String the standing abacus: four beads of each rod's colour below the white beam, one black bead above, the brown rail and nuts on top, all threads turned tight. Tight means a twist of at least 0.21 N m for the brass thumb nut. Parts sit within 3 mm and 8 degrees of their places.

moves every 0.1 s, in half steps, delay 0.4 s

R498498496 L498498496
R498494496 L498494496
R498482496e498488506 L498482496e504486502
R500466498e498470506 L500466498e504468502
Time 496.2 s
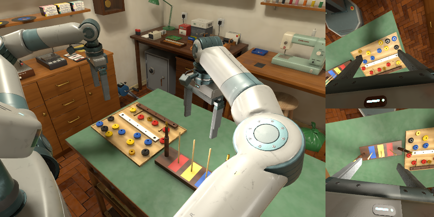C535 R530621398500600500448500585128e543567315 L431624460500600500448500585128e350570439

R500448498e498454506 L500448498e504450502
R498436496e496444506 L500436496e504440500
R498432496e494442506 L498430496e504436498
R498436496e496444506 L498434496e504440500
R500438498e496446506 L498438498e504442500
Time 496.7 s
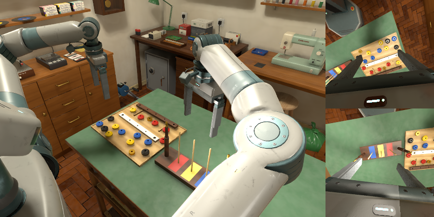C535 R530620398500600500448500585128e543565315 L431622460500600500448500585128e350567439

R500444498e498448506 L500442498e504446502
R500444498e498450506 L500444498e504446502
R498446496e500450504 L500444496e504448502
R498446496e500450504 L498446496e502448502
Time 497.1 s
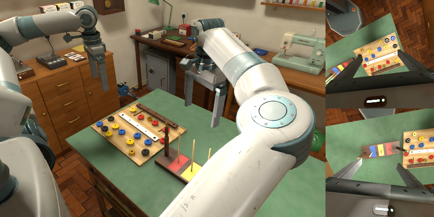C535 R530609398500600500448500585128e542555315 L431611460500600500448500585128e350557439

R498448496e500450504 L498448496e502448504
R498454496e502452504 L498454498e502452506
R500468496e502466504 L498468498e502466504
R500484496 Le502484504
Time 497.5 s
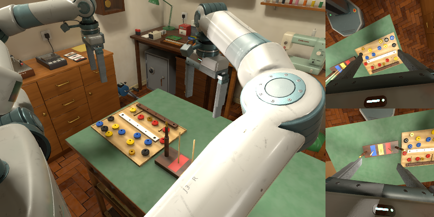C535 R531599399500600500448500585128e542546315 L431602460500600500448500585128e350548439

hold
L500496496
hold
hold
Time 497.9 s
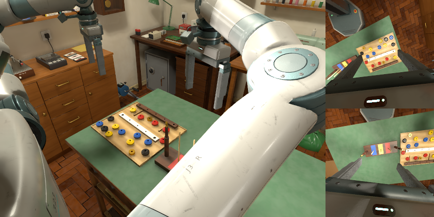C535 R530592398500600500448500585128e543538315 L431594460500600500448500585128e350540439

hold
B500501501
B500505511
B500512528
B500520544
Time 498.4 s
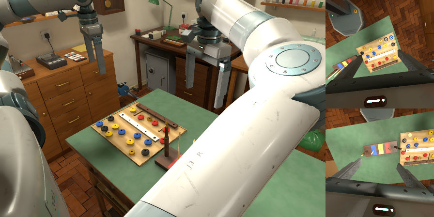C535 R531592398500600500448500585128e543537315 L431594460500600500448500585128e350540439

B499524552
B499524551
B499519541
B500510523
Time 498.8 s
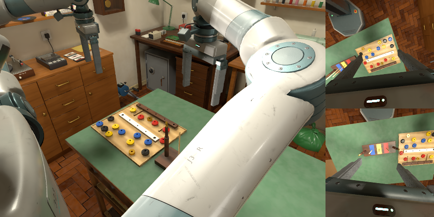C535 R527592404499600500445499583128e541537321 L425593462499600500445499583128e343540439

hold
hold
hold
hold
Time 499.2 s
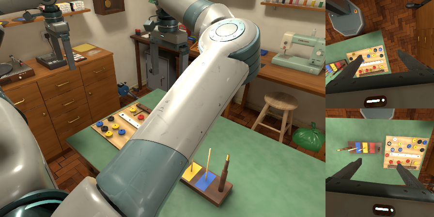C535 R501592428501600499433501574128e530537347 L393595471501600499433501574128e318540434

R486498505
hold
hold
hold
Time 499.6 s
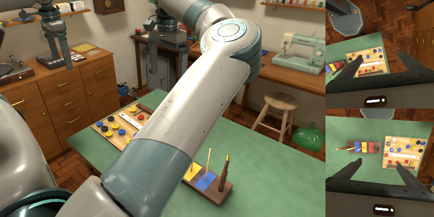C535 R503591427500600500433500574128e530537348 L394593468499600500432500574128e317539433

hold
hold
hold
R498498496
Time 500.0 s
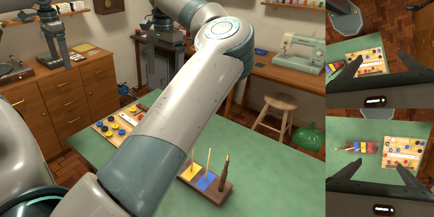C535 R500591429500600500432501574128e529537349 L391594470500600500432500574128e316540433

R505498480
R515498459
R525498425
R535496398
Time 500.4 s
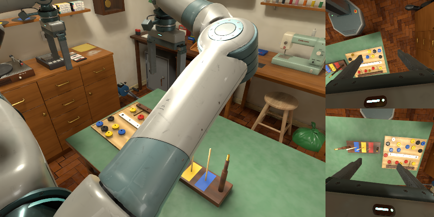C535 R501591428500600500432500574128e530537348 L392594469500600500432500574128e316540433

R540496376e578490405
R543496366e579492395
R543498362e573494388
R543500360
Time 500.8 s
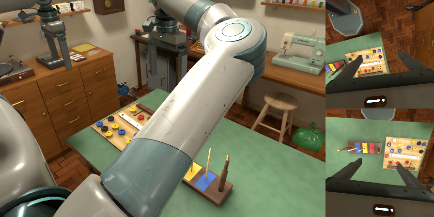C535 R503592423500600500432500574128e534537344 L392594470500600500432500574128e316539433

R543500360
R545498361
R545498361
R545498361e546510373
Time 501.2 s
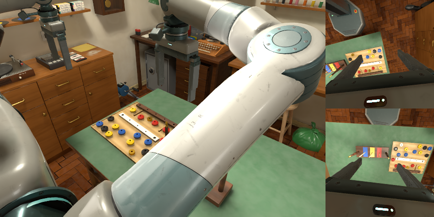C535 R510591403500600501432500574128e548535326 L392594469500600500432500574128e316540433

R545498359e538512370
R545498359e533516366
R545498361e527522365
R545498361
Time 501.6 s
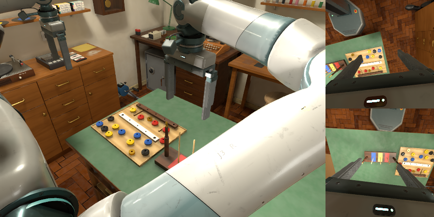C535 R516591383500600501432500574128e558536306 L392594469500600500432500574128e316540433

R545498361
R543498360
R543498364
R540498370
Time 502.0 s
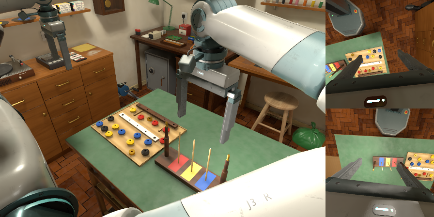C535 R524592360500600501432500574128e564538283 L392594469500600500432500574128e316540433

R535498394
R525500421
R515500455
hold
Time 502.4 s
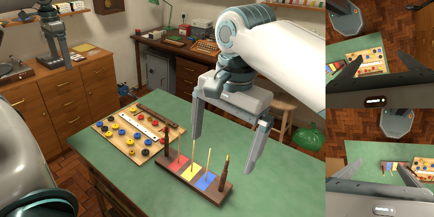C535 R532591335500600501432500574128e566544259 L392594469500600500432500574128e316540433

hold
hold
hold
R498498496
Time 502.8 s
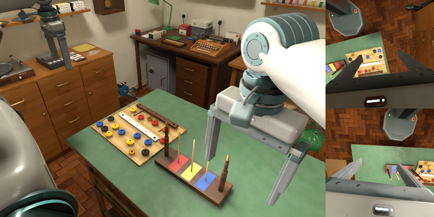C535 R537591321500600501432500574128e564550244 L392594469500600500432500574128e316540433

hold
hold
R498498494
hold
hold
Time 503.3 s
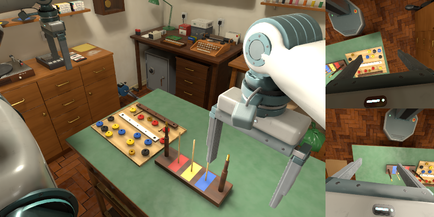C535 R537591320500600500432500574128e564550244 L392594469500600500432500574128e316540433

R498498496
hold
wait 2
L498500498
L496506502498498498500
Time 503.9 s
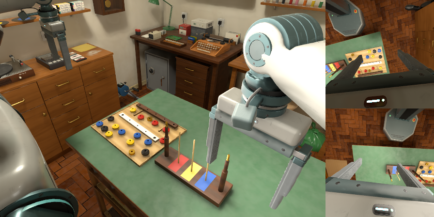C535 R537591319500600500432500574128e564550243 L392594469500600500432500574128e316540433

L494512506496496496500
L491520509494494494500
L489530513494492494500
L487538517492490494500
L489548519491488491500
L491558521487488489500
L495568522487488489500
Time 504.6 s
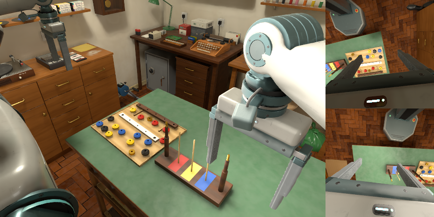C535 R537591319500600500432500574128e564550243 L392595470501600498431502573128e315543434

L499576522485488489500e497574522
L505584522485488489500e502584526
L515594521483490489500e508594531
L525602520481492491500e520598537
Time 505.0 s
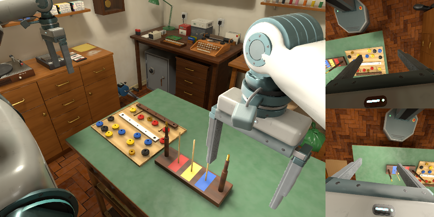C535 R537591319500600500432500574128e564550243 L390602473506600494428509568128e313551436

L537606514480494493500e531600544
L549608511480496495500
L562608508482498497500
L572608503484502499500e563590550
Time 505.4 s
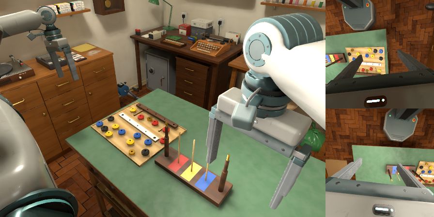C535 R537591319500600500432500574128e564550243 L390617478515598484424522561128e312564439

L580604499486504501500e573578549
L588598498488508503500e583564549
L596594496490510505500e597558552
L599584494494512508500e603546551
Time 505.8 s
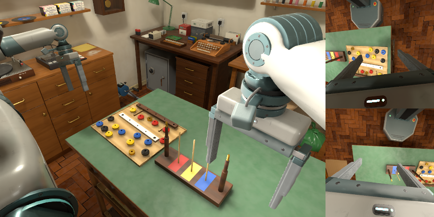C535 R537591319500600500432500574128e564550243 L398635481519594473423532556128e319580446

L597574494497512510500e605536547
L594562496501514512500e611522545
L590552500503514512500e612510541
L584542501507516514500e612498537
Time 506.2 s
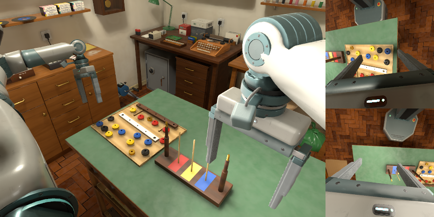C535 R537591319500600500432500574128e564550243 L412653481517592464425536555128e332592455

L578534505511516515500e610490533
L569524510513516515500e606478529
L563514516515514515500e599476522
L555506520515512515500e593472518
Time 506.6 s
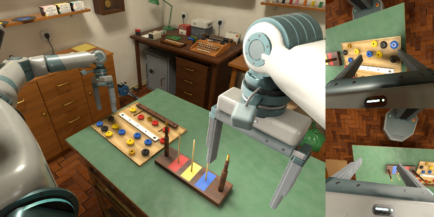C535 R537591319500600500432500574128e564550243 L428664481508592461427532561128e349597462

L549500521517512515500e587470514
L541496523517510513500e579468511
L535490524517510511500e572466509
L527488524515508511500e558468504
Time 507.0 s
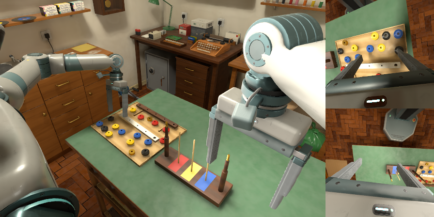C535 R537591319500600500432500574128e564550243 L439669482498594466430523568128e367594467

L521488521513506509500e552472503
L515488517512504507500e544474503
L511490515508504505500
L507490508506502502500
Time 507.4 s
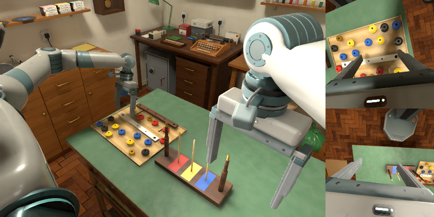C535 R537591319500600500432500574128e564550243 L447670486488596475433511574128e379589469

L502496504504502502500
hold
hold
R498498498 L500498498500500500500
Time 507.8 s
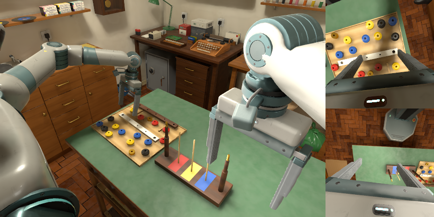C535 R537591319500600500432500574128e564550243 L451668489482597482436502577128e386584470

hold
hold
L512506503498500500460
L528516508498500502460
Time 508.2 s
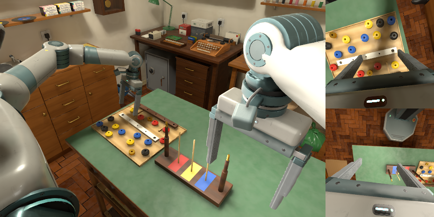C535 R537591319500600500432500574128e564550243 L451668490480597484437500577128e387583470

L553532517496502506460
L571544523494502508460
L571544521494502506461
L557536516496502504500
L532520508500500502500
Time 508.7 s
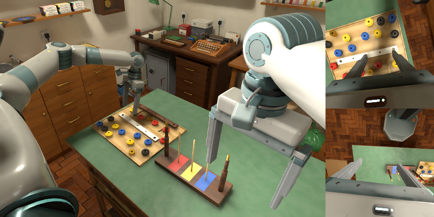C535 R537591319500600500432500574128e564550243 L453669491480597484437500577090e390584469

L512508503
hold
hold
hold
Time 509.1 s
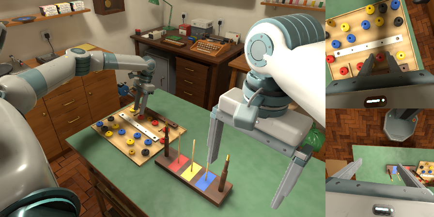C535 R538591319500600500432500574128e564550243 L465676495476595480437501578044e408590467

hold
hold
hold
L498496498
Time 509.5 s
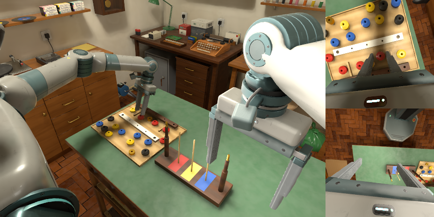C535 R537591319500600500432500574128e564550243 L466677495476595480437500578044e411591466

hold
L498496498
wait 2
L498518500
L498538502
L498556500
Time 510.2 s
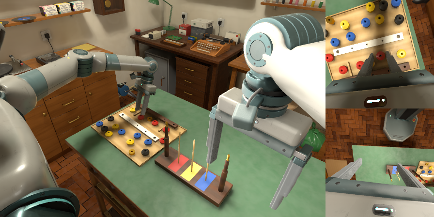C535 R537591319500600500432500574128e564550243 L466677495476595480437500578044e411591466

L498556500
L496542500e522522493
Re498496500
hold
L498498498500500500487
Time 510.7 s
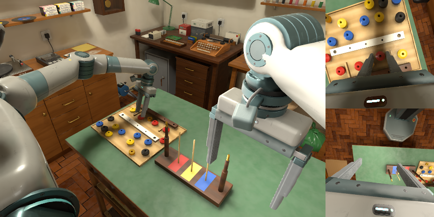C535 R537591319500600500432500574128e564550243 L466682496476595480437500578044e412594465

hold
hold
hold
L498494498
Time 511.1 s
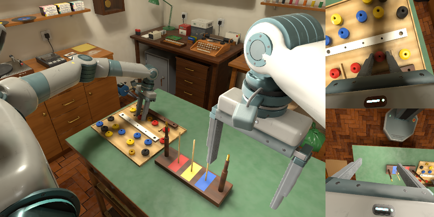C535 R537591319500600500432500574128e564549243 L466687496476595480437500578044e414596465

L498480498
L500460496500500500490
L509430481
L521408459500498500500
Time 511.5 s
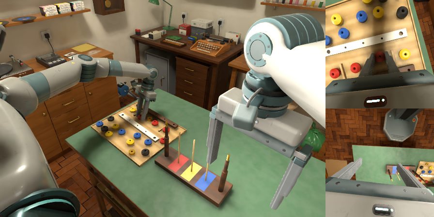C535 R537591319500600500432500574128e564549243 L466687496476595480437500578037e414596464

L534400432500496500500
L546404411500494500500e498450502
L555412397498494500500e514456499
L559414392498494500500e524456496
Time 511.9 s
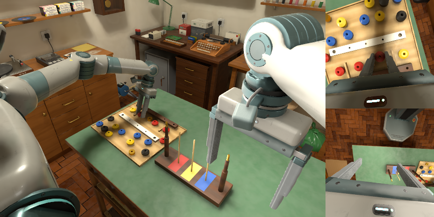C535 R537591319500600500432500574128e564549243 L467680494476595480437500578037e413594465

L559418390498494500500e533458492
L557414389498494500500
L557416389498492500500
L557416389498492500500
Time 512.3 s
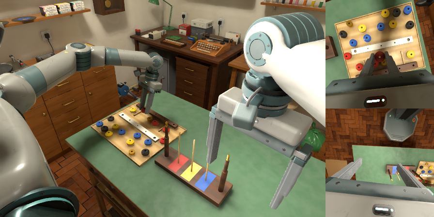C535 R537591319500600500433500574128e564548243 L475665480477595480435500576037e411585466

L557416391
L557416391498494500500
L559416392498494500500e560456474
L557416389498492500500e566454470
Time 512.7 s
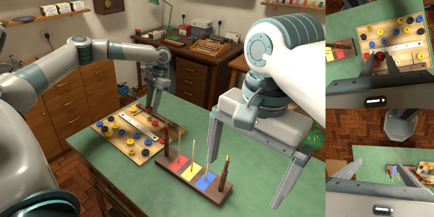C535 R537591319500600500432500574128e563549243 L485651462478595479432500573037e415578465

L557422389e566454466
L557432389500494500500
L557456395500494500500
L552480401500494500500
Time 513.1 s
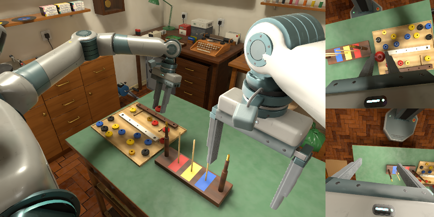C535 R537591319500600500432500574128e564549243 L495637444478595478429500571037e423571462

L548508409498494500500
L543524417
L537530428498496498500
L528526444e540512476
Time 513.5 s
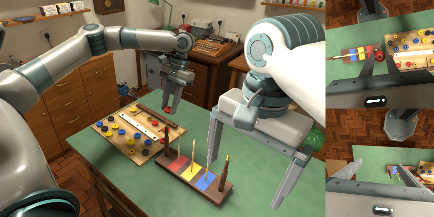C535 R538591319500600500432500574128e564549243 L505627426479595478427500568037e434564456

L514516465500498498500
hold
hold
hold
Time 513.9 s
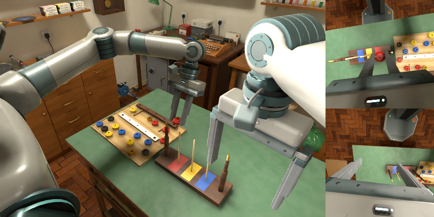C535 R538591319500600500432500574128e564549243 L513631413479595477425500567037e443566451

hold
hold
L498498500
L498500500
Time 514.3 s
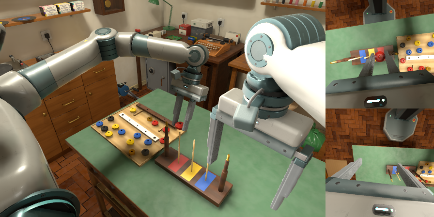C535 R538591319500600500432500574128e564549243 L514633410480595477425500566037e446566450

L498510500
L496520502
L496530502
L496538500
L496552500
L498568500
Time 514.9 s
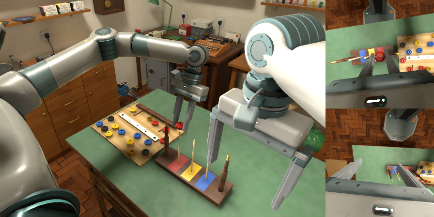C535 R538591319500600500432500574128e564549243 L514633410480595477425500566037e446566450

L498590500
L498610500e510562497
Re502502504 L496624500e510570495
L496628500e510572493
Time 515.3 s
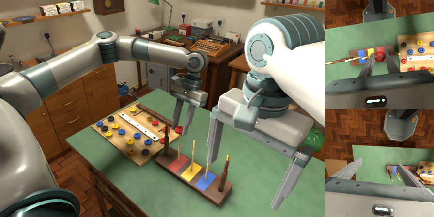C535 R538591319500600500432500574128e564549243 L514639410480595477425500566037e446570450

L496626500e511574491
L498618500
L498594500
L498566500
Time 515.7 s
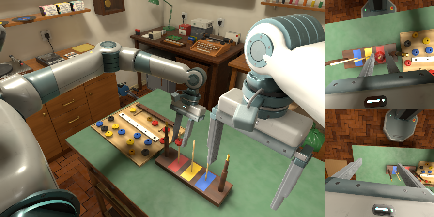C535 R538591319500600500432500574128e564549243 L514656410479595476425500566037e447580450

L498538500
L496518500500500500510
L498506500500500500507
hold
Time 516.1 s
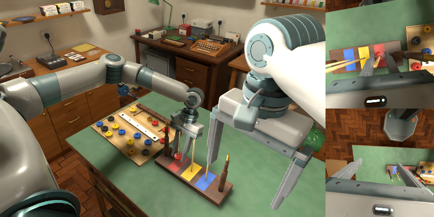C535 R538591319500600500432500574128e564549243 L514675410479595476425500566037e448591448

hold
L498496502
L505492510
L515484523
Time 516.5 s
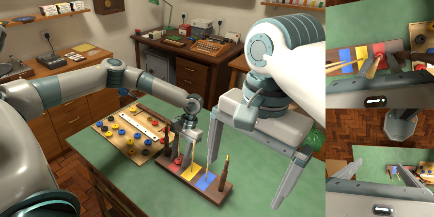C535 R537591319500600500432500574128e564549243 L514681410480595476425500566047e449594448

L529476550500498500500
L531468576500494500500
L508474597500486500500e487486509
L475482609500478500500e460488530
L449492615500470500500e437492544
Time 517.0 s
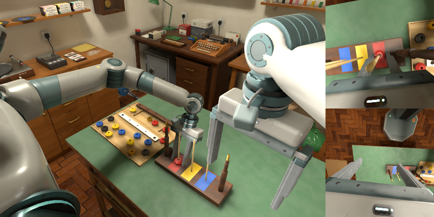C535 R537591319500600500432500574128e564549243 L515681411480595476425500566044e449594448

L436496616500468498500e425496549
L432500616500466498500
L432500616502468500500
L432500616502468500500
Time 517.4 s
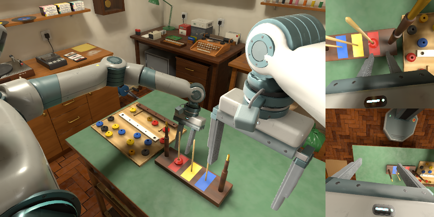C535 R538591319500600500432500574128e564549243 L518677425481595475421500561044e448592449

L432498616502468500500
L430498616500468500500e438500528
L433498614500468500500e446498523
L435498612500468500500
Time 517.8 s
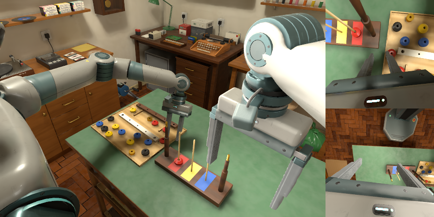C535 R537591319500600500432500574128e564549243 L508677445486595472411501545044e434591457

L439498604500470500500
L448498585500474500500
L462498562500482500500
L478498535
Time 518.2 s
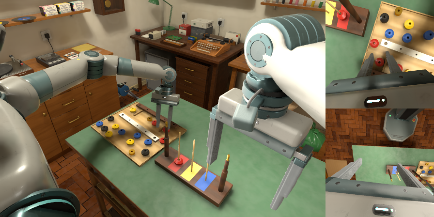C535 R537591319500600500432500574128e564549243 L497677464492595470404500528044e422591462

L489498515502496500500
hold
hold
hold
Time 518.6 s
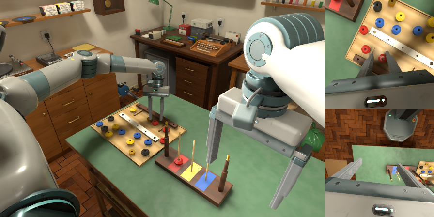C535 R537591319500600500432500574128e564549243 L489677478496595468401501514044e415592465

L500520500
L500540500
L500558500
L498558500
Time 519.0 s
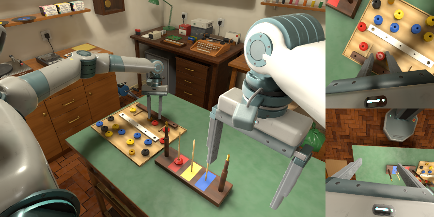C535 R537591319500600500432500574128e564549243 L487677482497595469401500511044e415592465

L498542500e521522489
hold
hold
L496498498500500500487
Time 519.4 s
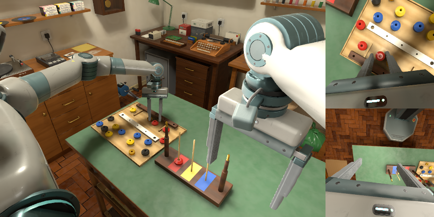C535 R537591319500600500432500574128e564549243 L487682482497595469401500511044e416595464

L498498498
hold
hold
L498494498
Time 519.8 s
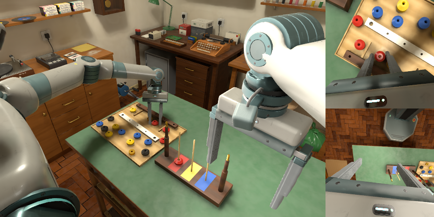C535 R537591319500600500432500574128e564549243 L487687482497595469401500511044e418598463

L498482498
L498462496500500500490
L503430484500504500500
L508406466500508500500
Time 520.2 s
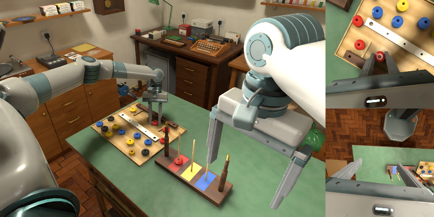C535 R537591319500600500432500574128e564549243 L487687482497595469401500511037e418598463

L520394441500514500500
L527396420500520500500e512444503
L532400406500524500500e518442497
Re502502504 L534402402498526500500e528444494
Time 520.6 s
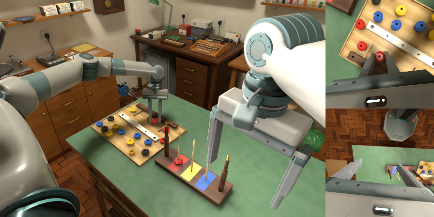C535 R537591319500600500432500574128e564549243 L487683481497595469401500511037e416595464

L534402400498526500500
L534404400498526502500
L535402398498526502500
L534404400500526500500
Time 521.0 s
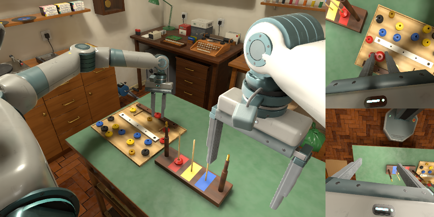C535 R537591319500600500432500574128e564549243 L492664468493595470403500523037e415585465

L534404400500526500500
L534406400498526500500e556448472
L535412396498526500500
L535424396498524500500
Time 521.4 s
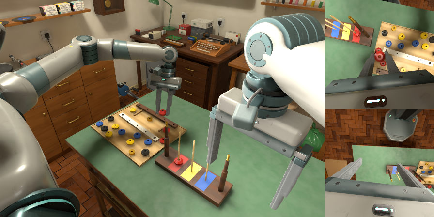C535 R537591319500600500432500574128e564549243 L499648452488595471407500537037e421576463

L535450398500522500500
L532478404500520500500
L532506410500520500500
L529524416498518500500
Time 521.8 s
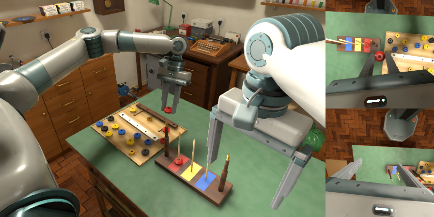C535 R537591319500600500432500574128e564549243 L505633435484595473414500551037e429568459

L525528427498516500500e548516471
L518526443e538510476
L508514466500506498500e523504485
hold
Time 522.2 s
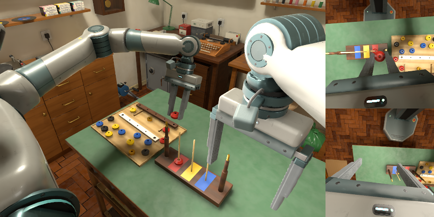C535 R538591319500600500432500574128e564549243 L511629419481595476421500561037e439565454

hold
hold
hold
hold
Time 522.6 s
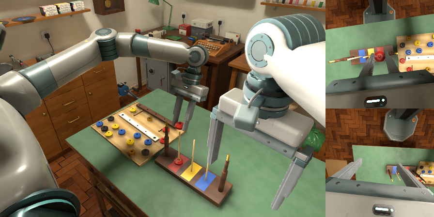C535 R538591319500600500432500574128e564549243 L514634410479595476424500566037e446566450

hold
hold
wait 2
L494510500
L494522500
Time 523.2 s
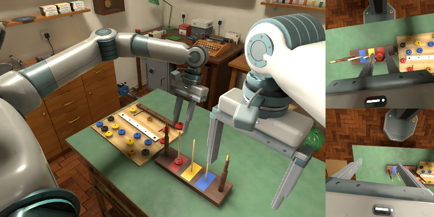C535 R538591319500600500432500574128e564549243 L514634410480595476425500566037e446566450

L494534500
L496544502
L498564502
L498588500
L496612500e512566497
Re502504502 L496626500e510570495
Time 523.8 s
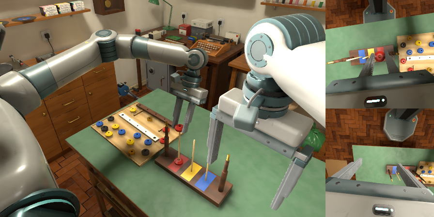C535 R538591319500600500432500574128e564549243 L514637410480595476425500566037e446568450

L496630500
L496624500
L496600500
L496574500
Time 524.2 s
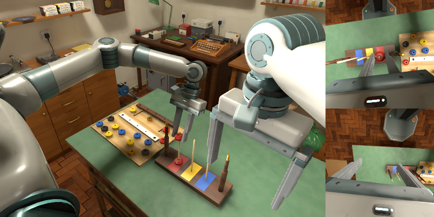C535 R538591319500600500432500574128e564549243 L514650410480595476425500566037e446576450

L498542500
L498522500500500500510
L498506500500500500508
hold
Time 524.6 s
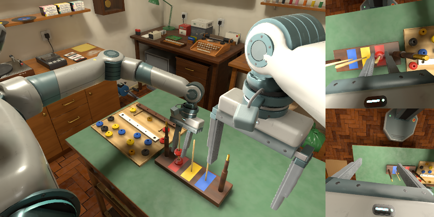C535 R538591319500600500432500574128e564549243 L514670410480595476425500566037e447588449

hold
L498498502
L507496512
L520492527
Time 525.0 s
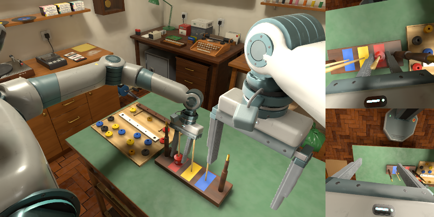C535 R537591319500600500432500574128e564549243 L514676410480595476425500566045e448592449

L543488551e532496476
L561486576e546498463
L568488599e559502452
L555494608
L502498598
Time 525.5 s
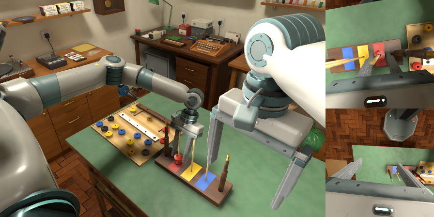C535 R537591319500600500432500574128e564549243 L515676412480595476425500566045e448592448

L441502582
L392502559
L367502540e384486585
L360502525
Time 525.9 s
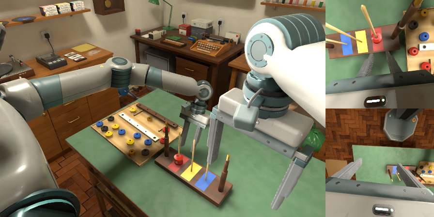C535 R538591319500600500432500574128e564549243 L525674424479595475425501566045e456592442

L358502521
L360502519
L358502519
L357502517e377492542
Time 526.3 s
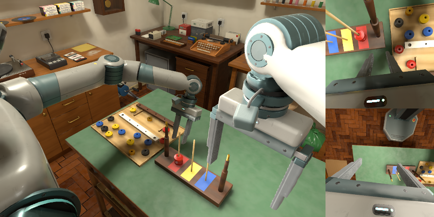C535 R537591319500600500432500574128e564549243 L513675437480595476425501566045e443591452

L356502519e373490536
L361502517e376488528
L369502516
L393500513
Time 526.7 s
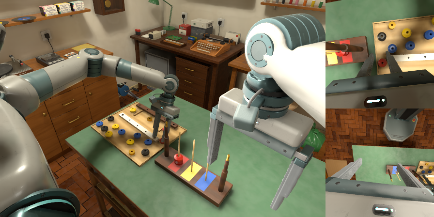C535 R538591319500600500432500574128e564549243 L491676441480595477425501566045e421589463

L423500509
L456500505
hold
L492498499
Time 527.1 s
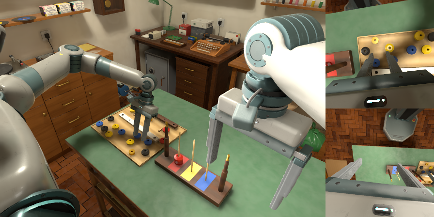C535 R537591319500600500432500574128e564549243 L470676444480595476424501566045e400587468

hold
hold
hold
hold
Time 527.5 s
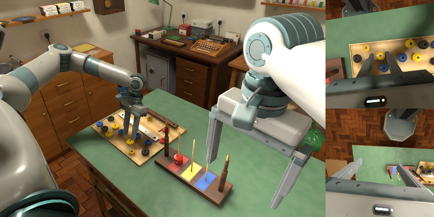C535 R537591319500600500432500574128e564549243 L458677445480595476425501566045e390587469

hold
L502498498
hold
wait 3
L498520500
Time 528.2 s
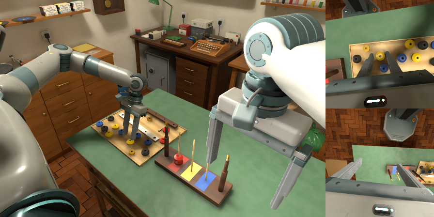C535 R537591319500600500432500574128e564549243 L458677445480595476425501566045e390587469

L498542502
L496558502
L496560500
L498542500
hold
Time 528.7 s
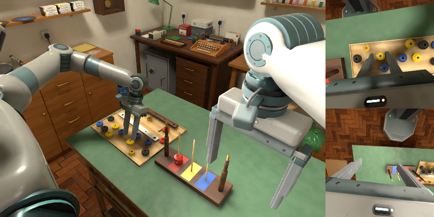C535 R537591319500600500432500574128e564549243 L458677445480595476425501566045e390587469

hold
L498500498502500500486
hold
hold
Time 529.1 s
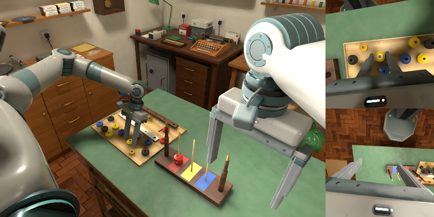C535 R537591319500600500432500574128e564549243 L458686446480595476425501566045e392592469

hold
L498496498
L498482498500500498492
L500464498
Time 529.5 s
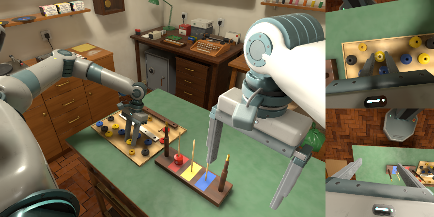C535 R537591319500600500432500574128e564549243 L458687446480595476425500566036e392593469

L508432495e504464502
L519404487
L536386474
L550384463
L561384456
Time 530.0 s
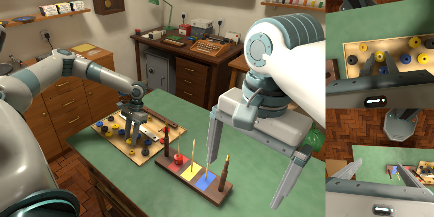C535 R537591319500600500432500574128e564549243 L458686445480595477425500566036e391592469

L565386454498502502500e571444491
L565384452
L565384452
L565384452
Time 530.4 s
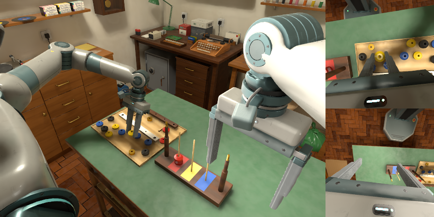C535 R537591319500600500432500574128e564549243 L463669442481595477424501565036e394583469

L565388452
L571394448
L580408443e588448466
L592432436
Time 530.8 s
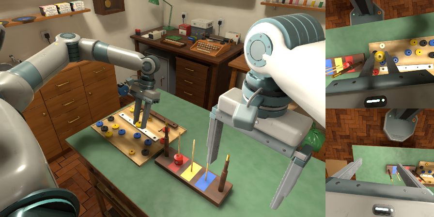C535 R537591319500600500432500574128e564549243 L473652436480595476425500566036e405574468

L603456428
L607478423
L611490421
L611498421e617500431
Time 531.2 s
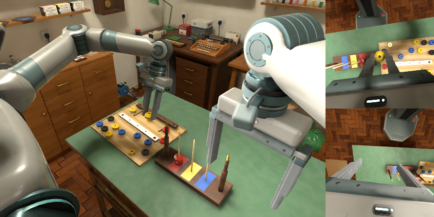C535 R537591319500600500432500574128e564549243 L486632427479595476425500566036e417565463

L607504423e611502427
L597518430
L582528441
L561536458
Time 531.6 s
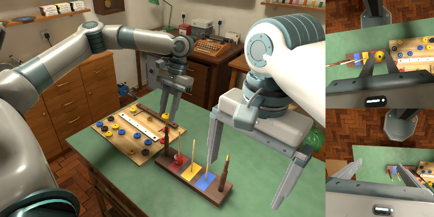C535 R538591319500600500432500574128e564549243 L504627414479595476425500566036e436562455

L542532471
L521522483
hold
hold
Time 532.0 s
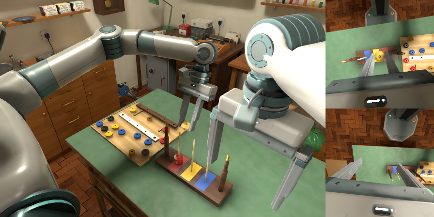C535 R538591319500600500432500574128e564549243 L521629402479595476425500566036e453563443

hold
hold
hold
L496498502
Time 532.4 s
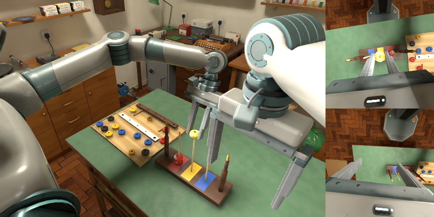C535 R538591319500600500432500574128e564549243 L527634399479595476425500566036e459566439

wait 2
L496510502
L496524502
L496538502
L496550500
L496576500e508542499
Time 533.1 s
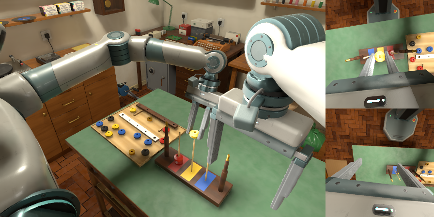C535 R538591319500600500432500574128e564549243 L527634399480595476425500566036e459566439

L496606502e508560499
L496630502e510570495
L496640502
L496644502
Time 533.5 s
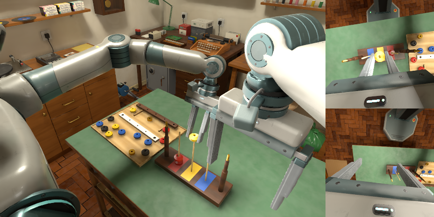C535 R538591319500600500432500574128e564549243 L527638399479595476425500566036e459569440

L496638502
L496614500
L496584500
L496548500
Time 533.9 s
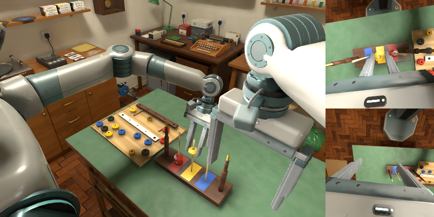C535 R538591319500600500432500574128e564549243 L527658399479595475425501566036e460580439

L496524500502500498510
L496508502502500500508
L498500500
hold
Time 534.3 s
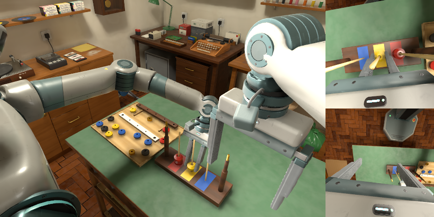C535 R538591319500600500432500574128e564549243 L527679399479595476425500566036e461593437

L500496502
L507490510
L520484525e513492485
L541474551e526490472
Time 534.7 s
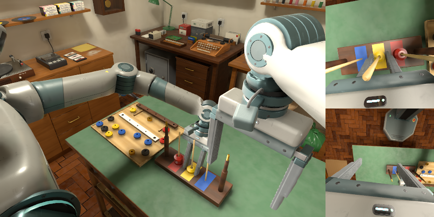C535 R537591319500600500432500574128e564549243 L526682399480595477425500566044e461595437

L560468572e543492453
L563474586e550500441
L556484588
L534494590
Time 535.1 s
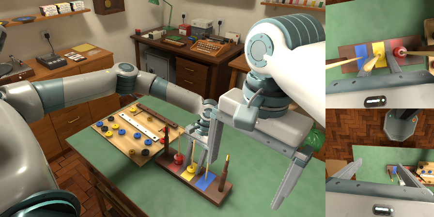C535 R538591319500600500432500574128e564549243 L528681400479595477425500566044e462594436

L492498596
L448498599
L406498590
L383498577e392482615
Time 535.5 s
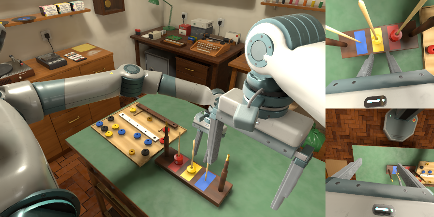C535 R538591319500600500432500574128e564549243 L538677413479595476425500566044e469593428

L370496564e383478613
L368496558e381480599
L366498556e380486587
L366498556e377490576
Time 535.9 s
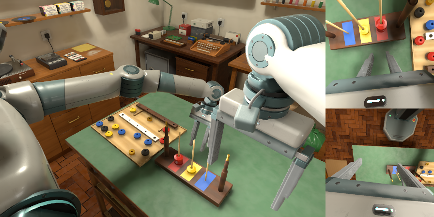C535 R538591319500600500432500574128e564549243 L534677429479595477425500566044e465594433

L366498558e378490566
L366498558e382490557
L366498558e383488549
L368498558
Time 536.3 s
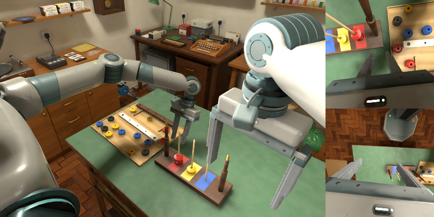C535 R537591319500600500432500574128e564549243 L513677439480595477425500566044e444590452

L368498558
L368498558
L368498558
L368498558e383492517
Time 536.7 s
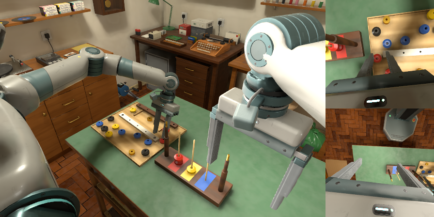C535 R537591319500600500432500574128e564549243 L491677449480595477425500566044e422588463

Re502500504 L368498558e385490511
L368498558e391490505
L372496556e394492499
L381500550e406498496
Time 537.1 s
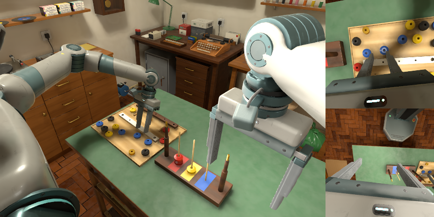C535 R537591319500600500432500574128e564549243 L472677458480595477425500566044e401587468

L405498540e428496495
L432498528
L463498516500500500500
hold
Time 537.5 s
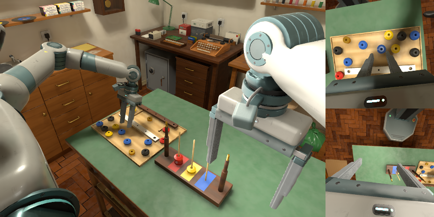C535 R537591319500600500432500574128e564549243 L450677468480595477425500566044e382585469

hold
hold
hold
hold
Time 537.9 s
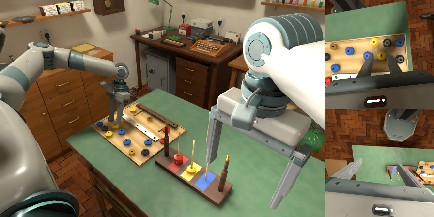C535 R537591319500600500432500574128e564550243 L435677475480595476425500566044e371584469

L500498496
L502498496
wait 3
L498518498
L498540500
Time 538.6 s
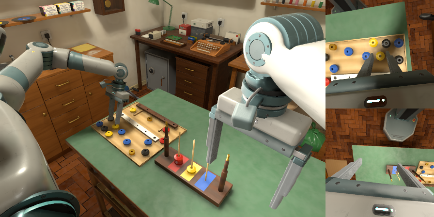C535 R537591319500600500432500574128e564550243 L434677475480595476425500566044e370584469

L498556500
L498558500
L498540500
hold
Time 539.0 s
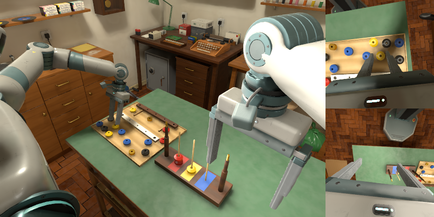C535 R537591319500600500432500574128e564550243 L434677475480595476425500566044e371584469

hold
L500500498500500500487
hold
hold
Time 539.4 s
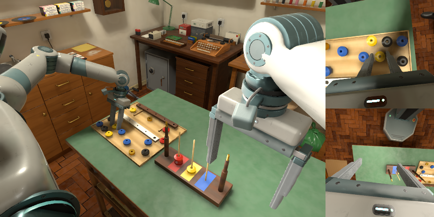C535 R537591319500600500432500574128e564550243 L434687475480595476425500566044e373589469

hold
L500496498
L500482498
L502464496500500500490
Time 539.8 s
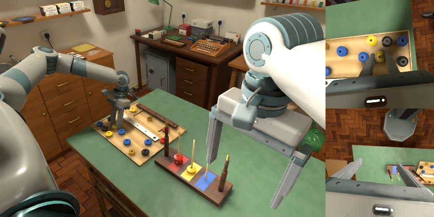C535 R537591319500600500432500574128e564550243 L434687475479595476425500566037e373589469

L513434489
L528412474e510462503
L551404455e528460506
L570410438500500500500e550462505
L585418427e564466504
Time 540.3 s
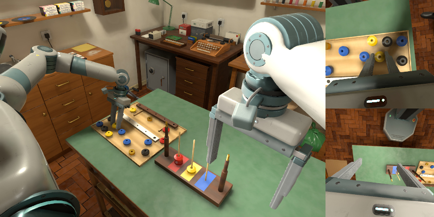C535 R537591319500600500432500574128e564550243 L435684475480595476425500566037e373588469

L591422424e576464503
L591424422
L589422422
L589422422
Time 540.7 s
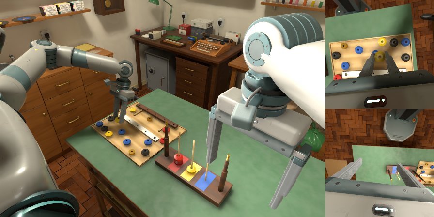C535 R537591319500600500432500574128e564550243 L442671469480595477425500566037e375582469

L589422422
L589422422e595460486
L591424422
L591422422
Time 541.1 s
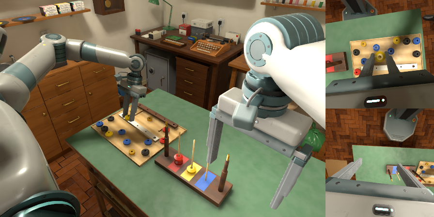C535 R537591319500600500432500574128e564550243 L459657455480595477425500566037e387576469

L589424422
L589422424
L589426424e601460462
L589436424e599462458
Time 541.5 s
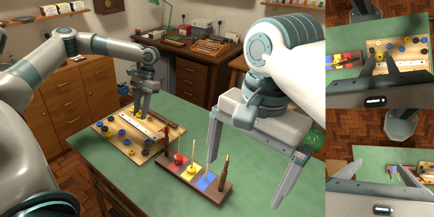C535 R537591319500600500432500574128e564550243 L472646444479595477425500566037e402570468

L587450425
L583470429
L578486433
L574502437
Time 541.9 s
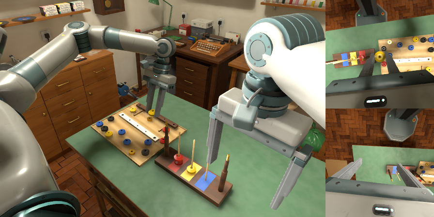C535 R537591319500600500432500574128e564550243 L488633431479595476425500566037e418563463

L570514438
L570520438e577510453
L570522438
L570520438
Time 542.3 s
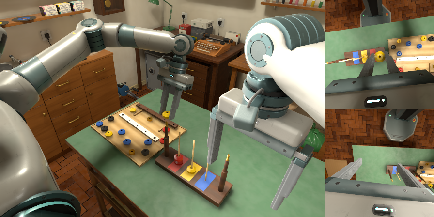C535 R538591319500600500432500574128e564550243 L504627418479595476425500566037e433559455

L568520440
L557516450
L545514461
L526508476
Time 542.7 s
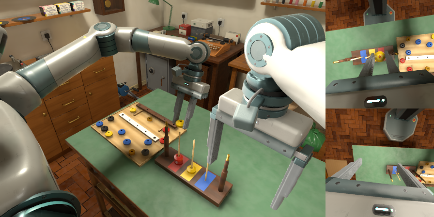C535 R538591319500600500432500574128e564550243 L516630408479595476425500566037e446561448

hold
hold
hold
hold
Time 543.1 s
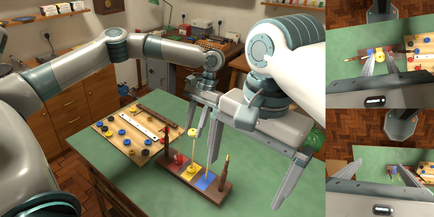C535 R538591319500600500432500574128e564550243 L526633400479595476425500566037e457564440

hold
hold
hold
L494498502
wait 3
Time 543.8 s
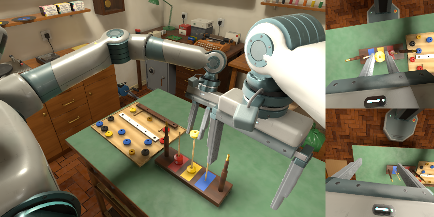C535 R538591319500600500432500574128e564550243 L527634399480595476425500566037e458564438

hold
L498510498
L498520498
L498534498
L496542500e506520498
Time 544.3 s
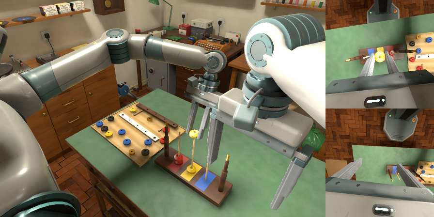C535 R538591319500600500432500574128e564550243 L527634399480595476425500566037e458564439

L496566500
L496588500
L498610500
L498624500
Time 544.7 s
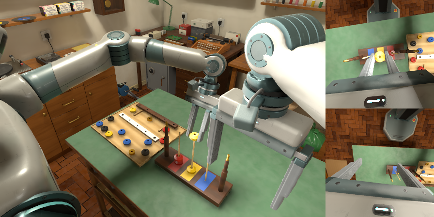C535 R538591319500600500432500574128e564550243 L527637399480595476425500566037e459566439

L498628500e512576493
L496624500e511572491
L498600500
L498572500
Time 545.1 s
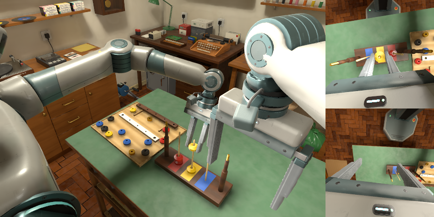C535 R538591319500600500432500574128e564550243 L527652399479595476425500566037e459573439

L498540500
L496520500500500498510
L496506500500500500507
hold
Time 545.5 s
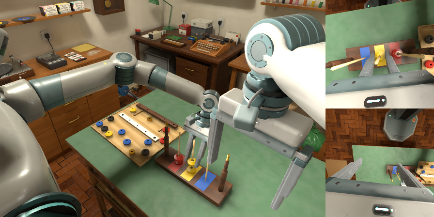C535 R538591319500600500432500574128e563550243 L527672399479595476425500566037e461585438

hold
L500498502
L509496515
L522492529
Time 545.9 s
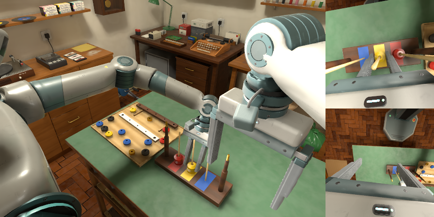C535 R537591319500600500432500574128e563550243 L527676399480595476425500566044e461589438

L546488557
L567486580e548510443
L566490598
L553494608
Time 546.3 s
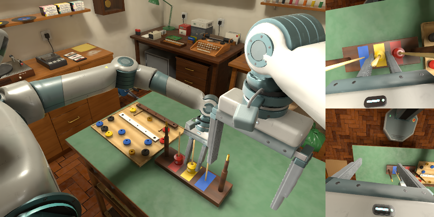C535 R538591319500600500432500574128e563550243 L527676399479595476425500566044e462589437

L507500603502500498500
L452500593
L403502580e409486602
L372502566e384476621
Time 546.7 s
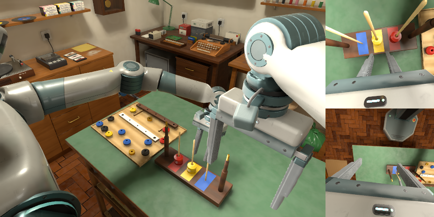C535 R538591319500600500432500574128e564550243 L538674413479595476425500566044e468590430

L358502553e374476614
L355502545e373478600
L355502543
L355502543
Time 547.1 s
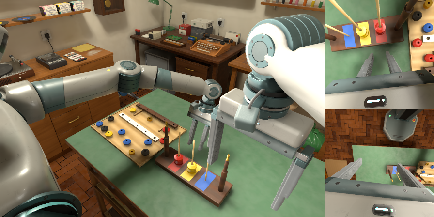C535 R538591319500600500432500574128e564549243 L531675428480595477425500566044e464591435

L355504543
L355502543
L371502538e389490543
L400502530
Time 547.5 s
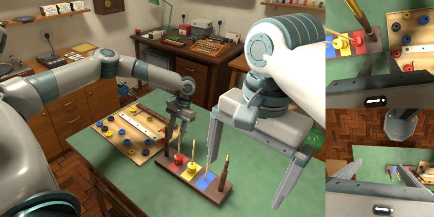C535 R538591319500600500432500574128e563550243 L508676436480595477425500566044e442587453

L435500518
L465500508
hold
hold
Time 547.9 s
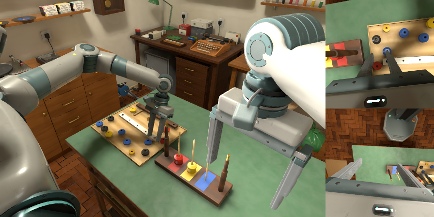C535 R537591319500600500432500574128e564550243 L485676443480595477425501566044e420585464

hold
hold
L498520500
L500540500
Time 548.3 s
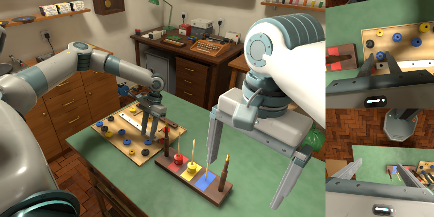C535 R537591319500600500432500574128e564550243 L479677445480595477425500566044e412584466

L500558500
L500558500
L498542500
hold
hold
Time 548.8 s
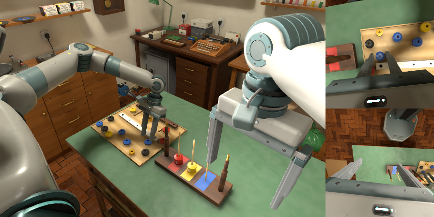C535 R537591319500600500432500574128e564550243 L479679445480595476425500566044e413586466

L498500498500500500487
hold
hold
hold
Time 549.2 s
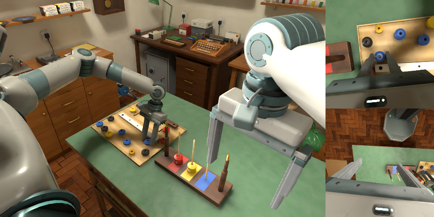C535 R538591319500600500432500574128e564550243 L479687445479595476425500566044e414591465

L498496500500500500492
L498482500
L498460500
Re500500504 L498424500e492456505
L498392498e488438507
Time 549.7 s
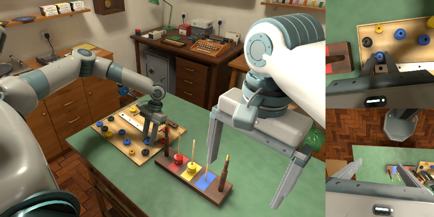C535 R537591319500600500432500574128e564550243 L479687445479595476425500566036e414591465

Re500498502 L498366500e486426505
L498356500500500500500e488426501
L498352500e486426499
L498352498e488430497
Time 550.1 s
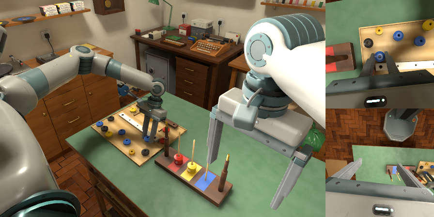C535 R537591319500600500432500574128e564550243 L479680445480595476425500566036e413588466

L496352498e494428494
L498354498e495432492
L507362490e509434487
L519376477e525438482
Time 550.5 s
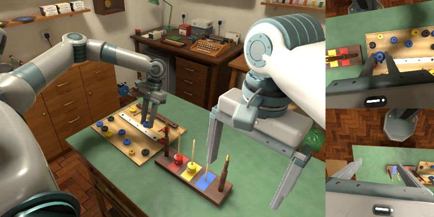C535 R537591319500600500432500574128e563550243 L479657445480595477425500566036e410575466

L539414458
L554450443
L564482436
L569500430
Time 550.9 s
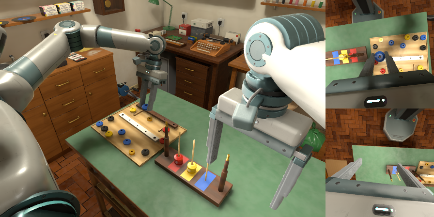C535 R537591319500600500432500574128e563549243 L480635445480595477425501566036e408563465

L571510430
L571512428e582504467
L571512430e583502463
L571512430
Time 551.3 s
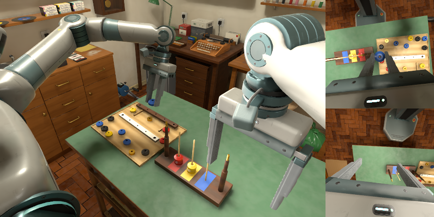C535 R537591319500600500432500574128e563549243 L488624437479595477425500566036e417557462

L569512428
L569512428
L569512430
L571512430e580508447
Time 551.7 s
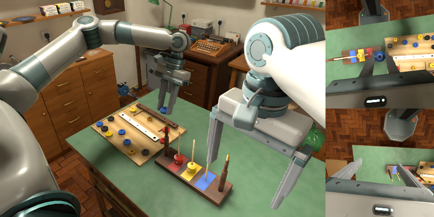C535 R537591319500600500432500574128e563549243 L500626426479595477425500566036e430557457

L571512430
L571510430
L569510430
L569512430
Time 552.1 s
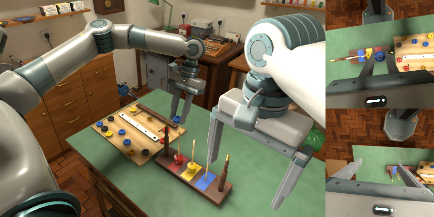C535 R538591319500600500432500574128e563549243 L513629413479595477425500566036e443559450

L569512430
L566512432e569518428
L558510442e558514434
L545508453e548512443
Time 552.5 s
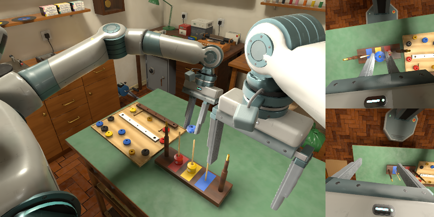C535 R538591319500600500432500574128e563549243 L526631401479595476425500566036e456560440

L526504472
L511500487
hold
hold
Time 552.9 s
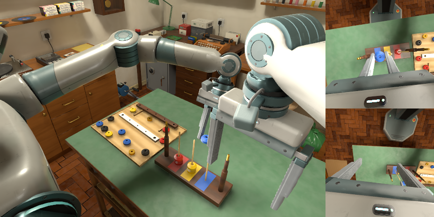C535 R538591319500600500432500574128e563549243 L536633391479595476425500566036e467563429

hold
hold
L498510498
L496524498
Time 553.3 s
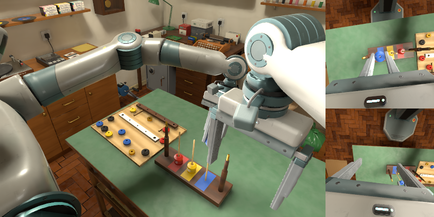C535 R537591319500600500432500574128e563549243 L540634388480595477425500566036e470563425

L496538498
L496550500
L498576500
L498604500e510560497
L496626500
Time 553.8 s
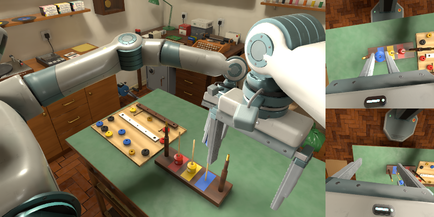C535 R538591319500600500432500574128e563549243 L540634387480595476425500566036e471565425

L496638500
L496642500
L496638500e511588483
L498612500
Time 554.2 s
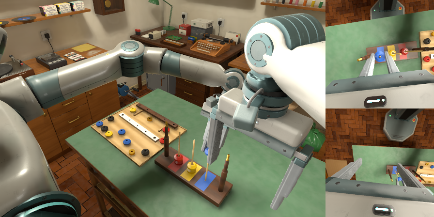C535 R537591319500600500432500574128e563549243 L540647387479595476425500566036e471572425

L498582500
L498548500
L496522500500500498510
L496508500500500500508
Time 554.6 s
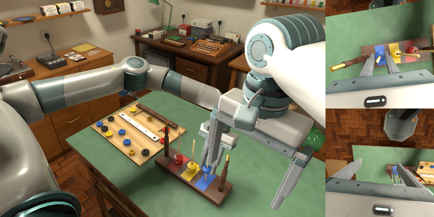C535 R538591319500600500432500574128e563549243 L540667387479595476425500566036e473586424

L498500502
L507492510
L516484525
L525474554500502498500
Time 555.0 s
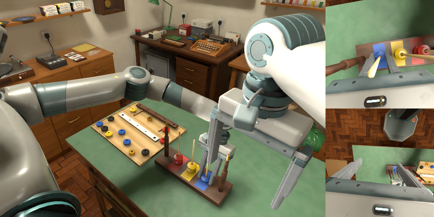C535 R537591319500600500432500574128e563549243 L540681387480595476425500566046e474592422

L523468582500506498500
L489472602500514498500e493490516
L451482609500520500500e469486548
L421492613500526500500e447484575
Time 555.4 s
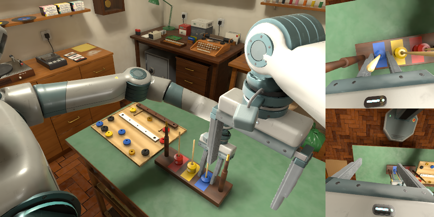C535 R538591319500600500432500574128e563549243 L540681388479595476425500566044e474593421

L409496612500528500500e437484580
L405498612500528500500
L405498610500528500500
L407498610502528500500
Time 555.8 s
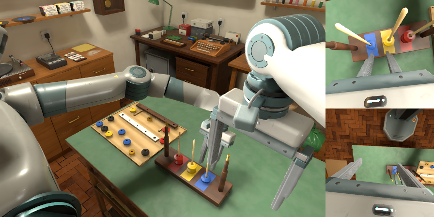C535 R538591319500600500432500574128e563549243 L541677404478595478429500571044e473591424

L407498610500530500500e434492562
L407498610500530500500e430490558
L405498612500530500500e432488554
L405498612502528500500
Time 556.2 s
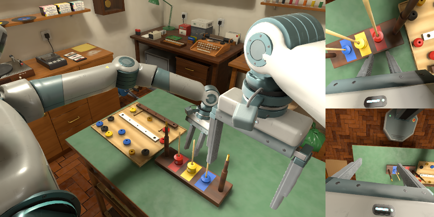C535 R537591319500600500432500574128e563549243 L526677422475595481441501581044e461588438

L407498612502528500500
L407498610500528502500
L407498610500528502500e436496536
Re504504506 L407500610500530502500e434494534
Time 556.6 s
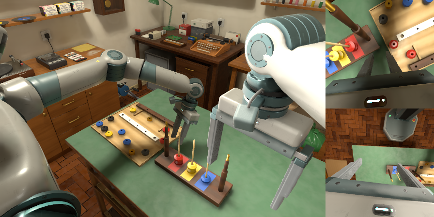C535 R538591319500600500432500574128e563549243 L511677441473595486456501590044e448586449

L405498610500530500500e436490532
L405500610502530500500
L407496610502528500500
L407498612502528500500
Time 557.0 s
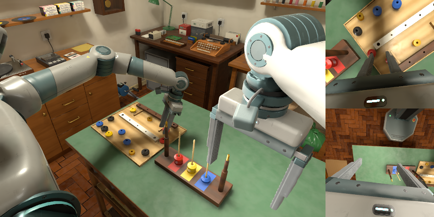C535 R537591319500600500432500574128e563549243 L496677460471595490471501596044e435585457

L409498612500528500500
L409498610500528500500e445500518
L409498610500528500500e449498515
L411498607502528500500
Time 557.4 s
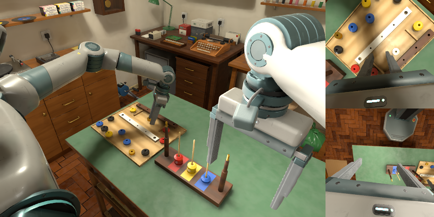C535 R537591319500600500432500574128e564549243 L481677478470595496488501599044e423583463

L415498601502526500500
L429498582502522500500
L448498559502516500500
L470498534
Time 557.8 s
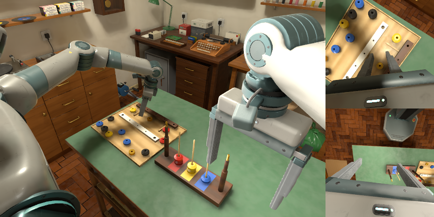C535 R537591319500600500432500574128e563550243 L466677497469595500504501600044e412583466

hold
L496498504500502500500
hold
hold
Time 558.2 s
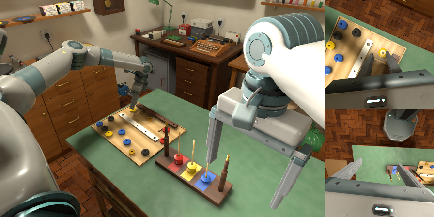C535 R537591319500600500432500574128e563550243 L454677512470595505517501598044e405583468

hold
L500520498
L502540498
L500556500
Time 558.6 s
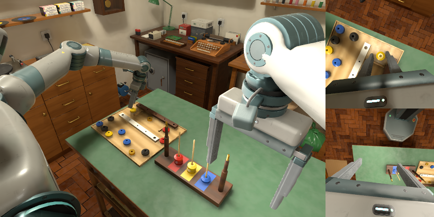C535 R537591319500600500432500574128e563550243 L452677514470595505519500598044e404584468

L500556500e526534494
L498542500
hold
hold
L498498498500500500487
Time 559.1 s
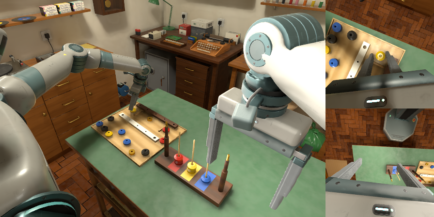C535 R537591319500600500432500574128e563550243 L453682514470595505519501598044e406587468

hold
hold
hold
L498494498
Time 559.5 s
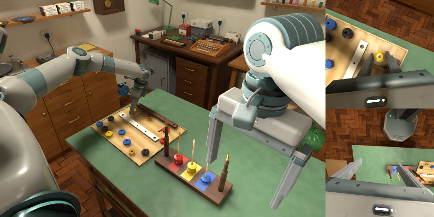C535 R537591319500600500432500574128e563550243 L453688514470595505519501598044e407590467

L498482498502500500490
L500462496
L509436483500496500500
L522416463500492500500
Re502500504 L540414434500484500500e510450499
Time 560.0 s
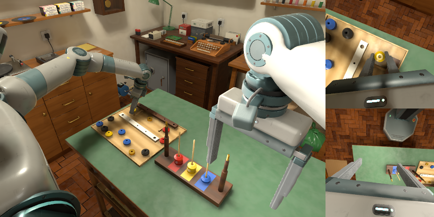C535 R537591319500600500432500574128e563550243 L453688514470595505519501598037e407590467

L554422411500478500500e524452496
L563432396498472500500
L565436390498472500500
L567436388498470500500
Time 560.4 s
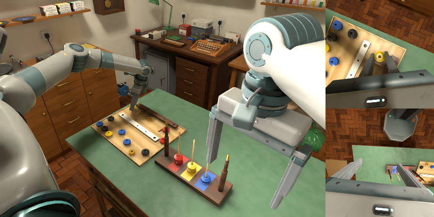C535 R537591319500600500432500574128e563550243 L454681513470595506518500598036e405585468

L567436390498470500500e547470487
L567436390498470500500e551470485
L567436390498472500500e557466482
L567438388498472502500
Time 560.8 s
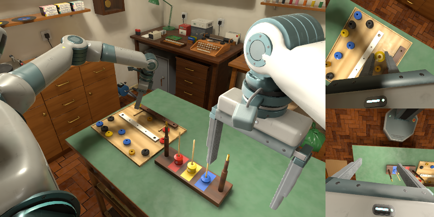C535 R537591319500600500432500574128e564550243 L464667496470595501504500600036e408577467

L567438390500472500500
L567438388500470500500
L567436390500470500500e558470474
L565438390498470500500e562466470
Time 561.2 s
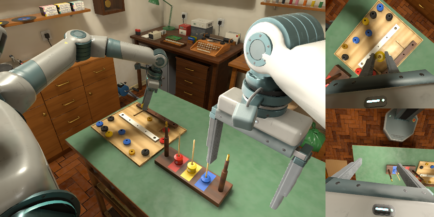C535 R537591319500600500432500574128e564550243 L476657478470595496487500599036e415571465

L567438390498472500500
L567438390498472500500
L567438390498472500500
L567438390498470500500
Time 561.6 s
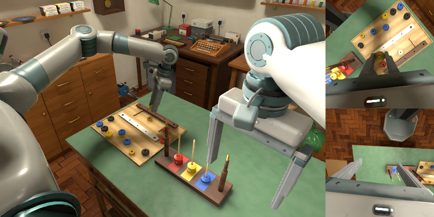C535 R537591319500600500432500574128e564550243 L487647460471595491471499596036e423566461

L567442388498470500500e565470454
L569452386500470500500e571472448
L572464382500472500500e572476444
L574478382500472498500
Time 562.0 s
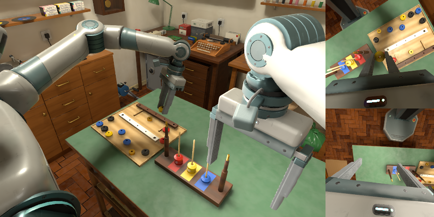C535 R537591319500600500432500574128e564550243 L498638444472595487457500590036e433560456

L572494384498472498500
L565512394498474498500
L554526409498476500500
L541532430500480500500e544520465
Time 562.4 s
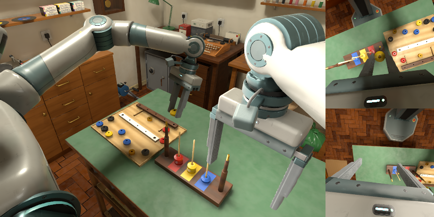C535 R537591319500600500432500574128e564550243 L511629423475595482441500581036e444555448

L527530450500486498500e534516474
L514520471500492498500e521510483
L505510486
hold
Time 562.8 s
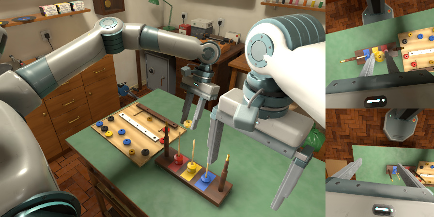C535 R538591319500600500432500574128e564550243 L523629405478595478429500571036e455556440

hold
hold
L498508502
L498518502
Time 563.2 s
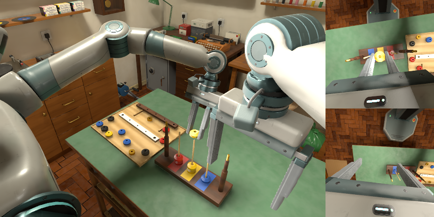C535 R538591319500600500432500574128e564550243 L527634398480595477425500566036e459557436

L498530502
L498538502
L496552502
L496570500
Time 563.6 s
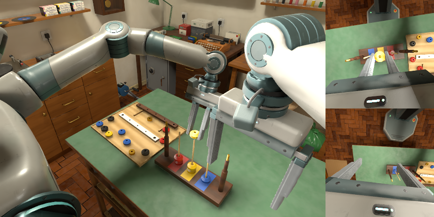C535 R538591319500600500432500574128e564550243 L527634399480595477425500566036e459558436

L496592500e512554501
L498608500e516564497
L498616500e516570495
L496612500e514572495
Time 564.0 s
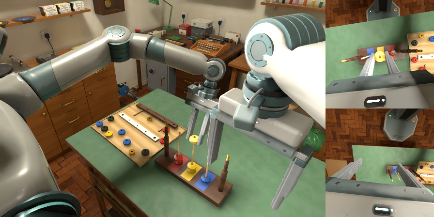C535 R538591319500600500432500574128e564550243 L527640399480595476425500566036e459562437

L498590500e512556493
L496564500
L498536500
L496518500500500500510
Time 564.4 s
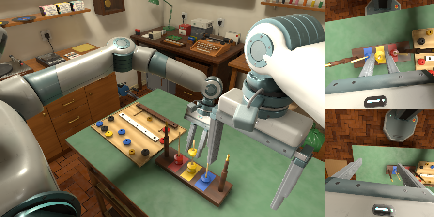C535 R538591319500600500432500574128e564550243 L527660399479595476425500566036e461571437

L498506500500500500508
hold
hold
L496494500
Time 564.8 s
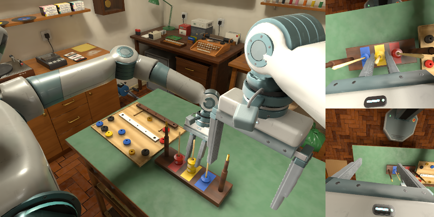C535 R538591319500600500432500574128e564550243 L527670399480595476425500566037e462579437

L496482500
L492464497
L479444481
L459430459
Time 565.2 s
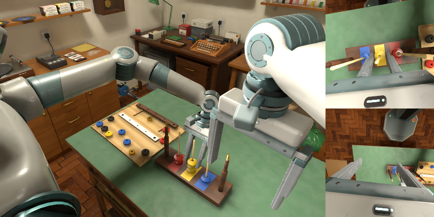C535 R538591319500600500432500574128e564550243 L527671399479595476425500566044e463579436

L433426450e468442524
L415428454e454436533
L411422486e441438540
L415410521e429438546
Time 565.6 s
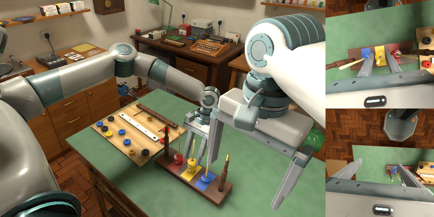C535 R538591319500600500432500574128e564550243 L526667398480595476425500566044e462577437

L421402549e419438547
L424400561
L419410571
L415426577
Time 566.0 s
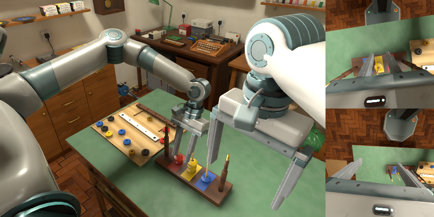C535 R537591319500600500432500574128e564550243 L513653391480595477425500566044e454566442

L409462582
L404502586e401504548
L409542582
L413568579
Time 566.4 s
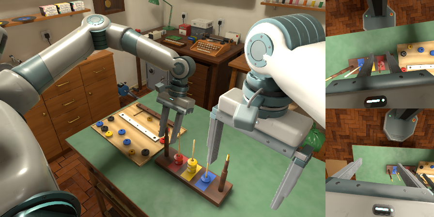C535 R538591319500600500432500574128e564550243 L502639400480595477425501566044e440555451

L419584573
L421590571
L421590569e426550529
L419590569e426548525
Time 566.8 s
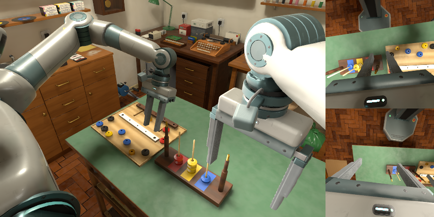C535 R537591319500600500432500574128e564550243 L486638416480595476425501566044e422554459

L421590569e428550521
L421590569e431548518
L423590569
L430584566
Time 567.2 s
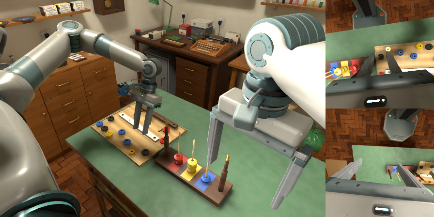C535 R537591319500600500432500574128e564550243 L474651426480595476425500566044e409563465

L441568552
L458548537
L475526520
hold
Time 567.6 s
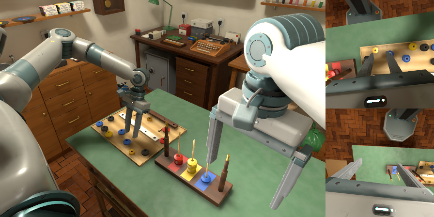C535 R537591319500600500432500574128e564550243 L460668439480595476425501566044e397571468

hold
hold
hold
hold
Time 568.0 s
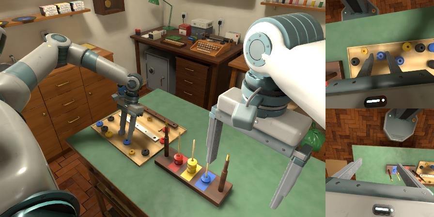C535 R537591319500600500432500574128e564550243 L453676445480595476425501566044e390577469

hold
L500498498
hold
hold
L500498498
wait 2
L498520500
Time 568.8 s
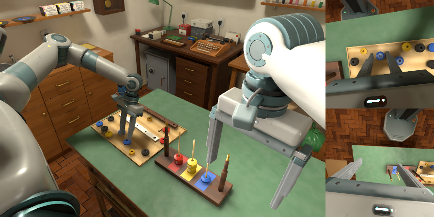C535 R537591319500600500432500574128e564550243 L453677446479595476425500566044e390577469

L498542500
L498558500e518530501
L500558500e520530501
L500542500e514518501
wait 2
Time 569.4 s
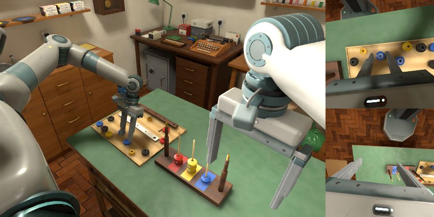C535 R537591319500600500432500574128e564550243 L454679446479595476425500566044e391579469

L498498498500500500487
hold
L498498500500500500492
hold
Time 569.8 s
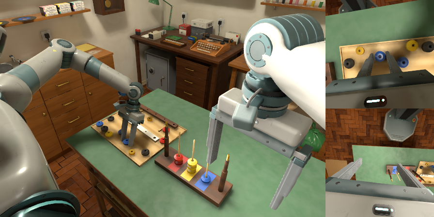C535 R537591319500600500432500574128e564550243 L454687446479595476425500566044e393582469

L498496500
L498480498
L500460496
L511426491
L523398483
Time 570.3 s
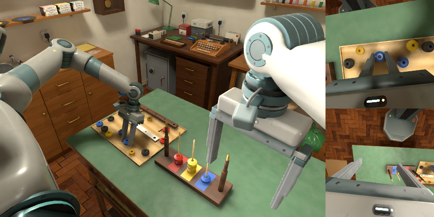C535 R537591319500600500432500574128e564550243 L454687446479595476425500566036e393582469

L542380471e526438494
L555376459
L565376452
L569376450
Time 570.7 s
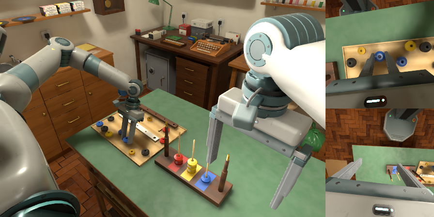C535 R537591319500600500432500574128e564550243 L454682445480595476425500566036e392580469

L569378450e565436480
L569380450
L569380448
L574382447
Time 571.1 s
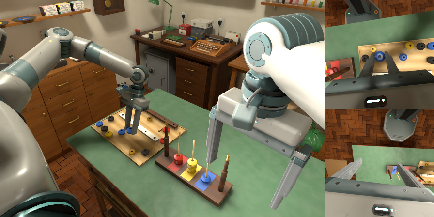C535 R537591319500600500432500574128e563550243 L462662440480595477425500566036e397569468

L584398441
L594418434e599456456
L605446425e613468449
L613470419e622482444
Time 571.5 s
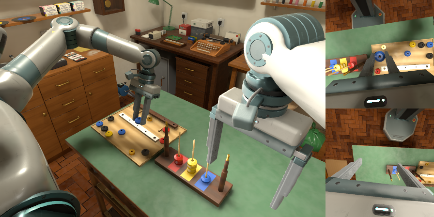C535 R537591319500600500432500574128e564550243 L474642432479595477425500566036e407559465

L618488417e626498438
L620496417e625506432
L620500417e623512426
L620498415e619516419
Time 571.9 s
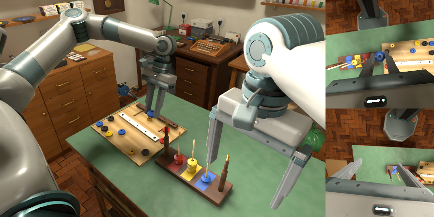C535 R537591319500600500432500574128e564550243 L490628422479595476425500566036e422551458

L620500415e618520411
L616504417e612526405
L605518427e602534408
L588530438e585540417
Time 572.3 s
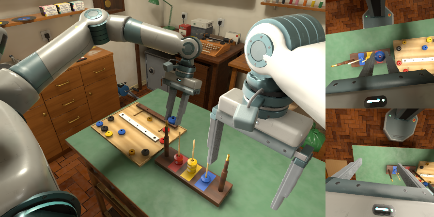C535 R538591319500600500432500574128e564550243 L510626408479595476425500566036e443550447

L565538454
L544538469
L525524484
hold
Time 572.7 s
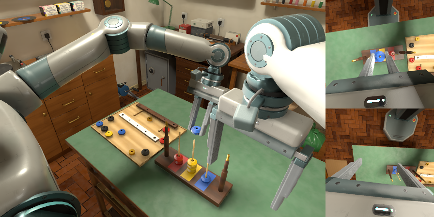C535 R538591319500600500432500574128e564550243 L530627394479595476425500566036e462554432

hold
L496500500
hold
hold
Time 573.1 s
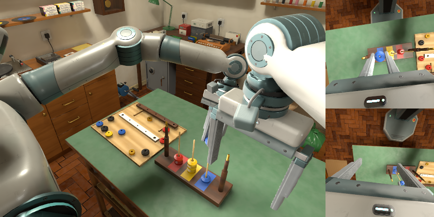C535 R538591319500600500432500574128e564550243 L539633388479595476425500566036e470559423

L496510500
L494520500
L494532500
L494542502
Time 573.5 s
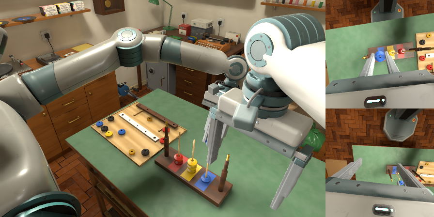C535 R537591319500600500432500574128e564550243 L540634387479595476425500566036e471560423

L496564502
L496586502e510548499
L498610500
L498624500
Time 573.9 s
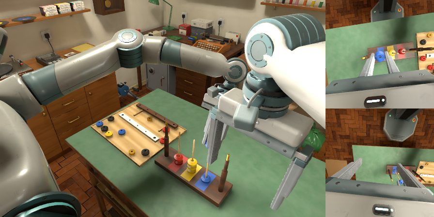C535 R538591319500600500432500574128e564550243 L540637387479595476425500566036e471561423

L498630498
L496626500e513582489
L496602500e511568487
L496574500e507548488
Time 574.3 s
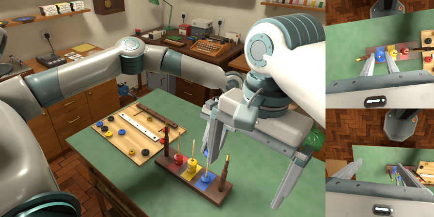C535 R538591319500600500432500574128e564550243 L540650388479595476425500566036e472568424

L498542500
L498520500500500498510
L498506500500500498508
hold
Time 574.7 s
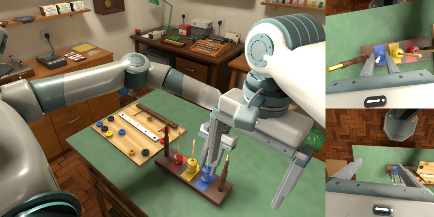C535 R538591319500600500432500574128e564550243 L540671388479595476425500566036e474582423

hold
hold
hold
L496498500
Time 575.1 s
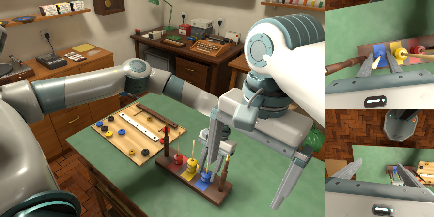C535 R538591319500600500432500574128e564549243 L540676387479595476425500566046e474585422

L496496500
L496482500
L496460500
L496424500
L494396498e498440504
L485380487e492424507
L470382468e487420509
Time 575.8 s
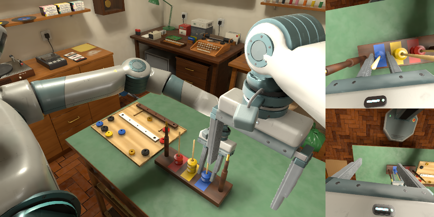C535 R538591319500600500432500574128e564549243 L540676388480595476425501566044e474585422

L444410440e479428517
L423446419
L406474404
L400488407500502502500
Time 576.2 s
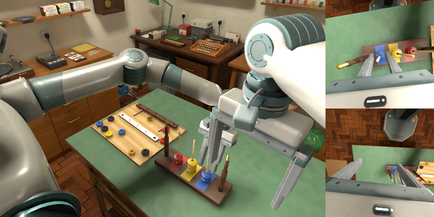C535 R538591319500600500432500574128e564550243 L539662387480595476425501566044e472575424

L391502449e466476534
L386512503498504502500e446482555
L386522555498504500500
L390528585498506500500
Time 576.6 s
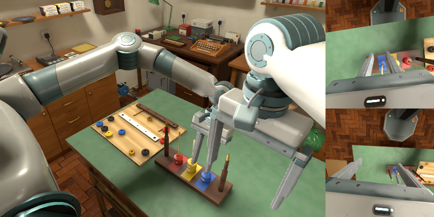C535 R537591319500600500432500574128e564550243 L531651377480595477425501566044e468564428

L398528598
L401528602500506502500e407516578
L401528602500506502500e405512570
L401528602500506502500e402512566
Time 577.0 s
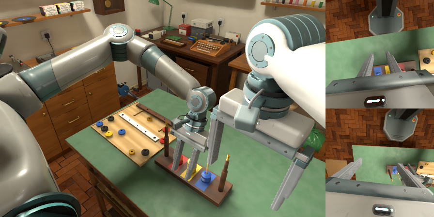C535 R538591319500600500432500574128e564550243 L511651372480595477426500567044e460559436

L401528602500506502500e398514562
L401528604e394516557
L399528604500506502500e390518553
L401528604e389518547
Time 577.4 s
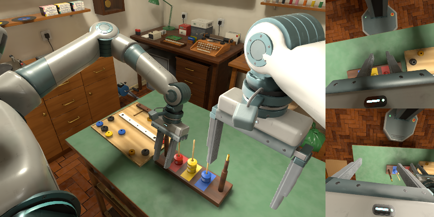C535 R537591319500600500432500574128e564550243 L495656389479595477428501570044e444561450

L401528602502506500500e387516541
L403528602502506500500e388516535
L403528602502506500500e388516529
L403528602
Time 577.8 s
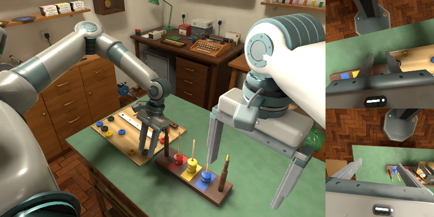C535 R537591319500600500432500574128e564550243 L481661404478595478430501571044e426563460

L401528602502504500500
L401528602500506500500
L403528602e389540509
L403528602500506502500e398538503
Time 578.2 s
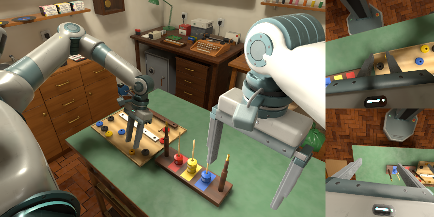C535 R537591319500600500432500574128e564550243 L463666423478595478433501574044e406566466

L405528600502506502500e402536500
L410524594e418522495
L425520575502504500500
L444514557
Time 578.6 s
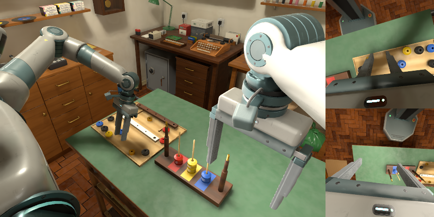C535 R537591319500600500432500574128e564550243 L449670438478595479434501575044e386570469

L470506532
hold
hold
hold
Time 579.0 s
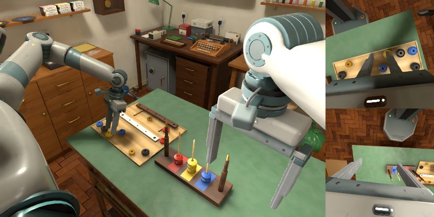C535 R537591319500600500432500574128e564550243 L432676456477595479437501577044e371575468

L498498498
hold
L498510498
L496530500
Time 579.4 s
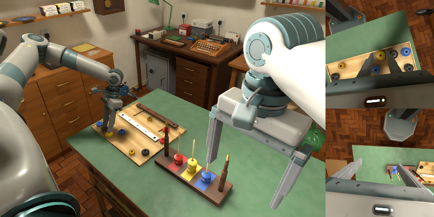C535 R537591319500600500432500574128e563550243 L429677460476595480437501578044e367576468

L496548500
L498558500
L500550500
L500530498
L498512498
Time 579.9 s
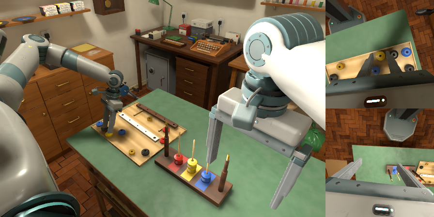C535 R537591319500600500432500574128e563550243 L428678460476595480437501578044e368577468

hold
L498500498500500500487
hold
hold
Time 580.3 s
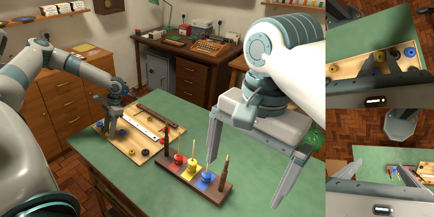C535 R537591319500600500432500574128e563550243 L428687460476595480437501578044e370581469

hold
L500490500
L500472500500500500490
L508444493
L525416482
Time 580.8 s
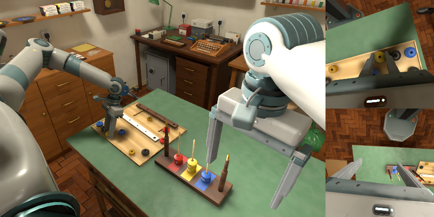C535 R537591319500600500432500574128e563550243 L428687460476595480437501578037e370581469

L550402465500498500500
L575402451500496500500
L592410440500496502500
L600414434500494502500
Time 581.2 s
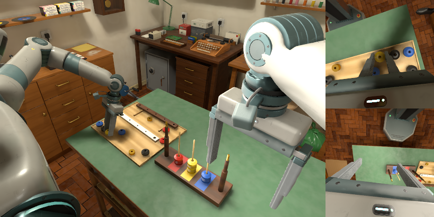C535 R537591319500600500432500574128e563550243 L429684461476595480437501578037e369580468

L605416433500494500500e600454498
L603416430500494500500
L603416430498494498500
L603418430498494498500
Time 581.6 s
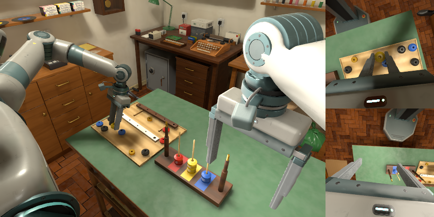C535 R537591319500600500432500574128e563550243 L441667453476595480436500577037e375574469

L603418432498494500500
L603418432500494500500e604454475
L605416433500494500500e604450469
L603416432e605452463
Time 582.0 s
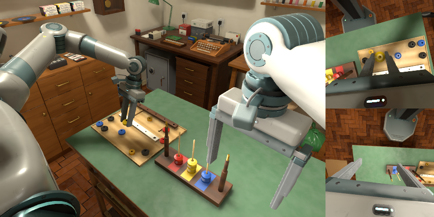C535 R537591319500600500432500574128e564550243 L459653441477595479433500574037e391566468

L603420432500494500500e603458458
L603428432e601464454
L600444434500494498500e601474452
L596464438e597486452
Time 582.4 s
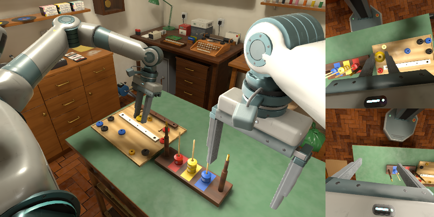C535 R537591319500600500432500574128e564550243 L476639430477595478431500572037e408558464

L590486442498496498500e593500454
L584504443498496498500
L582516445500494498500
L582520445
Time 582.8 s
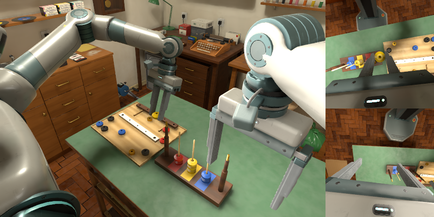C535 R537591319500600500432500574128e564550243 L492629421478595478429500570037e425551457

L582522447500496498500
L582522447500496498500e582524445
L575520451e576522445
L563518458500496500500e563522450
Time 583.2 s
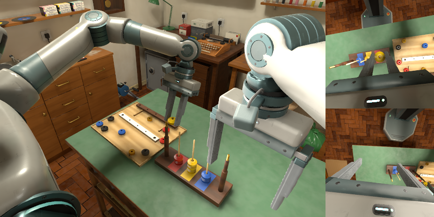C535 R538591319500600500432500574128e564550243 L509629410479595477427500568037e440552449

L544512471e547516461
Le525508478
L506500494
L498498498500500498500
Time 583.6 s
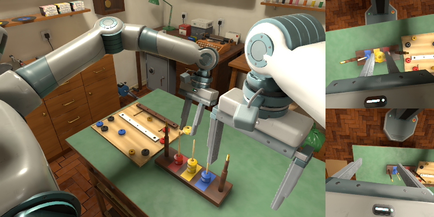C535 R538591319500600500432500574128e564550243 L521632402479595477426500567037e453555441

hold
hold
L496510500
L496520498
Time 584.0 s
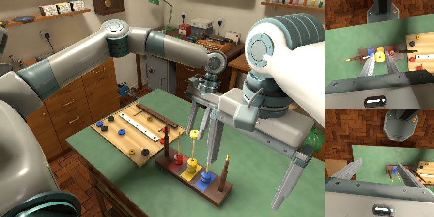C535 R538591319500600500432500574128e564550243 L527634399479595476425500566037e459557436

L496534500
L496544500
L496566500
L496588500
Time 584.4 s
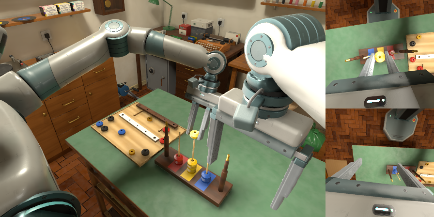C535 R538591319500600500432500574128e564550243 L527635399480595476425500566037e459557436

L496608500
L498614500e516570497
L498598500e514560495
L498572500e510544495
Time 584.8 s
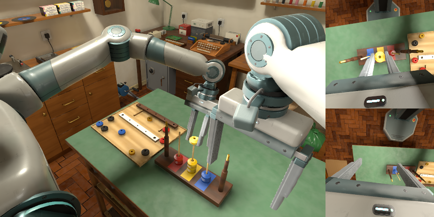C535 R538591319500600500432500574128e564550243 L527641399480595476425500566037e459561437

L498540500e506530496
L498518500500500498510e506516496
L496506500500500500508
L498502502
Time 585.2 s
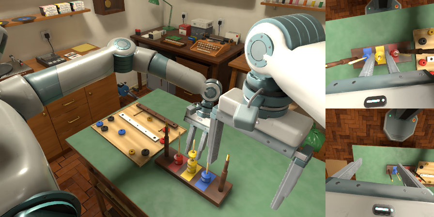C535 R538591319500600500432500574128e564550243 L527661398479595476425500566037e461572437

L507496512
L520492527
L543488551
L561486574
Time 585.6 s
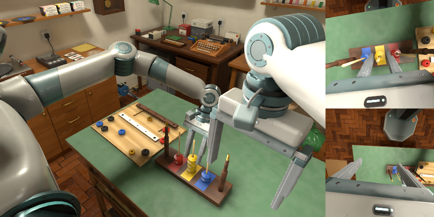C535 R537591319500600500432500574128e564550243 L527665398480595476425500566045e462575437

L566490592
L560496598
L524504602e528530464
L476508601
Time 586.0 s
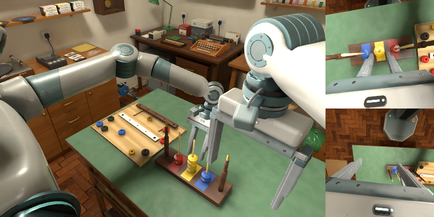C535 R537591319500600500432500574128e564550243 L531664404479595476425500566045e464576435

L428512594
L395512579
L376514564e389478605
L368514554e386474597
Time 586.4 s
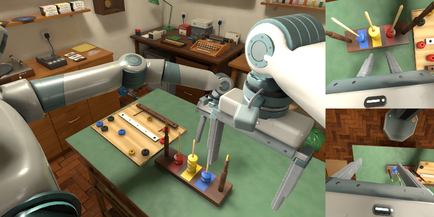C535 R538591319500600500432500574128e564550243 L540664418479595476425500566045e470583427

L367514550
L367514548500500500500
L367516548
L365516549e384494561
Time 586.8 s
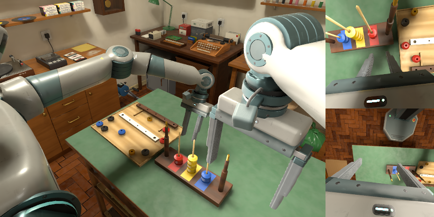C535 R537591319500600500432500574128e564550243 L524666433480595476425500566045e457580442

L364514551e384494553
L366514552e387494545
L367514550e387500539
L367514550e388502533
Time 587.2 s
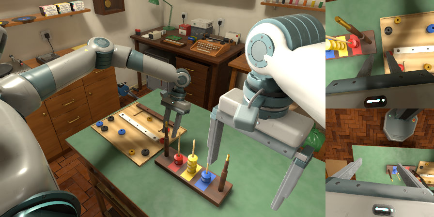C535 R538591319500600500432500574128e564550243 L505669440480595477425500566045e437577456

L367516550e386502527
L367516550
L371516548
L373514548
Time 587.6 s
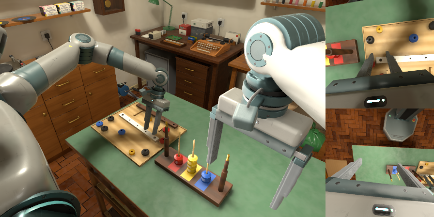C535 R537591319500600500432500574128e564550243 L483672449480595477425500566045e417575465

L391512541
L414508531e432502502
L447506519
L473502508
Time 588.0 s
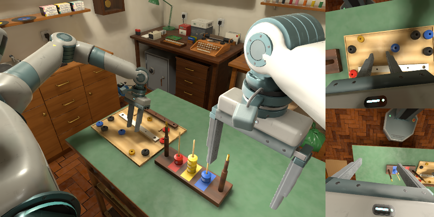C535 R537591319500600500432500574128e563550243 L458675458480595476425501566045e396576469

hold
L496498500
hold
hold
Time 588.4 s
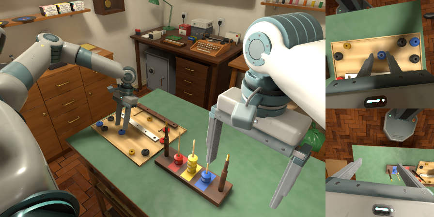C535 R537591319500600500432500574128e564550243 L445677464480595476425501566045e382576469

L498518500
L498540502
L498556502
L498558500
L498540500
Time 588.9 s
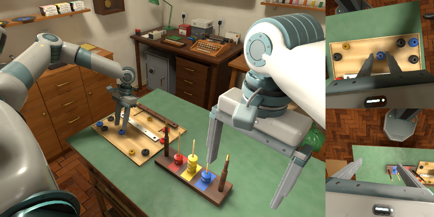C535 R537591319500600500432500574128e564550243 L444677464480595476425500566045e381576469

L498520498
hold
L500500498500500500486
hold
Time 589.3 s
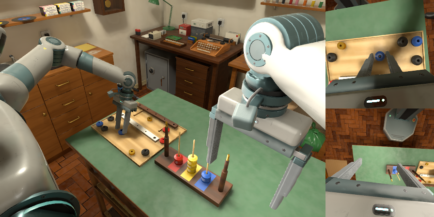C535 R537591319500600500432500574128e564550243 L444683464480595476425500566045e383580470

hold
hold
L498496498
L498482498500500500490
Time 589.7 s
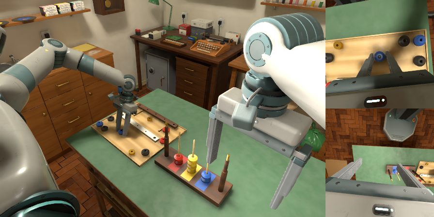C535 R537591319500600500432500574128e564550243 L444687464480595476425500566037e384582470

L500460496
L513428487e500460498
L528402474
L551390459
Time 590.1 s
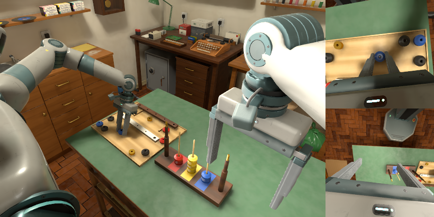C535 R537591319500600500432500574128e564550243 L444687464479595476425500566037e384582470

L568390444
L578394435500500500500
L583398431e573446491
L583398429
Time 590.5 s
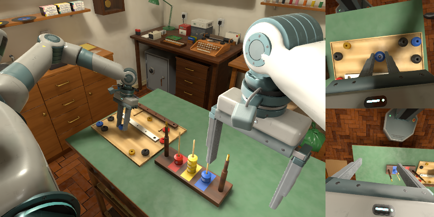C535 R537591319500600500433500574128e563550243 L447676462480595476425500566037e383577469

L583398429
L583398429
L583398429
L583400429e582448471
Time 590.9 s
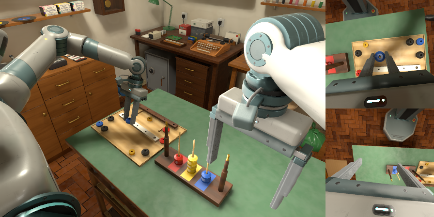C535 R537591319500600500432500574128e563550243 L460658452480595477425500566037e391568468

L585402427e588446466
L591416424e597452460
L597432418e605464455
L606458413e615480449
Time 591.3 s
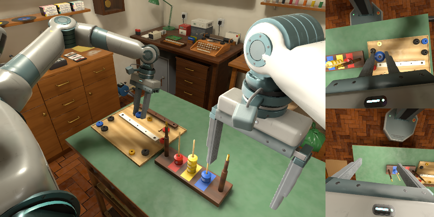C535 R537591319500600500432500574128e564550243 L474641440480595477425500566037e403559465

L610476409e620490444
L612490407e622500440
L612496407e620506434
L612498405e619512427
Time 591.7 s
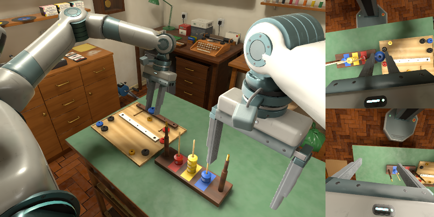C535 R537591319500600500432500574128e564550243 L488629429479595477425500566037e418551459

L612498405e617516419
L612500407e614518411
L608504409e610524407
L597516418e600532410
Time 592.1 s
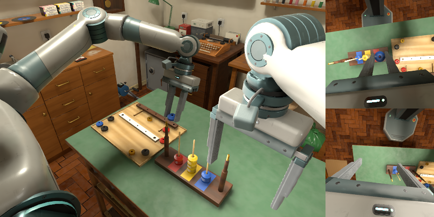C535 R538591319500600500432500574128e564550243 L509626412479595477425500566037e438549449

L583530429e585538419
L561538448
L542538465
L521526479
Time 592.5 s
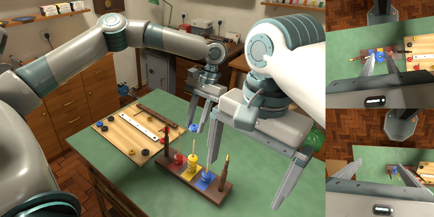C535 R538591319500600500432500574128e564550243 L528627397479595476425500566037e458551435

L509512491
hold
hold
hold
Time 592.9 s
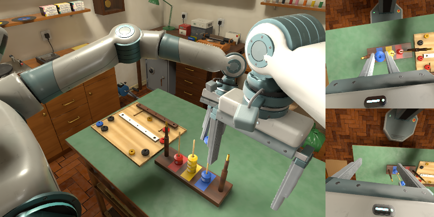C535 R538591319500600500432500574128e564550243 L539633388479595477425500566037e469557424

hold
hold
L494498502
hold
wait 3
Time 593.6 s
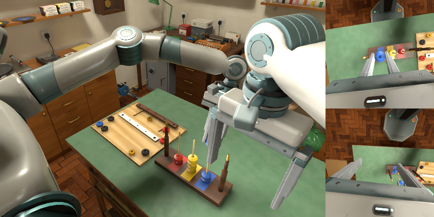C535 R538591319500600500432500574128e564550243 L540634387480595477425500566037e471558423

L496510500
L496524498
L496540498
L498552500
L498580500e512550499
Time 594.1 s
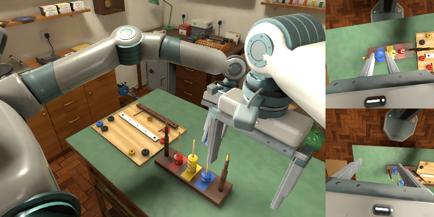C535 R538591319500600500432500574128e564550243 L539634388480595477425500566037e470558423

L496608500e516564497
L496630500e516578495
L496634500e519584491
L498612500
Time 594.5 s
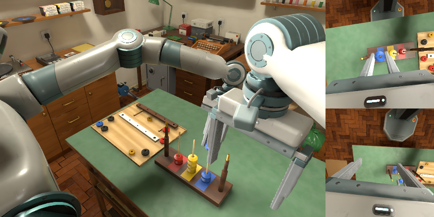C535 R538591319500600500432500574128e564550243 L539639387480595477425500566037e471562423

L498582500
L496548500
L496524500500500498510
L496508500500500500508
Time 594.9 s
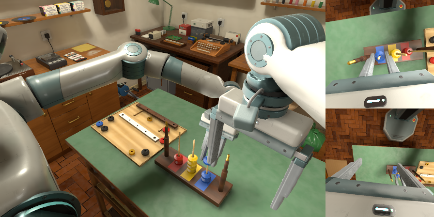C535 R538591319500600500432500574128e564550243 L539659388479595476425500566037e473573423

L498500502
L507496510
L516492525
L527490552500496498500
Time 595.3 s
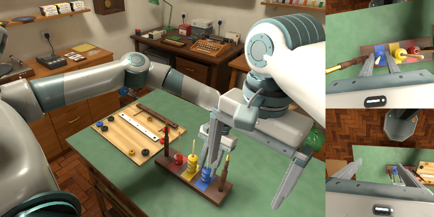C535 R538591319500600500432500574128e564550243 L539670387480595476425500566047e474580423

L529488576500490498500
L506494591500478500500e489510515
L478500593500466500500
L454504593500458500500
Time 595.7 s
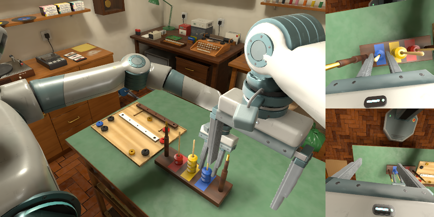C535 R538591319500600500432500574128e564550243 L541670389479595476425500566045e474581422

L442506590500454500500
Re502502504 L440508588500452500500e425490583
L440508586500452500500e425492577
L442508586500452500500e421490571
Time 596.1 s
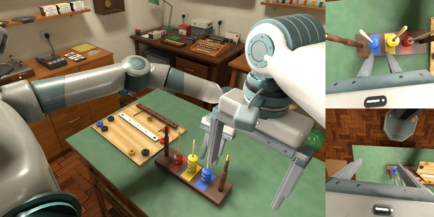C535 R538591319500600500432500574128e564550243 L544669400481595475420500560045e473582424

L440508588500452500500e422494567
L440508588500452500500e422494561
L440508588500454500500
L440506588500454500500
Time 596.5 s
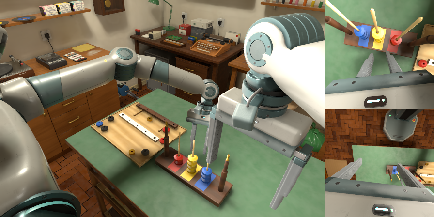C535 R537591319500600500432500574128e564550243 L534671417490595470406500534045e460580439

L440508588500454500500
L440508588500452500500e425500543
L442508588500452500500e429500538
L442508588500452500500e428498533
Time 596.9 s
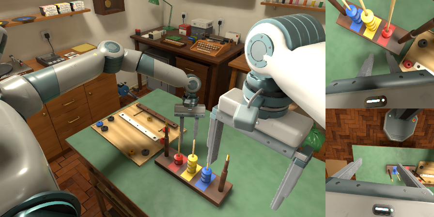C535 R538591319500600500432500574128e564550243 L525673432498595469400500507045e446578451

L442508588500452500500e434500530
L442508586500454500500e436498526
L447508581500458500500
L456506565500466500500
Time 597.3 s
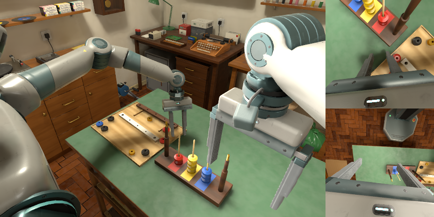C535 R537591319500600500432500574128e564550243 L516674447507595469402500480045e432577459

L467504548500474500500
L480502527
hold
hold
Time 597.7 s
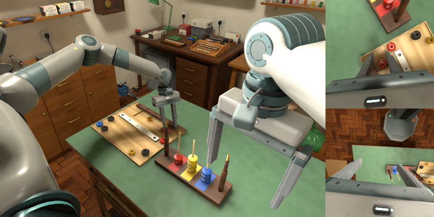C535 R537591319500600500432500574128e564550243 L506676461514595472411500454045e420577463

hold
hold
hold
hold
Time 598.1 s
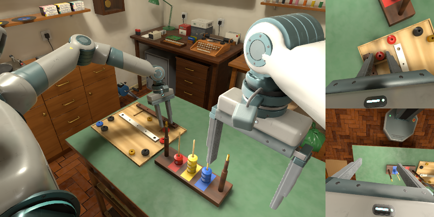C535 R537591319500600500432500574128e564550243 L502677468517595474417500445045e415577465

L500498498
hold
hold
L498498498
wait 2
L498518500
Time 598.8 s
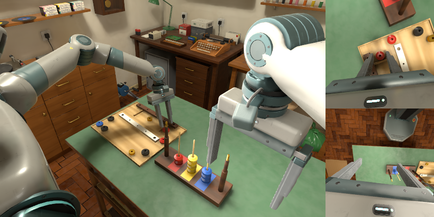C535 R537591319500600500432500574128e564550243 L503677468517595474417500445045e416577465

L498538500
L498556498
L498558498
L498542500
L498520500
hold
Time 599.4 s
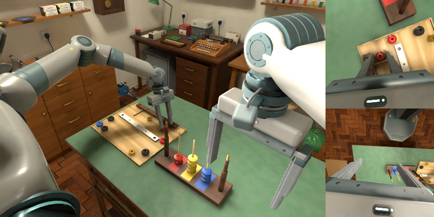C535 R537591319500600500432500574128e564550243 L503679468517595474417500445045e416579465

L498498498500500500486
hold
L498498500
L498498500
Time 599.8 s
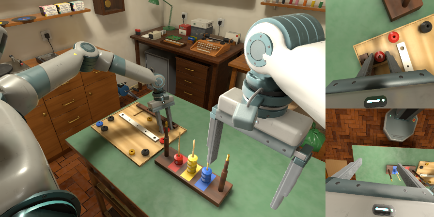C535 R537591319500600500432500574128e564550243 L503687468517595474417500445045e418584465

L498496500
L498482500500500500490
Re502502502 L498464498e500476500
L501434492500504500500e496460500
L501410480500512500500e498444498
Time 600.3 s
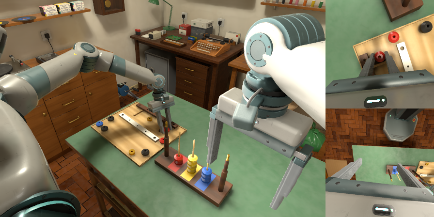C535 R537591319500600500432500574128e564550243 L503687468517595474417499445037e418584465

L504400466500526500500
L505402452500538500500
L508406442500546500500
L508410440500548500500
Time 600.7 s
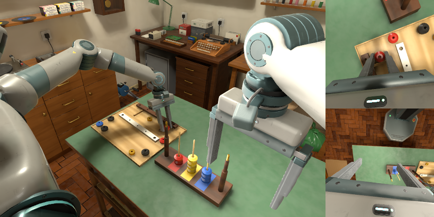C535 R537591319500600500432500574128e564550243 L503683467517595474416500445037e417581465

L510410439500548500500
L508410438500548500500e533456482
L510408439500548500500
L508408440500548500500
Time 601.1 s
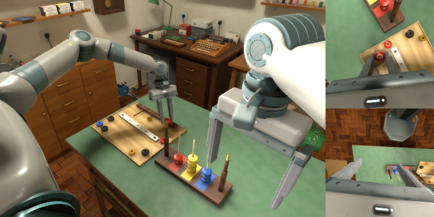C535 R537591319500600500432500574128e564550243 L504667461512595471408500461037e417571464

L508410440498548502500
L508412438498548502500
L510416435500548500500e546460471
L512422431500548500500
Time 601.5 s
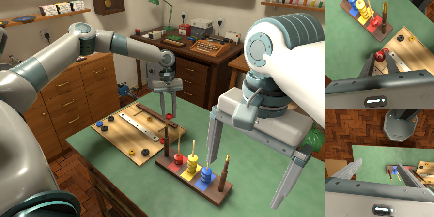C535 R537591319500600500432500574128e564550243 L506652451504595469401501488037e421564462

L513438423500548500500
L513460417500546500500
L514486411500544500500
L516504411500542500500e560500466
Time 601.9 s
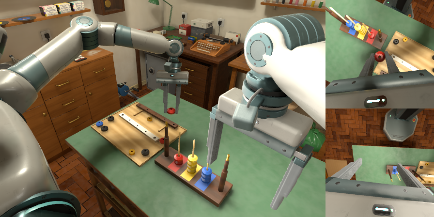C535 R537591319500600500432500574128e564550243 L508637441495595469401500515037e427557458

L516516411498542500500e560506466
L515520415498540500500
L510518431498532500500
L507514448500524498500
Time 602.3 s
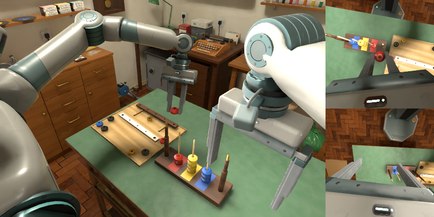C535 R537591319500600500432500574128e564550243 L510630427487595472409500541037e435553453

L502506470500514498500
hold
hold
hold
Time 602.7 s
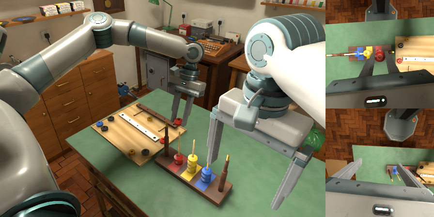C535 R538591319500600500432500574128e564550243 L513632415481595475419500559037e444553447

hold
hold
hold
L496498502
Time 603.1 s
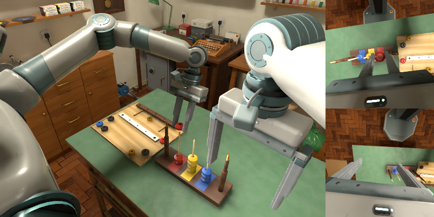C535 R538591319500600500432500574128e564550243 L514634410480595476425500566037e446554446

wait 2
L496512502
L496524502
L494540502
L496554502
L496580500e514548503
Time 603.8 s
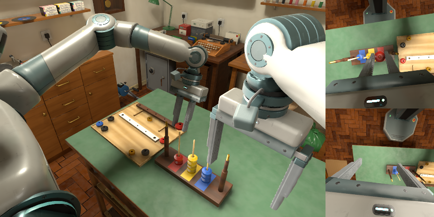C535 R538591319500600500432500574128e564550243 L514634410480595476425500566037e446554446

L496610502e520562501
L496630502e524576500
L496634502e524580498
L496614500
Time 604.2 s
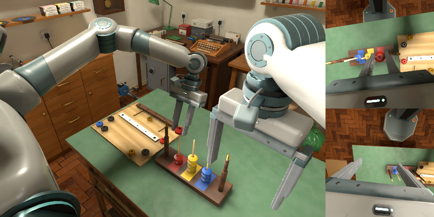C535 R538591319500600500432500574128e564550243 L514639410480595476425501566037e446557447

L496584500
L496548500
L496524500500500500510
L496508500500500500508
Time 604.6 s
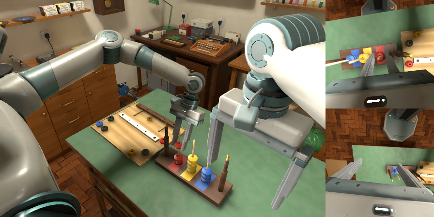C535 R538591319500600500432500574128e564550243 L514659410479595476425500566036e449568447

L500502502
L509496513
L518492527
L527490550500494500500
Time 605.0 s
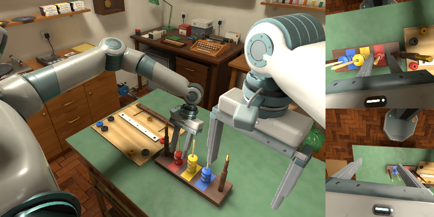C535 R537591319500600500432500574128e564550243 L514670410480595476425500566046e450575447

L530492564500488500500
L516496565500474500500e492508505
L499500554500462498500e477500519
L481504543502454498500
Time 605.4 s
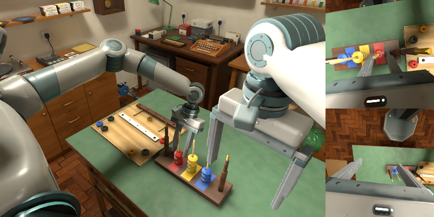C535 R538591319500600500432500574128e564550243 L516670413479595476425500566044e451576447

L474506536502452498500
L470506532500450500500
L470508532500450500500
L470508534500450500500
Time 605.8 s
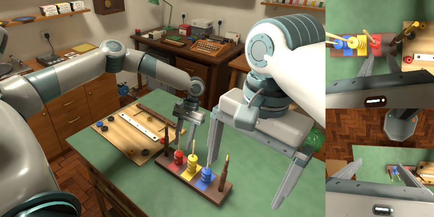C535 R538591319500600500432500574128e564550243 L518670423483595473415500553044e450577448

L470508534500450500500
L470508534500450500500e448492527
L470508534498450500500
L470508532498450500500
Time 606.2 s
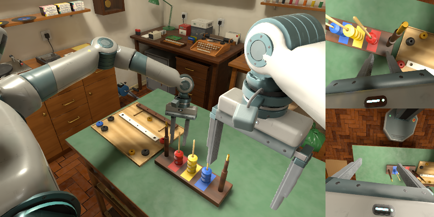C535 R537591319500600500432500574128e564550243 L514671428492595470404500527044e441576454

L470508534500450500500
L470508534500450500500
L472508534500450500500
L472508534500450500500e455488515
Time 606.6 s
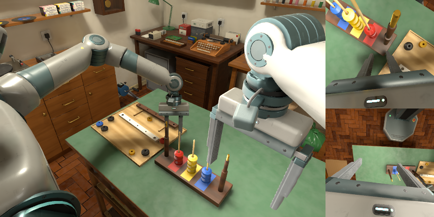C535 R537591319500600500432500574128e564550243 L510673433499595469400500502044e432575459

L470508534500450500500
L472506532500452500500
L472506530500454500500e455500513
L476506525500464500500e461508512
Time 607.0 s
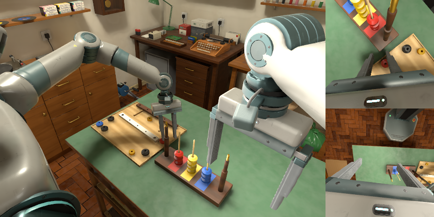C535 R537591319500600500432500574128e564550243 L505675440509595470405500470044e423573462

L483504517500474500500e467516510
L489500511500484500500
hold
hold
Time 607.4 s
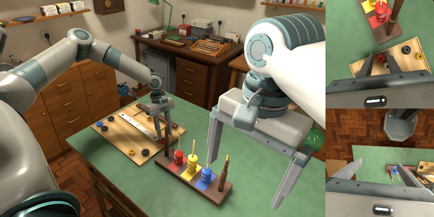C535 R537591319500600500432500574128e564550243 L501676445517595474417500445044e415571465

hold
hold
L498520498
L500542500
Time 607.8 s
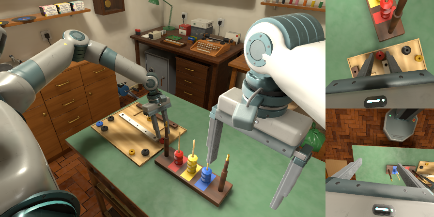C535 R537591319500600500432500574128e564550243 L499677447519595476422500437044e410573466

L500560500
L500558500
L498542500
hold
hold
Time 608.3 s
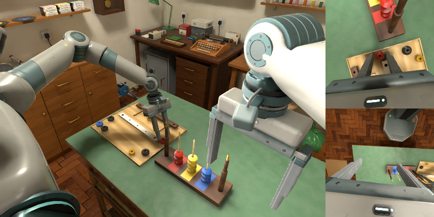C535 R537591319500600500432500574128e564550243 L499679447519595476422500437044e411575466

L498500498500500500487
hold
hold
hold
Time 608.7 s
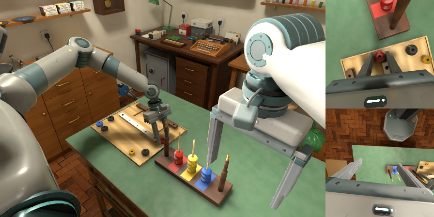C535 R537591319500600500432500574128e564550243 L499687447519595475422499437044e412580466

L500496500
L500482500500500498490
L500462500500502498500e498478500
L498432496500506500500e494462500
L498406494500514500500e496448498
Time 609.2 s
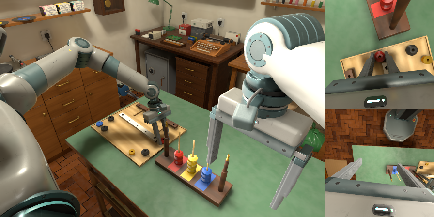C535 R537591319500600500432500574128e564550243 L499687447519595475422499437037e412580466

L499396488500528500500e500452496
L503394486500538500500e506460494
L503398482500546500500e512466493
L503400482500550500500
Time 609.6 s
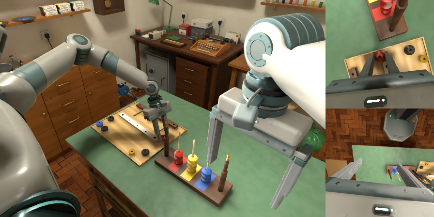C535 R537591319500600500432500574128e564550243 L499681447519595475421500439037e412577466

L503402482500550500500
L503400482500550500500
L503400480500550502500
L503400482500550500500e533462482
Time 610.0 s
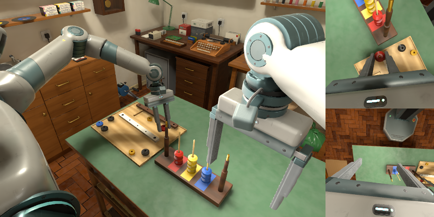C535 R537591319500600500432500574128e564550243 L500664445514595472410500457037e411569465

L503402480500550500500e537460480
L506406474500550500500e539462478
L513414461500550500500e550468475
L520428445500550500500e560472470
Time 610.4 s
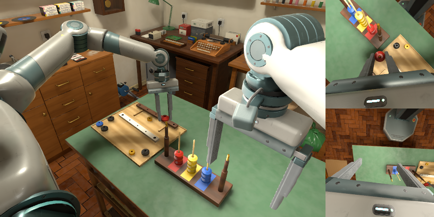C535 R537591319500600500432500574128e564550243 L501647442505595469401500485037e414563464

L527450430500550500500e568480466
L531470418500550500500e577488463
L532490412500548500500
L532502410500548500500
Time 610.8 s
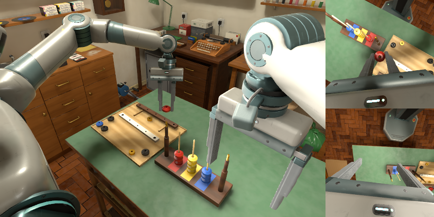C535 R537591319500600500432500574128e564550243 L502634439497595469400500510037e419556461

L532518414500548500500
L529530424500546500500
L522532441498538500500
L515526459498526498500
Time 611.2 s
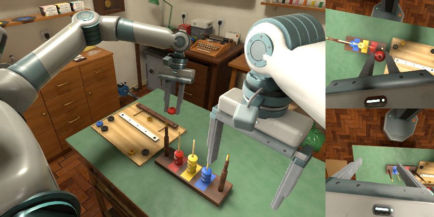C535 R538591319500600500432500574128e564550243 L508628424487595472409500541037e431553455

L505516478500514498500
L501506490500506498500
hold
hold
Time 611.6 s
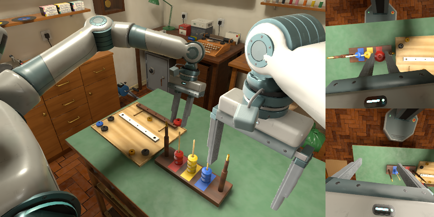C535 R538591319500600500432500574128e564550243 L513632412480595475422500562037e443556449

hold
L498510500e510502495
L498522498
L496534500
L496544500
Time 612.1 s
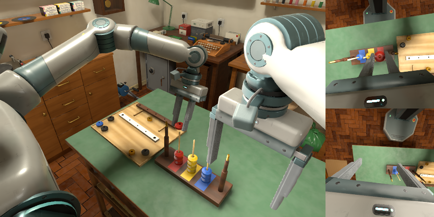C535 R537591319500600500432500574128e564550243 L514634410480595476425501566037e445557448

L496566500
L498588500
L498610500e520564499
L498616500
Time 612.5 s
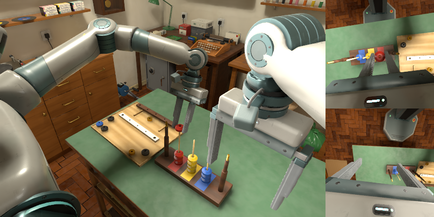C535 R538591319500600500432500574128e564550243 L514637410480595476425500566037e446558447

L496600500
L496572500
L496542500
L496520500500500500510
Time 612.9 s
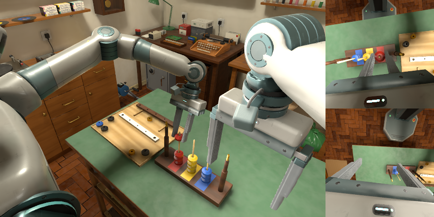C535 R537591319500600500432500574128e564550243 L514650410480595476425500566037e447566448

L498506500500500500507
hold
hold
L496496500
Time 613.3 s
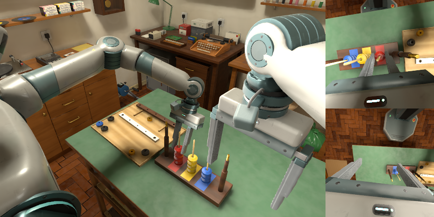C535 R538591319500600500432500574128e564550243 L514664410480595476425501566037e449574448

L496482500
L496460500
L492424495e492452499
L483398487
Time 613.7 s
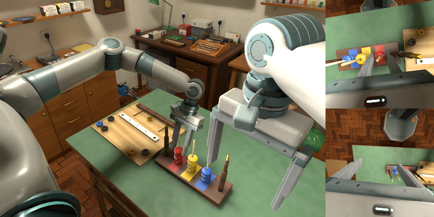C535 R538591319500600500432500574128e564550243 L514665410480595476425500566044e449575448

L458404461
L427430443500502500500
L398470467500508500500
L383498509500514500497e423486543
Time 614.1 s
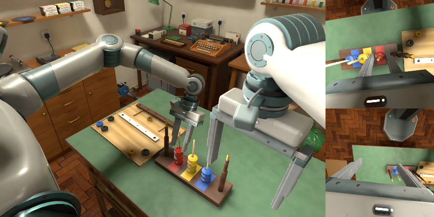C535 R538591319500600500432500574128e564550243 L514658410480595476425500566044e448572448

L380520552500518502500
L383530579498522502500
L386532591498524502500
L388534595500524502500e395522545
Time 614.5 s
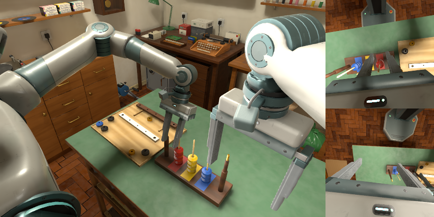C535 R538591319500600500432500574128e564550243 L505647403480595477425500567044e442562451

L388534595500524500500e397518538
L388534595502524500500
L390532597500524500500
L390532597500524502500
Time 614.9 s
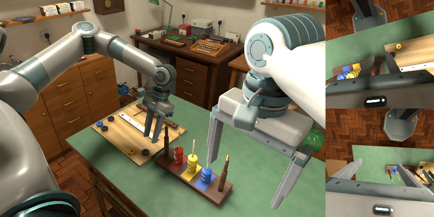C535 R537591319500600500432500574128e564550243 L483652416477595479435501576041e425563460

L390534595500524502500e399520518
L390534595502524502500e397518513
L390532595502524500500e399516508
L392532595502524500500e402518504
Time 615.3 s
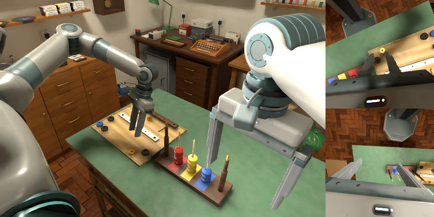C535 R537591319500600500432500574128e564550243 L465658432475595483446501584041e407566466

L390532595502524500500e400520500
L392532595502524500500e406522496
L390534595502524500500e408520492
L392534595502524500500
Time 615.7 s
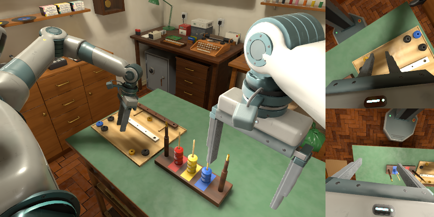C535 R537591319500600500432500574128e564550243 L449663446473595486456501590041e389570469

L394532593502522502500
L398530588500522502500
L415524573500518502500
L438516554502514500500
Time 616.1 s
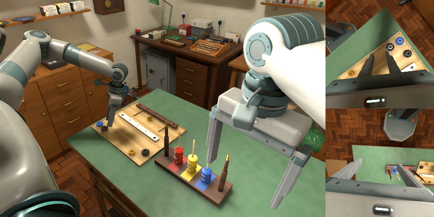C535 R537591319500600500432500574128e564550243 L431669462471595490469501595041e372573468

L466508530
hold
hold
L498498498
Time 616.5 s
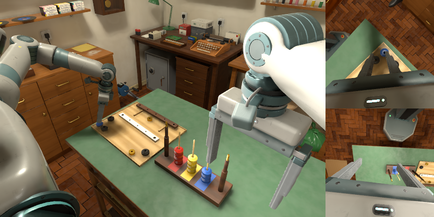C535 R537591319500600500432500574128e564550243 L415674477470595493481501598041e358577466

L498498498
hold
hold
hold
L502498498
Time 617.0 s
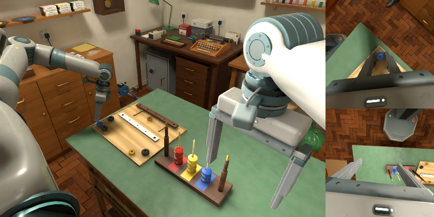C535 R537591319500600500432500574128e564550243 L411676481470595495485500599041e355578465

hold
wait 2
L498518498
L498538498
L498556498
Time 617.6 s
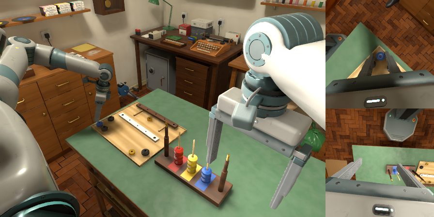C535 R537591319500600500432500574128e564550243 L411676481470595495485500599041e355578465

L498556500e516530507
L500540498
L498520498
hold
L500500498500500500490
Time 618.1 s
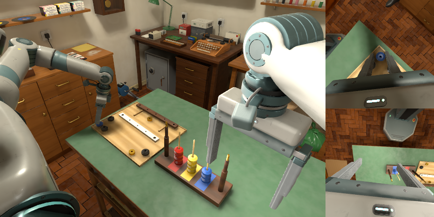C535 R537591319500600500432500574128e564550243 L411681481469595495485500599041e356580466

L500498498
hold
hold
L498496498
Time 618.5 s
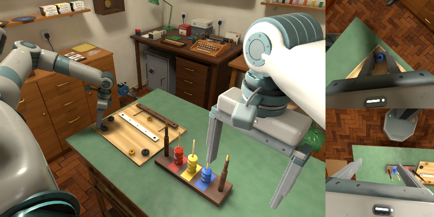C535 R537591319500600500432500574128e564550243 L410686481469595495485500599041e357583466

L498482498500500498490
L502462496
L515434487500498500500
L534412474500496502500
L559408456500490502500
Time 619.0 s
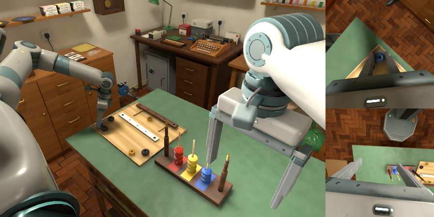C535 R537591319500600500432500574128e564550243 L411686481469595495485501599037e358583466

L580416439500488500500e555464512
L593424428500484500500
L599428424500484500500
L599428422498482500500
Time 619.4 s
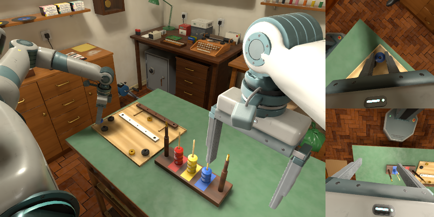C535 R537591319500600500432500574128e564550243 L412679480470595495484500599037e356580466

L599428422498484500500
L599428424498484500500e596460504
L599428424500484500500
L601428424500482500500
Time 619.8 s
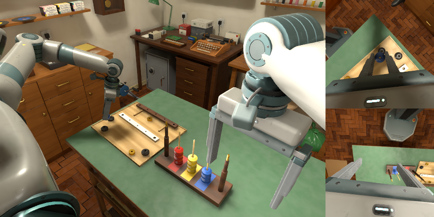C535 R537591319500600500432500574128e564550243 L427664469470595493476500597037e366574468

L601430422500482500500
L599430422498482500500
L599428422498484500500e603458483
L599428424498484500500e600456478
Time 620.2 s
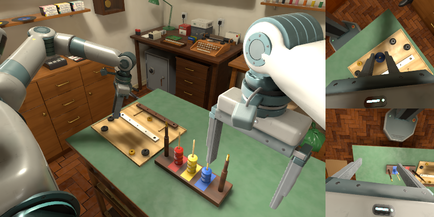C535 R537591319500600500432500574128e564550243 L442654458471595490468500595037e381568468

L599430424500484500500e602456472
L601432424500484498500e600462468
L601436422500484498500e603464462
L605448421500482498500e605472459
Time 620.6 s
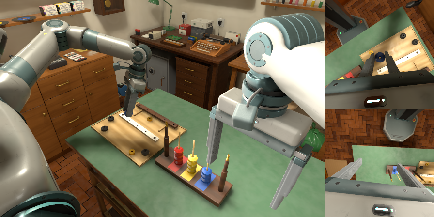C535 R537591319500600500432500574128e564550243 L461641444472595487458500591037e397562467

L608462417500482500500e611480453
L612478415500484500500e613490449
L612490415498484500500e614494443
L614496415500484498500e612502439
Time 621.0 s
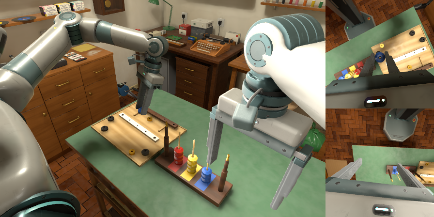C535 R537591319500600500432500574128e564550243 L478630432473595484449500586037e414554462

L614498413500482498500e608508435
L614498413500484498500e607512429
L612498413500484498500e605514423
L612500415500484498500e604514414
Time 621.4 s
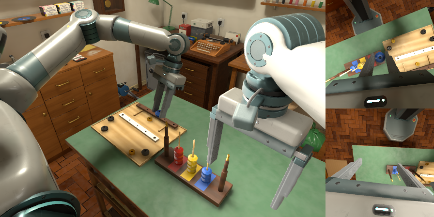C535 R537591319500600500432500574128e564550243 L494625420474595482442499582037e432551453

L609504419500484498500e598520412
L597518426500484498500e587528417
L582530437500486498500e573536429
L559538454500488498500e556536445
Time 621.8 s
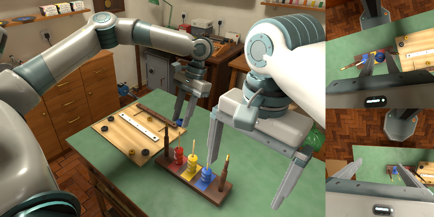C535 R538591319500600500432500574128e564550243 L514625406476595480435500576037e451552442

L540536469
L521524483
L508512493500498498500
hold
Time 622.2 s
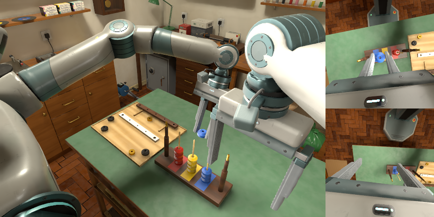C535 R538591319500600500432500574128e564550243 L534627391478595477427500569037e466556428

hold
L496498500
hold
hold
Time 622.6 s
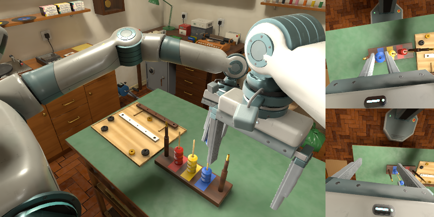C535 R538591319500600500432500574128e564550243 L539632387479595477425500566037e470559423

hold
L494498502
hold
L494498502
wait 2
L496508500
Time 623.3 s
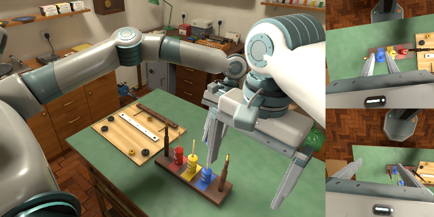C535 R538591319500600500432500574128e564550243 L539632387479595477425500566037e470559423

L496520498
L496534498
L496544500
L496566500
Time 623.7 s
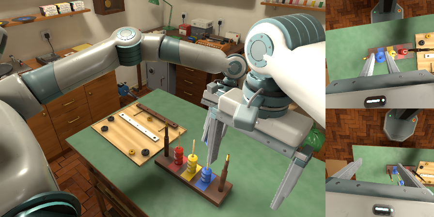C535 R538591319500600500432500574128e564550243 L539632387480595477425500566037e470559424

L498588500e510552499
L496610500e514566497
L498616500e512570495
L496598500e510560495
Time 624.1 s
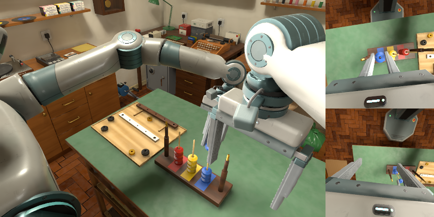C535 R538591319500600500432500574128e564550243 L539638387479595477425500566037e470562424

L496572500
L498540500
L496520500500500498510
L498506500500500498507
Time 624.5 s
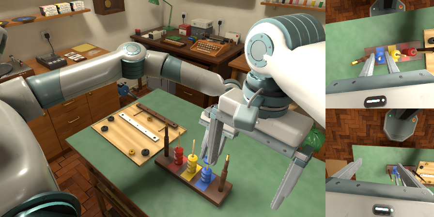C535 R538591319500600500432500574128e564550243 L539656387479595476425500566037e472572424

hold
L496500500500500500500
L498498502
L507496512
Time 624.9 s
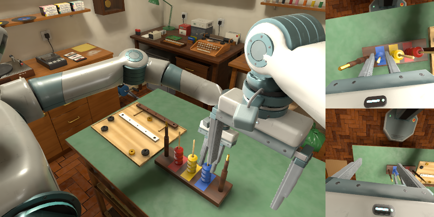C535 R538591319500600500432500574128e564550243 L539663387480595477425500566039e473577424

L522492527
L543488551502496500500
L560488570502490500500
L559488576504486500500
L546494569504484498500
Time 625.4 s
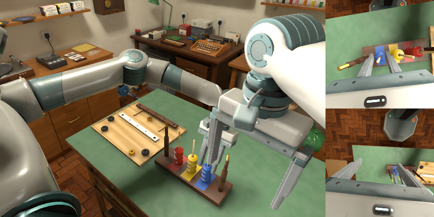C535 R538591319500600500432500574128e564550243 L539664387480595477425500566044e473578424

L532498560506482498500
L524498556506480498500
L523500554506480500500
L509502555506480500500
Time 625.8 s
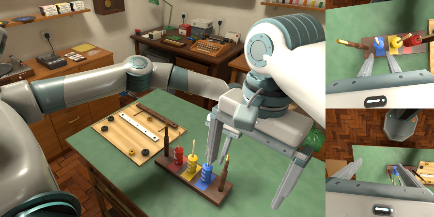C535 R538591319500600500432500574128e564550243 L547662396480595476423500564044e477582417

L486504557506478500500
L468506562506476498500e461482580
L456506565506474498492
L440508566506472498500
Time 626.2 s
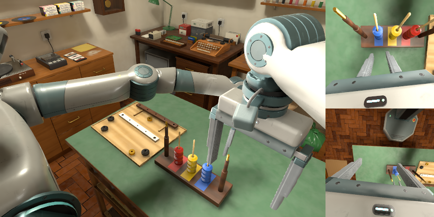C535 R537591319500600500432500574128e564550243 L553662406483596477417498555044e482586409

L424510563508468501500
L408512562508464501500e404460618
L393512567508460501500
L381514573508456501500
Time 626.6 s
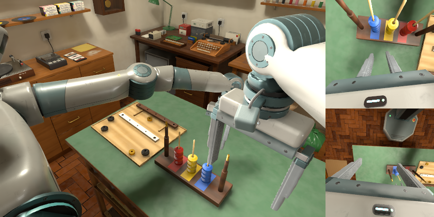C535 R538591319500600500432500574128e564550243 L552663417486596478409496542039e478585416

L375516578510454501500
L373518578510452501500e382468587
L373518580510452501500
L375516580510452501500
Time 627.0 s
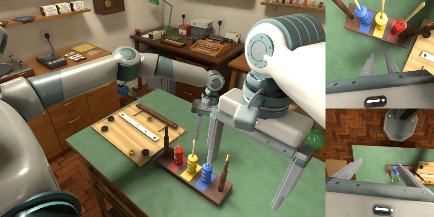C535 R538591319500600500432500574128e564550243 L541665427489597480404495526036e462578437

L375518580510452501500
L375518580510454501500e389484549
L373520580510454501500e381498546
L375518580510452501500e381506540
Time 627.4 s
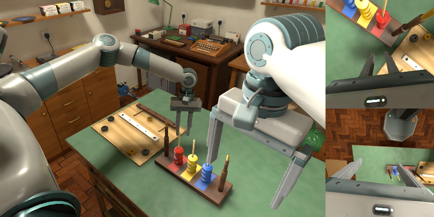C535 R537591319500600500432500574128e564550243 L518669442495599485400494496036e441572453

L373518580510452501500e379518536
L375518580510452503500e376528530
L377518580512454503500e382524523
L385518575510456501500e395518515
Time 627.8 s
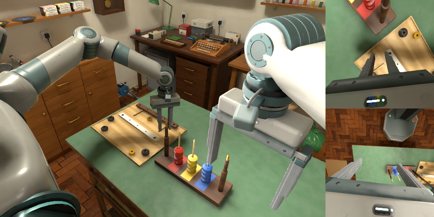C535 R537591319500600500432500574128e564550243 L500672453498599489404495472036e421568462

L406512560510464501500e417512509
L433508542506474500500e442512504
L463504522e472514502
hold
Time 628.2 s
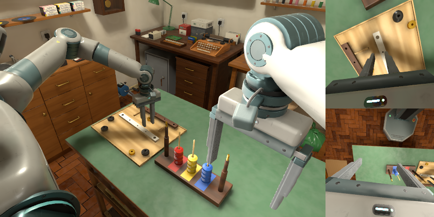C535 R537591319500600500432500574128e564550243 L480675467500600494416497447036e400572468

hold
hold
hold
hold
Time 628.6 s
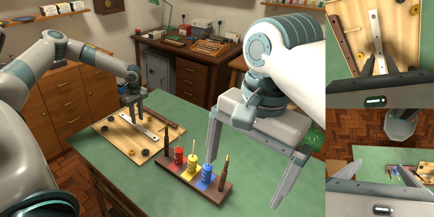C535 R537591319500600500432500574128e564550243 L464678477501600499428500430036e387573469

hold
L500498498
L502498498
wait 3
L498518500
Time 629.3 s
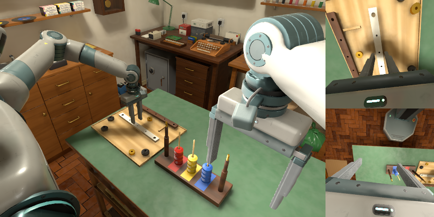C535 R537591319500600500432500574128e564550243 L464678477500600499429500430036e387574469

L498540500
L496556500
L498558500
L498540500
hold
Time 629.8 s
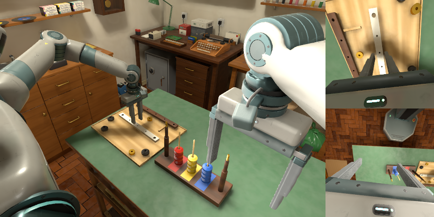C535 R537591319500600500432500574128e564550243 L464678477500600499429500430036e387574469

hold
L498500498502500500486
hold
hold
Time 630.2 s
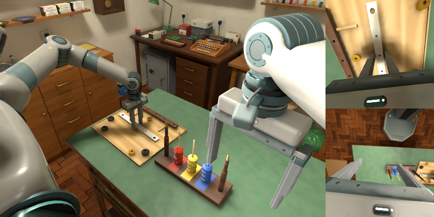C535 R537591319500600500432500574128e564550243 L464687478500600499429499430036e389579469

L498500498500500500500
L498496498
L498482498
L500460498500500500490e498480500
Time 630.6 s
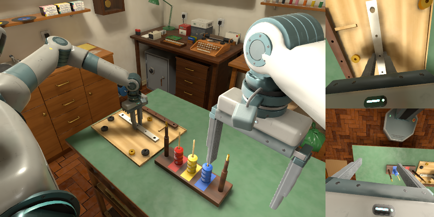C535 R537591319500600500432500574128e564550243 L464688478500600500429500430027e389580469

L511426487e500460498
L522400471e504448496
L537388450500498500500e522440493
L552386433
L561388424
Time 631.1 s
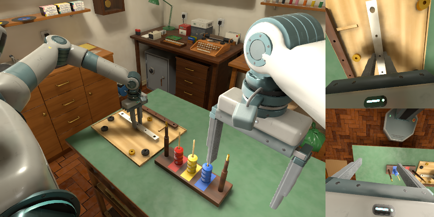C535 R537591319500600500432500574128e564550243 L464685478500600500429500430028e389578469

L563392420500498502500
L563392418
L561392418500496500500
L561392418e562438476
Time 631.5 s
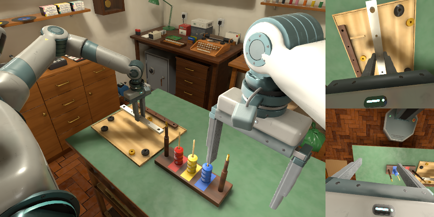C535 R537591319500600500432500574128e564550243 L469669471501600500429500429028e390569469

L563392418e564436472
L563392418498498500500e568438468
L564396416e570440464
L568406412498496500500
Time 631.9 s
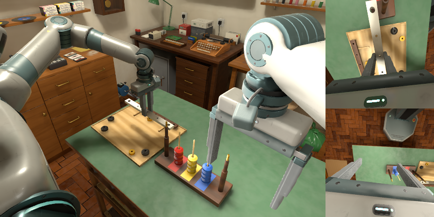C535 R537591319500600500432500574128e564550243 L482649456500600500430500428028e399559466

L574422405
L581444397
L585468389500498500500e608474445
L589484387e612482439
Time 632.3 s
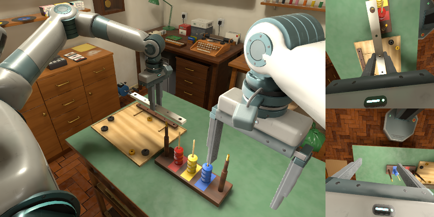C535 R537591319500600500432500574128e564550243 L492632443500600500431500427028e409548461

L590494385500498500500e614490435
L590502385500498498500e613498431
L585512387500496498500e607506431
L572526404e592518440
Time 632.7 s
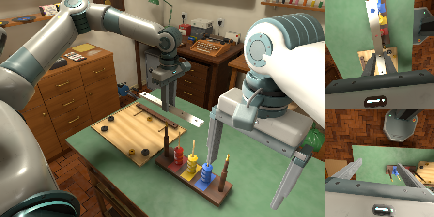C535 R537591319500600500432500574128e564550243 L506623426499600500432499426028e424542453

L557538425e575526453
L533542456e550528473
L515542479e529526488
L502528494
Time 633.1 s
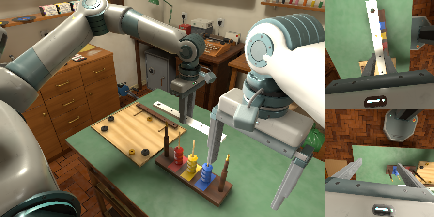C535 R538591319500600500432500574128e564550243 L520624409499600500433499425028e443540442

hold
L496502500
hold
hold
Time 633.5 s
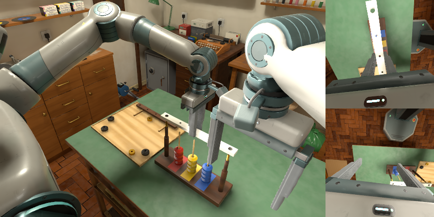C535 R538591319500600500432500574128e564550243 L528631399500600500434500425028e453543436

hold
hold
hold
L496498502
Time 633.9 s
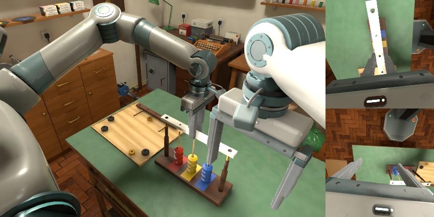C535 R537591319500600500432500574128e564550243 L528633399500600500434500425028e453544436

hold
L496498502
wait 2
L496506502
L496516502
L496526502
L496530500
L496528500
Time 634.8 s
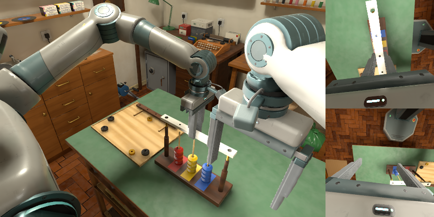C535 R538591319500600500432500574128e564550243 L527633400500600500434500425028e453544436

L496524500
L496522500
L496522500
L496530500
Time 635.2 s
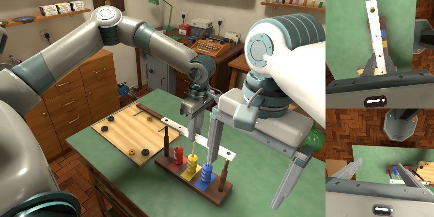C535 R538591319500600500432500574128e564550243 L527637400500600500434500425028e454547437

L498540500
L498554502
L498562502e514532499
L496556500e514522495
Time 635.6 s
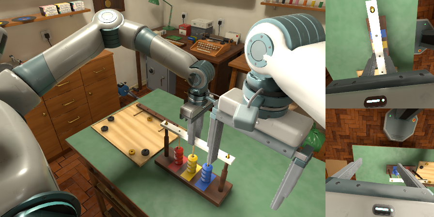C535 R538591319500600500432500574128e564550243 L527641400500600500434500425028e454549437

L496542500e512512493
L496524500e508508495
L496512500500500500512e506506496
hold
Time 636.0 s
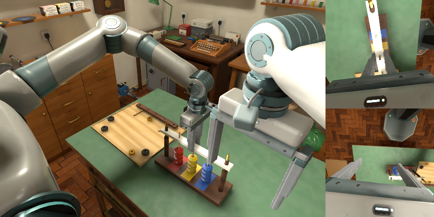C535 R538591319500600500432500574128e564550243 L527650400500600500434500425028e456554438

hold
hold
L498496500
L498482500
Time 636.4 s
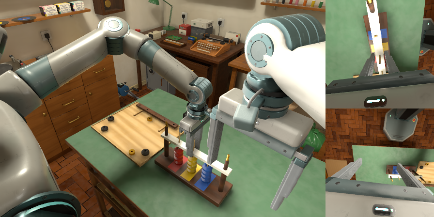C535 R538591319500600500432500574128e564550243 L527655400500600500434500425040e457555437

L498460500
L496424500
L496392500500500498504
L494368502498502498500e470434496
L486362507496504498500
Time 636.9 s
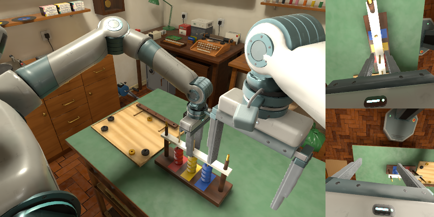C535 R538591319500600500432500574128e564550243 L527655400500600500434500425040e457554437

L456382523494508496500
L425410543492512494500
L396448559490512493500
L381472569490514493500e367498582
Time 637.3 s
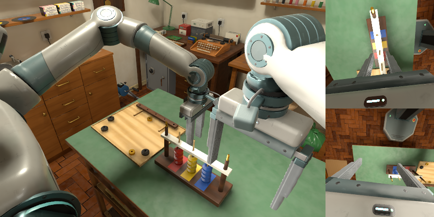C535 R538591319500600500432500574128e564550243 L527637400501600499434500425044e454546437

L375490570490514493500e361512579
L375500570490514493500e357522573
L380518566490514493500e359538567
L386540565490512493500e368552560
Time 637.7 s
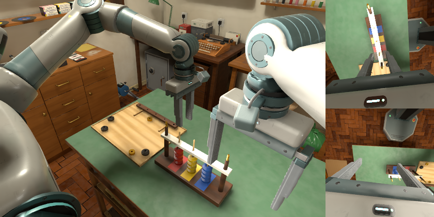C535 R538591319500600500432500574128e564550243 L515623407504600495429500429044e439539444

L402572554490514493500e391568551
L423600543490514493500e415580543
L448622527490514493500e446588535
L465634518490512493500e466590528
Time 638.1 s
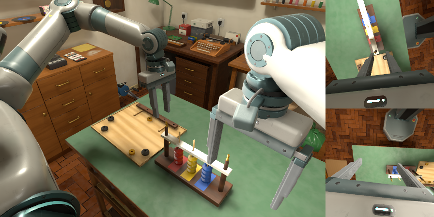C535 R537591319500600500432500574128e564550243 L498623417508599490424500435044e415541457

L473638510490512493500e479592523
L477640509490514493500e485592519
L477638509490514493500e487592515
L479630509491512491500e487586511
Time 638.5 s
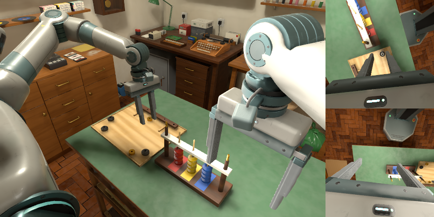C535 R537591319500600500432500574128e564550243 L483640426511598483419499442044e398553465

L484606507492510494500
L488576505
L492544501498504496500
hold
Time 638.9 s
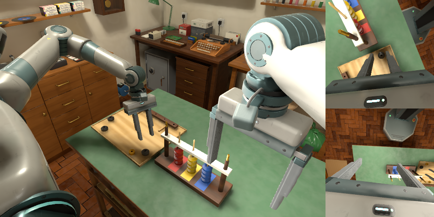C535 R537591319500600500432500574128e564550243 L480664427513596476414499448044e395568468

hold
hold
hold
hold
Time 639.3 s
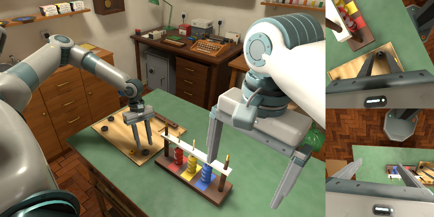C535 R537591319500600500432500574128e564550243 L478676428515595473412500452044e393578469

hold
L500498498
L502498498
hold
L500498498
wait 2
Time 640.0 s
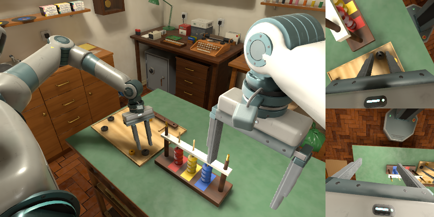C535 R537591319500600500432500574128e564550243 L478677428515595473412500452044e393579469

L496520500
L496540500
L496558500
L498558498
L498542498
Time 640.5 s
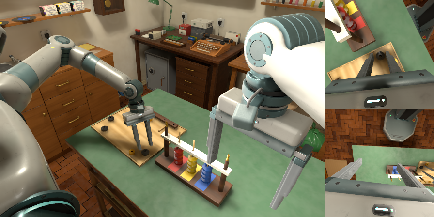C535 R537591319500600500432500574128e564550243 L478677428515595473412500452044e393579469

L498522498
hold
L498500500500500500487
hold
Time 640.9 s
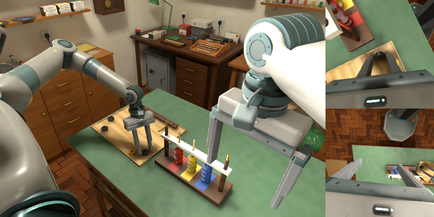C535 R537591319500600500432500574128e564550243 L478683428515595472412500452044e395583469

hold
hold
L498496498500500500491
L498482498
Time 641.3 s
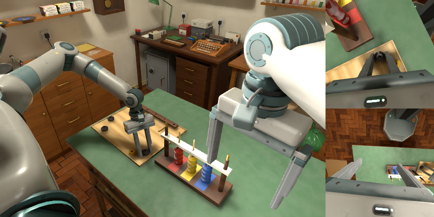C535 R537591319500600500432500574128e564550243 L478687428515595473412500452036e395585469

L500462498e500478502
L502432498500506500500e498460500
L504406496500514500500e498446500
L508390495500528500500
L513386491500538500500
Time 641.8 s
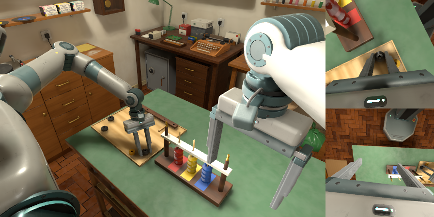C535 R537591319500600500432500574128e564550243 L478687428515595472412500452036e395585469

L515388489500546500500
L517388489500548500500
L517388487500550500500
L517388487500550500500e543450487
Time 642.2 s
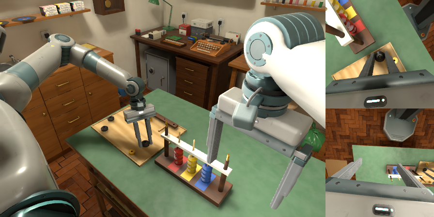C535 R537591319500600500432500574128e564550243 L479671428513595471408500460036e394577469

L517388487500550500500e545450485
L519390487500548500500e551448481
L527394482500548500500
L542406477500548500500
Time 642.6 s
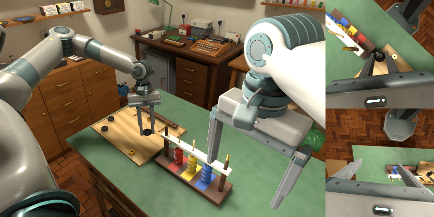C535 R537591319500600500432500574128e564550243 L482653426504595469401500487036e398569468

L560428466500550500500
L579454459500550500500
L589478452500550500500
L593496450500548500500e632504444
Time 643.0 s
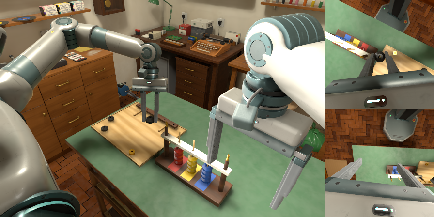C535 R537591319500600500432500574128e564550243 L486635424496595469401501515036e406560465

L587516453500546500500
L577528459500542498500
L558532468502534498500
L539528478502524498500
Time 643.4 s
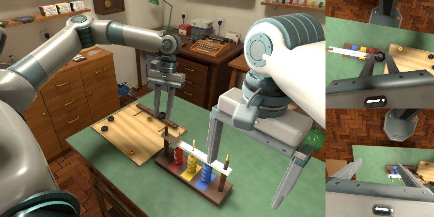C535 R537591319500600500432500574128e564550243 L497628418488595471408500540036e423557459

L519518489500514498500
hold
hold
L498498500
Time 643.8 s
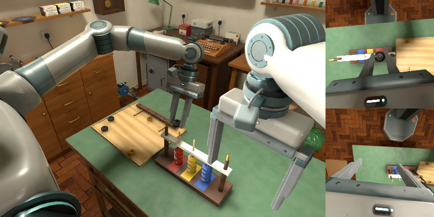C535 R538591319500600500432500574128e564550243 L512632411480595475422500563036e442560450

hold
hold
L498508500
L496520500
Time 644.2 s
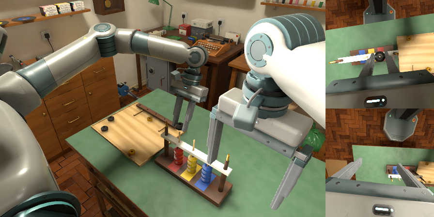C535 R537591319500600500432500574128e564550243 L514634410480595476425500566036e446562449

L496530500
L496538500
L496554500
L496568500e508534501
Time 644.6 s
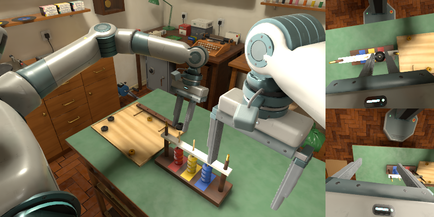C535 R538591319500600500432500574128e564550243 L514634410480595476425500566036e446562448

L498566500e510534499
L498554500
L498532500
L498516500502500498510
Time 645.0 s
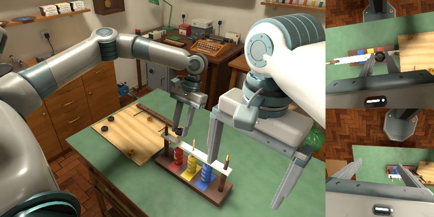C535 R538591319500600500432500574128e564550243 L514642410479595476425500566036e446566449

L498506500502500500508
L498502500500500500500
hold
L496496500
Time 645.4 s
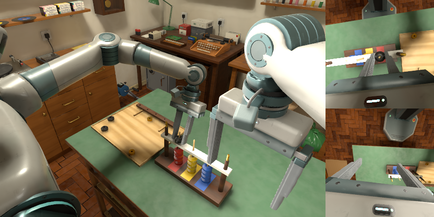C535 R538591319500600500432500574128e564550243 L514650410480595476425500566036e447570449

L490482495
L481470485
L456466461
L425474443
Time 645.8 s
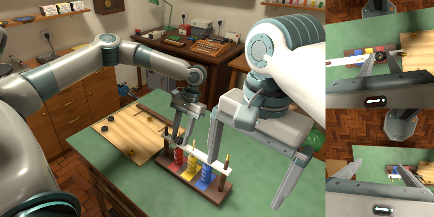C535 R538591319500600500432500574128e564550243 L514651410479595476425500566044e447571449

L400492468e438482536
L383512509
L380528552
L383536579
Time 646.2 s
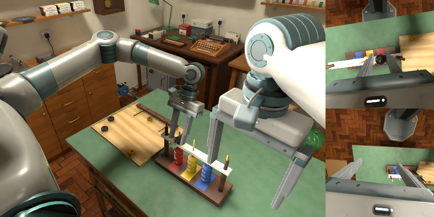C535 R538591319500600500432500574128e564550243 L510647406480595476425500566044e445569450

L388540589
L392540593e385520543
L392540593
L392538593
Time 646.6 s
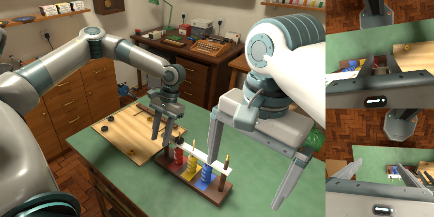C535 R537591319500600500432500574128e564550243 L495648406480595477425500566044e432567457

L390538591
L390540593
L392540593e385522513
L392540593e389520507
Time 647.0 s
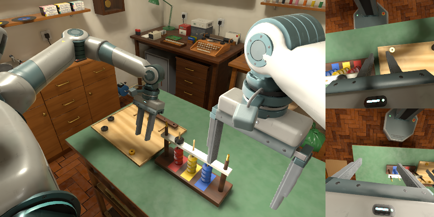C535 R537591319500600500432500574128e564550243 L475656423480595476425501566044e412571465

L392538593e396518501
L392538591e396520497
L392540593e404520492
L392540593e412520490
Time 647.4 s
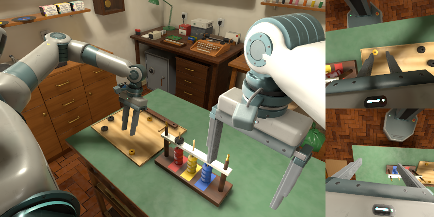C535 R537591319500600500432500574128e564550243 L457663439480595476425501566044e392575469

L394540591e415516487
L400534586502500500500
L417530569
L439520550
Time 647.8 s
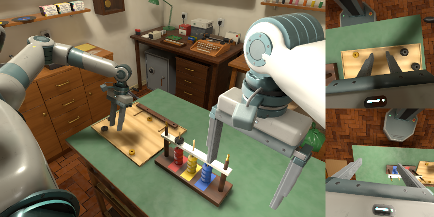C535 R537591319500600500432500574128e564550243 L439670455480595476425501566044e374578469

L464510530
L483504513
hold
hold
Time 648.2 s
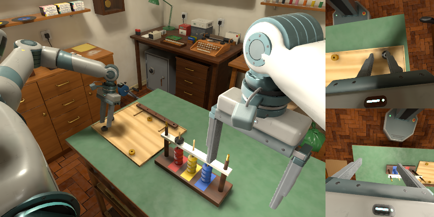C535 R537591319500600500432500574128e564551243 L424676468480595476425501566044e360581467

hold
L500518498
L500540500
L498556500
L498558500
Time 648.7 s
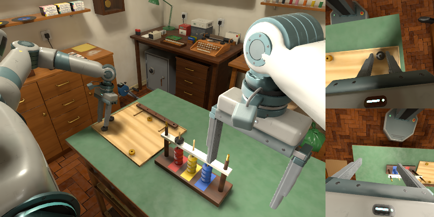C535 R537591319500600500432500574128e564550243 L421677471480595476425501566044e357582466

L498540500
L498520498
hold
L500500498500500500487
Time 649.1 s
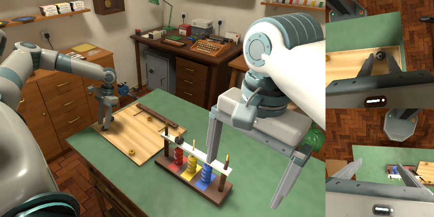C535 R537591319500600500432500574128e564551243 L421682471480595476425500566044e359584466

hold
hold
hold
L500496498
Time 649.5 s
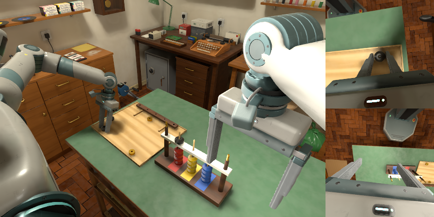C535 R537591319500600500432500574128e564550243 L420687471480595476425500566044e360586467

L500480498502500500490
L502460496e498482500
L517432485e500470502
L536410472e514464503
L563406454e540466509
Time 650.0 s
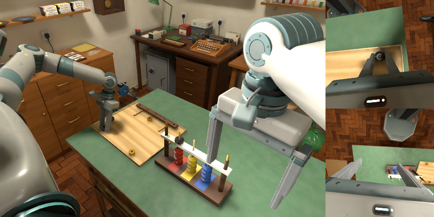C535 R537591319500600500432500574128e564551243 L420687471480595476425500566037e360586467

L586412439498500500500e561466512
L599420430e577466513
L603424426
L603424424
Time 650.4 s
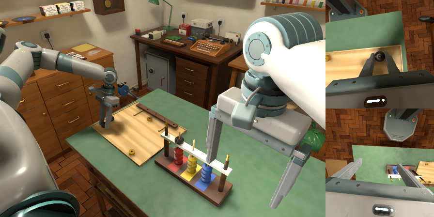C535 R537591319500600500432500574128e564550243 L423679470480595477425500566037e360582467

L603424424
L605424425
L605426425e606460497
L605426427e611454491
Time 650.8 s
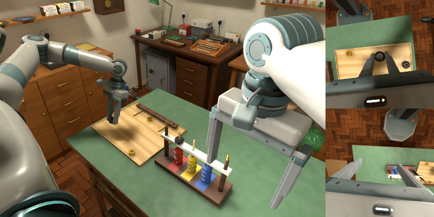C535 R537591319500600500432500574128e564550243 L438665460480595477425500566037e370576468

L603426426
L603424426
L603424426
L603426426
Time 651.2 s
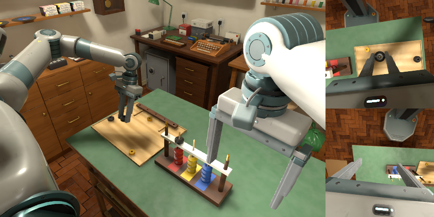C535 R537591319500600500432500574128e564550243 L456652447480595477425500566037e386571469

L605426427
L605434427e613462457
L603444426
L597462430
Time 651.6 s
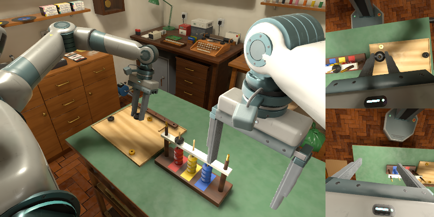C535 R537591319500600500432500574128e564550243 L473640435479595476425500566037e404563466

L588480436
L582500439
L580512443e589508452
L580518443
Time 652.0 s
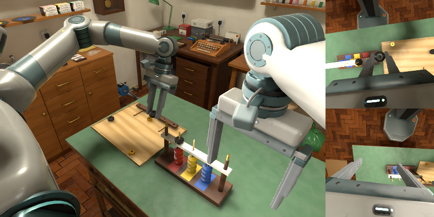C535 R537591319500600500432500574128e564550243 L489630425479595476425500566037e422557460

L580520445
L580522443
L576522445
L565518452
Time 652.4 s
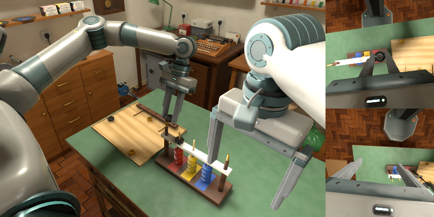C535 R538591319500600500432500574128e564550243 L506628413479595476425500566037e438557452

L552514463
L532508476
hold
hold
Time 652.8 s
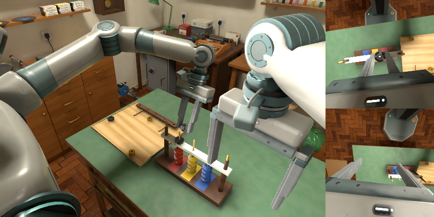C535 R538591319500600500432500574128e564550243 L520631404479595476425500566037e452560443

hold
hold
hold
hold
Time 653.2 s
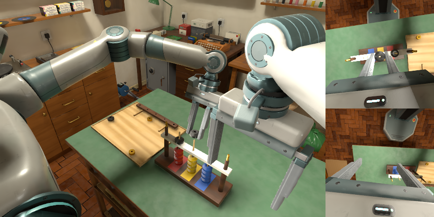C535 R538591319500600500432500574128e564550243 L527634399480595476425500566037e458562438

hold
L494498502e504496496
hold
hold
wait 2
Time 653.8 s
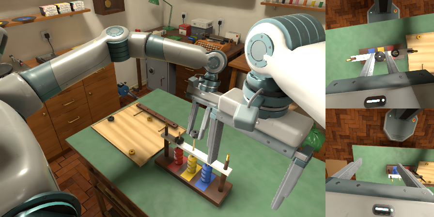C535 R538591319500600500432500574128e564550243 L527634399480595476425500566037e458562438

L496510500
L496520500
L496532500
L496538500
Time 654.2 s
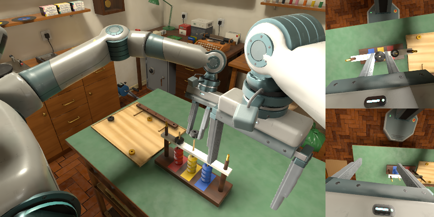C535 R538591319500600500432500574128e564550243 L527634399480595476425500566037e458561438

L498554500
L496568500
L496566500
L496556500e508534499
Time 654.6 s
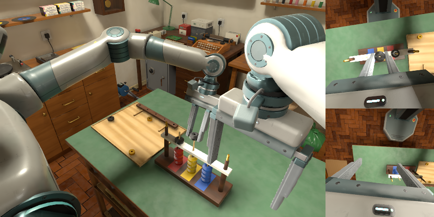C535 R538591319500600500432500574128e564550243 L527637399480595476425500566037e458563438

L498534500e506518496
L498518500500500500510
L498506500500500500508
hold
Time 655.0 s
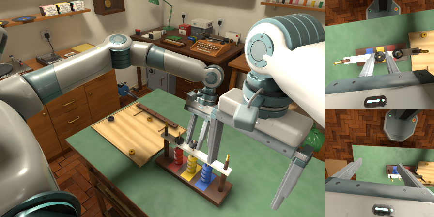C535 R538591319500600500432500574128e564550243 L527648399480595476425500566037e459569439

hold
L498496502
L507492512
L516482527
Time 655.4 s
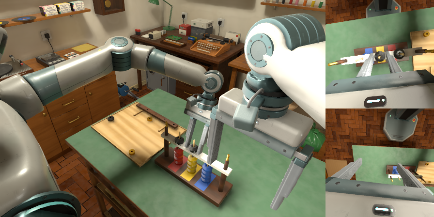C535 R538591319500600500432500574128e564550243 L527651399479595476425500566045e460571438

L525462550500498500500
L522442570500494500500
L491422578500486498500
L453414577500478498500e437448548
L417420577502474498500
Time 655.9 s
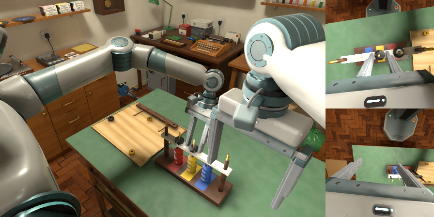C535 R537591319500600500432500574128e564550243 L528650400480595476425500566045e460571438

L399436578500472500500
L391466579500472502500
L388494583500472502500e379494570
L388522583500472502500e382506565
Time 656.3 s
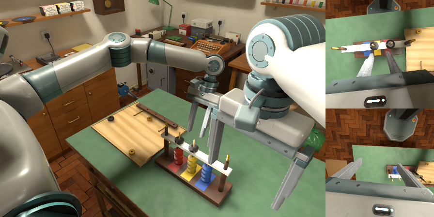C535 R538591319500600500432500574128e564550243 L529640412481595475421501561045e456566441

L391540581500472500500e382516559
L391550581498472500500e382526553
L393554579498472500500e385528545
L393554581500470502500e383534539
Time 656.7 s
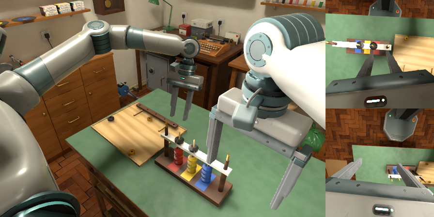C535 R537591319500600500432500574128e564550243 L512632425486595473412500547045e437560454

L393554579500470502500e386530531
L393556579500472502500
L393556579500472500500
L393554579500472500500
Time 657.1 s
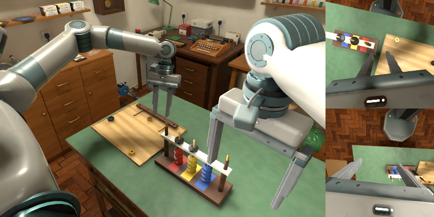C535 R537591319500600500432500574128e564550243 L494640439491595470405501532045e416563463

L393554579500472500500
L393554579500472500500e398528501
L393556579502472500500
L395554579502472502500
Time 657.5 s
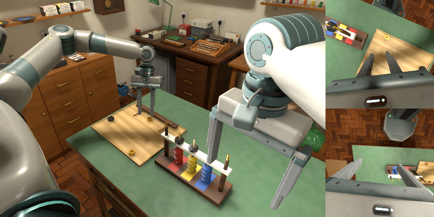C535 R537591319500600500432500574128e564550243 L479648451495595469402500518045e396568468

L395554579502472502500
L393554579500472502500
L393556579500472500500e425528487
L395554577500472500500e433522486
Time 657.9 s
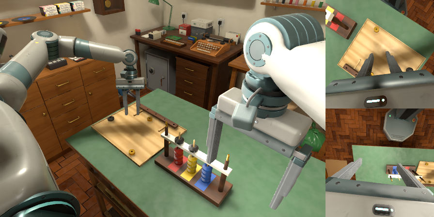C535 R537591319500600500432500574128e564550243 L459659466501595468400501499045e378574469

L401552574502472500500e447522489
L418542561502478500500e461518489
L439530544502484500500
L466514526
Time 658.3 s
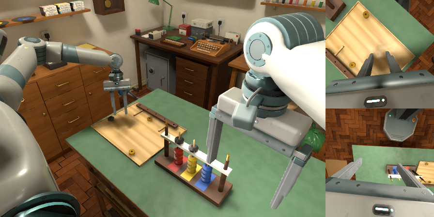C535 R537591319500600500432500574128e564550243 L444667478505595469401500485045e363579467

hold
L494500502
hold
hold
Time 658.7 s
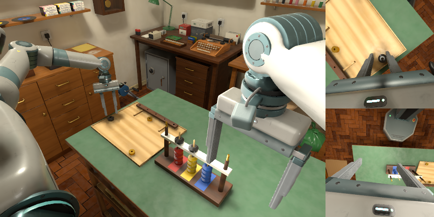C535 R537591319500600500432500574128e564550243 L427676491510595470405500470045e355582465

hold
hold
hold
L504496496
hold
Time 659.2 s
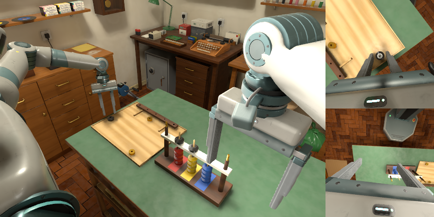C535 R537591319500600500432500574128e564550243 L425677492510595470405500468045e354583465

hold
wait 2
L498518498
L498540500
L498558500
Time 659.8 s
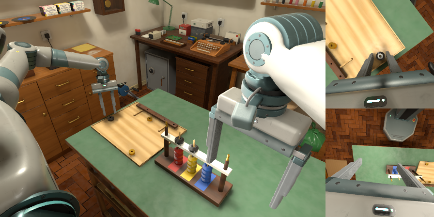C535 R537591319500600500432500574128e564550243 L426677492510595470405500468045e354583465

L498558500
L498540498
L498520498
L500504498
L500498498500498500486
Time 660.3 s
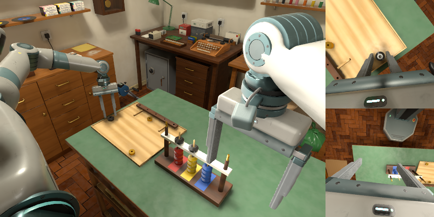C535 R537591319500600500432500574128e564550243 L426681492510595470405500468045e356585465

L500498498
hold
hold
L498496498500500500492
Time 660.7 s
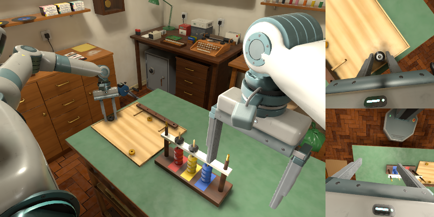C535 R537591319500600500432500574128e564550243 L425687492510595470405500468045e357587466

L498482498
L502462496
L515432485502504500500e498472502
L530412470502508500500e504464500
L551408449500514500500e518462505
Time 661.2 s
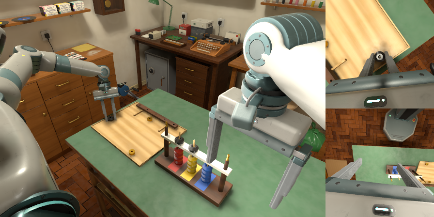C535 R537591319500600500432500574128e564550243 L426688492511595470405500467036e357587466

L568414432500520500500
L583422419498524500500
L590426416500526500500
L590426414498526500500e565466512
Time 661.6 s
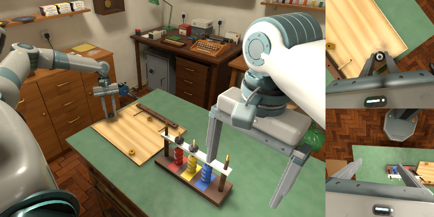C535 R537591319500600500432500574128e564550243 L427681491510595470405500468036e355583465

L590426414500526500500
L588426413498524500500
L588428415500524500500
L588428415500524500500e590460504
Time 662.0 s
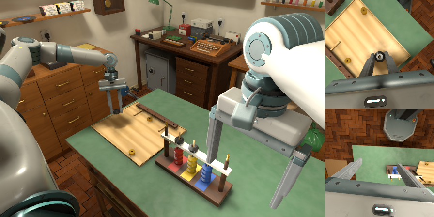C535 R537591319500600500432500574128e564550243 L438667481507595470402500479036e361578467

L590428416500526500500
L588428415498526500500
L588428415498524500500
L588428415498524500500
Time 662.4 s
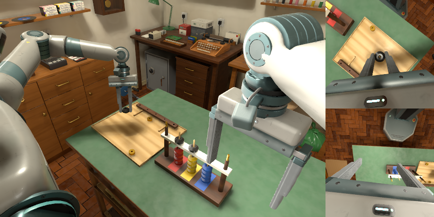C535 R537591319500600500432500574128e564550243 L453655467502595469400500494036e372572468

L588428415500524500500e607458483
L590430414500526498500e612458477
L592436412500526498500e616462471
L594450410500524498500e622472466
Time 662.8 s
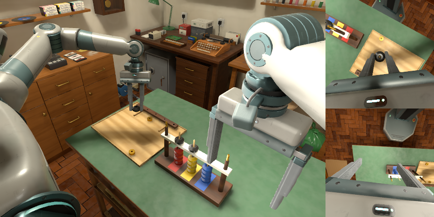C535 R537591319500600500432500574128e564550243 L468644453497595469400500508036e388565468

L596464408500524500500e625480460
L598480406500524500500e627490454
L600490404498524500500e630496446
L600496404498524498500
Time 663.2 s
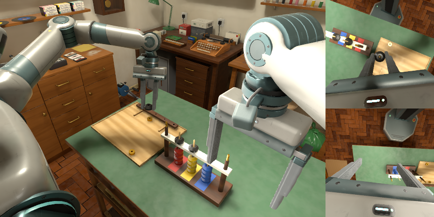C535 R537591319500600500432500574128e564550243 L485631437492595470403500525036e406558465

L600498404500524498500
L600498404500524498500
L600498404500526498500e626510414
L600500404500526498500e622512406
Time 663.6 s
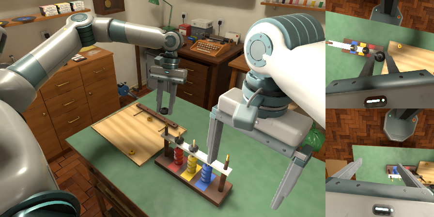C535 R537591319500600500432500574128e564550243 L502626422488595471407499538036e427555457

L596504406500524498500e619516399
L585518417500522498500e602526406
L571530430500518498500
L551536449500514498500
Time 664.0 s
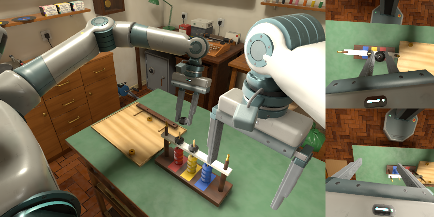C535 R538591319500600500432500574128e564550243 L517626408484595473413500549036e448556446

L534536464500512498500
L519524481
hold
L500502496
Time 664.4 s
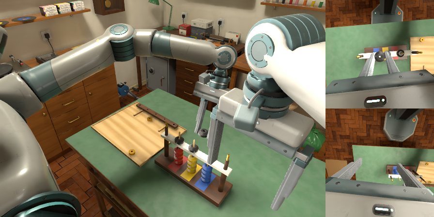C535 R538591319500600500432500574128e564550243 L535629392480595475421500562036e465559430

hold
hold
hold
hold
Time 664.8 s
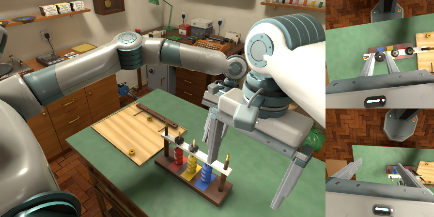C535 R538591319500600500432500574128e564550243 L540633387479595476425500566036e471563424

L494498504
hold
hold
hold
L496498500
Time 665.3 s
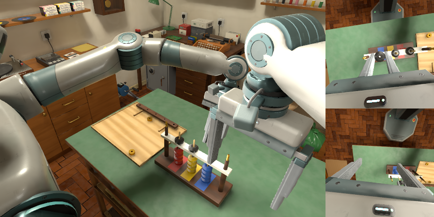C535 R538591319500600500432500574128e564550243 L540634387480595476425500566036e471563424

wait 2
L496510500
L496520498
L496532498
L496538498
L496554500
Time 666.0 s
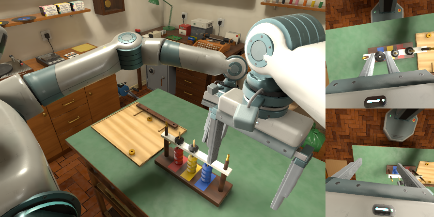C535 R538591319500600500432500574128e564550243 L540634388480595476425500566036e470563425

L496566500e506538498
L496566500
L496554500
L496534500
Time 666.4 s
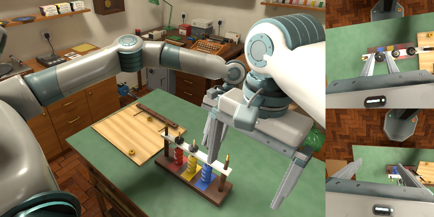C535 R538591319500600500432500574128e564550243 L539638387479595476425500566036e471566425

L496516500500500498510
L498506500500500500508
hold
L498500500500500500500
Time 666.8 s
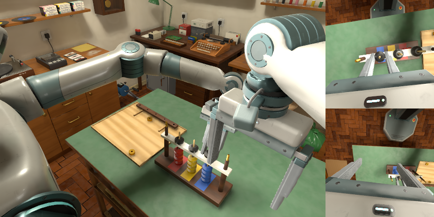C535 R538591319500600500432500574128e564550243 L539649387479595476425500566036e471572425

L498498502
L505492512
L514484527
L527476554500504498500
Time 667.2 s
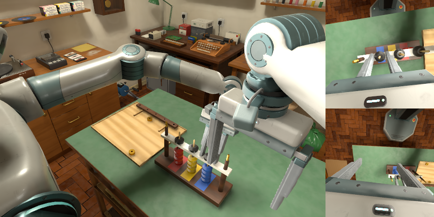C535 R537591319500600500432500574128e564550243 L539651387479595476425500566044e472573425

L527476580500508498500
L502488600500522494500e498504506
L469506608501534492500e474502536
L443520615503544490500e454502561
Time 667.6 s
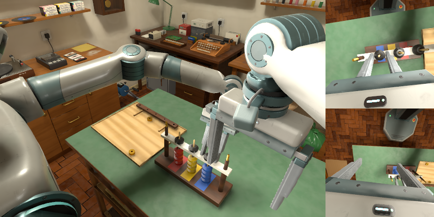C535 R537591319500600500432500574128e564550243 L541651389480595476425500566044e472573425

L433526614503546488492e441508572
L429528614501548488500e437506572
L429528612501548490500
L429528612501548490500
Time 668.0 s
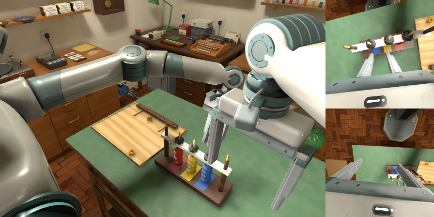C535 R538591319500600500432500574128e564550243 L543649403479595478432502573044e471574426

L429528610501548490500
L429528612501548490500
L431526612501548490500e433512552
L431526612501546490500e427510549
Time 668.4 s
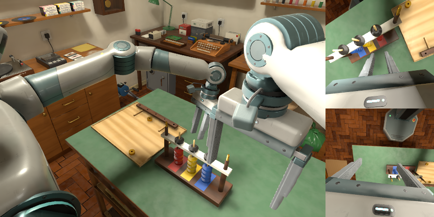C535 R537591319500600500432500574128e564550243 L532653423481597484455505589036e460574439

L429528612503546490500e427514547
L429528610501548488500e427514545
L429530612501548488500
L429528612501548490500
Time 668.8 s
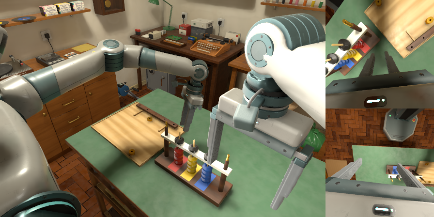C535 R537591319500600500432500574128e564550243 L520658441483598489481507598036e448576449

L431528612503548490500
L431528612503548490500
L431528612503548488500e432520528
L429528612501548488500e438520524
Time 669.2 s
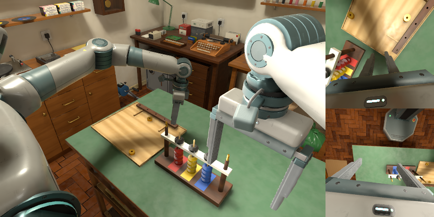C535 R538591319500600500432500574128e564550243 L511663457486599493505507600036e435578457

L431528610501548488500e443522520
Re502500502 L431528608501546490500e447526515
L437524602503544490500e453526511
L449518583503536492500e466520506
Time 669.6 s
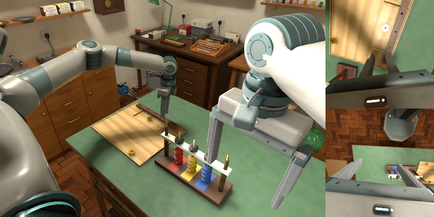C535 R537591319500600500432500574128e564550243 L498668478492600497536505593036e422582463

L460516560502526494500
L478508533
hold
L496498504
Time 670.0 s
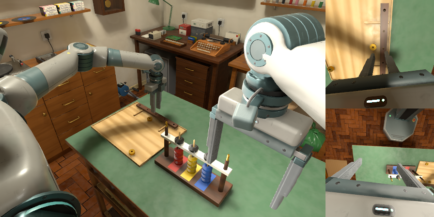C535 R537591319500600500432500574128e564550243 L488673495497600499557503582036e412585466

L498496500500502500500
hold
hold
hold
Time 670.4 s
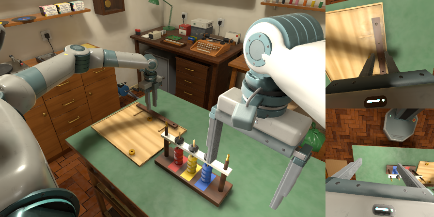C535 R537591319500600500432500574128e564549243 L482676505500600499568501573036e408587467

L500518498
L502540500
L502556500
L500558498
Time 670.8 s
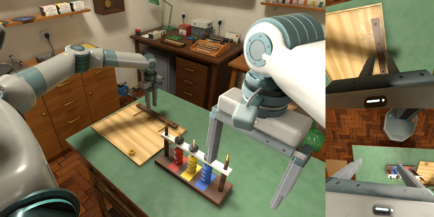C535 R537591319500600500432500574128e564549243 L482675505500600499569501572036e408587467

L500540498
hold
hold
L496498498500500498486
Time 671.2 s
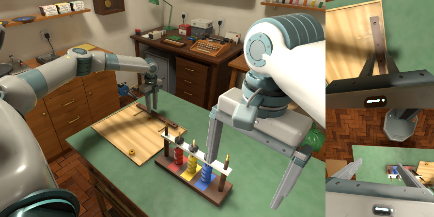C535 R537591319500600500432500574128e564549243 L483682505500600499569501572036e410590466

hold
L496498500500500500492
hold
L500496498
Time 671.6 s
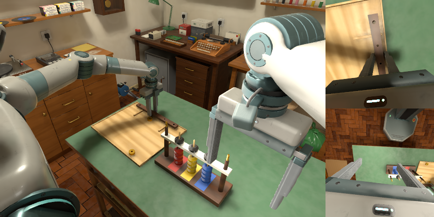C535 R537591319500600500432500574128e564549243 L483686505500600499569501572034e411593466

L500482498
L500462496
L505432480e490460503
L513412459e488448505
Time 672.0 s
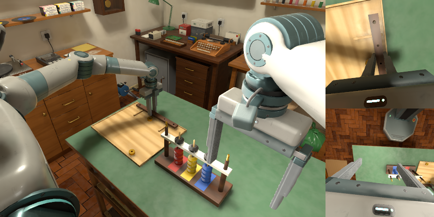C535 R537591319500600500432500574128e564549243 L483686505500600499569501572027e411593466

Re500498502 L525408429500498500500e492444505
L534414404e500450502
L541422388e510458499
L544426383e518456495
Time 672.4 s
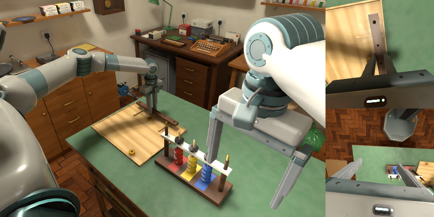C535 R537591319500600500432500574128e564549243 L483679504500600500569500572027e410591466

L544428383498498500500
L542428380
L542428380
L542428380
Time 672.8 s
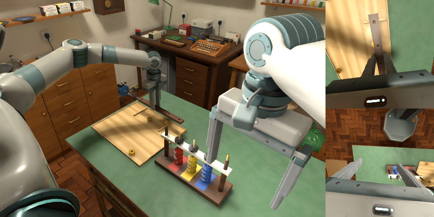C535 R537591319500600500432500574128e563549243 L489665488500600500568500573027e408581467

L544428381e547460483
L544430383498498500500e553458479
L544428383e558456476
L542428382e562456472
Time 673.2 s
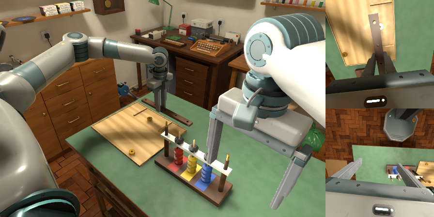C535 R537591319500600500432500574128e563549243 L497654469500600500568500574027e411574466

L542428382e564456468
L542428382500498500500
L544436381
L546442377
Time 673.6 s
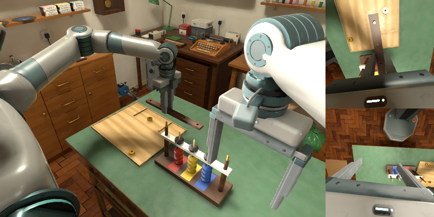C535 R537591319500600500432500574128e563549243 L504642449500600500567500574027e419567463

L546460373e581470449
L544476373e582478447
L539496386e573488451
L532512408
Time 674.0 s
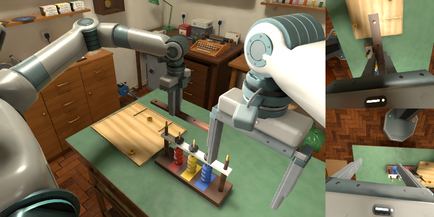C535 R537591319500600500432500574128e563549243 L511632432500600500566500575027e429559458

L520526443498498500500
L508532472
L501526492
hold
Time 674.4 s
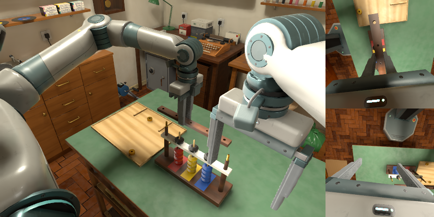C535 R538591319500600500432500574128e563549243 L520628410500600500566500575027e442555449

hold
L496498498
hold
hold
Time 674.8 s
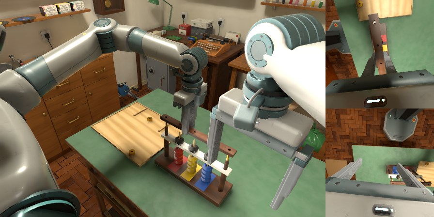C535 R538591319500600500432500574128e563549243 L522633405500600499566501575027e447557446

L498502500
L498508500
L498514498
L498518498
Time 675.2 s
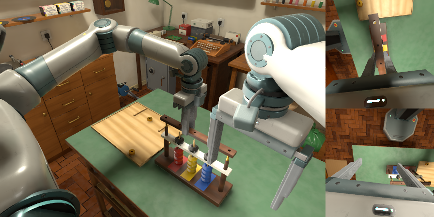C535 R538591319500600500432500574128e563549243 L522633404500600499566501575027e448558446

L496522498
L496526500
L496528500498500498500
R496500502500500500460 L496526500
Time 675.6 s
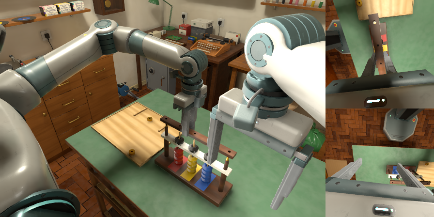C535 R538591319500600500432500574128e563549243 L522634404500600499566501575027e448558446

R489506511500500500460 L496516500
R478516525500500500460 L496510500500500500513
R463536548500502500460
R447552569500502498460 L498498500
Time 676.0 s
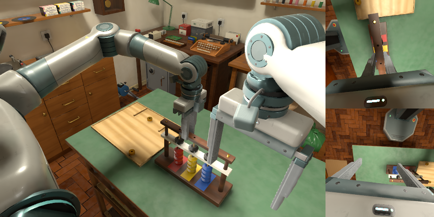C535 R538591319500600500432500574128e563549243 L522639404500600499566500575027e448561447

R436566586500504500485 L498480502
R432572596 L494462506
R430574596 L480446529e473470512
R430574596502502500500 L460442558e448470529
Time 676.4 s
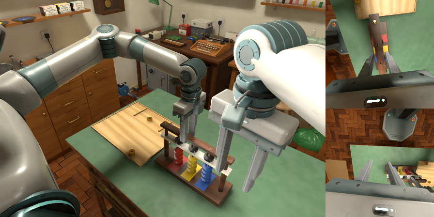C535 R534595324500600500433500574043e564548246 L522641404500600499566501575040e448563447

R428574596502504500500 L442450590e423474543
R428574598 L427464610
R427574600502504500500 L420476619
R430574598 L420480623
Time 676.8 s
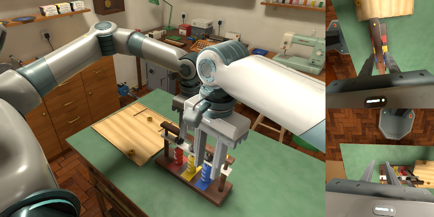C535 R524607339500600499434501575037e568547266 L521635406500600499566501575040e447560447

R430576598502504500500 L420484623e401506544
R430576596 L420486623e401504538
R432574596502504500500 L420488621
R432574594 L420492623
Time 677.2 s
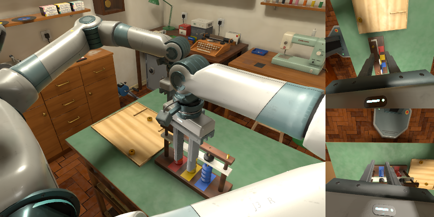C535 R514618353500600499435501576037e567549289 L511630422500600499566500575040e432557455

R432574594502504500500e452546621 L420494623
R432576594e449548615 L422498623
R432576596502504500500e443548611 L422498623
R432576594 L422498621
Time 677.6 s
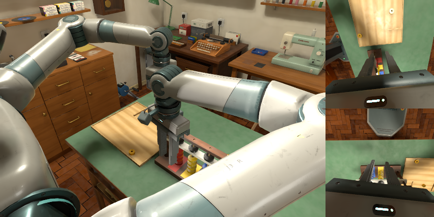C535 R501633372500600499437501578037e563555312 L497627445500600499566501575040e415558463

R434574594502504500500 L422498621
R434574594 L422498621e443512506
R434574594 L422498621e450506503
R434574596502502500500 L422498621
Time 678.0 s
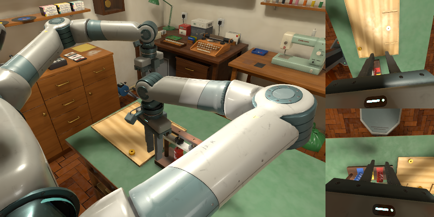C535 R490646388500600499439501579037e554562332 L483627466500600498566501575040e400560467

R434574596502504500500 L422498619
R434574594 L427496614
R436572592504504500500e409556568 L440498592
R440568586 L456498567
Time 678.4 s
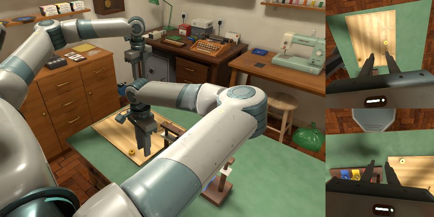C535 R479658404500600499440501580037e543571349 L471627487500600498566501575040e388562468

R453554571 L476498537
R465540550502502500500
R482522529
hold
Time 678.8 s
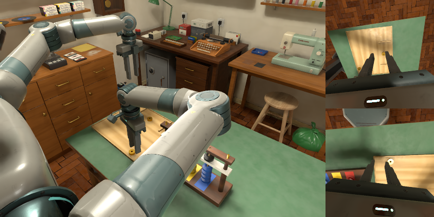C535 R469670418500600499442501581037e528582361 L460627504501600498566501575040e383564468

L500496496502500500500
hold
hold
hold
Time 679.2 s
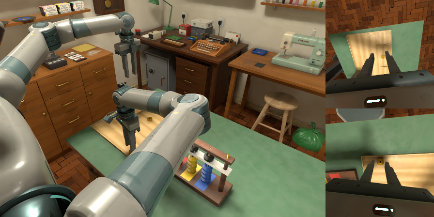C535 R462678429500600499443501582037e517588368 L457627509500600499566501575040e382564468

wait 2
R502496498 L502496494
hold
L502496494
hold
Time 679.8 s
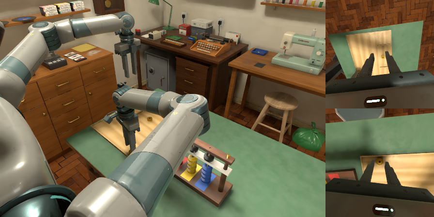C535 R462678429500600500443500582037e517588368 L457627509500600499566500575040e382564468

hold
R500518498500504500500
R502540500500508500500
R502556500
R502556498
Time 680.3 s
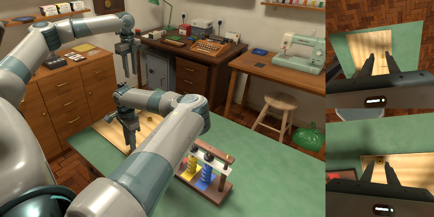C535 R462678429500600500443500582037e517588368 L457627509500600499566500575040e382564468

R500540496
hold
hold
R498500498502500500485
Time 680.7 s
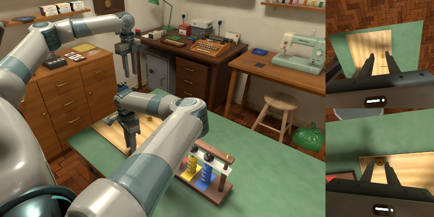C535 R462682430500600500445500583037e516592368 L457627508500600499566500575040e382564468

hold
R500498498
hold
R500496498
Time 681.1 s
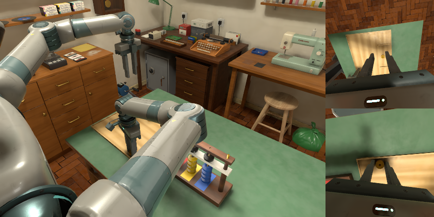C535 R462688430500600500446500584037e516595368 L458627509500600499566500575040e382564468

R500482498500500500490
R502462496
R513430491500494500500e518454497
R525408482500484500500e533436488
R544398471500472500500
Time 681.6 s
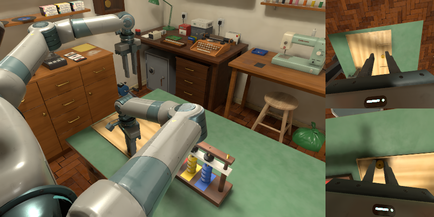C535 R462688430500600500445500584028e516595368 L457627509500600499566500575040e382564468

R561400460498462500500
R573406453498454500500
R577408451498452500500
R579410451500450500500
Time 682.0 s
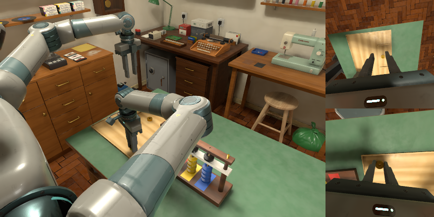C535 R465677428500600500441500581028e519589367 L457627509500600499566500575040e382565468

R577410451500450500500
R579410451500450500500e560444440
R579408451498450500500
R579408451498452500500
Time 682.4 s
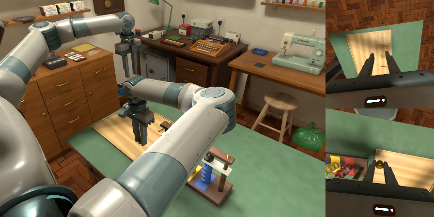C535 R477662421500600500423500563028e530578360 L458627508500600499566500575040e382564468

R577408451498452500500
R577410451500450498500
R579412451500450498500 L500500496500500500497
R582416447500450500500 L505510492500494500500
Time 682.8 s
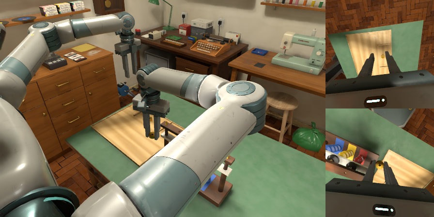C535 R490647414500600500408500539028e542569349 L457627508500600499566500575040e382565468

R588424445498450500500 L511526487500486500500
R594442442498450500500e545482421 L523552477500474500500
R602460438500450500500e545492417 L536574470500464500500
R606478435500450500500 L542592465500458500500
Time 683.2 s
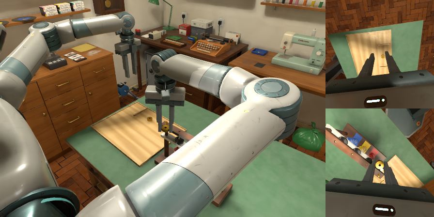C535 R503632406500600501401500511028e550561337 L458627508500600499566500575037e382565468

R609490433500450500500 L546602463502452500500e542536505
R609496433500450498500 L547604461500450500500
R609498433500452498500 L547604461500450500500
R609506433500452498500 L547606461500450500500
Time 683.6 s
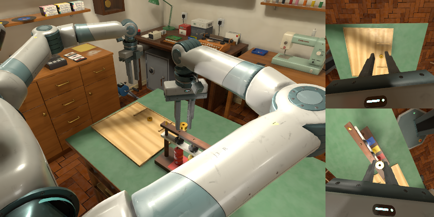C535 R519623397500600500402500482028e558558324 L462637505500600499554501584037e384568469

R604514435500452498500 L546606463500450500500
R588528445498458500500 L547604461500452500500e552546495
R567538458498468500500e515530451 L542598465500454498500
R540542474500480500500 L534578470502462498500
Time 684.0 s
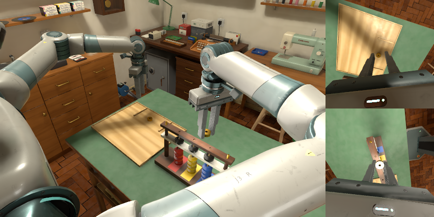C535 R537622386500600501411500455028e566560308 L470654499500600499528501596037e390574469

R517538487500490498500 L525556478502472498500
R504526494 L513530487500484500500
hold
R498502498 L500502496
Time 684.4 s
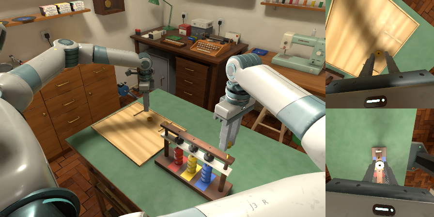C535 R550627378499600500422499437028e570565296 L476670494500600499503501600037e397582469

hold
hold
hold
hold
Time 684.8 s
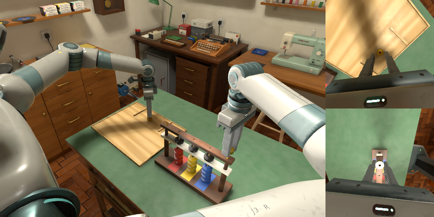C535 R553632377500600500425500434028e571568294 L480678492500600499491501600037e401585468

hold
R498498498 L498498500
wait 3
L498518498500502500500
R498498498 L498538500500504500500
L498554500
L500556500
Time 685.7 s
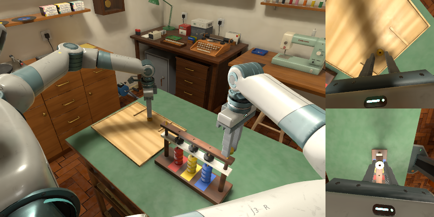C535 R552632377500600500425500434028e571568294 L480678492500600499491501600037e401585468

L500540498502502500500
hold
hold
L498498498500500498486
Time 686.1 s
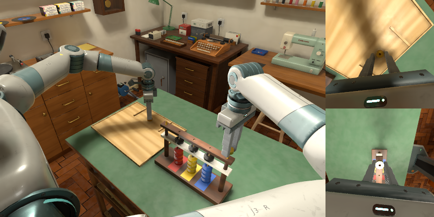C535 R552632377500600500425500434028e571568294 L479683492500600499492501600037e402588468

L498498498
hold
hold
L500496498
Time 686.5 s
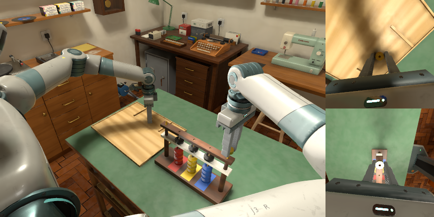C535 R552632377500600500425500434028e571568294 L480688492500600500493500600037e403591468

L500482498
L500464496500500500490
L503436488500494500500e498462502
L506414476500486500500
L511410457500474502500
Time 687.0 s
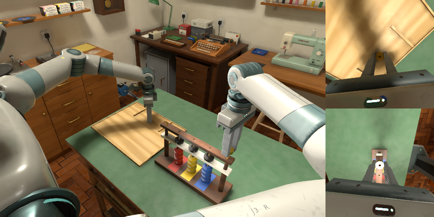C535 R552632377500600500425500434028e571568294 L480688492500600499493501600029e402591468

L516420441500464502500
L521430429500456502500
L523432425500454500500
L523432423498452500500
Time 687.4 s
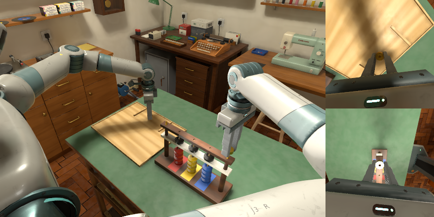C535 R552632377500600500425500434028e571568294 L480682491501600499491501600028e401586468

L521434423498452500500
L521434425498452500500e524460494
L523434425500452500500e524462494
L523434425500452500500e529460492
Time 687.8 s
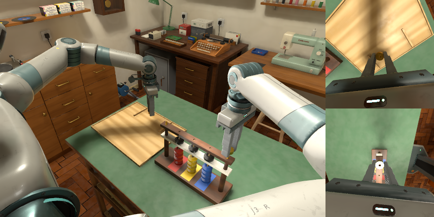C535 R552632377500600500425500434028e571568294 L483669482500600500471500596028e401579468

L523434425500450502500
L521436423498450500500
L521434423498452500500
L521434425498452500500
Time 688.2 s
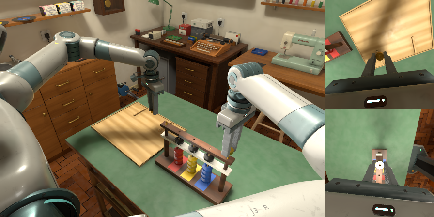C535 R552632377500600500425500434028e571568294 L487657468500600500443500582028e403573468

L523434425500452500500
L521436425500452502500e539456482
L523436423500452500500e539454480
L523440421498452500500e541456479
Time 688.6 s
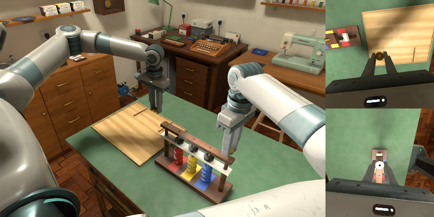C535 R552632377500600500425500434028e571568294 L491646456500600500422500563028e407567466

L523448417498452500500
L526458413500452500500
L526472409500452500500
L523488419500458500500
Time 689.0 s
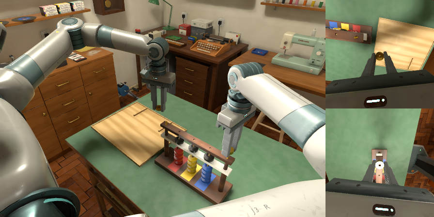C535 R552632377500600500425500434028e571568294 L494637446500600500409500542028e412559464

L518504435498468500500
L511520459498480500500
L503528478
L499522492
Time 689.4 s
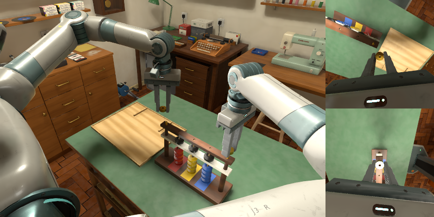C535 R552632377500600500425500434028e571568294 L499629432500600500401500516028e420553460

hold
L498502500
hold
hold
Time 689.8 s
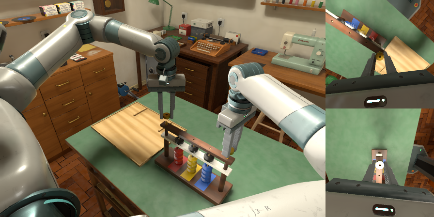C535 R553632377500600500425500434028e571568294 L502631422500600500400500498028e425553458

hold
hold
hold
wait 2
R500504500 L498506500
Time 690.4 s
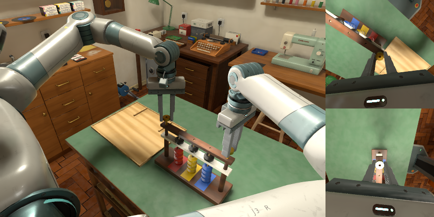C535 R552632377500600500425500434028e571568294 L502633422500600499400500497028e425554458

R502510502 L498512500e506504498
R502514502 L498520500
R500516502 L498520498
R498518500 L496516498
R498518498
R498512498
R498506498500504500500 L498498500500508500500
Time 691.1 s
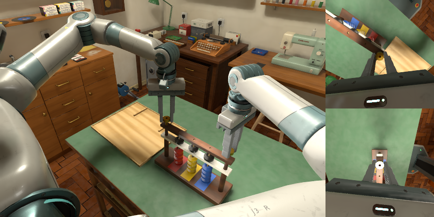C535 R553633377500600500425500434028e571569294 L502634422500600499400500497028e426554458

R498500498500530500500 L498498500500546500500
R498498498500560500500 L498498500500592500500
R498496500500582500500e498494504 L498498500500626498500e504522504
R498496500500590500500 L498498500500640498500
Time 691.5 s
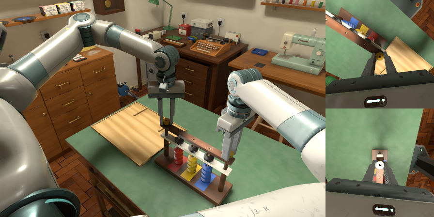C535 R553637377500600500425500434028e571571294 L502637422500600499400500497028e426555458

R498496500500592500500 L498498500500644498500
R498496500500594500500 L498498500500644498500e502522504
R498496500500594500500 L498498500500646498500
R498496500500594500500e498490506 L498498500500646498500
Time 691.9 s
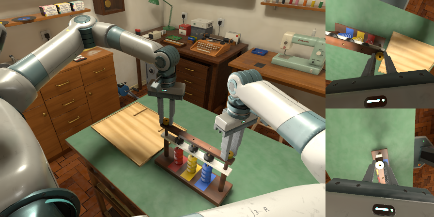C535 R553637377500600500410500456028e571571294 L502637422500600499407500537028e426557459

R498496500500594500500 L498498500500646498500
R498496500500594500500 L498498500500646498500e504520502
R498496500500594500500 L498498500500646498500
R498498498500594500500 L498498500500646498500e502516502
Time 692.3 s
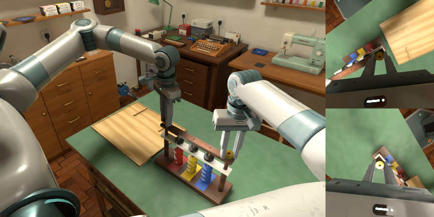C535 R553637377500600500400500501028e571570294 L502637422500600500455500589028e426560459

R498498498500594500500 L498498500500646498500
R500498498500596500500 L498498500500646498500
R500498498500596500500 L498498500500646498500e500514502
R500496498500594500500e498492506 L498498500500646498500
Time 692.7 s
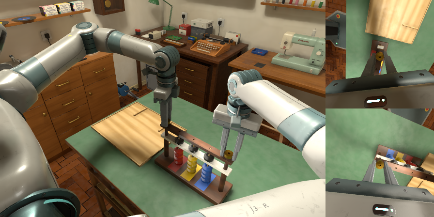C535 R553637377500600500419500558028e571568294 L502637422500600500546500589028e426564460

R500498498500594500500 L498498500500646498500
R500498498500594500500 L498498500500646498500
R500496498500594498500 L498498500500646498500
R500496498500594498500e498492504 L498498500500646498500e504514500
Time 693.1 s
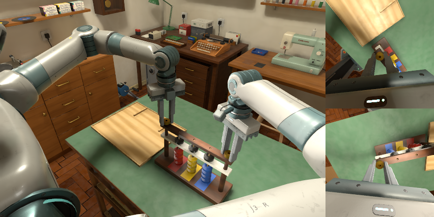C535 R553637377500600500461500592028e571568294 L502637422500600500597500525028e426566460

R500496498500594500500 L498498500500646498500
R500498498500594500500 L498498500500646498500
R500496498500594500500 L498498500500646498500e502510500
R500496498500592498500e498490504 L498498500500640498500
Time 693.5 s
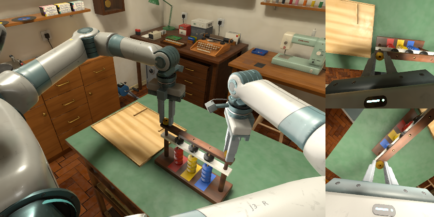C535 R553637377500600500514500599028e570566294 L502637422500600500584500445028e426569461

R500496498500574498500 L498498500500610498500
R500498498500552500510 L498498500500574500510
R500498498500528500509 L498498500500538500509
R498498498
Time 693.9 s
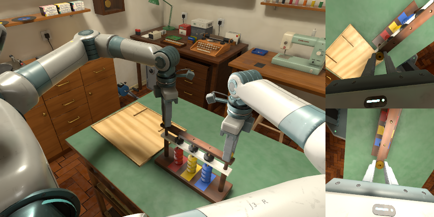C535 R553637377500600500557500582028e570565294 L502637422500600500526500403028e426570461

hold
hold
hold
hold
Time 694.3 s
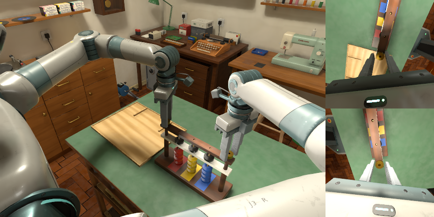C535 R553637377500600500585500553038e570564294 L502637422500600500467500406038e426571461

R496498500500454500500 L498500498500458500500
R496500500500408500500e499506508 L496500498500416500500
R496500500500372500500 L496500498500382500500
R498498498500360498500 L496498498500372500500
R498498498500356498500 L498498498500368500500e502490498
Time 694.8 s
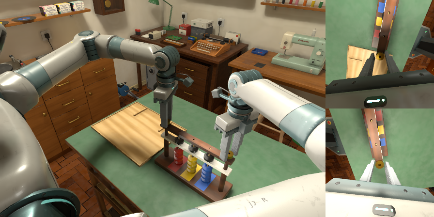C535 R553637377500600500586500550037e570564294 L502637422500600500463500407037e426571461

R498498498500354500500 L498498498500368500500
R498498500500354500500 L500498498500368500500
R498498500500354500500e500512506 L498498498500368500500e502490498
R498498500500354500500 L498498500500368500500
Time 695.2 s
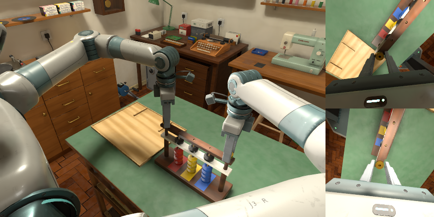C535 R553637377500600500543500590037e570565294 L502637422500600500517500402037e426571461

R496498498500354500500 L498498500500368500500
R496498498500354500500e500510506 L498498500500366500500e502488498
R498498498500354498500 L498498498500366500500
R498498500500354498500 L498498498500368500500
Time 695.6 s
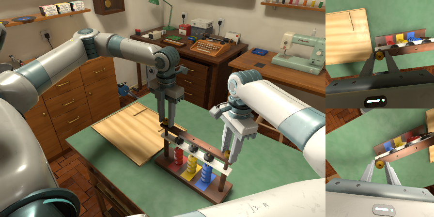C535 R553637377500600500461500592037e571568294 L502637422500600500580500440037e426569461

R498498500500354498500 L498498498500368500500e504488496
R498498500500354500500 L498498498498368500500
R498498500500354500500e500508506 L498498500498368500500
R498498498500354500500 L498498500500368500500
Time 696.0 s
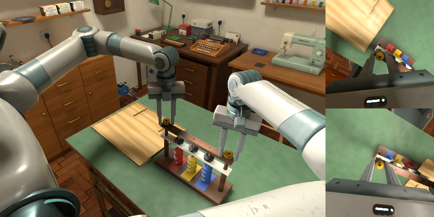C535 R553637377500600500406500533037e571569294 L502637422500600500599500513037e426566460

R498498498500354500500 L498498500500366502500e504488496
R498498498500354500500 L498498498500366502500
R498498498500354500500e500508504 L498498498500368500500e502484496
R498498500500354500500 L498498498500368500500
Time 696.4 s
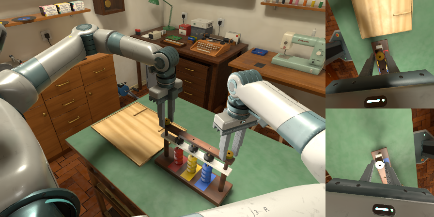C535 R553637377500600500412500452037e571571294 L502637421501600500563500577037e426564460

R498498500500354498500 L496498500500368500500
R498498500500356500500e500508504 L496498500498368500500e500482496
R498500498500356500500 L498498500498368500500
R498498498500354500500 L498498498500368500500
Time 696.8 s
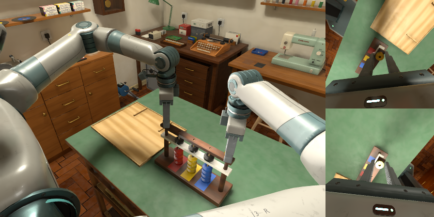C535 R553637377500600500477500403037e571572294 L502637422500600500492500600037e426562460

R498498498502354500500e500508504 L498496498500366500500
R498498500502354500500 L498498498500366500500
R498498498500362500500 L498498498500374500500e504484494
R498498498500400500500 L498498500500410500500
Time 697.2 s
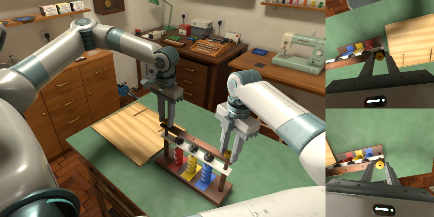C535 R553637377500600500557500418037e571573294 L502637422500600500426500567037e426559459

L498498500500450500500
R498498500500480500500
R498498500500494500485 L498498498500496500485
hold
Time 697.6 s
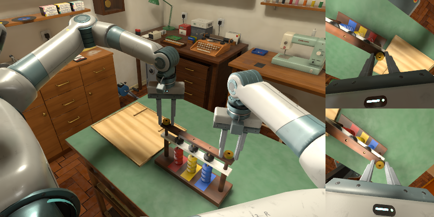C535 R553637377500600500597500477037e571574294 L502637422500600500400500506037e426556458

hold
hold
hold
R498498500500500500490 L498498498500500500490
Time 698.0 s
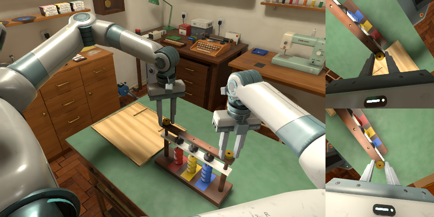C535 R553637377500600500600500510037e571575294 L502637422500600500403500476037e426555458

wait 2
R498498500500546500500 L498498498500542500500
R498498500500592500500e500498502 L498498498500584500500
R498498500500628500500 L498498498500616500500
R498498500500640500500e498490506 L498498498500626500500
R498498500500644500500 L498498498500630500500e500520504
R498498500500644500500 L498498498500632500500
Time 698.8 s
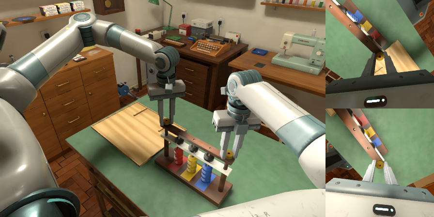C535 R553637377500600500600500505028e571575294 L502637422500600500402500481028e426555458

R498498500500644500500 L498498498500632500500
R498498500500644500500 L498498498500632498500e500518504
R498498500500644500500 L498498498500630498500
R498498498500644500500 L498498498500630500500
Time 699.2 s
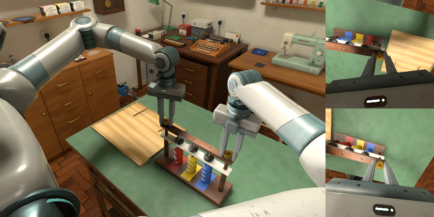C535 R553637377500600500583500444028e571573294 L502637422500600500408500538028e426558459

R498498498500644500500e498490506 L498498498500630500500
R498498498500644500500 L498498498500632500500e504520502
R498498498500644500500 L498498498500632498500
R498498498500644500500 L498498498500630500500e502514502
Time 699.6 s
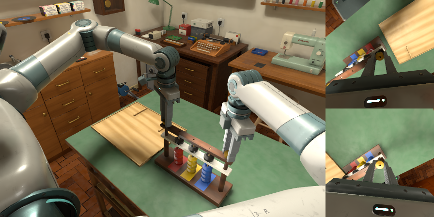C535 R553637377500600500505500400028e571572294 L502637422500600500468500595028e426561459

R498498498500644500500 L498498498500630500500
R498498498500644500500 L498498498500630500500
R498498498500644500500 L498498498500632500500e502516502
R498498498500644500500 L498498498500632500500
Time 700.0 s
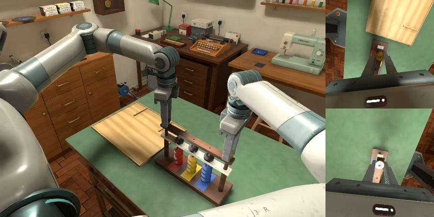C535 R553637377500600500430500429028e571571294 L502637422500600500541500591028e426564460

R498498498500644500500e498490506 L498498498500630500500
R496498498500644500500 L498498498500630500500e504514500
R496498498500644500500 L498498498498630500500
R496498498500644500500 L498498498500630500500
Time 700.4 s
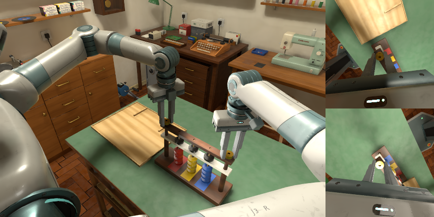C535 R553637377500600500400500493028e571570294 L502637422500600500588500548028e426566460

R496498498500644500500e498492506 L498498498500630500500e500512502
R496498498500644500500 L498498498500632500500
R496498498500644500500 L498498498500632500500
R496498498500644500500e498490506 L498498498500632500500e502512500
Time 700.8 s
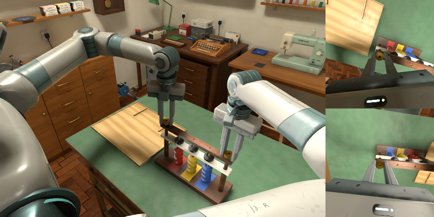C535 R553637377500600500427500569028e571568294 L502637422500600500597500475028e426568460

R496498498500644500500 L498498498498630500500
R496498498500638500500 L498498498500624500500
R496498500500608500500 L496498498500598500500
R496498500500570500510 L496498498500566500510
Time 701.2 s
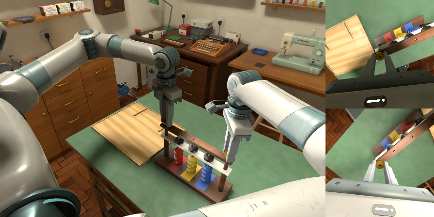C535 R553637377500600500512500599028e570566294 L502638422500600500545500411028e426570461

R496498500500536500509e498496504 L496498498498534500509e500500502
hold
hold
R500498498
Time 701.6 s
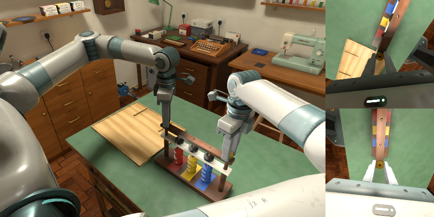C535 R553637377500600500578500563028e570565294 L502638422500600500477500403028e427572461

hold
hold
hold
hold
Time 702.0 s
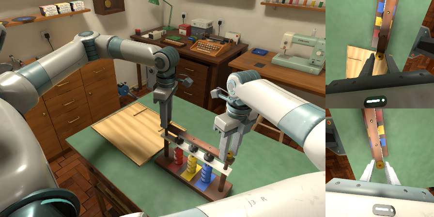C535 R553637377500600500587500550037e570564294 L502637422500600499463499407037e426571461

R498498500500454500500 L500498500500458500500
R498498500500408500500 L500498500500416500500
R498500498500372500500e502514502 L500498500500384500500
R498498498500360500500 L498498498502372500500
R498498498500356500500 L498498498502368500500e502488498
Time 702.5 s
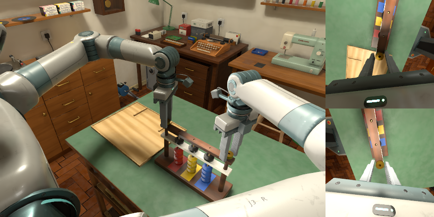C535 R553637377500600500587500550037e570564294 L502638422500600499463499407037e426571461

R498498500500354500500 L498498498500368500500
R498498500500354500500e502514502 L498498498500368500500
R498498500500354500500 L498498500500368500500
R498498498500356500500 L498498500500366500500e504488496
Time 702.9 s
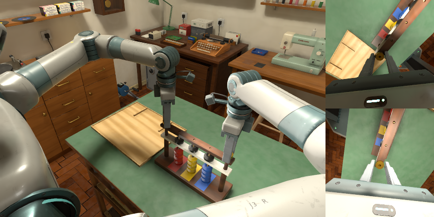C535 R553637377500600500552500585037e570565294 L502638422500600499508499400037e426571461

R498500498500356500500e500510506 L498498498500366500500
R498498500500354500500 L498498498500368500500
R498498500500354500500 L498498498500368500500
R498498500500354500500 L498498500500368500500e504488496
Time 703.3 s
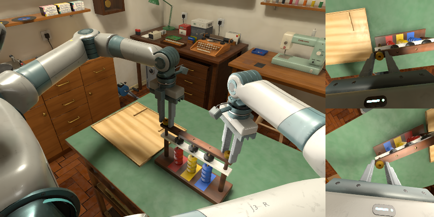C535 R553637377500600500462500592037e571568294 L502638422500600500580500440037e426569461

R498498498500356498500 L498498500500368500500
R498498498500356498500e500508506 L498498500500368500500
R498498498500354500500 L498498498498368500500
R498498498500354500500 L498496498498368500500e504488496
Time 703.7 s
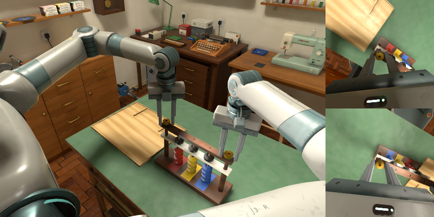C535 R553637377500600500406500534037e571569294 L502638422500600500599500512037e426567460

R498498500500354500500 L498498500498366502500
R498498500500356500500e500506504 L498498500500366502500
R498498500500356500500 L498500498500368502500
R498498498500354500500 L498498498500368500500e502484496
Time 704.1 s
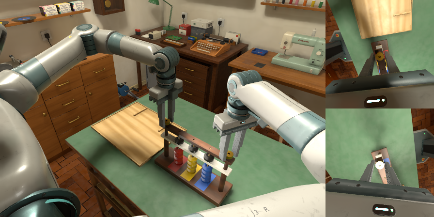C535 R553637377500600500412500453037e571571294 L502638422500600500563500577037e426565460

R496498498500354500500 L496498498500368500500
R496498498500354500500 L496498500500368500500
R498498500500356500500e500508504 L498498498500368500500e504484494
R498498500502356500500 L498498500500368500500
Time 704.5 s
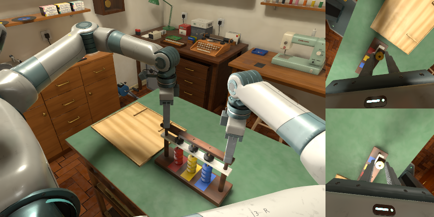C535 R553637377500600500475500403037e571572294 L502638422500600500492500600037e426562460

R498498500502356500500 L498498500500366500500
R498498498500354500500e500506502 L498498498500366500500e504484494
R498498498500362500500 L498498498500374500500
R498498498500400500500 L498498498500410500500
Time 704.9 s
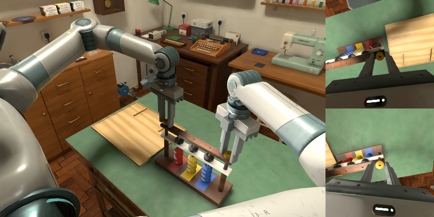C535 R553637377500600500555500417037e571574294 L502638422500600500426500567037e426560459

L498498500
R498498500500480500500
R498498500500494500486 L498498500500496500485
hold
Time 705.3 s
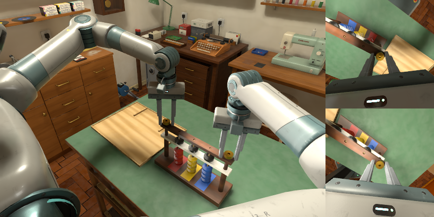C535 R553637377500600500599500484037e571574294 L502638422500600500400500498037e426556458

hold
hold
hold
L498498500500500500490
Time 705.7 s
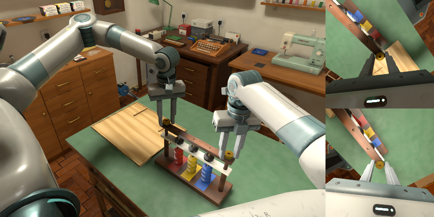C535 R553637377500600500600500508035e571575294 L502638422500600500403500476029e426555458

R498498498500500500490
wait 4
R498498498500546500500 L498498500500542500500
R498498498500592500500e500496504 L498498500500582498500e502512502
R498498498500628500500 L498498500500614498500
R498498498500638500500 L498498500500626500500
R498498498500642500500e498492506 L498498500500630500500
R498498498500642500500 L498498500500630498500e504520502
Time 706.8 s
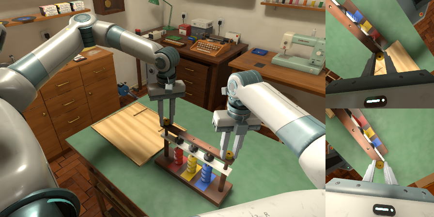C535 R553637377500600500600500507028e571575294 L502638422500600500403500477028e426556458

R498498498500644500500 L500498500500630498500
R498498498500644500500 L500498498500630498500
R498498498500644500500 L500498498500630498500
R498498498500644500500 L500498498500630498500e500518504
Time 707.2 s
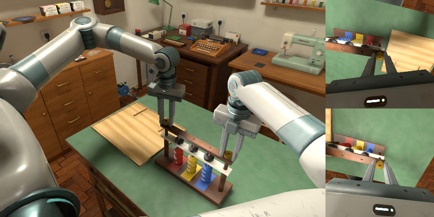C535 R553637377500600500575500434028e571574294 L502638422500600500412500547028e426559459

R498498498500642500500 L500498498500632500500
R498498498500642500500e497490508 L500498498500632500500
R498498498500644500500 L500498498500632498500
R498498498500644500500 L500498498498630498500e502516502
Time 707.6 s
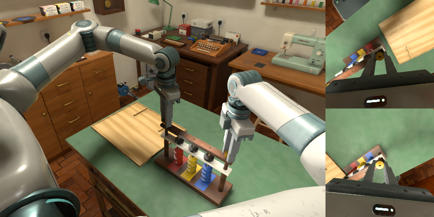C535 R553637377500600500502500400028e571572294 L502638422500600500467500594028e426562459

R498498500500644500500 L500498498500630500500
R498498500500644500500 L500498498500630500500
R498498498500644500500e498492506 L498498498500630500500
R498498498500642500500 L498498498498630500500e500514502
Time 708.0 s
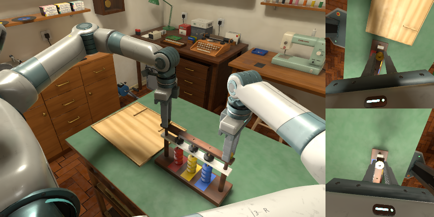C535 R553638377500600500429500430028e571571294 L502638422500600500541500591028e426564460

R498498498500642500500 L498498498498632500500
R498498498500644500500 L498498498500632500500
R498498498500644500500e498492504 L498498498500632498500e502516502
R498498498500644500500 L498498498500630498500
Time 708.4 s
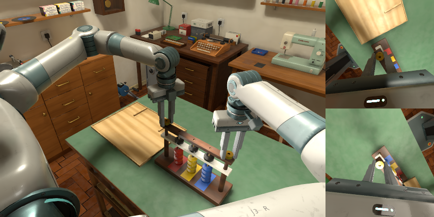C535 R553638377500600500400500505028e571570294 L502638422500600500592500539028e426566460

R498498498500644500500 L498498498500630500500
R498498498500644500500e498492504 L498498498500630500500e504510500
R498498498500644500500 L498498498500630500500
R498498498500642500500 L498498498500630500500
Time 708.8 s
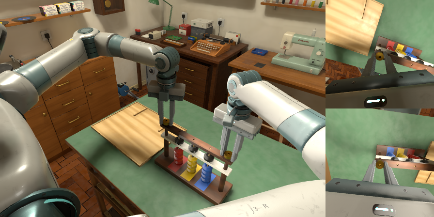C535 R553638377500600500436500577028e571568294 L502638422500600500594500466028e426568461

R498498498500642500500e498490504 L498498498500630500500e502510500
R498498498500636500500 L498498498500626500500
R498498498500608500500 L498498498500598500500
R498498498500570500510 L498498498498566500510
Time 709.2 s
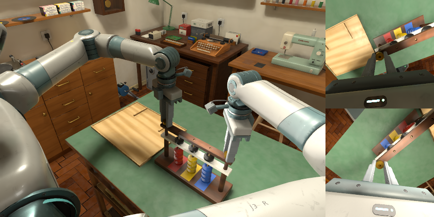C535 R553638377500600500513500599028e570567294 L502638422500600500546500411028e427570461

R498498498500536500509 L498498498498534500509
hold
hold
R498498500
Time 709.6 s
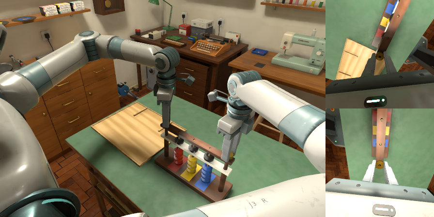C535 R553638377500600500578500563028e570565294 L502638422500600500478500403028e427571461

hold
hold
hold
hold
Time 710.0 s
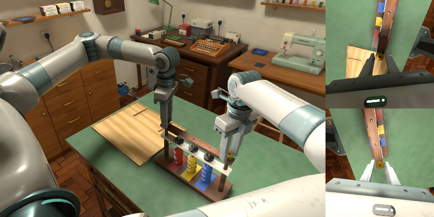C535 R553638377500600500587500550037e570565294 L502638422500600499463499407037e427572461

R496498500
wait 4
R500498498500454500500 L498498500500458500500
R500498498500408500500e500506502 L498498500502416500500e498492502
R500500498500372500500 L498498500502384500500
R498498498500360500500 L498498500500374500500
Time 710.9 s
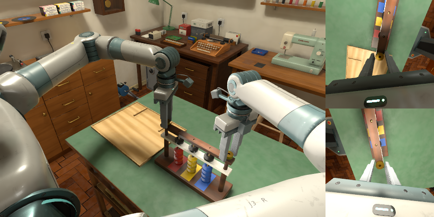C535 R553638377500600500587500550037e570565294 L502638422500600499463499407037e427572461

R498498498500356500500 L498498498500370500500e502492498
R498498500500356500500e502514502 L498498498500368500500
R498498500500354500500 L498496498500368500500
R498498498500354500500e500508506 L498498498500368500500
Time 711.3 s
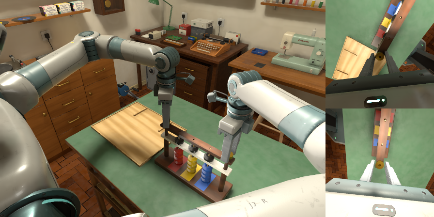C535 R553638377500600500560500580037e570565294 L502638422500600500499500400037e426571461

R498498498500354500500 L498498500500368500500
R498498500500356500500 L498498500500368500500e500488498
R498498500500356500500 L498498500500368500500
R498498500500356500500e500508506 L498498498500368500500
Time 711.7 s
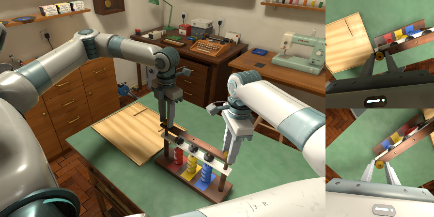C535 R553638377500600500493500600037e571568294 L502638422500600500560500420037e426569461

R498498498500354500500 L496498498500368502500
R498498498500354500500 L498498498500368502500
R498498498500354500500 L498498500500368500500e504488496
R498498500500356500500 L498498500500368500500
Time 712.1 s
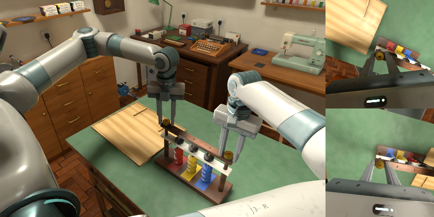C535 R553638377500600500415500553037e571569294 L502638422500600500600500493037e426567461

R498498500502356500500e500506506 L498498500500368500500
R496498500502354500500 L498498498500368500500
R498498498500354500500 L498498498500368500500e504488496
R498498498500354500500 L498498498500368500500
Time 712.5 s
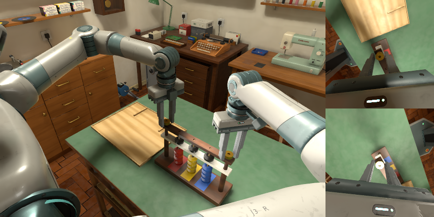C535 R553638377500600500401500483037e571571294 L502638422500600500583500556037e426566460

R498498498500356500500 L498498500500368500500e502484496
R498498500500356500500 L498498500498368500500
R498498500502356500500e500506504 L496498500498368500500
R498498500502354500500 L498498498498368500500
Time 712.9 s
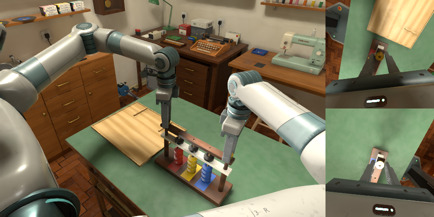C535 R553638377500600500456500410037e571572294 L502638422500600500513500599037e426563460

R498498498502354500500 L498498498500368500500e504484494
R498498498500354498500 L498498498500368502500
R498498498500356498500e500508504 L498498498500368500500
R498498500500362500500 L498498500500376500500
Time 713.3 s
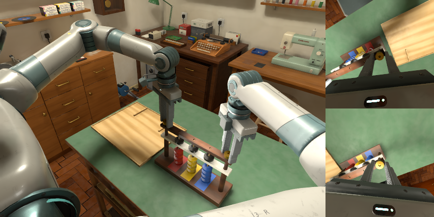C535 R553638377500600500536500407037e571574294 L502638422500600500441500581037e426561459

R496498500500402500500 L496498500500410500500
R496500500500446500500
R498498498
R498498498500494500485 L498498498500496500485
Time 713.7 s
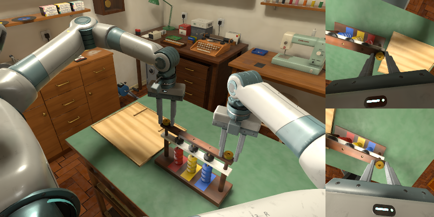C535 R553638377500600500593500464037e571575294 L502638422500600500402500518037e426558459

hold
hold
hold
hold
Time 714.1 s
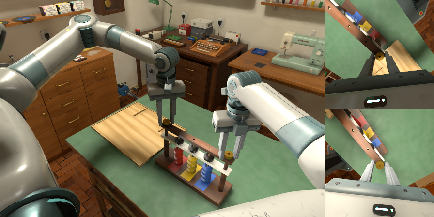C535 R553638377500600500600500507037e571575294 L502638422500600500402500479037e426556458

L498498498500500500490
R498498500500500500490
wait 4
R498498500500546500500e500496504 L498498498500542500500e504502498
R498498500500592500500 L498498498500582500500
R498498500500626500500 L498498498500614500500
R498498500500638500500e500496502 L498498498500626500500
R498498500500642500500 L498498498500630498500
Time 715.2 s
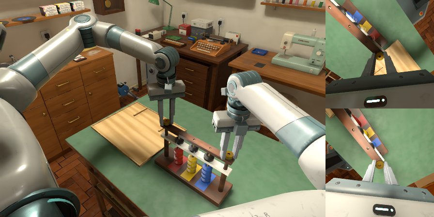C535 R553638377500600500600500507028e571575294 L502638422500600500402500479028e426556458

R498498500500644500500 L498498498500630498500
R498498500500644500500e498492504 L498498498500630498500e502520502
R498498500500644500500 L498498498500630498500
R498498498500644500500 L498498498500630498500
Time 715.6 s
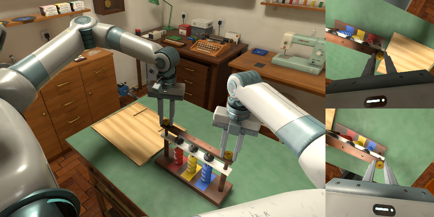C535 R553638377500600500587500451028e571574294 L502638422500600500405500532028e426558459

R498498498500644500500 L498498498500630500500e502516502
R498498498500644500500 L498498498500630500500
R498498498500644500500e498490506 L498498500500630500500
R498498498500644500500 L498498500500630500500
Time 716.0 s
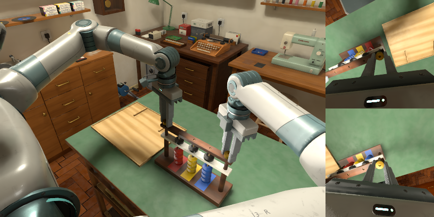C535 R553638377500600500523500403028e571573294 L502638422500600500452500588028e426561459

R498498498500644500500 L498498500500630500500e502516502
R498498498500644500500 L498498500500630500500
R498498498500642500500 L498498500500630500500
R498498498500642500500e498492504 L498498500500630500500e502512502
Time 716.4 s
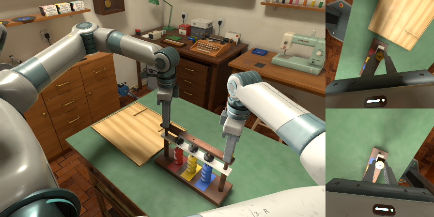C535 R553638377500600500444500417028e571572294 L502638422500600500524500597028e426564460

R498498498500642500500 L498498500500630498500
R498498498500644500500 L498498500500630498500
R498498498500644500500 L498498500500630500500
R498498498500644500500e498490504 L498498500500630500500e502514502
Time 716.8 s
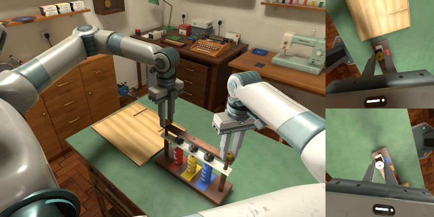C535 R553638377500600500403500474028e571571294 L502638422500600500578500562028e426566460

R498498498500644500500 L498498500500630500500
R498498498500642500500 L498498500500630500500
R498498498500642500500 L498498500500630500500e502510500
R498498498500642500500e498492506 L498498500500630500500
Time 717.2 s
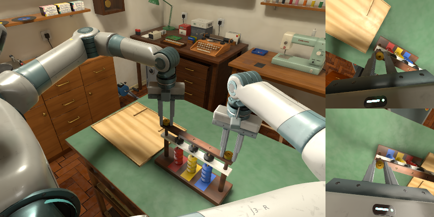C535 R553638377500600500421500561028e571569294 L502638422500600500599500483028e426568460

R498498498500644500500 L498498500500630500500
R498498498500644500500e498488504 L498498500500630500500
R498498500500638500500 L498498500498626500500
R498498500500606500500 L498498500498598500500
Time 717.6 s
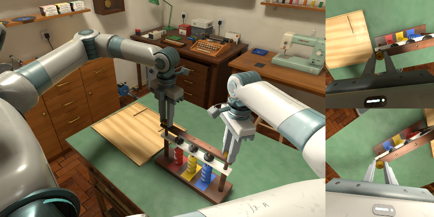C535 R553638377500600500491500600028e571568294 L502638422500600500561500421028e426570461

R498498500500570500510 L498498500498564500510
R498498500500536500509 L498498498500534500509
hold
hold
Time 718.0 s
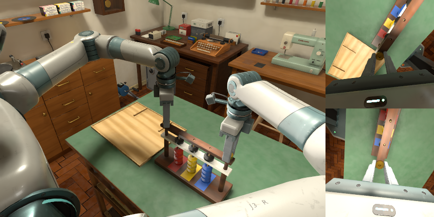C535 R553638377500600500566500575028e570566294 L502638422500600500492500400028e426571461

hold
hold
R498498498500454500500 L498500498498454500500e500498500
R498496498500408500500 L498500500498408500500
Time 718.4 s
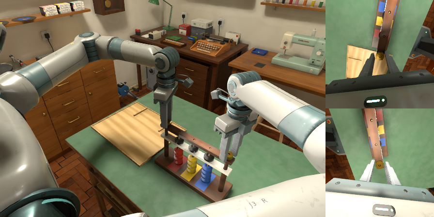C535 R553638377500600500586500551037e570565294 L502638422500600500463500407037e427572461

R496498496500372500500e500506504 L498500500500374500500
R496498498500360500500 L498500498500362500500e502492498
R498498498500358500500 L498498498500358500500
R498496498500358500500 L498496498500358500500
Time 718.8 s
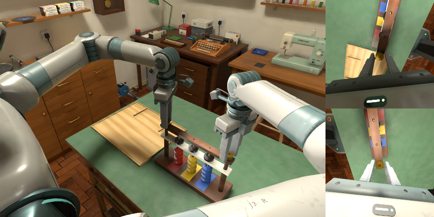C535 R553638377500600500580500560037e570565294 L502638422500600500474500403037e427572461

R498498498500358500500 L498498500500358500500e502490498
R498498500500356500500 L498498500500358500500
R498500500500356500500 L498498498500358500500e504486496
R498498500500356500500e500510506 L498498498500358500500
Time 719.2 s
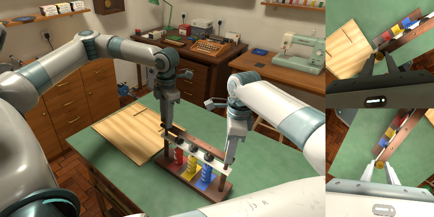C535 R553638377500600500513500599037e570566294 L502638422500600499550499413037e426571461

R498498500500356500500 L498498498500358502500
R498498498500356498500 L498498500500358502500
R498498498500356498500 L498498500500358500500e504488496
R498498498500356500500 L498498498500356500500
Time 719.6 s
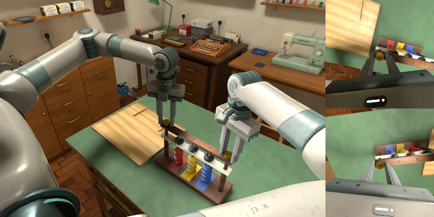C535 R553638377500600500436500577037e571569294 L502638422500600500597500477037e426569461

R498498498500356500500e500504504 L498498498500356500500
R498498500500358500500 L498498498500358500500
R498498500500358500500 L498498500500358500500e504488496
R496498500500356500500 L498498500500358500500
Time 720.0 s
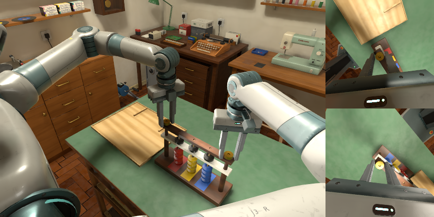C535 R553638377500600500401500516037e571570294 L502638422500600500589500546037e426567460

R498498498500356500500 L498498500498358500500e502484496
R498498498500356500500 L498498498498358500500
R498498498500356500500e500508504 L498498498500358500500
R498498500500356500500 L496498498500358502500
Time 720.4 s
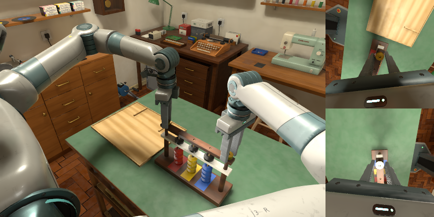C535 R553638377500600500428500431037e571571294 L502638422500600500517500599037e426564460

R498498500502356500500 L498498498500358500500e504482494
R498498500502358500500 L498498500500356500500
R498498498502358500500 L498498500500356500500
R498498498500364498500e500504504 L498498498500364500500e504484494
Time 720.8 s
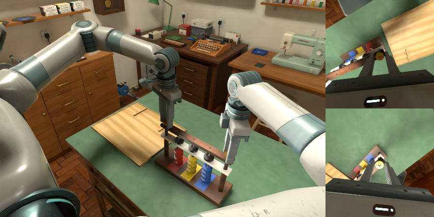C535 R553638377500600500502500400037e571573294 L502638422500600500440500580037e426562459

R498498498500402498500 L498498498498404500500
R498498500500446500500 L498498498500448500500
L496498500500480500500
R498498500500494500485 L498498500500494500486
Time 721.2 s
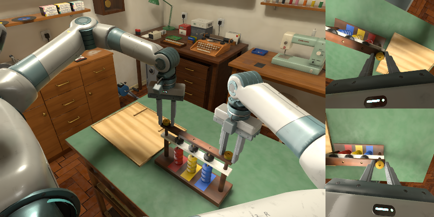C535 R553638377500600500567500426037e571574294 L502638422500600500402500520037e426558459

hold
hold
hold
hold
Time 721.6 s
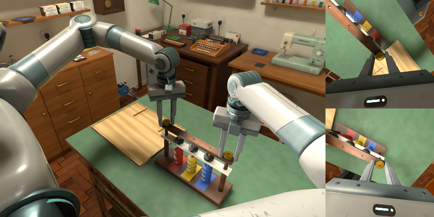C535 R553638377500600500592500461037e571574294 L502638422500600500402500478037e426556458

R498498498500500500490
L498498500500500500490
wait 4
R498498498500546500500 L498498500500544498500
R498498498500590500500 L498498500500588498500
R498498498500624500500e500496504 L498498500500622498500e500518504
R498498498500636500500 L498498500500632498500
R498498498500640500500 L498498500500636498500
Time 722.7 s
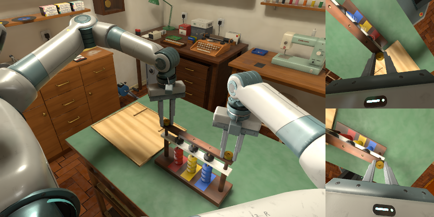C535 R553638377500600500592500461028e571574294 L502638422500600500402500478028e426557458

R498498498500640500500e500496502 L498498500500636498500
R498498498500642500500 L498498500500636498500
R498498498500642500500e498490506 L498498500500636498500
R498498498500642500500 L498498498500636498500e502520502
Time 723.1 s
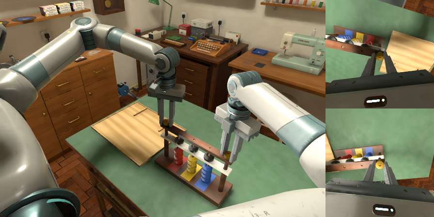C535 R553638377500600500547500412028e571574294 L502638422500600500410500543028e426559459

R498498498500640500500 L498498498500636498500
R498498498500640500500 L500498498500636498500e502516502
R498498498500640500500 L500498498500636500500
R498498498500640500500 L498498498500636500500e502516502
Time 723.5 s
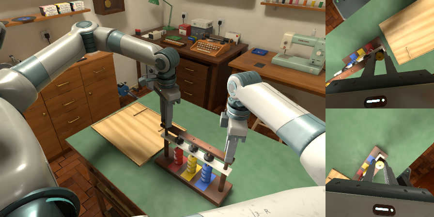C535 R553638377500600500469500405028e571573294 L502638422500600500466500594028e426562460

R498498498500640500500 L498498498500636500500
R498498498500642500500e498492504 L498498498500638500500e502514502
R498498498500642500500 L498498498500638500500
R498498498500642500500 L498498498500636500500
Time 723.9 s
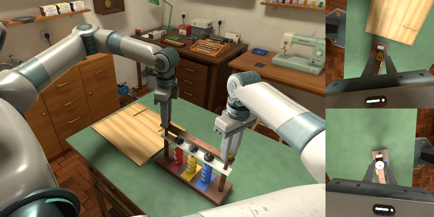C535 R553638377500600500415500448028e571571294 L502638422500600500533500595028e426565460

R498498498500640500500e498492504 L498498498500636500500e502516502
R498498498500640500500 L498498498500636500500
R498498498500640500500 L498498498500636500500e502508500
R498498498500640500500 L498498498500636500500
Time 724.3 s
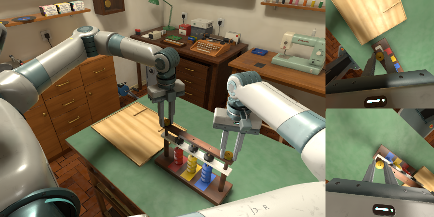C535 R553638377500600500406500535028e571570294 L502638422500600500594500535028e426567460

R496498498500636500500e498490506 L498498498500632500500
R496498498500606500500 L498498498500604500500
R496498498500570500500 L498498498500572500500
L498498498500546500500
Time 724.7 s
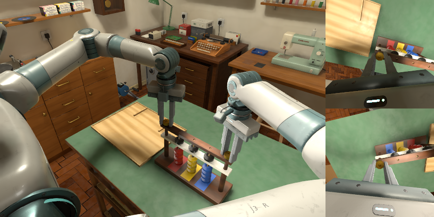C535 R553638377500600500452500587028e571568294 L502638422500600500595500468028e426569461

R496498498500514500500 L498498498500536500500
L498498498500532500500
L498498498500532500500
L498498498500526500500
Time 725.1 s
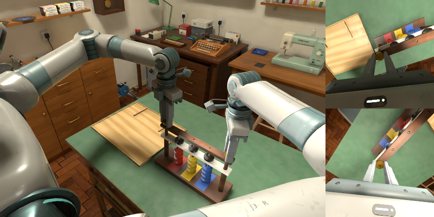C535 R553638377500600500517500599028e571567294 L502638422500600500555500416028e426570461

R498498498 L498498498500498500500
hold
hold
hold
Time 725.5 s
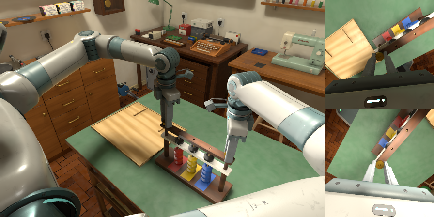C535 R553638377500600500520500598028e571567294 L502638422500600500539500408028e427571461

hold
R498498498500504500500
R498498498500508500500
R498498498500518500500
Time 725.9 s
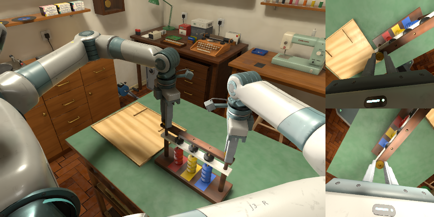C535 R553638377500600500520500598028e571567294 L502638422500600500540500408028e427571461

R498498498500524500500
R498498498500528500500
R498498498500530500500
R498498498500532500500
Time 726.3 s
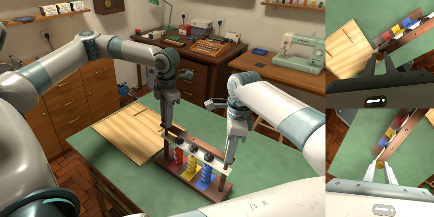C535 R553638377500600500523500597028e571567294 L502638422500600500541500409028e427571461

R498498498500532500500
R498498498500526500500
R498498498500500500500 L498498498500500500500
hold
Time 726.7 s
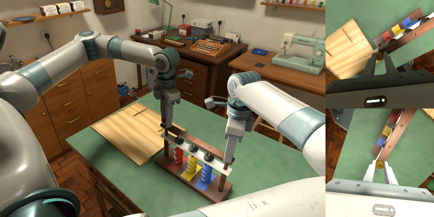C535 R553638377500600500535500593028e571567294 L502638422500600500541500409028e427571461

R498498498500490500500
hold
hold
R498498498500498500522 L498498498500500500522
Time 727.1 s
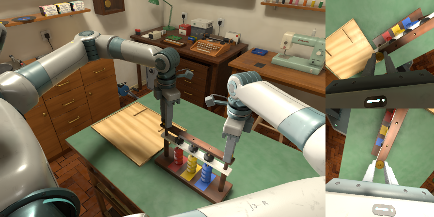C535 R553638377500600500547500588028e571567294 L502638422500600500541500409028e427571461

hold
R498498498500498500500
hold
R498498500
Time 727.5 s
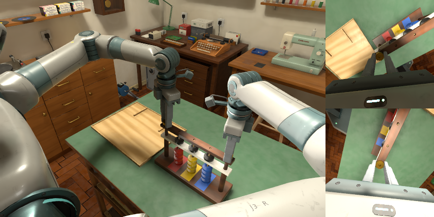C535 R553638377500600500544500590031e571567294 L502638422500600500541500409028e427571461

R498488500 L498490500
R498476500 L498476500
R501452490 L488452501
R506430474 L472430504
R515424447 L443424510
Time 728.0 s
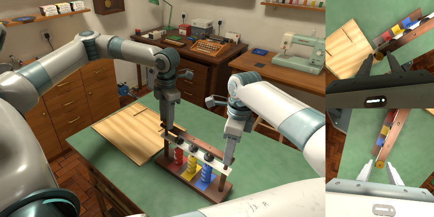C535 R553638377500600500543500590050e571567294 L502638422500600500541500409050e427571461

R523434419 L415434517
R532448402e506480404 L398448522e406478526
R535458396 L392458523e402480524
R530466412 L409468520
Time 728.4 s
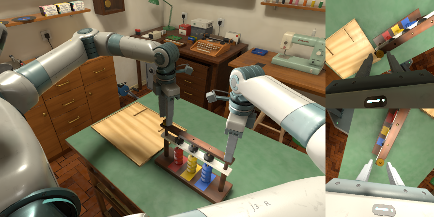C535 R553634377500600500543500590050e570564292 L502634422500600500541500409050e425568461

R520476433 L429476513
R511484459 L457486509
hold
L492496501
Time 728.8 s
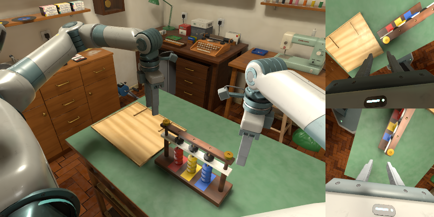C535 R558622362500600500543500590050e571560277 L486623425500600500541500409050e411563465

hold
hold
hold
hold
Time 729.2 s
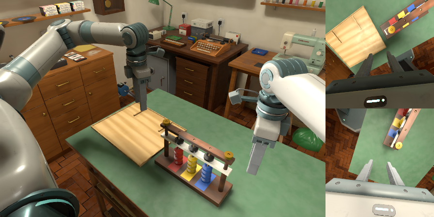C535 R561619353500600500543500590050e571560269 L477620427500600500541500409050e402562466

hold
hold
hold
hold
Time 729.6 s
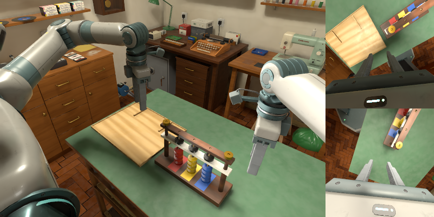C535 R561619353500600500543500590050e571559269 L477619427500600500541500409050e402562466

hold
hold
hold
hold
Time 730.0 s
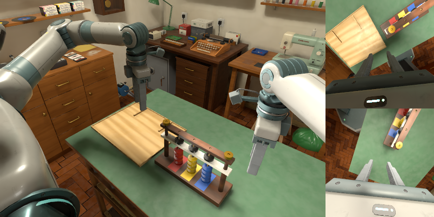C535 R561619353500600500543500590050e571559269 L477619427500600500541500409050e402562466

done
